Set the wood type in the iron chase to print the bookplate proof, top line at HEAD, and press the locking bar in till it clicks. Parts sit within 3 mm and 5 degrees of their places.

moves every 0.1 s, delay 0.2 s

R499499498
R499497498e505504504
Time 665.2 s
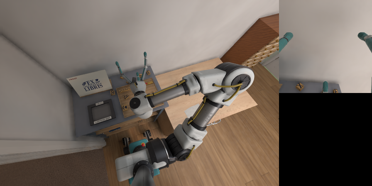C566 R493630356481507598594529516175t500404700i583548700m417548700e583584302

R499492497e507508510
R500486497e509509515
R500479497501500500500e510506516
R500473498e510501514
R499468498e510498512
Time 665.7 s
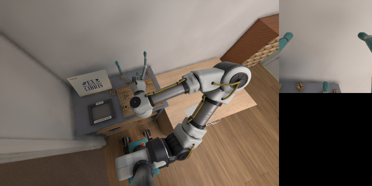C566 R492630357481507598594529516175t500404700i583548700m417548700e584587306

R499465498e511496510
R499467499e510493507
R499470499e508491506
R499472499e507489505
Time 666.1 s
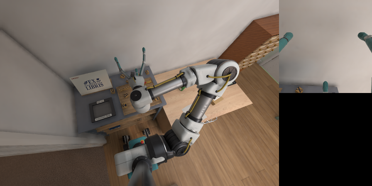C566 R491628364481507598594529516175t500404700i583548700m417548700e584594317

R499474499e506488505
R499474499e506487504
R499473499e506487504
R498471499e506487504
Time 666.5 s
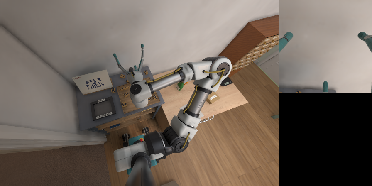C566 R489628370481507598594529516175t500404700i583548700m417548700e583599325

R498473498e505487504
R499475498e505487504
R499475499500500500500e505487504
R499474499e505487504
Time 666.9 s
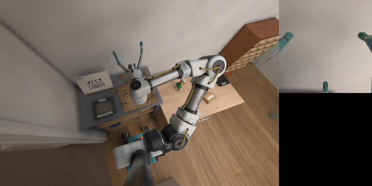C566 R487628374481507598594529516175t500404700i583548700m417548700e583602330

R499474499e505487505
R499472499e505487505
R499472499e505488506
R499471499e504489506
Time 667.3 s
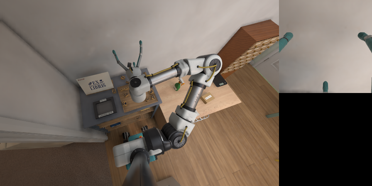C566 R487628376481507598594529516175t500404700i583548700m417548700e582606334

R499473498e504491507
R498476498e503492508
R498481498e503496508
R499488499e503503508
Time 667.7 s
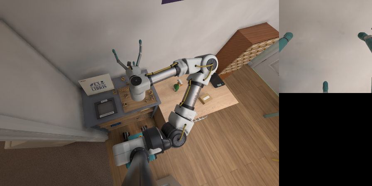C566 R486629378481507598594529516175t500404700i583548700m417548700e582611338

Re504508506
hold
R499498498
hold
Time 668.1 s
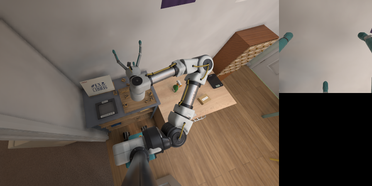C566 R486630379481507598594529516175t500404700i583548700m417548700e581617341

hold
R499496498e504506501
R499489498e503509506
R499480498e502509509
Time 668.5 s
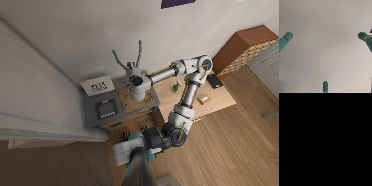C566 R486630379481507598594529516175t500404700i583548700m417548700e581617342

R499472498e501505510
R499468498e501500509
R499468498e500497508
R499473498e500496507
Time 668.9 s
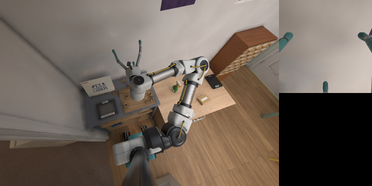C566 R486629379481507598594529516175t500404700i583548700m417548700e580623344

R499483498e501502506
Re501505503
hold
hold
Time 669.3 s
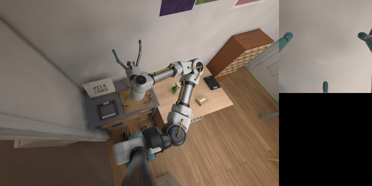C566 R486630379481507598594529516175t500404700i583548700m417548700e578632348

hold
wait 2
R498500499499499499500
R496503499498498498500
R494507500497497496500
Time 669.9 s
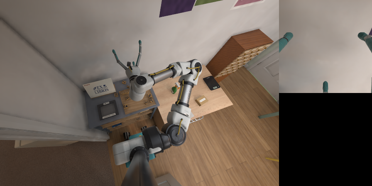C566 R486630379481507598594529516175t500404700i583548700m417548700e578633348

R491512500496495494500
R487517501494493492500
R485522501492491491500
R482527500490489490500
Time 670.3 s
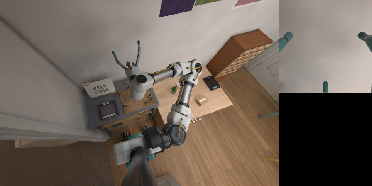C566 R484634380478512597595525519175t500404700i583548700m417548700e579634348

R480531499489487489500
R477535496488484488500
R476537493487481489500
R474539490485479490500
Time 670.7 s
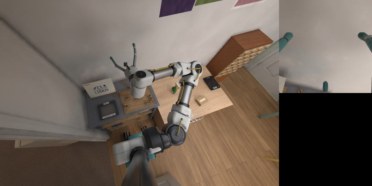C566 R478642380470523592595517527175t500404700i583548700m417548700e580637348

R473538486484477492500
R471536482484475494500
R471532479484473498500
R471525476484473502500
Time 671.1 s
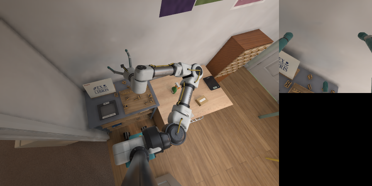C566 R469657377454542578588512545175t500404700i583548700m417548700e584643348

R472516476484473507500e524525489
R473504477486474511500e525522488
R475492482488475516500e527522486
R479478486491477521500e525523485
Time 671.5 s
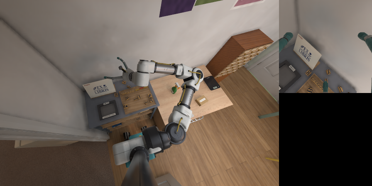C566 R457668367432555549569524569175t500404700i583548700m417548700e591652345

R483464490495480525500e526519484
R487448491499482529500e525515484
R490433487501485532500e520508486
R493423482501488533500e515503489
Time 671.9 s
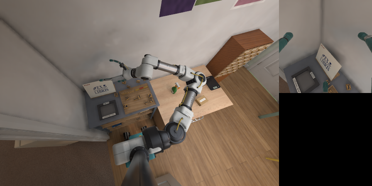C566 R449660360411540523541544580175t500404700i583548700m417548700e597657341

R496417479498491532500e512498492
R500416481495494530500e507496495
R503418487492497527500e505496497
R507424498489501525500e503496498
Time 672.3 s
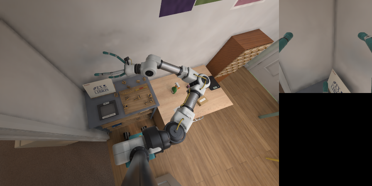C566 R446633354401506510512554583175t500404700i583548700m417548700e601655338

R510431510487505523500e503495499
R512441523486509521500e505491497
R514453534485513517500e504497498
R515467543483516513500e504498498
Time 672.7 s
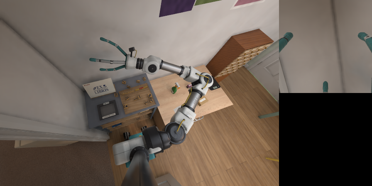C566 R449609355402483512498564577175t500404700i583548700m417548700e602652338

R514482549481518508500e502496498
R512494547479518504500e503493498
R508501538478515501500e502488498
R504508527476512499500e500488499
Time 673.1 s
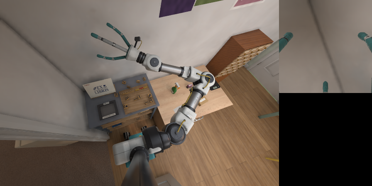C566 R455595372411471534498578562175t500404700i583548700m417548700e602648337

R503514521475511497500e500484498
R505524521474512495500e500486498
R512535525474515492500e501488497
R519548529474517488500e504491496
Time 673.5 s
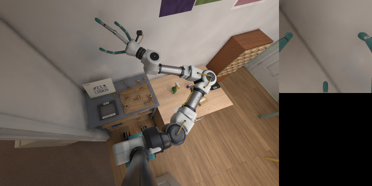C566 R458597383416481551505591542175t500404700i583548700m417548700e601644337

R527557528475519484500e504494496
R532565523475519481500e506496496
R536569515476517478500e505497496
R537569505477514477500e505498496
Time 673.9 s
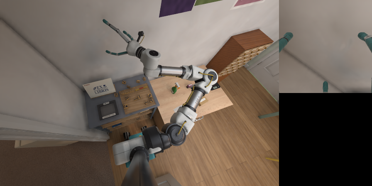C566 R464614394426508566520597511175t500404700i583548700m417548700e601641337

R538566496478512476500e505497496
R537563489479509476500e503498497
R536557483481507476500e503497497
R535551479482504477500e502498497
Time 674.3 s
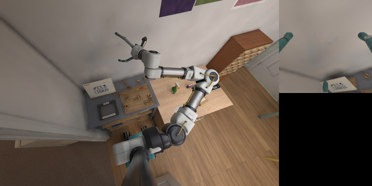C566 R478640398444543571543588481175t500404700i583548700m417548700e602640336

R533544477483503478500e502498498
R531538476485501480500e503499497
R528532477486500481500e503499498
R525527478488500484500
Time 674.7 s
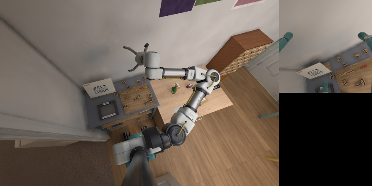C566 R492660392463569562562568461175t500404700i583548700m417548700e603639335

R522521480490500486500
R518516483492499489500
R513511486494499491500
R509507490496499494500
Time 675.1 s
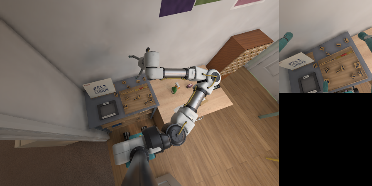C566 R502671384478583551573549453175t500404700i583548700m417548700e603638335

R504503494497500496500
hold
hold
R499499498
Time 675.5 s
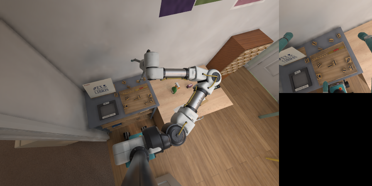C566 R506675381484587546577540451175t500404700i583548700m417548700e603638335

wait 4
R498498497
hold
R498497497
hold
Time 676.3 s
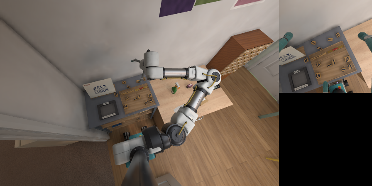C566 R506675380485588546577539450175t500404700i583548700m417548700e603638335

hold
R499499498
hold
B502502501
B509511505
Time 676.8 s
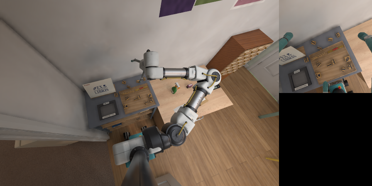C566 R506674380485588546577539450175t500404700i583548700m417548700e603637335

B517523510
B523531513
B524531514
B519523511
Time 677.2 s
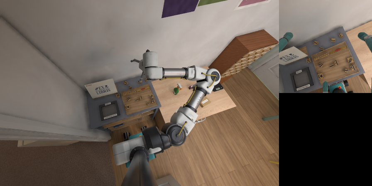C566 R503674380484588545577540450175t500404700i583548700m417548700e599637334

R501498496501500500500 B509510505
hold
R516499498
hold
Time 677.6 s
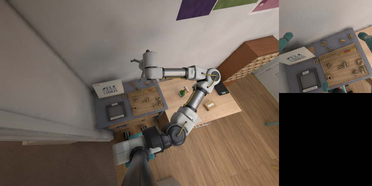C566 R508674380486588546578538451175t500404700i583548700m417548700e608637336

hold
hold
hold
hold
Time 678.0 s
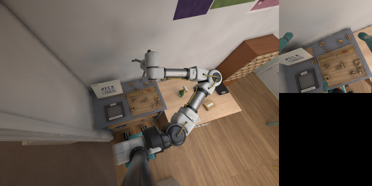C566 R507675380484588546577540450175t500404700i583548700m417548700e603638334

hold
R499499499
hold
hold
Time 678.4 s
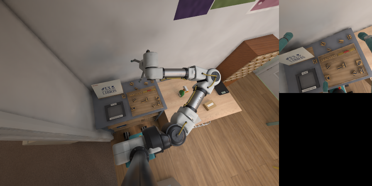C566 R506674380485587546578539451175t500404700i583548700m417548700e603637336

hold
R502506497498504502500t500503500i497498500m503498500
R505516496495510504500t500509500i492496500m508496500
R512534494490521507500t500512500i490494500m510494500
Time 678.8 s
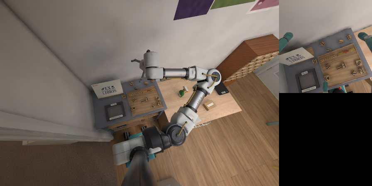C566 R506675380485588546577540450175t500405700i582548700m418548700e603638335

R518549492487530510500t500511500i490494500m510494500
R523562490485538511500t500511500i491494500m510494500
R525568488484543512500t500511500i490495500m510495500
R526570487485545511500t500511500i490495500m510495500e521527484
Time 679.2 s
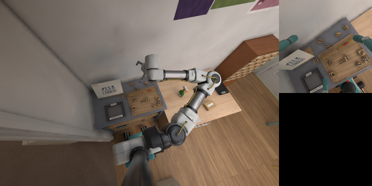C566 R512689378488592538554538425146t500420700i569540700m431540700e607644333

R525571487487546511500t500511500i490495500m510494500e521526483
R525571487489547510500t500511500i491494500m509494500e520524481
R525571486491547509500t500511500i490494500m510494500
R526571486493547508500t500511500i490494500m510494500
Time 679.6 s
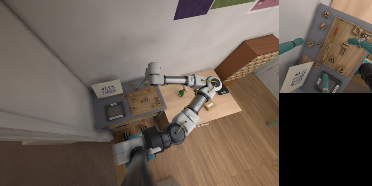C566 R520711374493596528510529405121t500433700i558534700m443533700e611651330

R526571485495547508500t500511500i490494500m510494500
R527571485496547508500t500512500i490494500m510494500
R528571484498547508500t500512500i490494500m510494500
R529571484500546508500t500512500i490494500m510494500
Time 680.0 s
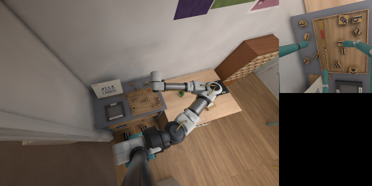C566 R529735369497597523456519412091t500448700i545526700m455526700e616659324

R529570483502546508500t500512500i490494500m511494500
R529568482503544509500t500512500i489494500m511494500
R528562483504541509500t500512500i489494500m511494500
R523549485504532507500t500503499i496498499m504498499e510509482
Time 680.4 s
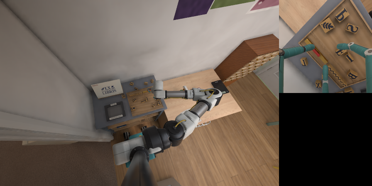C566 R539759365500597523416513448061t500464700i533519700m468518700e621667317

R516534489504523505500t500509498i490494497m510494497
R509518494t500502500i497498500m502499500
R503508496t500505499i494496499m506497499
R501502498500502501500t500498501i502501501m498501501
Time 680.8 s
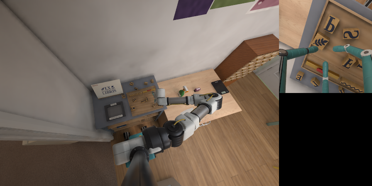C566 R546775361502596527402507481037t500475698i522513698m479512698e624672312

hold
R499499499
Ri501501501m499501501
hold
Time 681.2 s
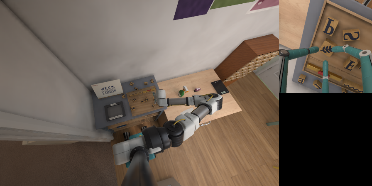C566 R547777360501596527401506484038t500474699i522512699m478512699e624673311

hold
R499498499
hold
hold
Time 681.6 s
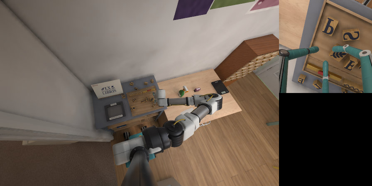C566 R547777361501596527401506484039t500474699i523513700m478513700e624673311

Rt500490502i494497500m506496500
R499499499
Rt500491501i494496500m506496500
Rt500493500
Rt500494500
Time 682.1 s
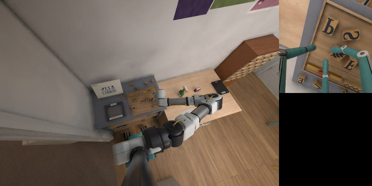C566 R547777361501596527401506484037t500464701i517510700m484509700e624673311

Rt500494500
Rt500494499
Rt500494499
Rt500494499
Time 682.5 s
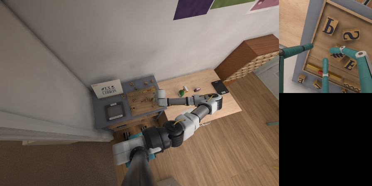C566 R547777361501596527401506484039t500457701i516509700m485509700e624673311

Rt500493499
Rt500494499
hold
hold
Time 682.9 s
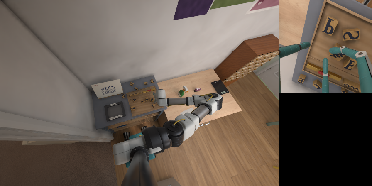C566 R547777361501596527401506484046t500447700i516509700m485509700e624673311

hold
R485497496500501501500
R470496493500501502500
R458497490500502504500
R457499490500502504500
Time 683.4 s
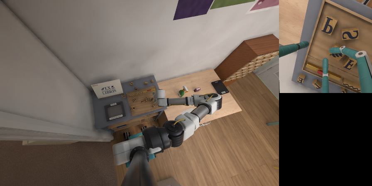C566 R545777360501596527401505485046t500446699i516509700m485509700e624673312

R469500492
R483500495
hold
hold
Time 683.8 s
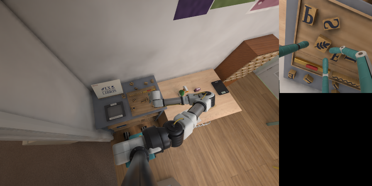C566 R533776358498596527401502487046t500446699i516509700m485509700e618678317

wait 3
R500499498
hold
R500499498
hold
hold
R499502501496500500500
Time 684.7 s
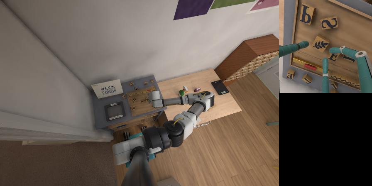C566 R532777357498596526401501487046t500446699i516509700m485509700e618679318

R499505504491500499500
R498510509483500498500
R498515512478500497500e480496524
R497517510481500498500e481498521
R497518505487500499500
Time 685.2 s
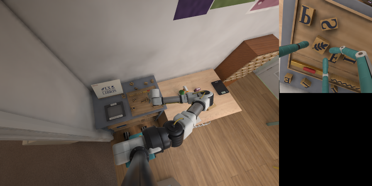C566 R532779358499598518401501487046t500446699i516509700m485508700e616679321

R498515500
R499511498
hold
hold
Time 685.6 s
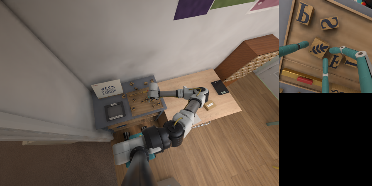C566 R532785359500600500401500487046t500446699i515509700m485508700e610679326

hold
hold
Rt500510500i496498500m504498500
hold
Rt500509500
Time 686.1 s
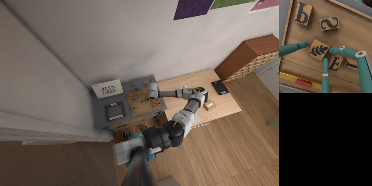C566 R532787359500600500401500487046t500446699i515509700m485508700e609680326

Rt500508500
Rt500509499i498498499m501498499
Ri497497499m502497499
Ri497495498m502495498
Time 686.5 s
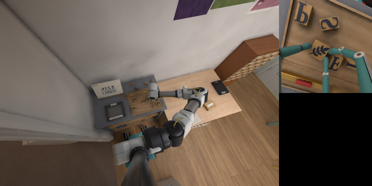C566 R532787359500600500401500487036t500456700i512508700m488508700e609680326

Rt500506500i497493498m503493498
Ri497491498m503492498
Ri497490498m503491498
hold
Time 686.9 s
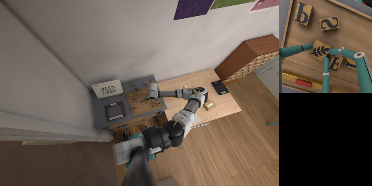C566 R532787359500600500401500487034t500457699i511508699m488508699e609680326

hold
R500494499
R500488499
R498476498500501500500
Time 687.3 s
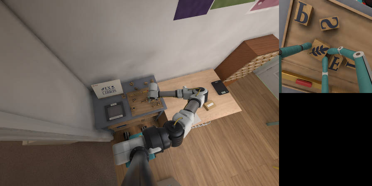C566 R532787359500600500401500487034t500455700i511505699m488505699e609680326

R491467497500504500500
R468468494500514500500
R442475491500525500500e468508526
R422485488500533500500
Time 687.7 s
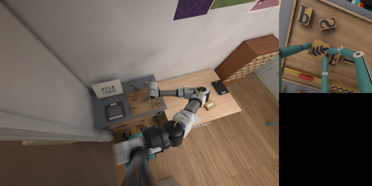C566 R530779359500600500401500489034t500454700i511505699m488505699e610678326

R414490488500537500500
R413494487500538500500
R414497485500539500500
R414499485500539500500e426527521
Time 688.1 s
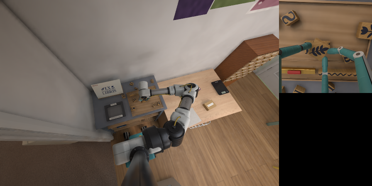C566 R502774355500600500405500531034t500454700i511505699m488505699e590685339

R414502485501539500500e424526515
R415504485501539500500e423525509
R416506484501539501500e424525502
R419508484501538501500e426524496
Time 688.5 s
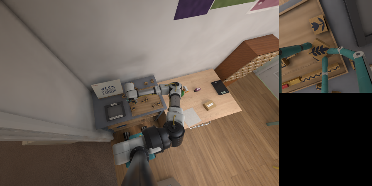C566 R478775351501600500424501565034t500454700i511505699m488505699e571692344

R424509484501536501500e430522491
R440508486501529501500
R457506489501521501500
R476503494500512501500
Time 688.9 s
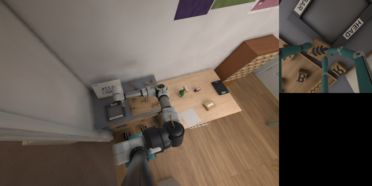C566 R452778347501600500459500591034t500454700i511505699m488505699e545700344

R489501497
hold
hold
R500499499501500500500
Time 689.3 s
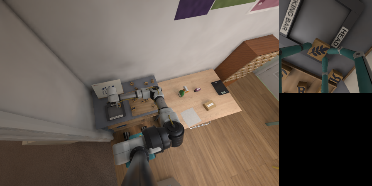C566 R444779345500600500472500596034t500454700i511505699m488505699e536703342

hold
hold
hold
R499502499500499500500
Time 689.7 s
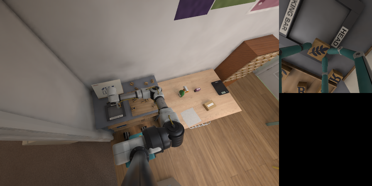C566 R444779345500600500472500596034t500454700i511505699m488505699e536704341

R499506499500498500500
R499512499
R499515499
R498514500
R499512502
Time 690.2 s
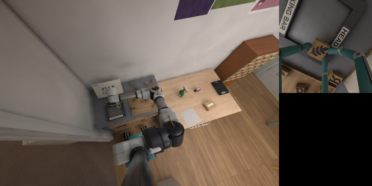C566 R444782345500600500471500596034t500454700i511505699m488505699e535705341

R500508502
R501505502
R502502501
R502501501500500500500
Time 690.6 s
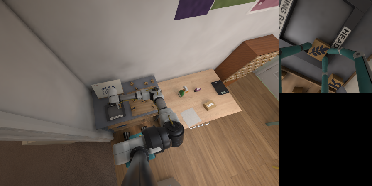C566 R444786346500600500471500596034t500454700i511505699m488505699e535706340

hold
hold
hold
Rt500489500i505503500m495503500
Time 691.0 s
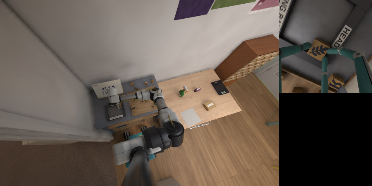C566 R444786347500600500471500596034t500454700i511504699m488504699e535706340

Ri504502499m496502499
Rt500489500
Ri502502500m498502500
Rt500502500i501502501m500502501
Rt500504499i500502501
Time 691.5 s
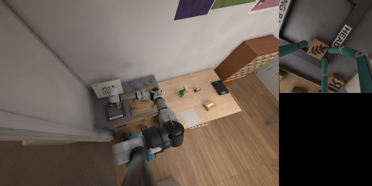C566 R444786347500600500471500596047t500443700i515506698m485506698e535706340

Rm501501501
hold
Rt500501500
Rm500501500
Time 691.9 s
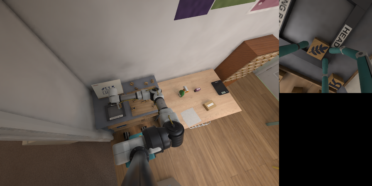C566 R444786347500600500471500596046t500446699i515508699m485509699e535706340

hold
Rm501502499
Rm500501500
Rm500499500
R499498499
R499496499m500499500
R500488500500499500500
R501476501500498500500
R512470509504486499500e512480513
R529472521510468498500e529472518
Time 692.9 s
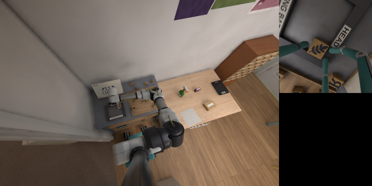C566 R444785347500600500470500595046t500446699i515508699m485509699e536706340

R546480532515450496500e545466520
R557487537516440493500e555465518
R562491539516437489500e558464514
R564494539516437486500e558463510
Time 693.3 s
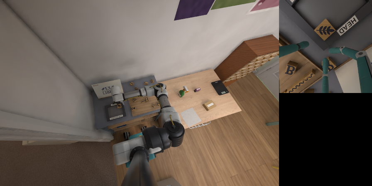C566 R457776357500599514430490570046t500446699i515508699m485509699e548695347

R566497538515437483500e558463505
R568499538514437481500e559463500
R570501539513438478500e558464496
R572502540512439476500e556465492
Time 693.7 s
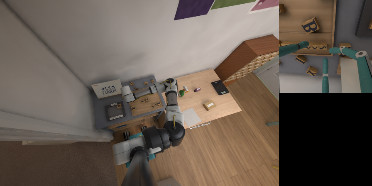C566 R476775370500595530401496513046t500446699i515508699m485509699e562686349

R573504541510440474500e555466488
R575505542509440472500e551468485
R577506544509441471500e553479478
R578506546508442469500e554489472
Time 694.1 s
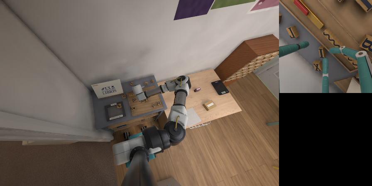C566 R500775385499591542419524447046t500446699i515508699m485509699e581674347

R579506547507443469500e551496469
R577506548506445469500e544498470
R567505542505452472500e534499475
R551502533503464478500e522498483
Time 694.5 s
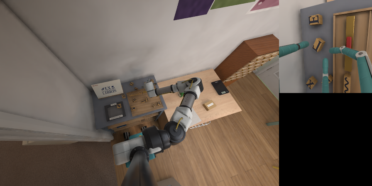C566 R528778403499587550490549414046t500446699i515508699m485509699e601668337

R532500521502477486500e512497491
R515499510501488493500
R505499503501495497500
hold
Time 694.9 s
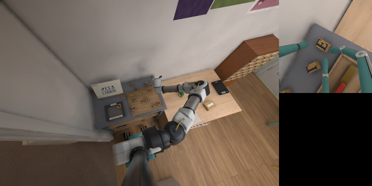C566 R541779412499586551527550418046t500446699i515508699m485509699e606667333

hold
hold
R499499501496500499500e497501502
R500500504490500499500e494499505
R500501509480500499500e484498513
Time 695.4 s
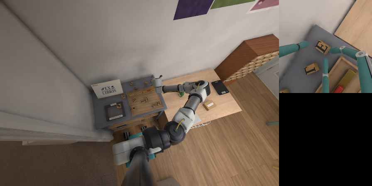C566 R542779413499585552530550419046t500446699i515508699m485509699e607667332

R500503512472500499500e470493524
R498504515467500499500e454492533
R496506514466500499500
R493509510473500500500
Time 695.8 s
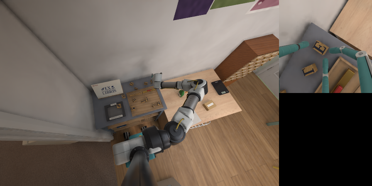C566 R543781415500593536530534411046t500446699i515509699m485509699e602667336

R494514504481500501500
R496514500
R499511499496500500500
R500506498
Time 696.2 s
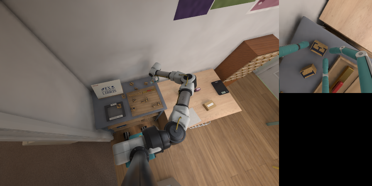C566 R543786417500600502530502405046t500446699i515509699m485509699e584668346

hold
hold
hold
Rt500510500i496498500m504498500
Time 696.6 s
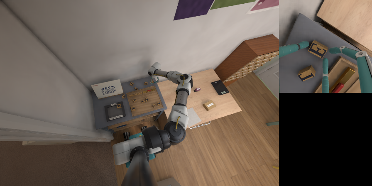C566 R543788417500600500530500405046t500446699i515509699m485509699e582669347

hold
Rt500509500
Rt500509500
Rt500509499i498498500m502498500
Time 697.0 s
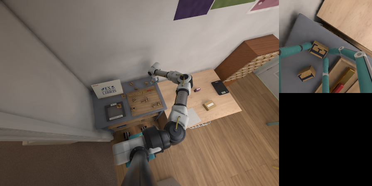C566 R543789417500600500530500405037t500454699i512507699m488507700e582669347

Ri498497500m502497500
Ri497494499m502494499
Ri497492498m503492498
Ri497491498m503491498
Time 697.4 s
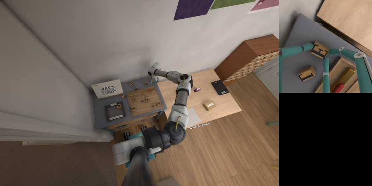C566 R543788417500600500530500405035t500457699i512509700m488509700e582669347

Ri497490497m503490497
hold
hold
hold
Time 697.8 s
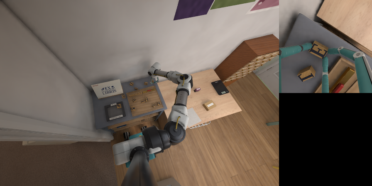C566 R543789417500600500530500405034t500454699i511505699m488505699e582669347

hold
hold
hold
R499497498
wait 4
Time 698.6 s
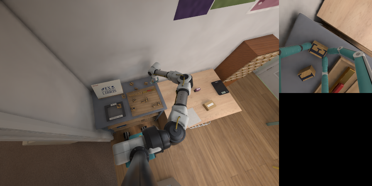C566 R543788417500600500530500405034t500454699i511505699m488505699e583669347

R499494499
R499488499
R499476498
R496468495500503500500e508483499
R478467483500516500500e507479499
R457471469500531500500
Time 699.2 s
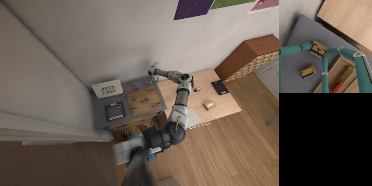C566 R542784417500600500530500405034t500454699i511505699m488505699e585666346

R438481456500545500500
R428488450500553500500
R424493447500557500500e478499510
R421495448500559500500e470502512
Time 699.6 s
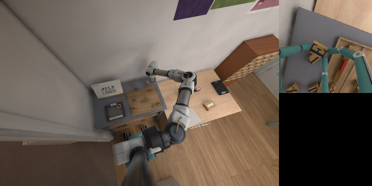C566 R528776407500600501495501400034t500454699i511505699m488505699e584661347

R421496449499560500500e466504512
R422497450499561501500e461508512
R424499451500561501500e458511511
R425500452500561501500e456514509
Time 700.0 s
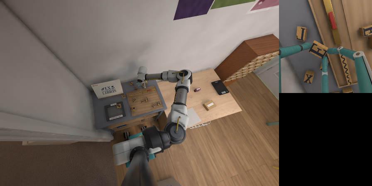C566 R506774392501600501440501420034t500454699i511505699m488504699e577661350

R427501452500561500500e451515508
R428501453500561501500
R430503452500561501500
R432504453500561501500
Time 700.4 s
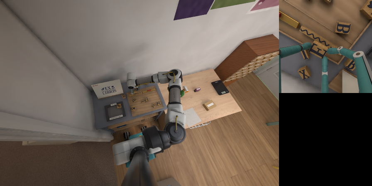C566 R478774375501600500401501486034t500454699i511505699m488504699e557666354

R434505452500561501500e447524496
R435506453500561501500e445523493
R438507452500559500500e446523490
R442507453500556500500e449524487
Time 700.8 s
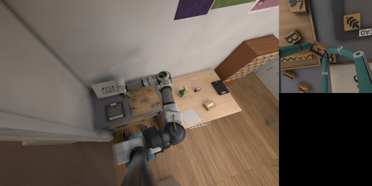C566 R458776361500600500411500545034t500454699i511505699m488504699e544672354

R454506461500546500500
R467504471500534501500
R481502483500520501500
hold
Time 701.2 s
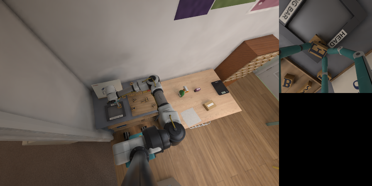C566 R440778346501600500456501590034t500454699i511505699m488504699e527680350

hold
hold
R500499498501500500500
hold
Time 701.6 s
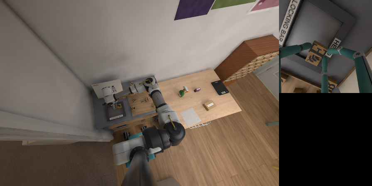C566 R435779343500600499472501596034t500454699i511505699m488504699e524682349

hold
hold
R498503500500499500500
R497507500
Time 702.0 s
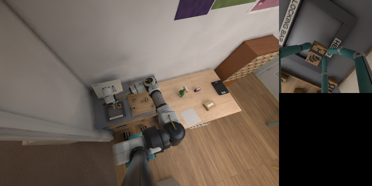C566 R435779343500600500472500596034t500454699i511505699m488504699e524682349

R497513500
R498515500500499500500
R499515501
R499511502
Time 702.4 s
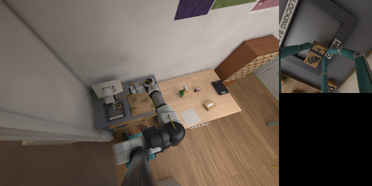C566 R435782343500600500471500596034t500454699i511505699m488504699e523683348

R500508502
R501504501
R502502500
R502501500
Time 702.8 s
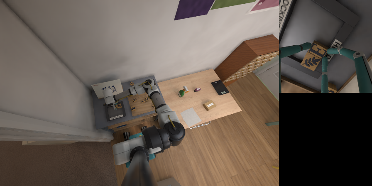C566 R435786344500600500471500596034t500454699i511504699m488504699e522686347

hold
hold
R500499500
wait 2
Rt500489500i505503500m495503500
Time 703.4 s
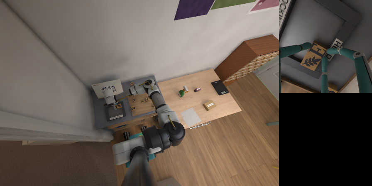C566 R435787344500600500471500596034t500453699i511504699m488504699e523686347

Ri504503499m496503499
Rt500489500
Rt500497500i502502500m498502500
Rt500503500i501502501m499502501
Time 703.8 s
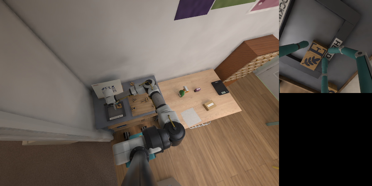C566 R435787344500600500471500596046t500444699i515506698m485506698e523686347

Ri500502501m500502501
Rt500503500
hold
Rt500501500
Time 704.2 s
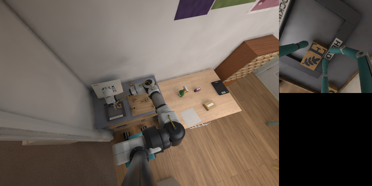C566 R435787344500600500471500596047t500446699i516509699m484509699e523686347

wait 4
R500500498
hold
hold
R499498499i500500501m501500501
R499495500
R499485500i499499501
R502476503502498500500e505483507
R516471513508492502500
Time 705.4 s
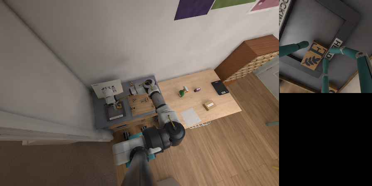C566 R435785344500600500471500596046t500446699i515509700m485509700e523686347

R525476518512488504500i500500499
R522485515509490503500
R512493507505494502500m499500499
hold
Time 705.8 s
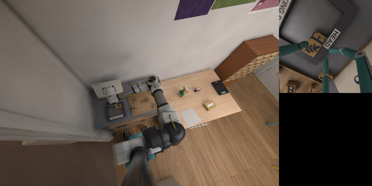C566 R441778349497600509463491592046t500446699i515508700m485509700e529680351

hold
R498499498
hold
R500499499
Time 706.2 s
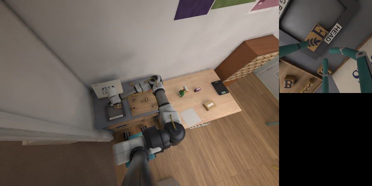C566 R442777350495599511460488591046t500446699i515508699m484509699e532679352

R504498502502498500500
R510496507505495501500
R522494517510489502500
R535491528515482503500
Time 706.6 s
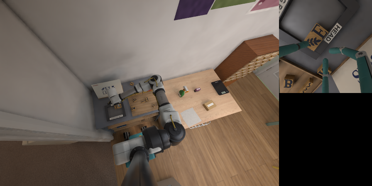C566 R442777351495599512459487590046t500446699i515508699m484509699e533679352

R544491540519477502500e555484506
R548491547521474501500e558483503
R546494554521474499500e555484500
R542497558519474497500e548485498
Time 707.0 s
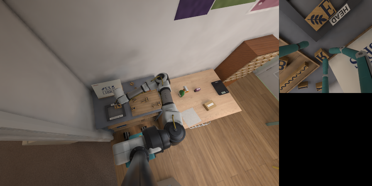C566 R453774362488596527442471576046t500446699i515508699m484509699e545676354

R537501562517475495500e539487497
R532504566515476493500e528485498
R527506567512478492500
R522507566510480492500e513497498
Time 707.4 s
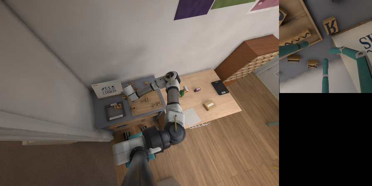C566 R466773383481589542422460548046t500446699i515508699m484509699e561670353

R517507555507484493500e510506497
R512506541505489494500
R507503523503493497500
R502500510
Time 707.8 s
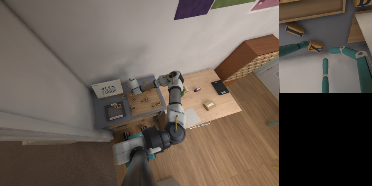C566 R473776405479586547410464526046t500446699i515508699m484509699e566668352

hold
hold
R499499499
hold
R499500500499500499500
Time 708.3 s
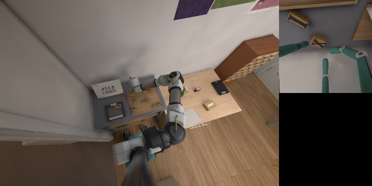C566 R475776409478585548409465521046t500446699i515508699m484509699e566669352

R498503503495500497500
R496507508490501494500
R493513515482501491500e460493507
R491518517477501489500e449505505
R491521512480500491500e455517501
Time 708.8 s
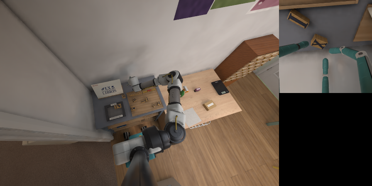C566 R474778410481588544408468523046t500446699i515508699m484509699e563667353

R493522504486500495500e466521499
R497518500493500497500e481518497
R500512499e489512498
hold
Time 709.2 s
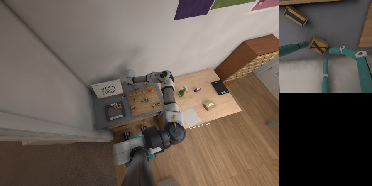C566 R473787413490597522405484529046t500446699i515508699m484509699e548672354

hold
hold
hold
hold
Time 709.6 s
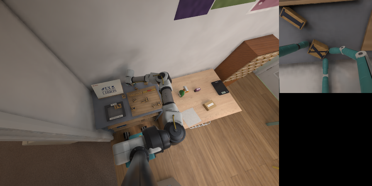C566 R473789414491597521405485529046t500446699i515508699m484509699e547673354

Rt500502500i498499500m502499500
Rt500511499i497498500m504498500
hold
Rt500509500i498499500
Rt500506500i498499500m502498500
Rt500506501i497498500m503496501
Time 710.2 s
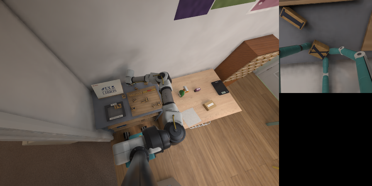C566 R473789414491597521405485529037t500455699i513508700m487508699e546673354

Ri496496500
Ri496494499m503494500
Ri496493499m503493498
Ri497492498m501493498
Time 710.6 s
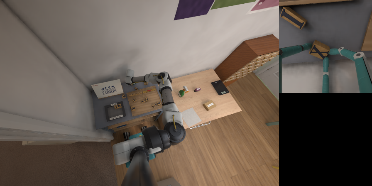C566 R473789414491597521405485529035t500456700i511508700m488508701e546673354

hold
hold
hold
R499495499
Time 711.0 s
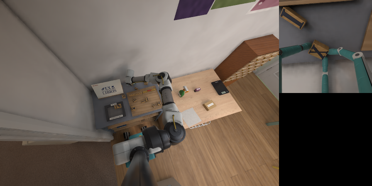C566 R473789414491597521405486529034t500454700i510506700m488506700e546673354

R499490499
R499479499
R499470496500499500500
R496465486499493499500
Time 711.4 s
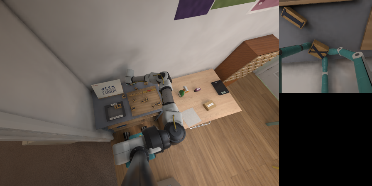C566 R473786414491597521405485529034t500454700i510505700m488505700e547672354

R490466472498484497500
R482473451497471495500e506477502
R475483433496460494500e499480502
R470491421496452494500e492484502
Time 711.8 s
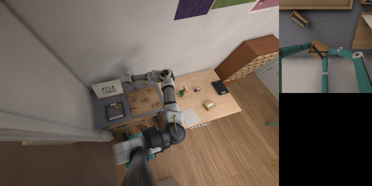C566 R471777409491598519403487519034t500454700i510505700m488505700e550666355

R467495417495447494500
R465497418495445495500
R464499420495444497500
R462502423495443499500e473500499
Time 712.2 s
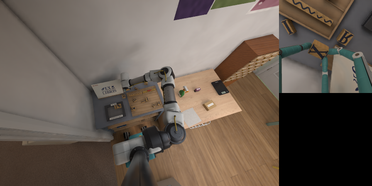C566 R461774383490599509406494465034t500454700i510505700m488505700e549660355

R461504426495443501500e467502498
R459506430496442503500e464506497
R457508434496442504500e460511494
R457510439496444506500e462514493
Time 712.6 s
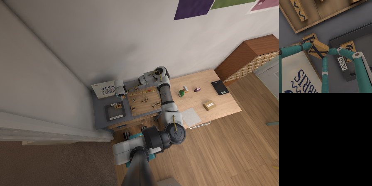C566 R449775357489599497447491416034t500454700i510505700m488505700e539660355

R458510447496448507500
R466510459497458507500
R475507472498470506500
R486503484499483504500
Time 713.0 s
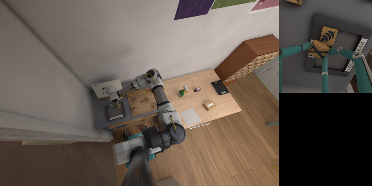C566 R435778337489598485508486401034t500454700i510505700m488505700e526663353

hold
hold
hold
hold
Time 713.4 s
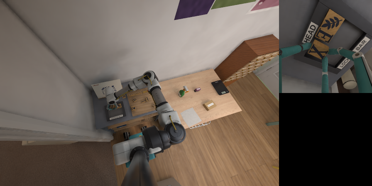C566 R431779331488597481529485405034t500454700i510505700m488505700e521667352

R500501497505499501500
R501503494510498502500
R501508492512497503500
R501512492511497503500
R500514496
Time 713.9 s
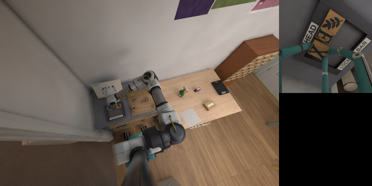C566 R431780331487598485530490405034t500454700i510505700m488505700e521666352

R500514500504499501500
R501510502
R502506502
R502502501
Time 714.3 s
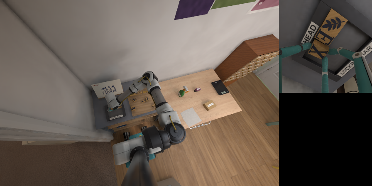C566 R431784331485599494532499405034t500454700i510505700m488505700e520668351

R502500501e500498500
Ri503502499m501502498
Ri503503499m501504499
R500500499i504502499m501505498
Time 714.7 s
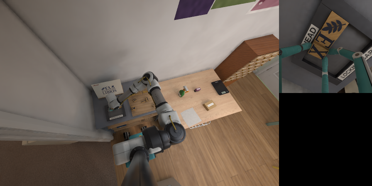C566 R431786331485599495533500405034t500454700i510505700m488505700e521669351

Ri503500500
Ri502496501m501498500
Ri500493501m500496501
Ri500492501m500495501
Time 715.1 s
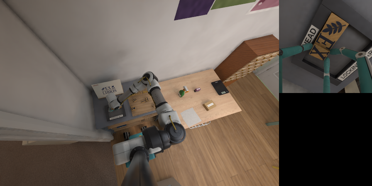C566 R432786332485599495533500405037t500457700i513510699m489511698e521669351

Rt500489501i502494500m496503499
Ri503495498m498504498
Rt500489501i506499499m498505499
Rt500490500i503503499m500501500
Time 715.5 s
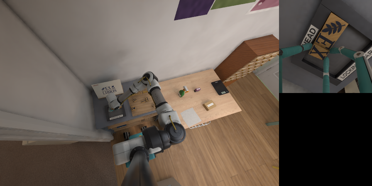C566 R432786332485599495533500405037t500455700i514507701m488509699e521669351

Rt500492499i501507499
Rt500496498i497504499
Rt500499498i497502500m500499500
Rt500499499i498499501
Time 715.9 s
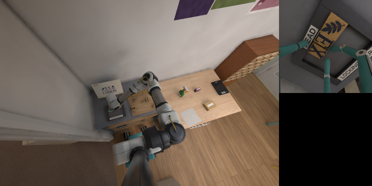C566 R432786332485599495532501405051t500442701i518508699m487513698e521669351

Rm499498501
Rm499498501
Rm499498501
hold
hold
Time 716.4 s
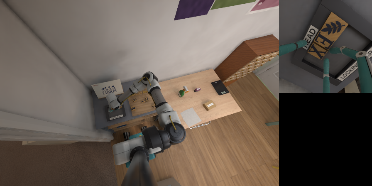C566 R432787332485599495533500405051t500440699i515509700m485510699e521669351

R500497498
R501493498m500499500
R504482498500501500500
R509472498500506500500
R526470496500523499500
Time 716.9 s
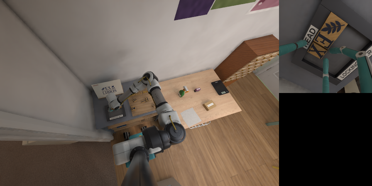C566 R432786332485599495532500405050t500440699i515509700m485509699e521668351

R544475493499543499500
R558483492499559500500
R563488493499566502500
R565493494499568504500
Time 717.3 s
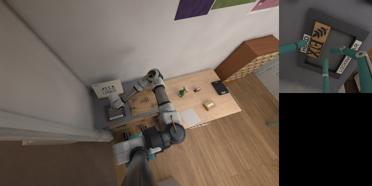C566 R442777331484599499503500400050t500440699i515509700m485509699e530664354

R565497496499568506500e572532492
R565501498499567507500e573534486
R562504499499563508500e571534480
R550505499499550507500
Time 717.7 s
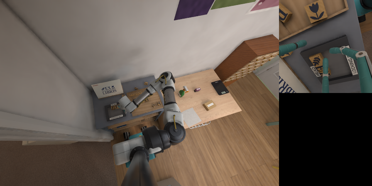C566 R463775330483598511432497427050t500440699i515509700m485509699e552672354

R536504499499536506500
R520502499500521503500
hold
hold
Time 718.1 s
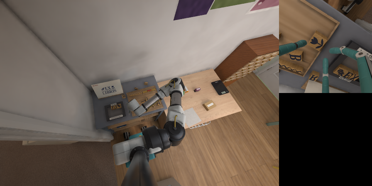C566 R480776331484597519404488476050t500440699i515509700m485509699e574683347

hold
hold
hold
R498502501497500498500
R496506503493500495500
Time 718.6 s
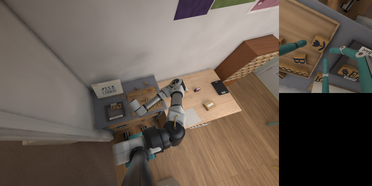C566 R480776331484597520403489479050t500440699i515509700m485509699e574684347

R493512507487500490500
R491518509483499486500
R492520507486500488500
R494519503491500493500
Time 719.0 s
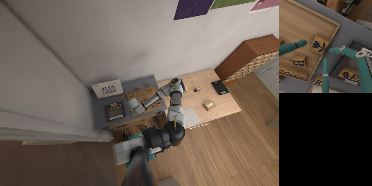C566 R480779332489599513402492480050t500440699i515509700m485509699e571683348

R498515500496500497500
R500511499
hold
hold
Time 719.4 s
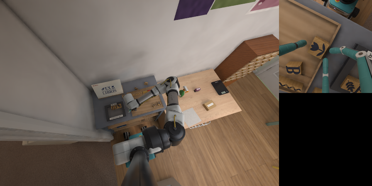C566 R479785333500600500402500480050t500440699i515509700m485509699e564682350

hold
hold
Rt500511500i496497500m504498500
hold
Rt500511500i497498500m503498500
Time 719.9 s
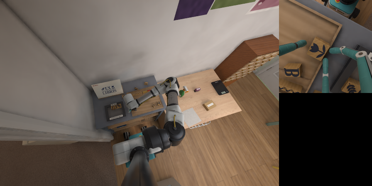C566 R479787333500600500402500480050t500440699i515509700m485509699e563683350

Rt500508500
Rt500508500
Rt500508500
Rt500508500
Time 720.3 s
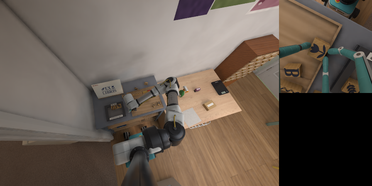C566 R479787333500600500402500480036t500453699i512507700m489507699e563683350

hold
Rm499497501
Ri499499500m498495501
Ri499498499m498494500
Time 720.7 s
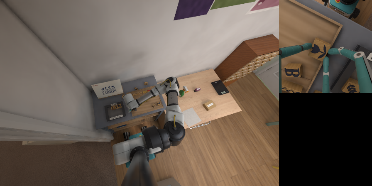C566 R479787333500600500402500480035t500456700i512507700m489508700e563683350

Rm498493499
hold
hold
R499496499
R499490499
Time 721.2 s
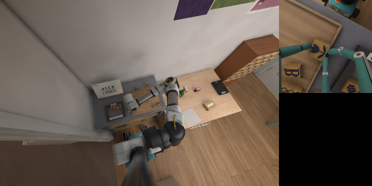C566 R479787333500600500402500480035t500455700i511506699m488506700e563683350

R499481499e504486504
R496473499500498500500
R480470497500486500500
R462472493500471500500
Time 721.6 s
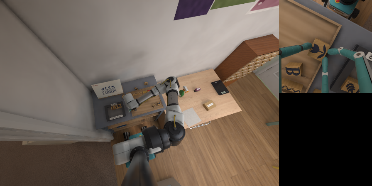C566 R479783333500600500402500480035t500455700i510507699m486506700e563679351

R443479491500457499500
R432486490500449499500
R427493490500444499500
R427497491500443500500e428488496
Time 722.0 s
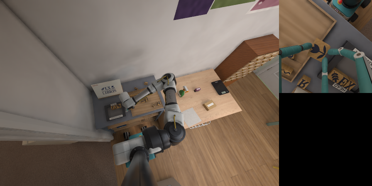C566 R469775332500600500411500455035t500455700i510507699m486506700e553675353

R428502492500442501500e430489491
R430505494500443501500e433494486
R433509495500445501500e438500482
R438510497501449501500e442504479
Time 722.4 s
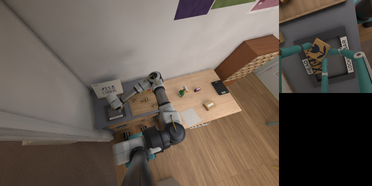C566 R446774329501600499456500410035t500455700i510507699m486506700e528670353

R452509498501459501500
R466507498501471501500
R482504499501484501500
hold
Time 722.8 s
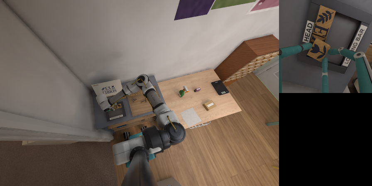C566 R426778328501600500514499401035t500455700i510507699m486506700e508671346

hold
hold
hold
hold
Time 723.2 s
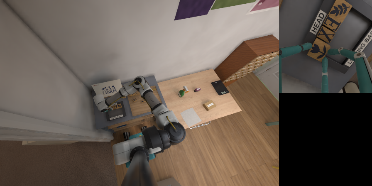C566 R421779328500600500528500404035t500455700i510507699m486506700e505672344

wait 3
R498502498
R497505498
R497508498
R499508499
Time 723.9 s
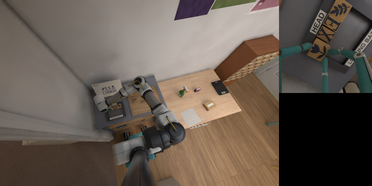C566 R421780328500600500528500404035t500455700i510507699m486506700e505672344

R501506500
R503503501500500500500
R504501501
hold
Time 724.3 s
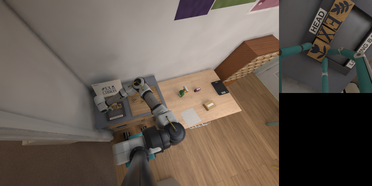C566 R421782328500600500528500404035t500455700i510507699m486506700e504674344

R503501499
R502502499
R501505499
R500506499
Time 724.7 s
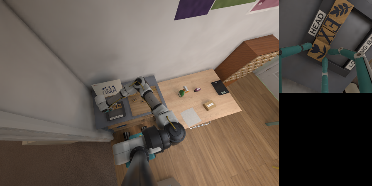C566 R422783329500600500528500404035t500455700i510507699m486506700e505674344

R499507500
R499507501
R499506501
R499504501
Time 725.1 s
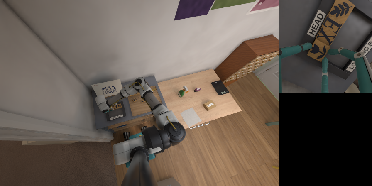C566 R422785329500600500528500404036t500455700i510507699m486506700e505675344

hold
hold
Ri501499501m504501499
Ri502499501m507501497
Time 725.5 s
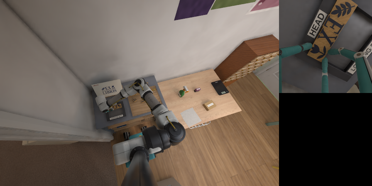C566 R422787330500600500528500404036t500455700i510507699m485506701e505676343

Ri503498501m508501497
Ri502495501m507498498
Rt500489501i505499501m499502500
Ri506500500m493502501
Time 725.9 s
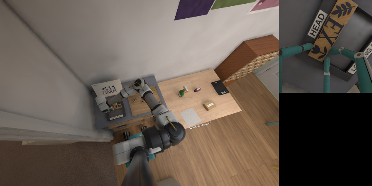C566 R422787330500600500528500404034t500457700i512509700m492509698e505677343

Rt500489501i504501499m491501502
Rt500491499i500502498m495500501
Ri497501500m500500501
Rt500497499i497501500m501500500
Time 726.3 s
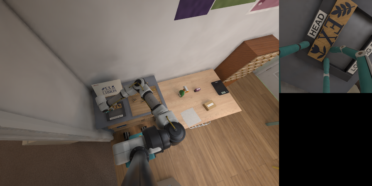C566 R422786330500600500528500404048t500446701i517509700m486510700e505676344

Rt500503500i499500500m500499500
Rt500505500
hold
hold
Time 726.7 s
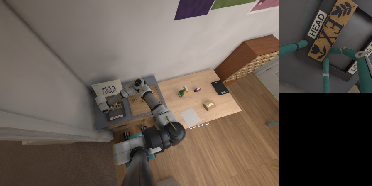C566 R422787330500600500528500404048t500443700i515510700m486510700e505676343

Rt500501500i500499500m499499500
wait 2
R500497498
R500494498
R500485498
R503476500501499500500
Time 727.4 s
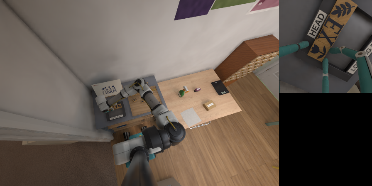C566 R422786329500600500528500404046t500446700i515509700m485509700e505676343

R520472509506499503500e523476516
R541474520512500505500
R559480529517500508500
R568485533518500509500
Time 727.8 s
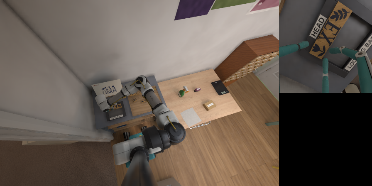C566 R426779332498600504529504404046t500446700i515509700m485509700e508672346

R571490534517500509500
R572493535516500508500
R571496536514500507500
R571498537513500506500e587511498
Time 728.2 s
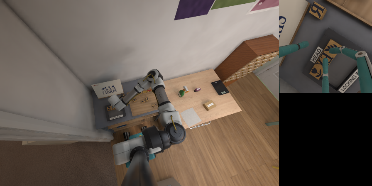C566 R447774344488596524527526407046t500446700i515509700m485508700e530665354

R570501538511500505500e594524488
R570503538510500504500e593523481
R568505538508500503500e589521474
R563506535506500502500e578515471
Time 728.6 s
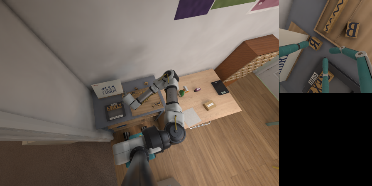C566 R472774360481590538524542413046t500446700i515509700m485508700e566670353

R550506528504500501500
R534503520
R518501511
hold
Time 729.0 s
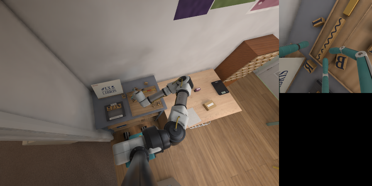C566 R489776371479588543523547415046t500446700i515509700m485508700e586673345

hold
hold
hold
hold
hold
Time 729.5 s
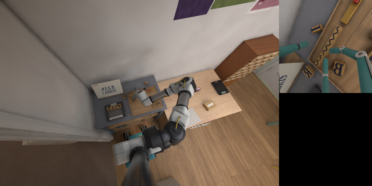C566 R492776372479588543523547415046t500446700i515509700m485508700e588673344

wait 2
Rt500511500i505503500m496503500
R499499499t500510500m496503499
Rt500509500i505503500m495503499
Rt500507500i506503500m494503500
Rt500507500i505503500m494503500
Rt500507500i504502500
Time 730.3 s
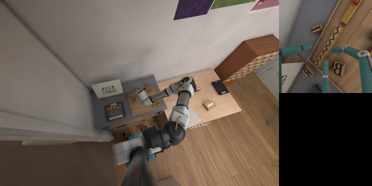C566 R492776372479588543523547415046t500456700i520511700m481511699e588673344

Rt500507500
Rt500506500
Rt500506500
Rt500506500
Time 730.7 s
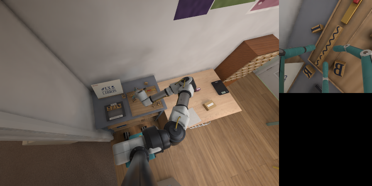C566 R492776372479588543523547415048t500465700i525514700m475514699e588673344

Rt500506500
Rt500506500
Rt500507500
hold
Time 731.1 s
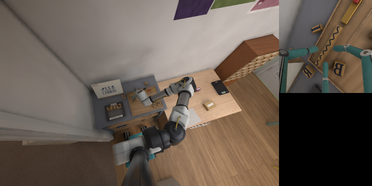C566 R492776372479588543523547415043t500474700i525514700m475514699e588673344

R498499500499500499500
R498501502495500497500
R496503506488500494500
R495506510480500490500
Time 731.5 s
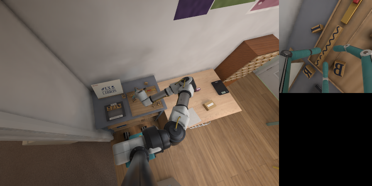C566 R492776372479588543523547415039t500480700i525514700m475514699e588673344

R493509514474501487500
R492511516470501485500
R491513513473501488500
R493515507481500492500
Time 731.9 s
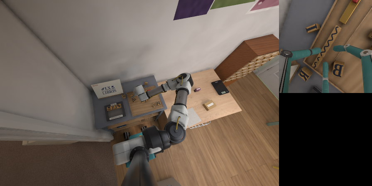C566 R491779374488596526527528408039t500480700i525514700m475514699e579666349

R496516501489500496500
R500513498
R500509498
hold
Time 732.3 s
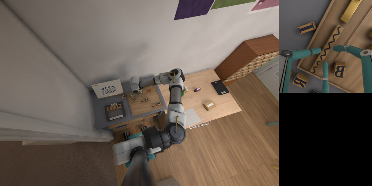C566 R490785376499600501528501404039t500480700i525514700m475514699e565664353

hold
hold
hold
Rt500505501i496498500m504498501
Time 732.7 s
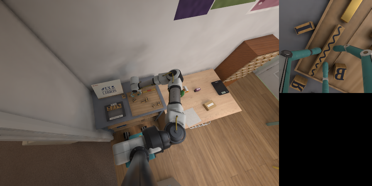C566 R490787376500600500528500404039t500480700i525514700m475514699e564665353

hold
Rt500506500m503498500
Rt500508499
Rt500509498m501499499
Rt500507498i499498499m502498499
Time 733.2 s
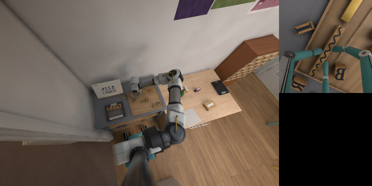C566 R490787376500600500528500404031t500485701i522513700m478513700e564665353

Ri499496499m503496499
Ri498493499m503494499
Ri498491499m503492499
Ri497490498m503491498
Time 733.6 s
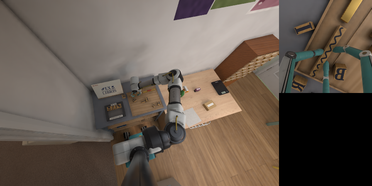C566 R490787376500600500528500404029t500488700i522514700m479514700e564665353

Rm503490498
hold
hold
R500494499
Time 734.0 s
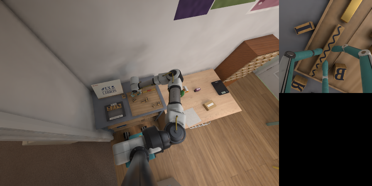C566 R490787376500600500528500404029t500485701i522510699m479510699e564665353

R499488498
R499476498
R494468494
R478468479e492482503
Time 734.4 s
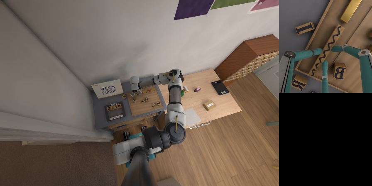C566 R490785376500600500528500404029t500485701i521510699m479510699e565664353

R460474462500500499500
R445483448
R438490442
R436496438e447508503
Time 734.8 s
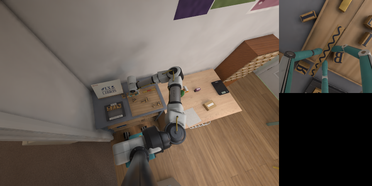C566 R482776369500600500528500404029t500485701i521510699m479510699e562658354

R436499437e444509501
R436503438e439512497
R437507438
R438508441
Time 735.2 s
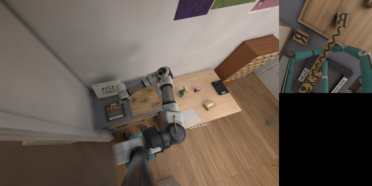C566 R461775349500600500528500404029t500485701i521510699m479510699e545660356

R442510444
R454510455
R468508467
R482504482
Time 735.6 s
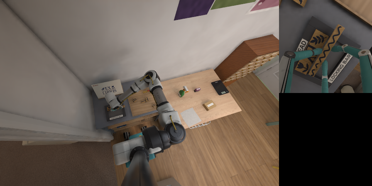C566 R440779328501600500528500404029t500485701i521510699m479510699e520668351

R492501491
hold
hold
hold
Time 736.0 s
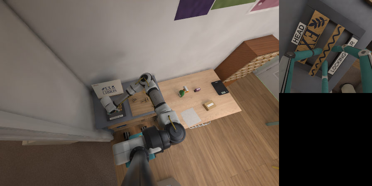C566 R436780324501600500528500404029t500485701i521510699m479510699e516670350

R500503498500501503500
R501508497499501504500
R502511497499501504500
R503511498
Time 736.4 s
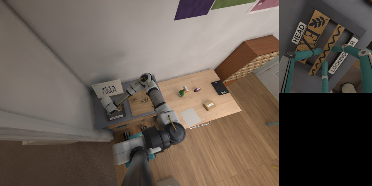C566 R436781324498600500528500404029t500485701i521510699m479510699e518671350

R502508498
R502504499e499500500
R501502499501500498500
R499502499501500497500
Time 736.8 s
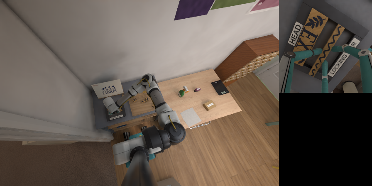C566 R437784324496600499527500404029t500485701i521510699m479510699e519673350

R498505498501500497500
R498508499
R499508498
R499506498
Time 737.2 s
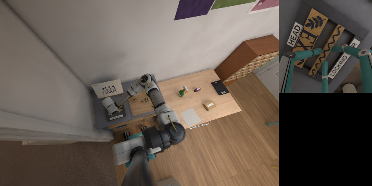C566 R437785324499600500527500404029t500484701i521510699m479510699e517673349

R499503499
hold
hold
hold
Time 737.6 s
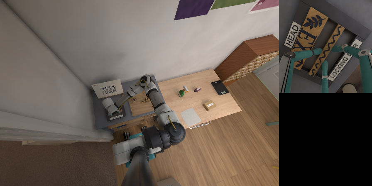C566 R437787324499600500527500404029t500484701i521510699m479510699e516674349

hold
hold
R500500499
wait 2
Rt500496499i506503500m494503500
Rt500497499
Rt500497499i506503500
R499500499t500495500i502502500m498502500
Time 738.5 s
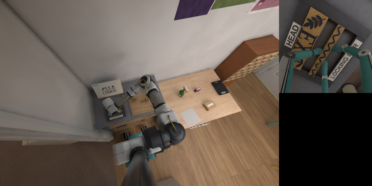C566 R437787324499600500527500404030t500484701i522510699m478510699e516674349

Rt500497500i499501500m501501500
Rt500499500
Rt500502499m502501500
R500499499500500499500i499501500
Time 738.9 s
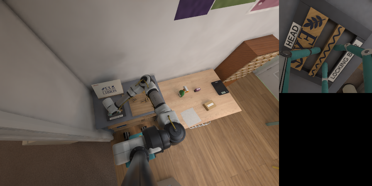C566 R437788324499600500527500404041t500478700i527514699m474514699e516675349

Rt500501500
hold
hold
hold
R500499497506500502500
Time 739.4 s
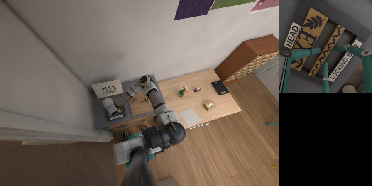C566 R437788324500600500527500404039t500480700i525515699m475515699e516674349

R500498495512500503500
R502498492521500505500
R502497491527500507500
R502498491531500509500
R499499493532500510500
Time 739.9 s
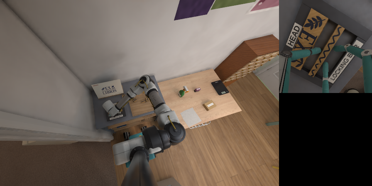C566 R437787324497599511527512404039t500480700i525515699m475515699e514674348

R497499500526500508500
R495499507518500506500e491516491
R495498513e503514497
R496500514e510512501
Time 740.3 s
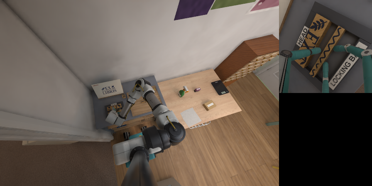C566 R437786325487588546524548416039t500480700i525515699m475515699e506680344

R497499512e509507502
R498500507
hold
Ri500500501m499499501
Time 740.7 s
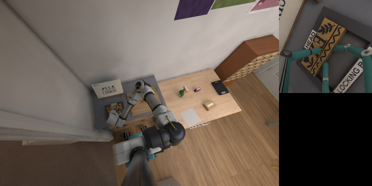C566 R435786329485585551523553418039t500480700i525515699m475515699e508682344

R500498497i499499501m499497501
R501497494i499498501m499496501
Rm499495501
R500498495i500499500m500496500
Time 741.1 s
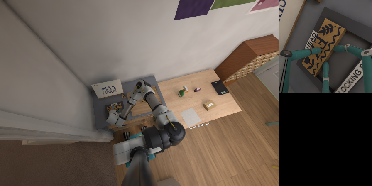C566 R435786330485585551523553418040t500480700i525515700m475516700e509683344

Ri500501500m501501500
R499499498m501503499
hold
hold
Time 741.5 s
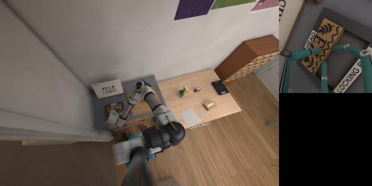C566 R436785329485585551523553418038t500480700i525514700m475512700e509683344

hold
R500495498
R501490497
R506480499500503502500
R514474504499508504500
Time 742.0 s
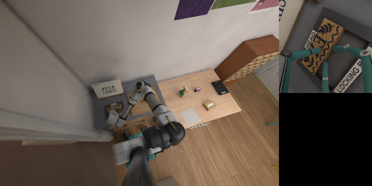C566 R436785329485585551523553418038t500480700i524514700m475514700e509683344

R528476520497518510500
R541483537496527515500
R550490549495534518500
R553492554495536520500
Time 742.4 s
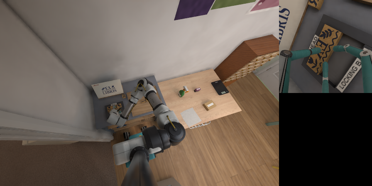C566 R440778330485585551514552416039t500480700i524514700m475514700e515680347

R554493555495537520500
R554494556495537520500e583502502
R554495557495537520500e581501496
R554496558496536520500e578499491
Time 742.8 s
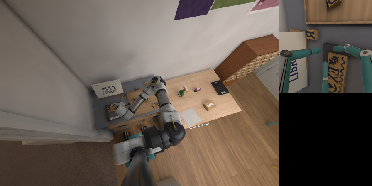C566 R457775347487585551468545416039t500480700i524514700m475514700e541682352

R555497558496536520500e575500486
R557498559496537520500e571499482
R557498560496537520500e566499479
R558499561496537520500e560499477
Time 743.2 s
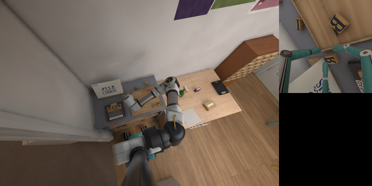C566 R475774367489586551428528437039t500480700i524514700m475514700e566682349

R558500561497537520500e554497477
R559501560497536520500e546496478
R558502558497535520500
R555502554497533518500
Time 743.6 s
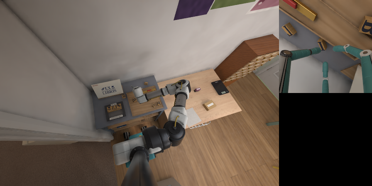C566 R494774388491586550404505473039t500480700i524514700m475514700e586682343

R544502543498526515500
R531501530499518510500
R517501516500510506500
hold
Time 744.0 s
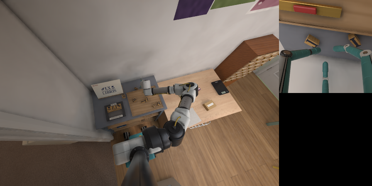C566 R513776408492586550403482514039t500480700i524514700m475514700e597681336

hold
hold
hold
hold
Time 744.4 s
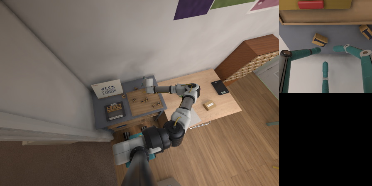C566 R516776411492586551404479520039t500480700i524514700m475514700e598682335

hold
R499498498
hold
R499497498
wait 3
Rt500495500i494496500m505497501
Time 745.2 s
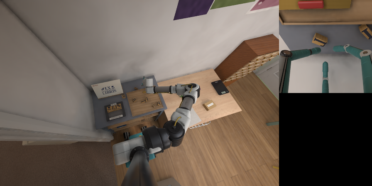C566 R516776410492586551404479520039t500480700i524514700m475514700e598682335

Rt500491501i495497500m505498501
Rt500491501i495497500m505497500
Rt500491501i494497500m506497500
Rt500492501i494497500m506496500
Rt500492500i494496499m506497499
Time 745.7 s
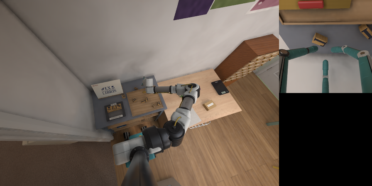C566 R516776410492586551404479520036t500471701i519511700m480511700e598682335

Rt500493499m505497499
Rt500494499
Rt500493500i499499500
Rt500492500
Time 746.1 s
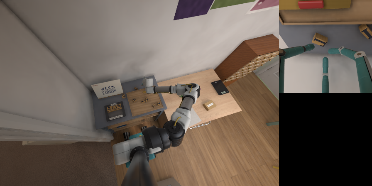C566 R516776410492586551404479520033t500460701i512507699m487507699e598682335

Rt500492499
Rt500493499
Rt500495499
hold
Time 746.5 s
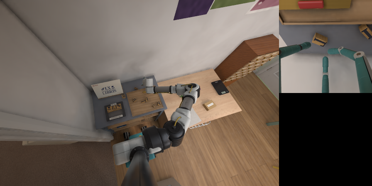C566 R516776410492586551404479520038t500451700i512506699m488507699e598682335

R499500500497500499500
R499501503493500498500
R498504508485501497500
R498508513477501496500
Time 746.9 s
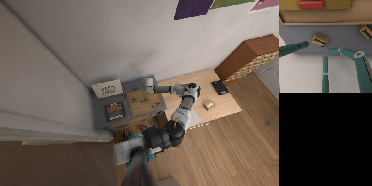C566 R516776411492587549404480520040t500447699i512506699m488507699e597681336

R496511516470501495500e453483531
R495513518466501495500
R494514514469500496500
R493516508477500498500
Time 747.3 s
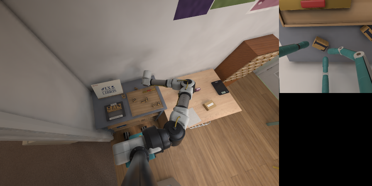C566 R517781414497597526404490525040t500447699i512506699m488507699e589678342

R495517501487500499500
R498514499
R500509498
R500504499500500499500
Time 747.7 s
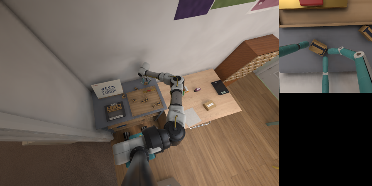C566 R516786415500600501404499526040t500447699i512506699m488507699e572678349

hold
hold
hold
Rt500510500i496498500m504498500
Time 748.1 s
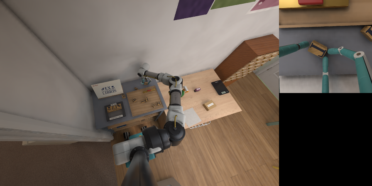C566 R516789415500600500404500527040t500447699i512506699m488507699e569679349

hold
Rt500509500
Rt500509500i497498500m503498500
Rt500510500i496496500m503496500
Rt500509499i495494499m504494499
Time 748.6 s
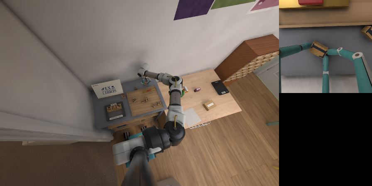C566 R516789415500600500404500527032t500454700i509506700m491506700e569679349

Ri496492498m504492498
Ri496491497m504490497
Ri498490497m503490497
hold
hold
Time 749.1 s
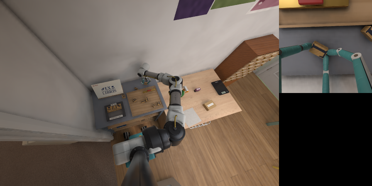C566 R516788415500600500404500527030t500455700i507505700m492505700e569679349

hold
R500494498
R500488498
R500477499
R497469496500498500500
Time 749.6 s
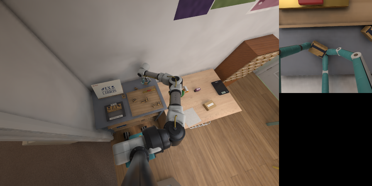C566 R516788415500600500404500527030t500453700i508504700m492504700e569679349

R487467481500490500500e512482501
R474471462499479500500
R462478443499467500500
R453486430499460500500
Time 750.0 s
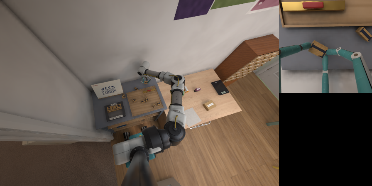C566 R514779412500600500402500521030t500453700i508504700m492504700e574673349

R450492424500456500500e500496501
R449495422500454500500e492498503
R450496422499454500500e485499505
R451497422499454500500e479501506
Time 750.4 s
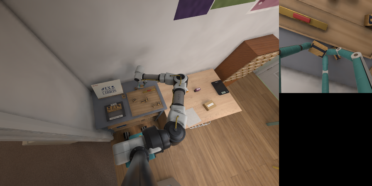C566 R501775394500600500402500482029t500453700i508504700m492504700e575672349

R452499423499454500500
R453501424499454500500
R454503425499454500500
R455504426499454500500
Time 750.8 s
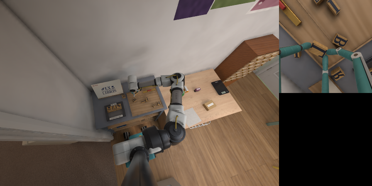C566 R484774368500600500425500434029t500453700i508504700m492504700e569672351

R455505427499454501500e454507504
R456506429500455501500e449507502
R457507431500456501500e446506500
R461508437500459500500
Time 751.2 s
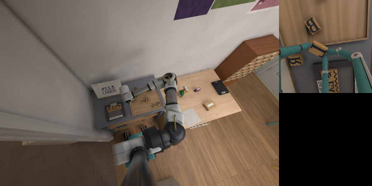C566 R468776341500600500475500403029t500453700i508504700m492504700e551675353

R469507449499467500500
R478505464499477500500
R488503480500487501500
R494501491500494501500
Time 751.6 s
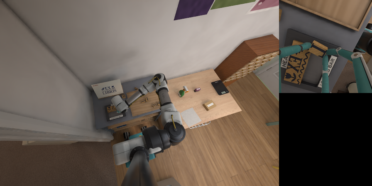C566 R457778323500600500516500401029t500453700i508504700m492504700e538676353

hold
hold
hold
R500502498
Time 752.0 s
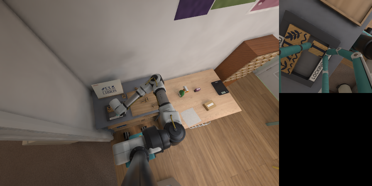C566 R454779318500600500528500404029t500453700i508504700m492504700e534677352

R501506498
R501511498
R500515498
R499515497501500500500
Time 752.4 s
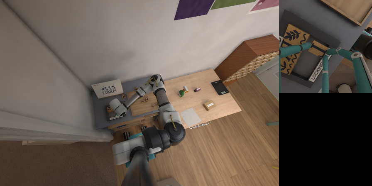C566 R454780318500600499528500404029t500453700i508504700m492504700e534678352

R500512496
R501508496
R502505497
R502502499
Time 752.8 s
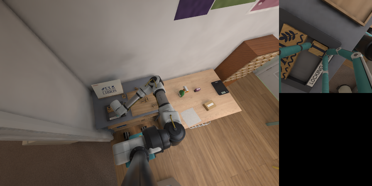C566 R454786317500600500528500404030t500453700i508503700m492504700e533681351

R502501499
hold
hold
hold
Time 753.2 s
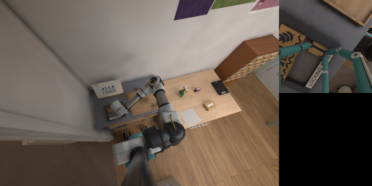C566 R455786317500600500528500404030t500453700i508503700m492503700e534682351

hold
hold
R501500499
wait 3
Rt500490500i504503500m496503500
Rt500489500i504502499m496502499
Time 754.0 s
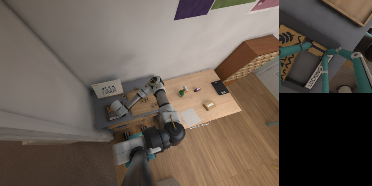C566 R455787318499600500528500404030t500453700i507503700m492503700e534682351

Rt500489500
Rt500497500i504502500m496503500
Rt500503500i501501501m499502501
Rt500506500m500501501
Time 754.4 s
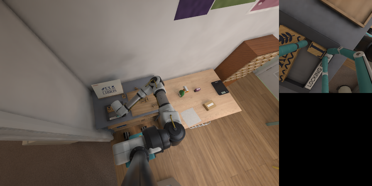C566 R456787318500600500528500404043t500442700i512505699m488505699e534682351

Rt500505500i499500501
Rt500501500i498500501m502499501
Ri497500501m503498501
Rm503498500
Ri497500499m503498499
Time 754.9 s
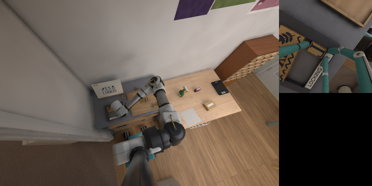C566 R455786318500600500528500404040t500447700i512506700m488506700e534682351

Rm502498498
Ri501500499m500500499
Ri504500499m498501500
R499498498i505500500
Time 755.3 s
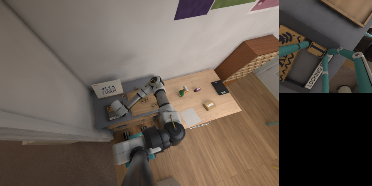C566 R456787318500600500528500404036t500446700i509506700m491504699e534682351

R500496498i503500500m498501501
R501487498500501500500i500500501m498502501
R503475499501503500500i498501500
R515469506504514501500i498501500m500501500
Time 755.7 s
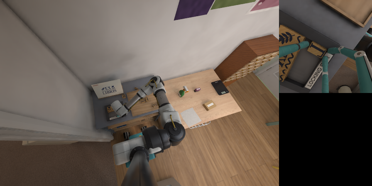C566 R455786317500600500528500404040t500446700i513506699m489505699e534682351

R536473517508531504500
R556481528511546507500
R567488535511555510500
R571493539509558512500
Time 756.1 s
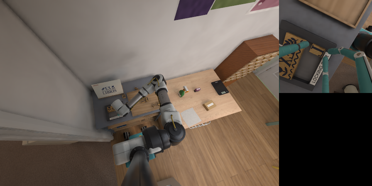C566 R461778320499600504514504401041t500446700i512507699m488506700e541678353

R572497541507559513500
R571500543505558514500
R570503543503557514500e589501461
R561504539501549512500
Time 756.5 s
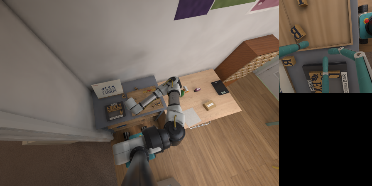C566 R485775335493598519443511419040t500446700i512507699m489506700e579683345

R547504530500538509500
R530502520500524506500
R514501509500512503500
R505500503
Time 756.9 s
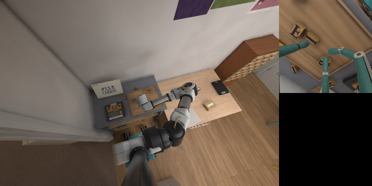C566 R503776348491597524410503457040t500446700i512507699m489506700e596682337

hold
hold
hold
R499501500497500499500
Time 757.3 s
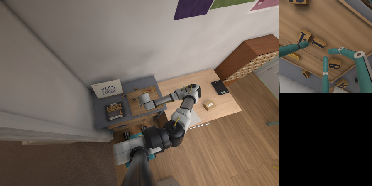C566 R507777350491596525406500467040t500446700i512507699m489506700e600682334

R498503503493501497500
R496506508486501495500
R494510510480501493500
R494513509481501494500
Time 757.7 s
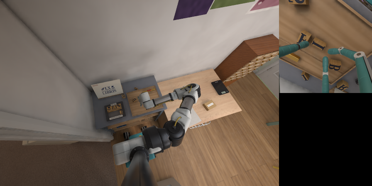C566 R506778351494598518406500467040t500446700i512507699m489506700e597681336

R495515505486501495500
R498514502
R500513499
R500511498
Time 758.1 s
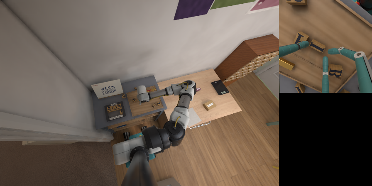C566 R506783352500600501405500468040t500446700i512507699m489506700e592679340

R500508499
R499504499
hold
hold
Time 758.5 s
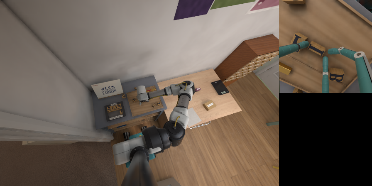C566 R506787352500600500405500468040t500446700i512507699m489506700e590681340

hold
Rt500510500i496498501m504498500
hold
Rt500510500i497498500
Rt500510499i498498499m502498499
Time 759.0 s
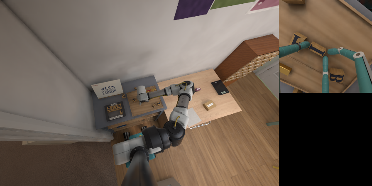C566 R506787352500600500405500468034t500452700i510506700m490506700e590682340

Rt500510499i497496498m503496498
Ri496494497m504494497
Ri495491497m505492497
Ri495490497m505490497
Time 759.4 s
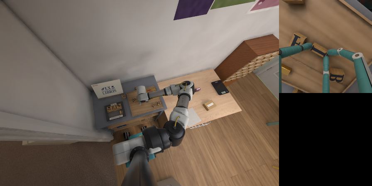C566 R506787352500600500405500468031t500456700i508507700m492507700e590682340

Ri496490498m503490498
hold
hold
R499494499
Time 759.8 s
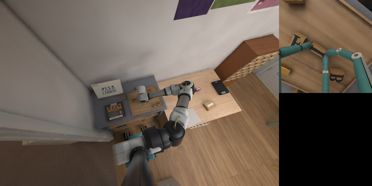C566 R506787352500600500405500468028t500453700i507504699m494504699e590682340

R499488499
R499478499
R495470497500503500500e503485503
R476469490500516500500e488492509
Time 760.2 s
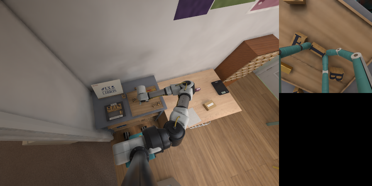C566 R506785352500600500405500468028t500453700i506504699m493503699e590681340

R453473482500531500500e466502516
R434482476500544500500
R426489473500551500500
R425495471500554500500
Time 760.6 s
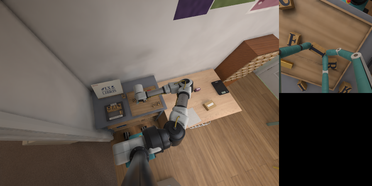C566 R496776349500600500401500489028t500453700i506504699m493503699e586678343

R426498469500554500500
R428502469500554500500e433532500
R429506468500554501500e434531495
R433509468500553501500
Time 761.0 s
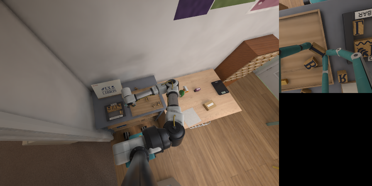C566 R473774340501600500412501548028t500453700i506504699m493503699e565688348

R438510470501549501500
R451509475501540500500
R466507482501528500500
R481504489500516501500
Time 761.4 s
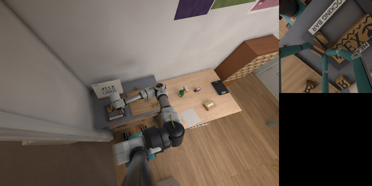C566 R449778329501600500459501591028t500453700i506504699m493503699e539701344

hold
hold
hold
hold
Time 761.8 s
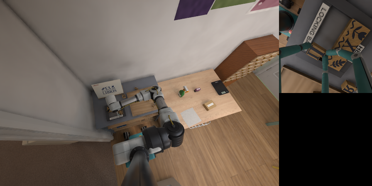C566 R445779327500600499472501596028t500453700i506504699m493503699e535703342

hold
R497503498501496500500
R496507498501492500500
R495512497500492499500
R497515498
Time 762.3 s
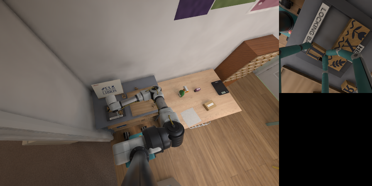C566 R445780327500600500470500595028t500453700i506504699m493503699e535704341

R499515496500498500500
R501513496
R502508496
R503504498
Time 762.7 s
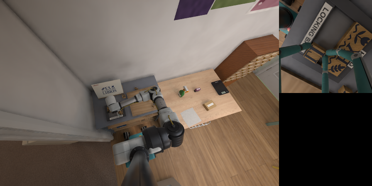C566 R444784327501600500465501594028t500453700i506504699m493503699e534705341

R503502499
R504501500
R504500500
hold
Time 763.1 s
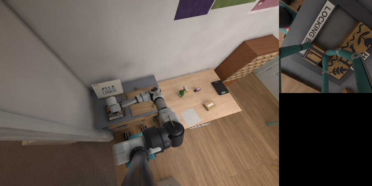C566 R445786326500600500464500593028t500453700i506504699m493503699e535706340

hold
hold
R500500499t500490500i505503500m495503500
Ri504502499m496502499
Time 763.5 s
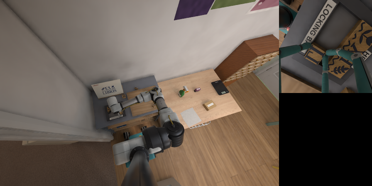C566 R446786326500600500464500593028t500453700i506504699m493503699e536706340

Rt500490500
Rt500495500i502502500m498501500
Rt500498500i501501501
Rt500501500i500500501m500500501
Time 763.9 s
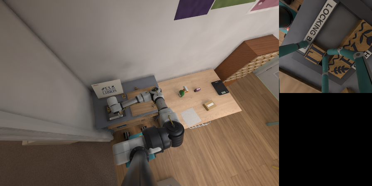C566 R446787326500600500464500593040t500444700i510506699m490505698e536706340

Rt500503500
Rt500504500
Rt500505500
Rt500504500
hold
Rt500499500
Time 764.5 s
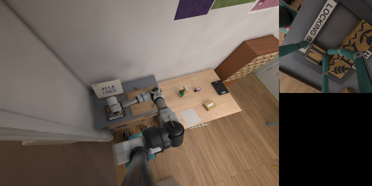C566 R446787326500600500464500593039t500446700i510506700m489505699e536706340

Rt500496500
Rt500493500
R499498499t500492500
R499496499t500494500
R499489500t500501500
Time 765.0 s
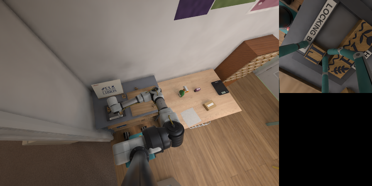C566 R446787326500600500464500593041t500444700i510506700m489505699e536706340

R500478500501499500500t500505500m500501500e500488507
R507470504505489501500i501500500
R518469511512471504500m499501500
R530474517518455505500t500501500
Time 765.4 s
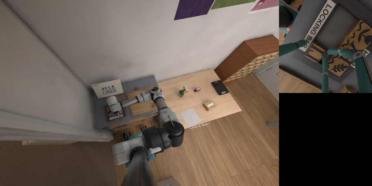C566 R446784327500600500464500593042t500441700i510506700m489506699e536705341

R539480520522445503500e552466518
R543486521524441500500e553462516
R545491521525440496500
R546496521524440491500
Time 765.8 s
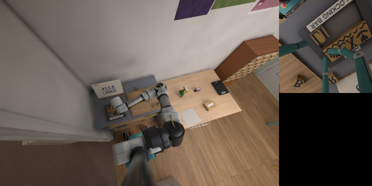C566 R454775333492598516430483569042t500444700i511506700m489507699e547696346

R548500522523440487500
R549504523522442484500
R549507523521444482500e556480491
R543508520517452483500e554494484
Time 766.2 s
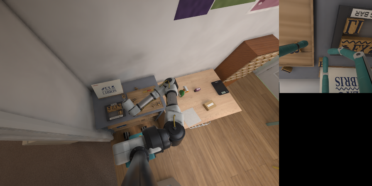C566 R468772342481592534402479502042t500444700i511506700m488507699e564684350

R534508516513464486500e546503482
R521505510508477490500e531505486
R510503505504488494500e517505491
Re508502496
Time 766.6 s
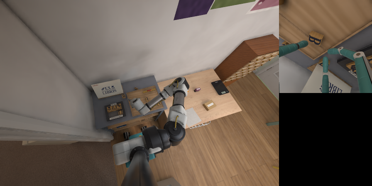C566 R482775350476588540416502446042t500444700i511506700m488507699e580679346

hold
hold
hold
R498500500497500498500
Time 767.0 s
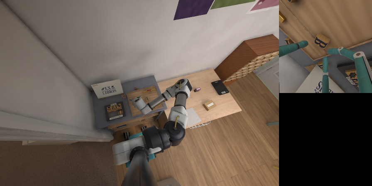C566 R485776351476588540423508437042t500444700i511506700m488507699e583680344

R497502503492500495500
R495505508485500491500
R493508511478500487500
R491510513474500484500
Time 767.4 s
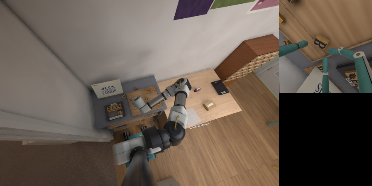C566 R484777352479591536423507437042t500444700i511506700m488507699e582679345

R490512513473500484500
R491514509479500488500
R494515503486500492500
R498514499
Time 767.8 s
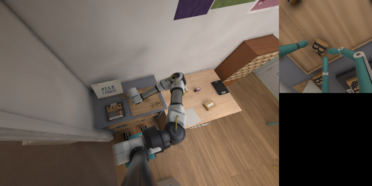C566 R483782355495599509424502435042t500444700i511506700m488507699e571670351

R500511498
R500506499
hold
hold
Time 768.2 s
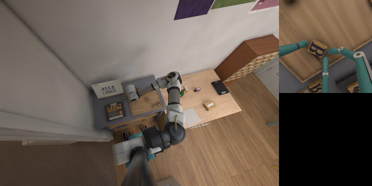C566 R483786354500600500424500435042t500444700i511506700m488507699e564670353

hold
Rt500511500i496498500m504498500
hold
Rt500511499
Rt500511499
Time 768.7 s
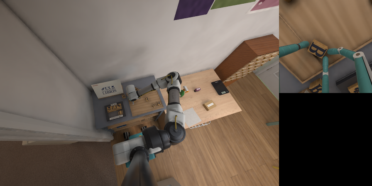C566 R483787355500600500424500435033t500452700i509505700m491505699e564671353

Rt500511499i498498499m502498500
Rt500511499i497495499m503495500
Rt500511499i497492498m503493500
Ri497490498m503491499
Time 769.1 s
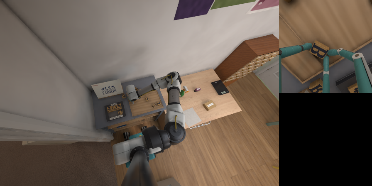C566 R483787355500600500424500435031t500456699i508507700m492507700e564671353

Ri496489497m503490498
Ri495489496m502490497
hold
hold
hold
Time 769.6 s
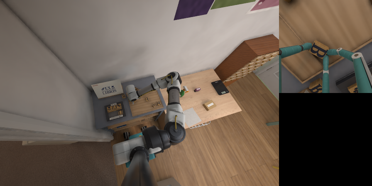C566 R483787355500600500424500435029t500455700i507505700m492505701e564671353

R499495499
R499489498e503491501
R499477498e504483502
R496469494500497500500
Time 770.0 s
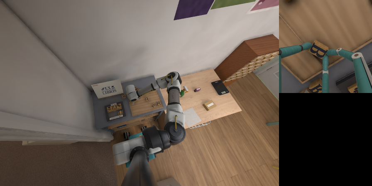C566 R483787355500600500424500435029t500454700i507505699m492505700e564671353

R481468480500485500500
R463473463500472500500
R448482449500461500500
R442490443500455499500
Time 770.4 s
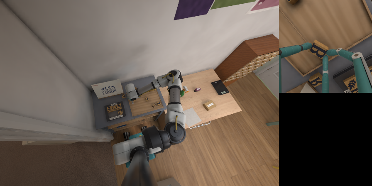C566 R481778353500600500427500432029t500454700i507505699m492504700e563665354

R441498441500453499500e430499501
R441503442500453500500e430500497
R443508445499455500500
R447511449499457500500
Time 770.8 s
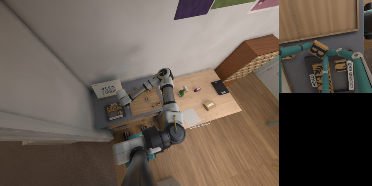C566 R464774335500600500467501406029t500454700i507505699m492504700e544664355

R459511459500466500500
R471509471500476501500
R484505483500487501500
hold
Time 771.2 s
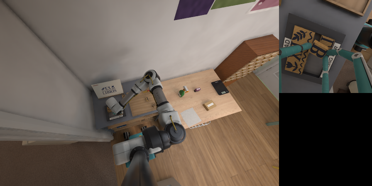C566 R447777319501600500516500401029t500454700i507505699m492504700e522666352

R498500497
hold
hold
R500503499500498500500
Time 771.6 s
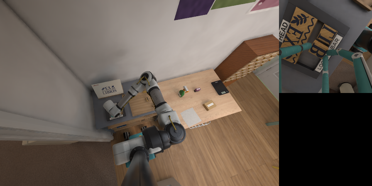C566 R443779315500600500527500404029t500454700i507505699m492504700e518667351

R500507500501497500500
R500512500
R499514499
R500514497
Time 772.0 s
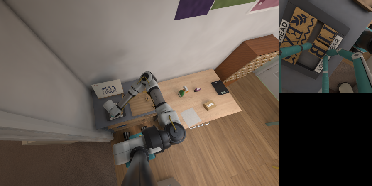C566 R443780315500600500529500404029t500454700i507505699m492504700e518667351

R500512496
R501509497
R502505498
R503502499
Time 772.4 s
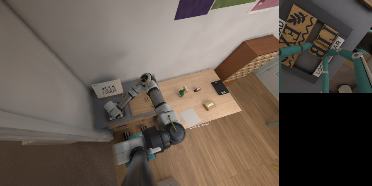C566 R443785315500600501530500405029t500454700i507505699m492504700e517671350

hold
hold
hold
R500500499
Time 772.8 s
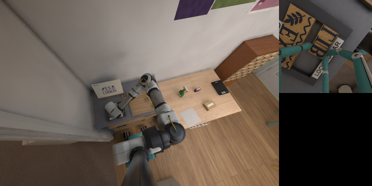C566 R444786315500600501530501405029t500454700i507505699m491504700e517672350

hold
Ri501500501
Ri502499501m503493498
Rt500489500i505502500m496502500
Ri505500499m495502500
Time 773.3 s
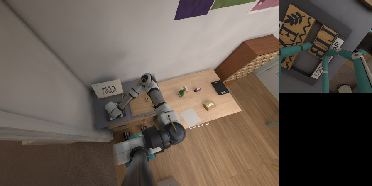C566 R444786315500600501530501405030t500454700i507505699m491504700e518672350

Rt500489500i505500499m494502500
Rt500494500i501501500
Rt500499500i499501500m497502502
Rt500501500m500501502
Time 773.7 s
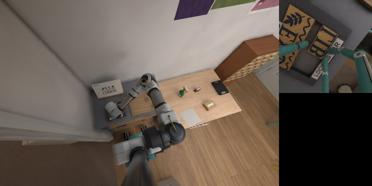C566 R444786315500600501530501405042t500444700i512506699m488506700e518672350

Rt500503500m504499501
Ri499500500m505499501
Rt500501500m506498500
hold
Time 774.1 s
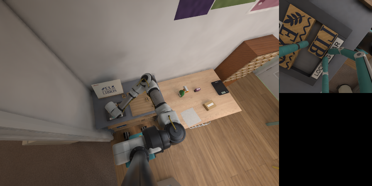C566 R444786315500600501530501405041t500445700i511507699m488506701e518672350

Rm505498498
Rm500500498
Rm496501499
Rm494502500
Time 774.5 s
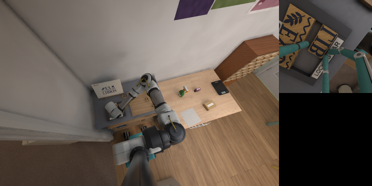C566 R444786315500600501530501405037t500446700i511507699m494504699e518672350

Rm497501501
R499498498m498502501
R499495498m498502501
R500486498m498502501
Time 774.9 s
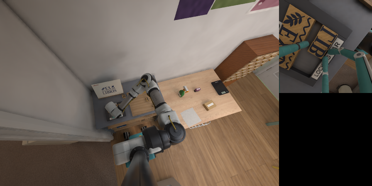C566 R444786315500600501530501405040t500446700i511507699m489506700e518672350

R501477501501500501500m500501500
R507474514507500506500m501499500
R514478528513501511500i501500500m501499499
R522485546519501516500
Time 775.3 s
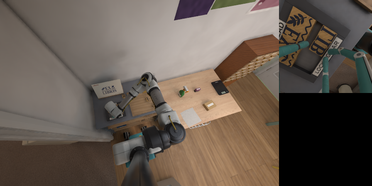C566 R445782315499600501530502405041t500446700i511507699m488507700e518669351

R526491557521502518500
R527497564521502518500e573518505
R527502567518502515500e573526499
R526506567514502512500e572531493
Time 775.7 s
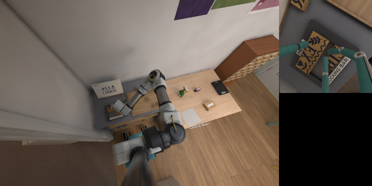C566 R451777333482596522526526407041t500446700i512507699m489506699e533666354

R524508564511501509500e563527490
R519507550507501506500
R513505535
R506502519
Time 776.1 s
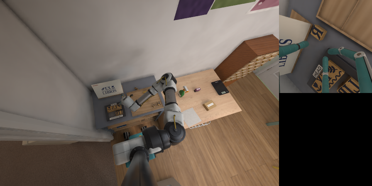C566 R457778355470588537519543412041t500446700i512507699m489506699e555675353

hold
hold
hold
hold
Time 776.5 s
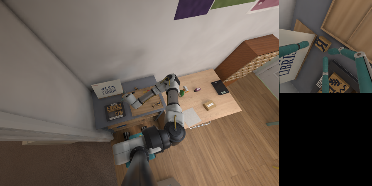C566 R460779362469587538518545413041t500446700i512507699m489506699e562676352

R498500501497500497500
R496501503493500494500
R493502507486500488500
R491504509480500483500
R489505512476501479500
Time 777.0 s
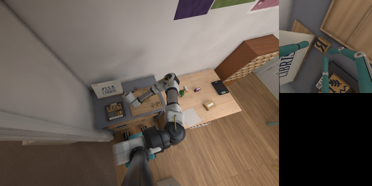C566 R459780363474591532521538410041t500446700i512507699m489506699e557673353

R488506511474501479500
R489509506479500484500
R493513501486500490500
R497514498493500495500
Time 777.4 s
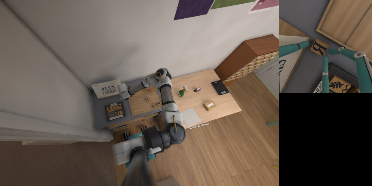C566 R458783366494599510525511404041t500446700i512507699m489506699e543664355

R500511499
R501506499
hold
R500501499
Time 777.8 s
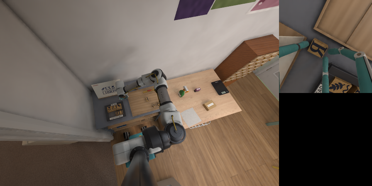C566 R458788366500600500526500403041t500446700i512507699m489506699e535665354

hold
hold
hold
Rt500511499i496497500m504498500
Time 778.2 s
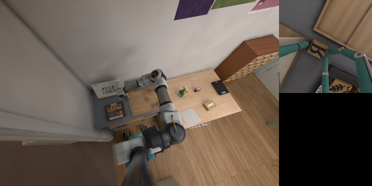C566 R458788366500600500526501403041t500446700i512507699m489506699e535666354

hold
Rt500510499
Rt500508500i497498500m503498500
Rt500508500i496496500m503496499
Rm504494499
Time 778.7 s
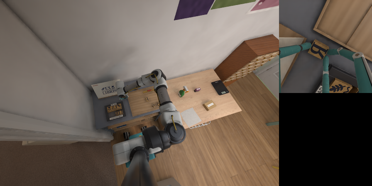C566 R458788366500600501526501403032t500454699i509506700m492506700e535666354

Ri497493500m504492498
Ri497492498m504491497
Ri498492497m502490497
hold
hold
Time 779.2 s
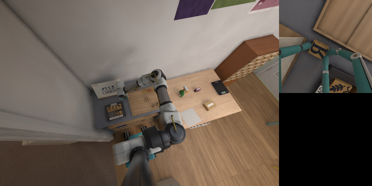C566 R458788366500600500526501403029t500454700i507504701m493504700e535666354

hold
R500494499
R500488498
R499477499
R498468495
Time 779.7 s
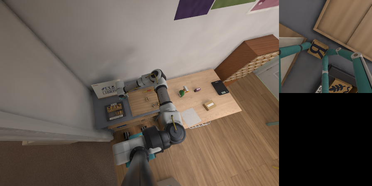C566 R458788366500600500526501403029t500452700i507503699m493503699e535665354

R490465479e500479502
R482468459e489479500
R473478439
R467486428500499499500
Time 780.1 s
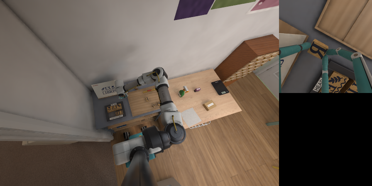C566 R457779364499600501526501403029t500452700i507503699m493503699e536660355

R465497421
R465503419499499500500
R466508421499499500500e455516487
R468511426e455515485
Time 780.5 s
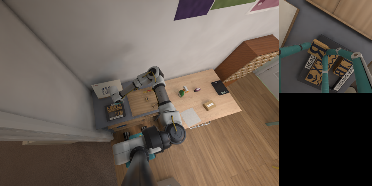C566 R446775339500600501527501404029t500452700i507503699m493503699e523660353

R475511440e463515486
R482509458e474511489
R490505477e488509494
R496502489e494504497
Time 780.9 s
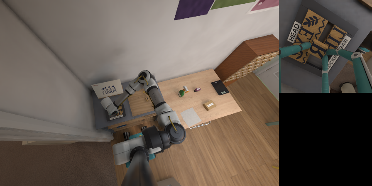C566 R437778318501600500527500404029t500452700i507503699m493503699e512663349

hold
hold
hold
R500503499500499501500
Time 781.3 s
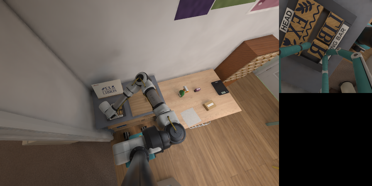C566 R435779313500600500527500404029t500452700i507503699m493503699e509665348

R500507499501498501500
R500513498
R499515498
R500515497
R500512496
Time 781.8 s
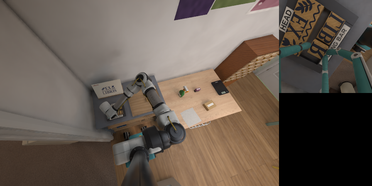C566 R435781313499600500529501404029t500452700i507503699m493503699e509666348

R502508496
R503505498
hold
R502501499
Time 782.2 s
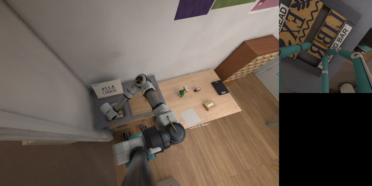C566 R436786312499600501529501404029t500452700i507503699m493503699e508669347

R501500499
hold
hold
Rt500490500i505503500m496503500
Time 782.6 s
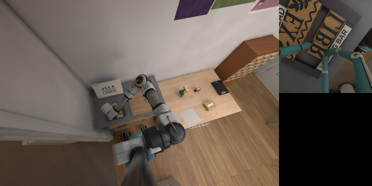C566 R436786312499600501529501404029t500452700i507503699m492503699e509670347

Rt500489500i504502499m496502499
Rt500489500
Rt500497500i502502500m497502500
Rt500503500m499502501
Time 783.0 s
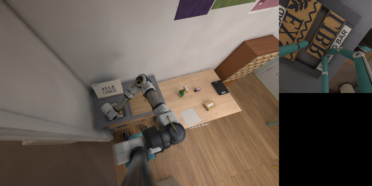C566 R436786312499600501529501404041t500442700i511505698m489505698e509670347

Rt500506499i500501501m500501501
hold
Rt500502500m502500501
Rt500499500
Rm502500500
Rt500499500m502500499
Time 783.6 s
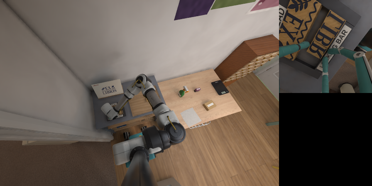C566 R436786312499600501529501404039t500448699i511506699m488506700e509670347

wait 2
Rm499500500
R499499498i501500500
R500497498
R500490498m499500500
R500480498
R506474507503509502500
R517475523508524504500
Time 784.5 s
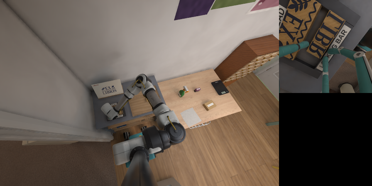C566 R437785312499600501529501404040t500446699i512506699m489506699e509668347

R528481539512538508500
R536488551514548512500
R539492558513553515500m500501500
R541495561512555518500
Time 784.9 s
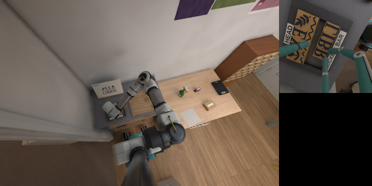C566 R441778319496600508508508401040t500446699i512506699m489506699e517665351

R542496564510555520500
R543496566508554521500
R544496567505553523500e576522494
R544497569503552524500
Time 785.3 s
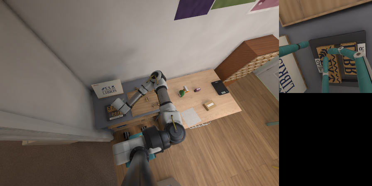C566 R454776340488596527447517417040t500446699i512506699m489507699e539670354

R546498570501551525500
R548498571500551526500
R549499570498549525500e563514478
R548500567497547525500e554513477
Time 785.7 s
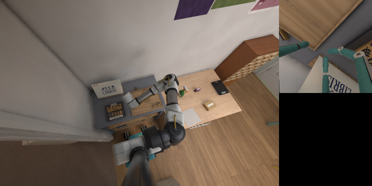C566 R467774364484591539407499464040t500446699i512506699m489507699e563678351

R541501557497539522500e542507481
R532502542497529516500e530507485
R520500526498518510500e519504490
R509499513499510505500e510501495
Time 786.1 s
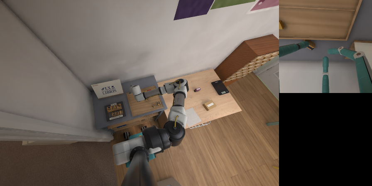C566 R483775387482587545406471518040t500446699i512506699m489507699e581682344

R503499504500504502500e505501497
hold
hold
hold
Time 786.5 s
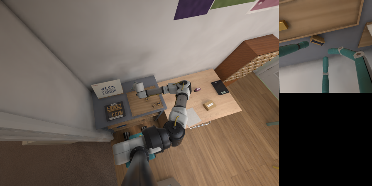C566 R488775394481586547413463534040t500446699i512506699m489507699e585683342

hold
hold
R499498499
R498498499
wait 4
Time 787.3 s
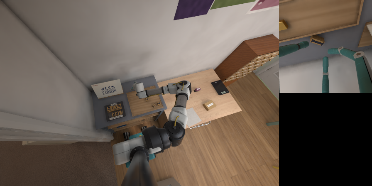C566 R488775395481586547413463533040t500446699i512506699m489507699e585683342

R499501501496500498500
R498503505491500496500
R496507510483500493500
R494511514475500490500
R492514516470500488500
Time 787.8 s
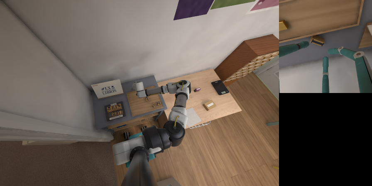C566 R488776395483588544413466535040t500446699i512506699m489507699e584683343

R491515516469500488500
R492517510475500491500
R494518504483500494500
R497516500
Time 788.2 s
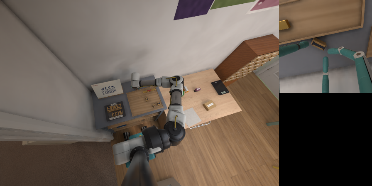C566 R487782399495599515410489541040t500446699i512506699m489507699e568678350

R500512498
R500507498
hold
hold
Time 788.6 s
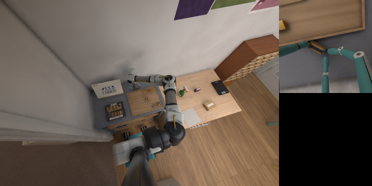C566 R486787399500600500409500542040t500446699i512506699m489507699e558680351

hold
hold
Rt500509500i496498500m504497500
hold
Rt500509500
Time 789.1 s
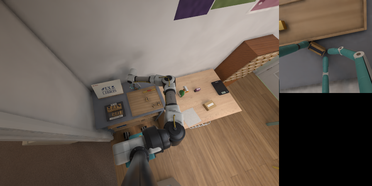C566 R486788399500600500409500542040t500446699i512506699m489507699e557680351

Rt500508500i497498500
Rt500509500i496497500m502498500
Rt500508499i496496499m503496499
Ri496494498m504494499
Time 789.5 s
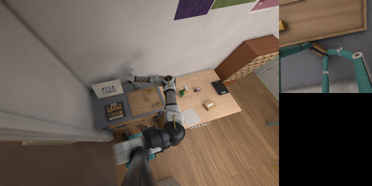C566 R486788399500600500409500542032t500454700i509506700m492506700e557680351

R500499499i496492497m504493498
Ri497490497m504492497
hold
hold
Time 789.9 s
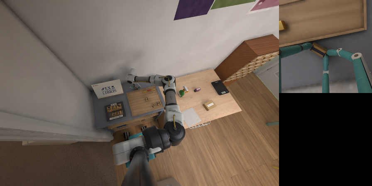C566 R486788399500600500409500542030t500454699i507505700m492505700e557680351

hold
R499494499e499495502
R499488499
R499476499
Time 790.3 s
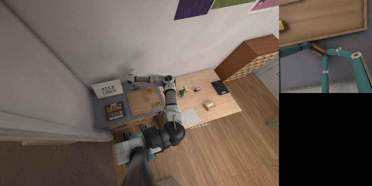C566 R486788399500600500409500542029t500453699i508504700m493504699e557680351

R497467495500498500500
R484466478500486500500
R469471457500471500500
R454480437500457499500e486489504
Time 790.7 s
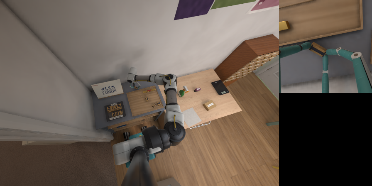C566 R486782399500600500409500542029t500453699i508504700m493504699e559676352

R447487426500450499500e477491504
R445492421500446499500e469494504
R446495420499444499500e466499502
R448498420499444500500e460500501
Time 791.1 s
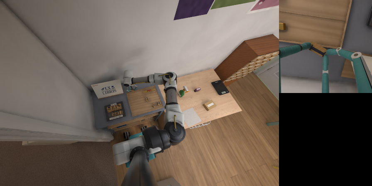C566 R471774379500600501400500495029t500453699i508504700m493504699e553672354

R449499421499444500500
R450502421499444500500
R451503422500444500500
R453505424500444500500
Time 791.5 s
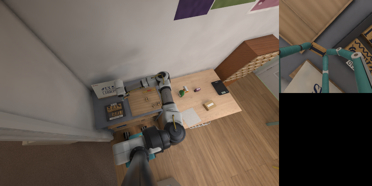C566 R456774356500600500419500441029t500453699i508504700m493504699e543672354

R454506426499445500500e443501488
R456508430499446500500
R458509435500449501500
R467508448500459501500
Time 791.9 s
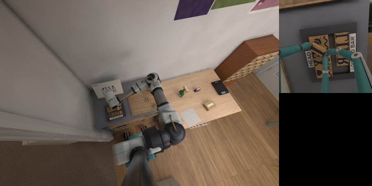C566 R441776331500600500471500404029t500453699i508504700m493504699e524673351

R477506463500471501500
R487503480500484500500
hold
hold
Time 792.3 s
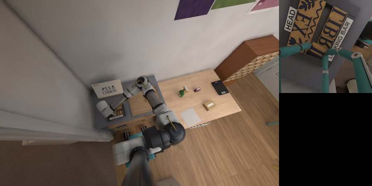C566 R430779313500600500521500402029t500453699i508504700m493504699e509674346

hold
hold
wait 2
R500500499
hold
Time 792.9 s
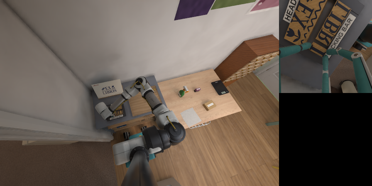C566 R428779311500600500527500404029t500453699i508504700m493504699e507674345

hold
R500503499500498500500
R500508499500497500500
R500513499500497500500
R500516498
R501515497
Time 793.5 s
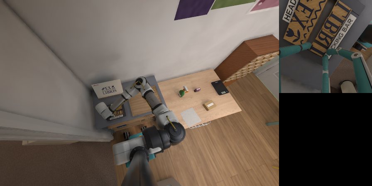C566 R428781311500600500530500404029t500453699i508504700m493504699e507676345

R502512496
R502507497
R503503498
R504501500
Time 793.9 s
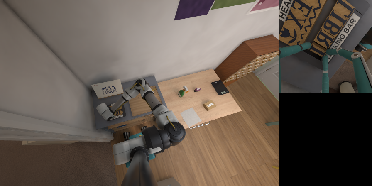C566 R429785310500600500530500405029t500453699i508504700m493504699e507678344

R504500500
R504500500
Rm499501501
Rm498502501
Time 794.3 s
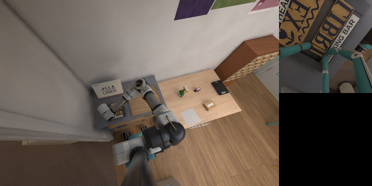C566 R430786310500600500530500405029t500453699i508504699m493503699e508679344

Rm498502501
R500500499m498502501
hold
Rm498501501
hold
Rt500490500i504502499m497502500
Rm495503500
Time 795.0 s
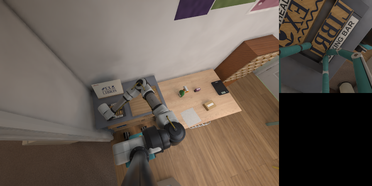C566 R431786311500600500530500405030t500453699i507504699m492505700e508679345

Rt500490500
Rt500495500i503502501
Rt500499500i501501501m498502501
Rt500501500m499501502
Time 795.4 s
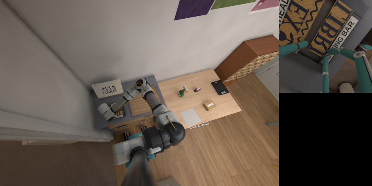C566 R431787311500600500530500405041t500444699i511506699m489507699e508679345

Ri499500501m502500502
Rm504498501
Ri499500500
Rm504497499
Rm503497498
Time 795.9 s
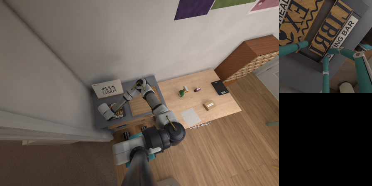C566 R430786311500600500530500405041t500444699i511506700m490507701e508678345

Rm501498498
Rm497500499
Ri502499500m497502500
Ri503499500m498502501
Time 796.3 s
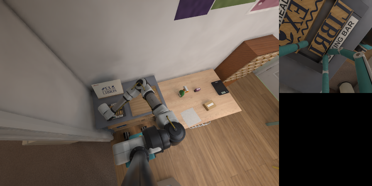C566 R431787311500600500530500405038t500444699i510507699m492504699e508679345

R500498498
R500494498i503500501
R501484498i501500501
R505474499500501500500i499501500m499501500
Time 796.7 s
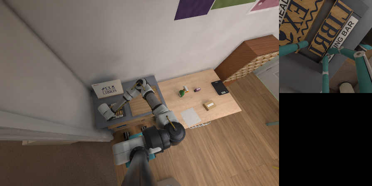C566 R431786310500600500530500405041t500444699i513505699m490506699e508679345

R525473504500507500500e525480515
R548478511500513500500
R567486516500519500500i499500500m499500500
R576490518500521499500
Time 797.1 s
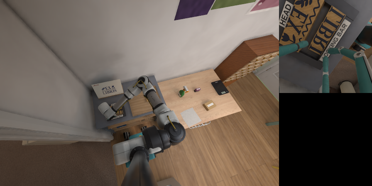C566 R435779311500600500527500404042t500444699i512506699m489507700e512675347

R578493518500522499500
R578495519500522499500
R578497519500522499500
R578498519500522499500
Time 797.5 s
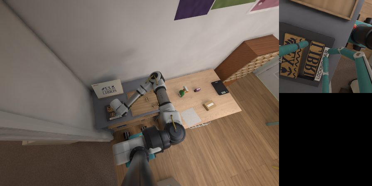C566 R463776318500600500500500400042t500444699i511506700m489506700e541671354

R578499519500522499500e587493490
R578500519500522499500e588492483
R578501520500522500500e588490475
R578503520500522500500
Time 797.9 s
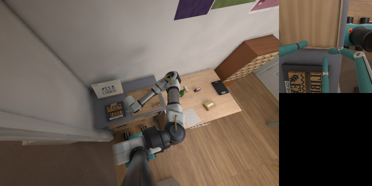C566 R486776325500600500477500403042t500444699i511506700m489506700e562670353

R578504520500521499500e588496458
R578505520500521499500e584501449
R576506520500521499500
R571506519501520499500
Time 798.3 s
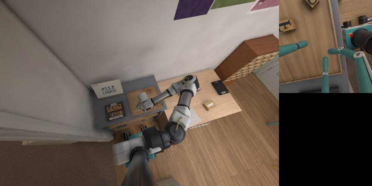C566 R515777333500600500451499413042t500444699i511506700m489506700e598668339

R556504515501516499500
R540503510501511499500
R521501505
R509500502500503500500
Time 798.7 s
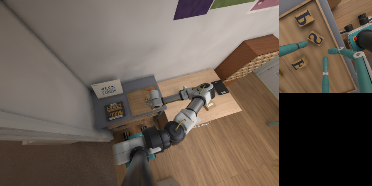C566 R533779338500600500436500423042t500444699i511506700m489506700e613666327

hold
hold
hold
R499504499
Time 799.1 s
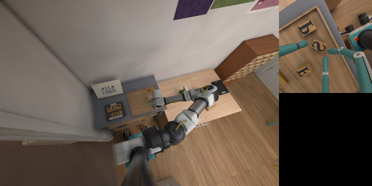C566 R537779339500600500433500426042t500444699i511506700m489506700e617666323

R499510498500500499500
R499516498
R498518498
R499515499
R499511499
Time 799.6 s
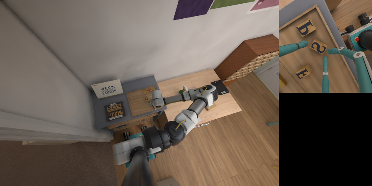C566 R537783339500600500433500426042t500444699i511506700m489506700e615668324

hold
R499502499
hold
hold
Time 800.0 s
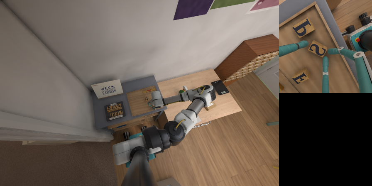C566 R537787339500600500433500426042t500444699i511506700m489506700e614669325

hold
Rt500511500i496498500m504498500
hold
Rt500510500
Rt500510500
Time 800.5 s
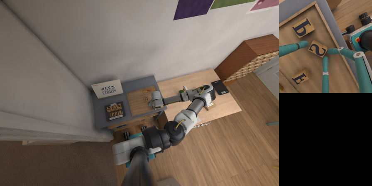C566 R537787339500600500433500426039t500447699i511506700m489506700e614669325

Rt500510499i498497499m502497499
Ri497495499m502495499
Ri497493498m503493498
Ri496491498m503491498
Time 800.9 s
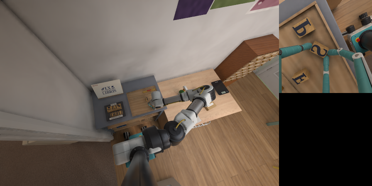C566 R537787339500600500433500426031t500456700i508507700m492507700e614669325

Ri496489497m504489497
hold
hold
hold
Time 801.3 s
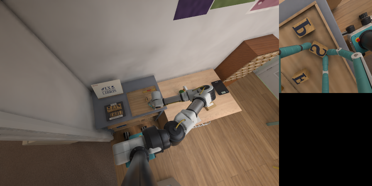C566 R537787339500600500433500426030t500453699i508504700m492504700e614669325

R500494498
R499488498
R498476498
R492468497501499500500
R470469491500493500500e488492514
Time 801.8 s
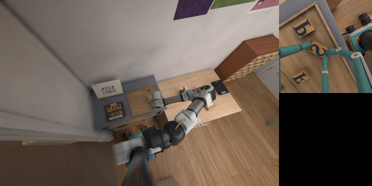C566 R537786339500600500433500426030t500453699i508503700m492503700e615669324

R446477484500487500500e465497535
R426486480500482499500
R418491478500479499500
R416494476500479499500
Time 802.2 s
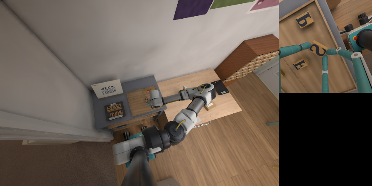C566 R529777338500600500437500422030t500453699i508503700m492503700e611666329

R416496475500479500500
R416497475500479501500e415509534
R416498476500479501500
R416500476499479501500
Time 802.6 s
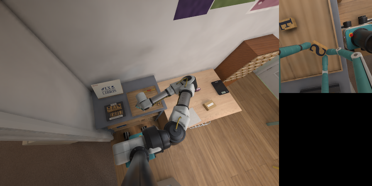C566 R502774330501600500458501409030t500453699i508503700m492503700e585670346

R416501477500478501500
R416503477500478501500
R416503477500479501500
R416505477500479500500
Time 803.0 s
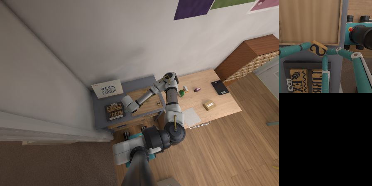C566 R475775322501600500481500402030t500453699i508503700m492503700e555673354

R417506478500479500500
R419507479500479501500e421505479
R424507480500481501500
R438506484500485501500
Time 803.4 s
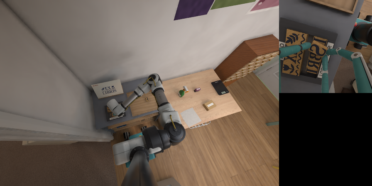C566 R448777315501600500506500400030t500453699i508503700m492503700e526676351

R456504488500489501500
R476502493
hold
hold
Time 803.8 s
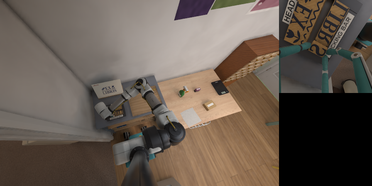C566 R427779310501600500525499403030t500453699i508503700m492503700e506677344

hold
hold
R500503498501499500500
R500507498
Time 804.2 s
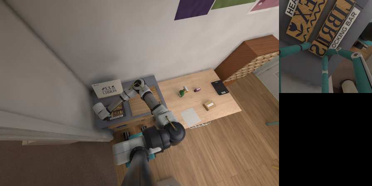C566 R424779310500600500527500404030t500453699i508503700m492503700e504678343

R500509498
R501508499500499500500
R502506500
R503504500
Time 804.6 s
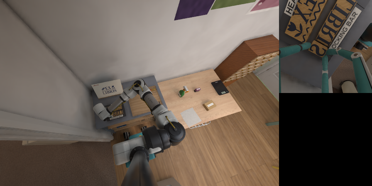C566 R424781310501600500528500404030t500453699i508503700m492503700e504679342

R502505500
R501506499
R500508498
R500508497
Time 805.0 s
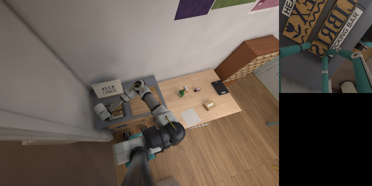C566 R425784310500600500529500404030t500452699i507503699m492503700e504680342

R500506496
R500504496
hold
hold
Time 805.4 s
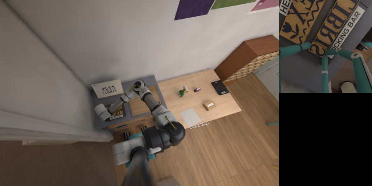C566 R425786309500600500529500404029t500452699i507503699m492503699e504682342

Ri500502500m500502500
Ri501504500m501504500
Ri501504500m501505500
R500500498
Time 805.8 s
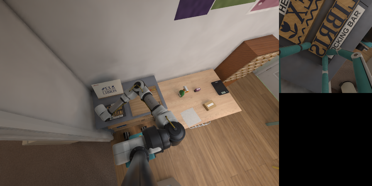C566 R425786309500600500529500404030t500454699i507505700m492505699e504682341

Rt500489500i504503500m497503500
Ri505502501m494502501
Rt500489500i506502501m492501501
Rt500495500i504500501m493499501
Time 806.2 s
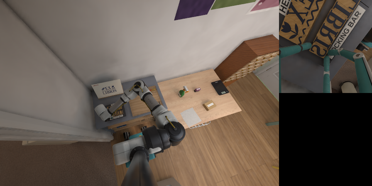C566 R425787309500600500529500404036t500450699i509508699m492508699e504682341

Rt500499500i502498501m495498501
Rt500502500i500497501m498497501
hold
Ri497499500m505500500
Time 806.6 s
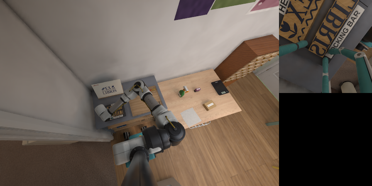C566 R425786309500600500529500404045t500443699i512508700m486507700e504682342

Ri495499499m509501499
Ri493499498m511502498
Ri493499497m509502498
Ri496499498m500500499
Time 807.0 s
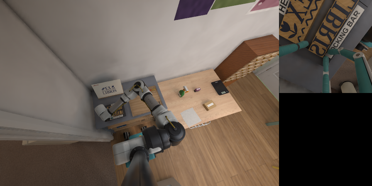C566 R425786309500600500529500404039t500445699i509507700m492507700e504682342

Rt500501500i501500500m495499501
Ri504500501m494498501
Ri505500501m494499501
R500498499m491499501
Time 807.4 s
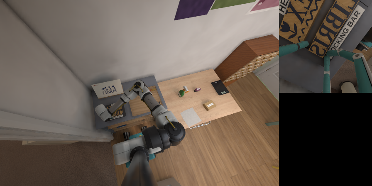C566 R425787309500600500529500404036t500445699i506507698m493507699e504682342

R500494498m491499501
R500484498m492500501
R504474501502500500500m501501500
R522472513506500501500m505501499
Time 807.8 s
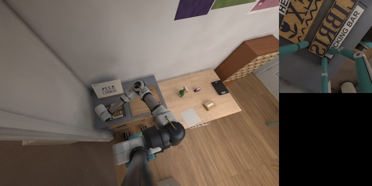C566 R425786309500600500529500404043t500446699i511507699m484505700e504682342

R542477526510500501500t500501500
R559483537513500501500m503500500e550475526
R567488542514500501500e556477524
R570491544514500501500m501500500e560478521
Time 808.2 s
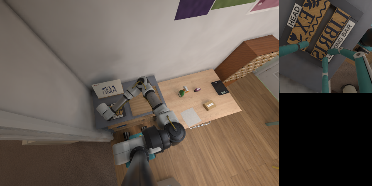C566 R434778315499600508529507405041t500446699i511507699m487506699e510676346

R570493544514500501500
R570494545513500501500
R569495544512500501500
R569496545511500501500e579498502
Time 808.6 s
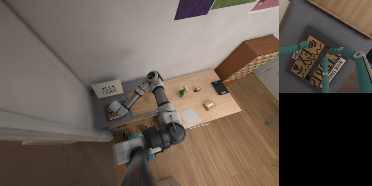C566 R456774331497597524529523407040t500446699i511507699m488506699e529669353

R569497545510500501500e589512493
R569498545510501501500e596521484
R570499546509501501500e597520475
R569500546509500500500e594519467
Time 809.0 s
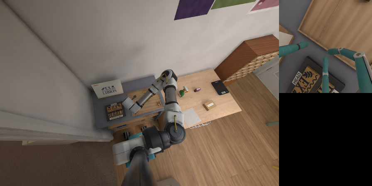C566 R479773347495594535528535411040t500446699i511507699m488506699e555667355

R570501547508500500500e587511462
R570502547507500500500e577498462
R569503547506500500500e571495459
R567503546505500500500e563494458
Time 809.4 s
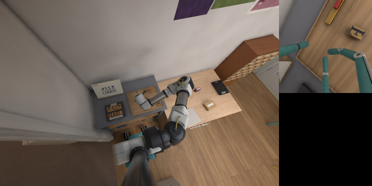C566 R502773364495590543528543414040t500446699i511507699m488506699e585673345

R563504543
R550502535503500501500
R535502524
R519500513
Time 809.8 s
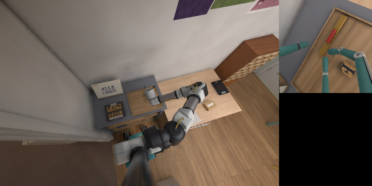C566 R523775380495588547527547416040t500446699i511507699m488506699e605671333

hold
hold
R499499499
hold
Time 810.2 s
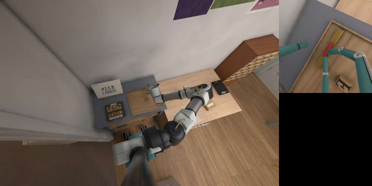C566 R530775385494587548527548417040t500446699i511507699m488506699e612670327

hold
Rt500509500i505503500m495503500
Rt500507501
Rt500506501i505503500m495503500
Rt500505501i506503500m495503500
Rt500507500i506503500m495503500
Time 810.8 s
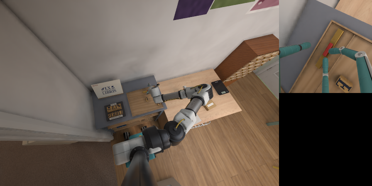C566 R530775385494587549527548417041t500453700i514509699m485509699e612670327

Rt500507500i504502500
Rt500507500
Rt500506500
Rt500506500
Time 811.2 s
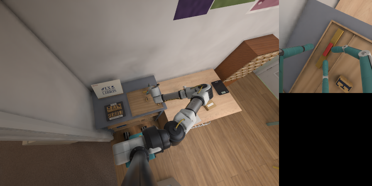C566 R530775385494587549527548417045t500460700i521512699m479512699e612670327

Rt500506500
Rt500506500
Rt500506500
Rt500506500
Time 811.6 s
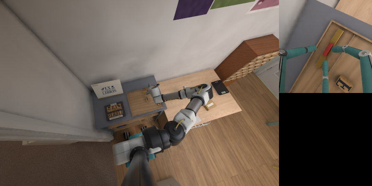C566 R530775385494587549527548417041t500468700i521512699m479512699e612670327

Rt500506500
R499499500499500499500t500506500
R499500502495500499500t500506499
R499503505489500498500t500506499
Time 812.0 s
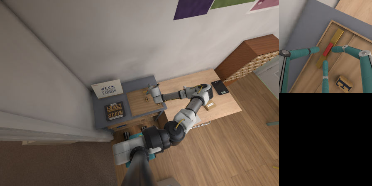C566 R530775385494587548527548417035t500477700i521512699m479512699e612670328

R498505509481501497500t500506499
R497507513475501497500
R497508515471501496500
R496510514472500497500
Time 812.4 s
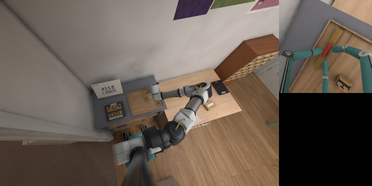C566 R530778386496593536528535411029t500485699i521512699m479512699e606666333

R496512510476500497500
R496514506483500498500
R497514502490500499500
R499513499
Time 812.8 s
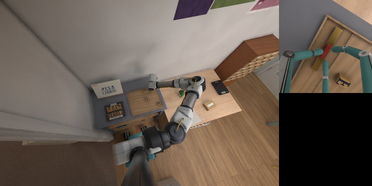C566 R530782389499600509528509405029t500486699i521512699m479512699e598663340

R500509498e494503503
R500505498
R499502499
hold
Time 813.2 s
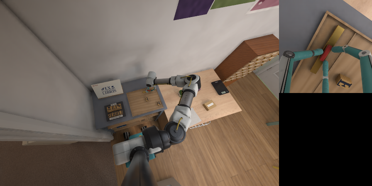C566 R530786389500600500529500404029t500486699i521512699m479512699e593665343

hold
Ri500499501m500499501
Rm499499501
Rt500505500i497497501m502497501
Ri496497501m503496501
Rt500506499i495497500
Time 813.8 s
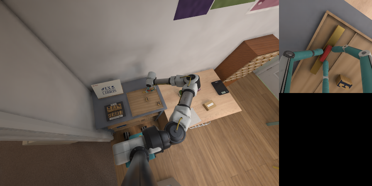C566 R530787389500600500529500404029t500486699i521512700m479512700e592664343

Rt500507499i494496499m504495500
Rt500507498i494496498m505495498
hold
Ri498497498m503495499
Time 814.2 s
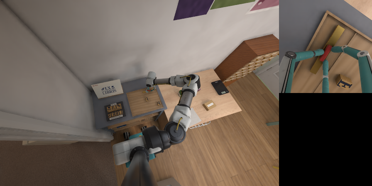C566 R530787389500600500529500404025t500489700i520512701m480512701e592664343

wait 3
R500496498
R500490498
R499478498
R495468495i502498500
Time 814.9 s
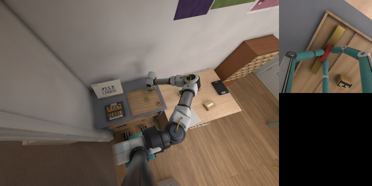C566 R530786389500600500529500404024t500490700i518512699m481512700e593664343

R478467480i503497500
R460474464i503496500e493490505
R444483451i503495500e481496511
R436489445i502494500e474500514
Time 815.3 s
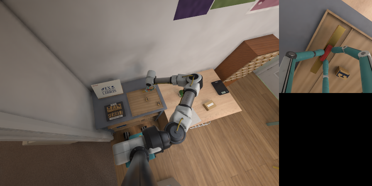C566 R526778386500600500528500404024t500490700i520512700m481512700e594661342

R433493442i500494500m502496499e467505516
R432496440e460509517
R433497440e454511517
R432498441e449513516
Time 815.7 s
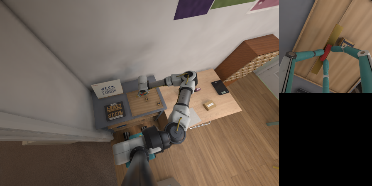C566 R505774368501600501528500404024t500489700i521510700m481512700e586660346

R433500441e444515514
R433501440e440518511
R433503441e436518508
R432504441e432519504
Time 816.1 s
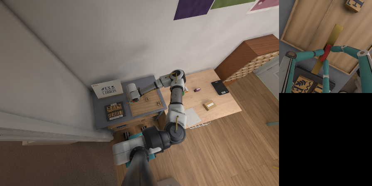C566 R483774349501600501528500404024t500489700i521510700m481512700e569664352

R433505441500501501500e429520499
R433506441
R435507443
R439507446
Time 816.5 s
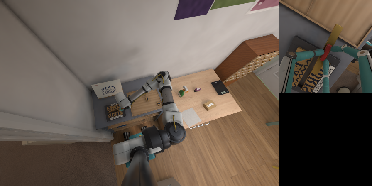C566 R461776329501600500528500404024t500489700i521510700m481512700e546671354

R451506456
R466504468
R481502482
hold
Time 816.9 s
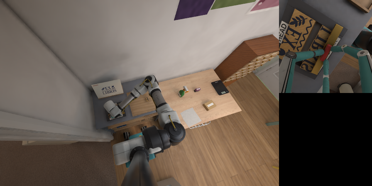C566 R443779313501600500528500404024t500489700i521510700m481512700e523678350

hold
hold
R499504499500502500500
R499508499500505501500
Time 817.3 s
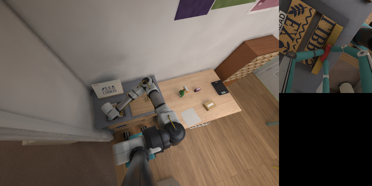C566 R440779311500600500528500404024t500489700i521510700m481512700e519679348

R498509502500505501500
R497507506500504500500
R496504509500503500500
R495501510
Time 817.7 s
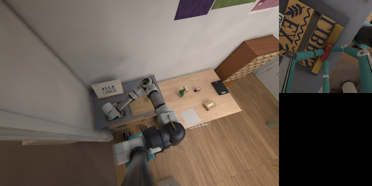C566 R440782311499600500523500403024t500489700i521510700m482512700e519681348

R496500509
R497499508
R499500506500500502500
R501500504500500504500
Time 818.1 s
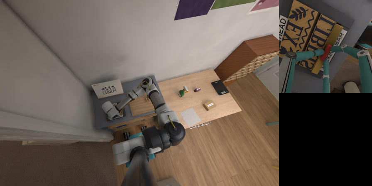C566 R438783314499600500521500402024t500489700i521510700m482512700e519682348

R503501502
R503500501
R501501500500500499500
R499501499501500497500
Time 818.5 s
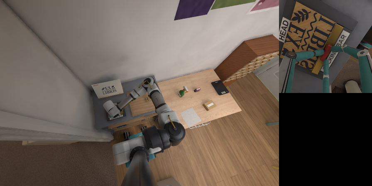C566 R439783316496600500521501402024t500489700i521510700m482512700e522682349

R498502500501500496500
R498501501
R498501501
R498500502
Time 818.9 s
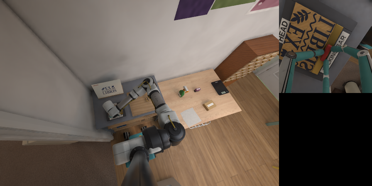C566 R439784316499600500521500402024t500489700i521510700m482513700e521682348

hold
hold
Ri497500498
Ri496500498m501495499
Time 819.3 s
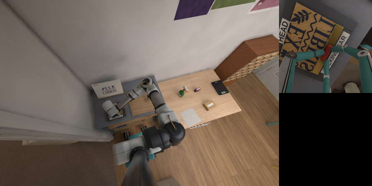C566 R439784317500600500521500402024t500491699i521511700m482514700e519682348

Ri496500498
Rt500503499i496497499
Rt500497499i497495500m502495500
Ri498493500
Rt500497499i499492500m502496500
Rt500496499i501493500
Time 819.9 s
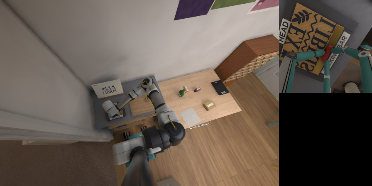C566 R438784317500600500522500402024t500491699i518513699m482515700e520682348

Rt500494500i502494500
Rt500493501i503495500
Rt500492501i503497499
hold
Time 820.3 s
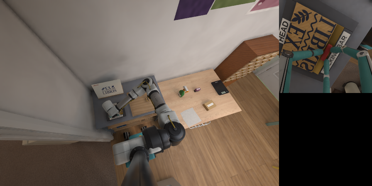C566 R438784317500600500521500402025t500485698i518510700m483513701e519682348

hold
R500499500
hold
Rt500493501i499501501
Ri498502501
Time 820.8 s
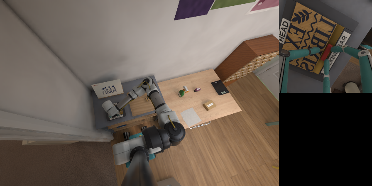C566 R438784317500600500521500402032t500477699i520510699m483513701e520682348

Rt500493501i497502501
Rt500494500i497500500
Rt500494500i499499500
Rt500494499i501498499
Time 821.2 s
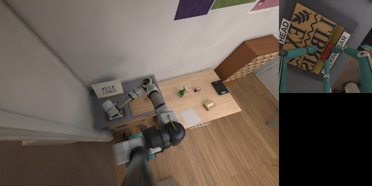C566 R439784317500600500522500402037t500469700i518513700m483514701e520682348

Rt500494499
Ri502498499
Ri503497499
Ri503497499
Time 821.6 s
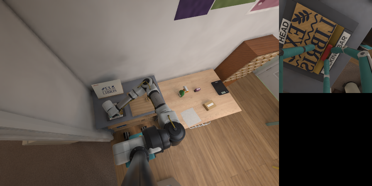C566 R439784317500600500522500402042t500461699i518512700m483514701e520682348

Ri503497500
R499500499502500501500i501497501
R500501498505500501500i499497501
R500502497508500502500i497497501m501497500
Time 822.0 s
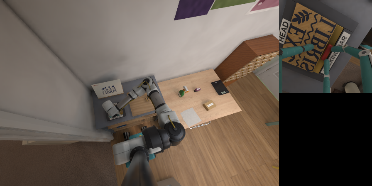C566 R439784317499600501521501402044t500460699i521511699m483514701e520682348

R500503496511500503500
R500503495512500503500
R500505495513500503500
R500505496512500503500
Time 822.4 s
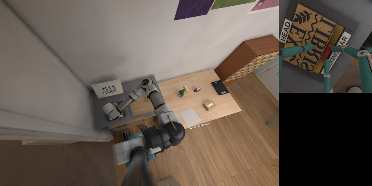C566 R439785317497599511522511403043t500460699i520511701m484513701e518683348

R500505497510500503500
R500503496507500502500
R501502495506500501500i499500498
R501499494506500501500i500501498
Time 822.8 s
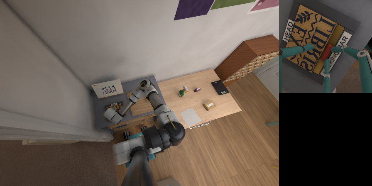C566 R439786316494597521521522405043t500460699i520511700m485514701e516684347

R501496494509500502500
R501491495514500504500i501501500
R500489497516500505500i500500501
R499491498512500504500e488498496
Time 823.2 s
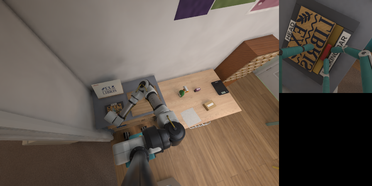C566 R439785315492595529521530407042t500460699i519512699m484512701e515685345

R499495499t500500501
hold
Ri500499500
hold
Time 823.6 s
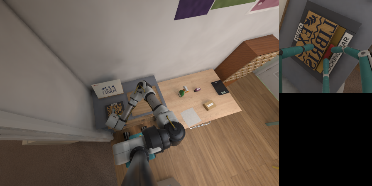C566 R439782316488591541519542411042t500460699i519512699m484511701e511685344

R499500500501500500500
R499501501503500501500
R498502503505500501500
R498504504507500502500
R498505503506500501500
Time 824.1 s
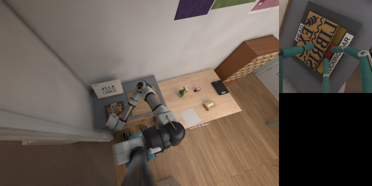C566 R439782316487590542519544412041t500460700i520511699m484511701e510685344

R498505502504500501500
R499505501
R499506501i499502501
Ri499504501
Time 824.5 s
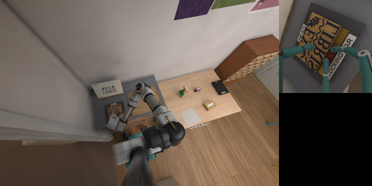C566 R438783318486587547518549415040t500460700i520510699m485510700e508686343

R500505501i499505502
Ri500504501
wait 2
R500501501i500503501m499502501
R500496502i500501500m500501500
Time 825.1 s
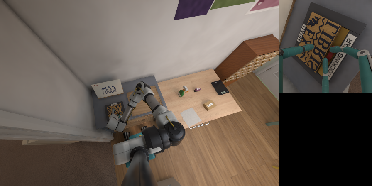C566 R438784318486587548518550415039t500460700i519508698m485508700e508687343

R504484504t500499500m499500500
R510470506t500498500i502500500m499500500
R520458509t500494500i510506501m490505500
R529452512t500489500i517511501m481511500
R534450515t500485500i519513501m477514500
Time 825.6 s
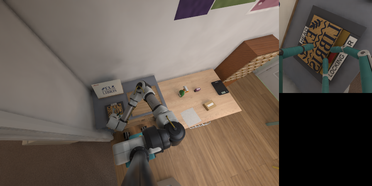C566 R440779319486587548518550415040t500459700i519509699m484509700e510684344

R534451516t500483500i518511500m479513500
R527460513t500483500i516510500m482511500
R519471509t500483500i516509500m484509500
R510484505t500484500i515509500m485509500
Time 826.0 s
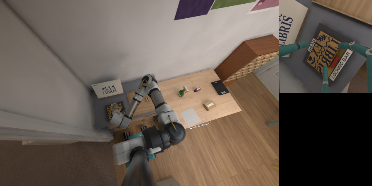C566 R450764324485587548518550415087t500442700i540523700m460523700e521673351

R504492501t500484500i515509500m485508500
Rt500486499i513508499m487507499
Rt500493499
Rt500499500i504502500
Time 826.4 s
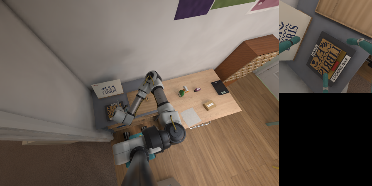C566 R455756326486587548518550415133t500420700i560534700m440535700e527668353

Rt500503500
Rt500504500
Rt500505500
Rt500504500
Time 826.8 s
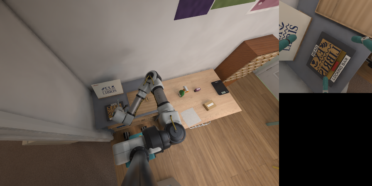C566 R455756326486587548518550415149t500414699i569539700m432539699e526668353

Rt500504500
hold
hold
hold
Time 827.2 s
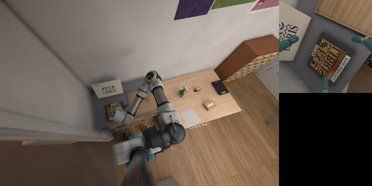C566 R455756326486587548518550415145t500420699i568539700m432539699e526668353

hold
hold
hold
hold
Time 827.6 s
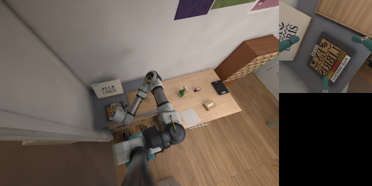C566 R455756326486587548518550415144t500421699i568539700m432539699e526668353

done
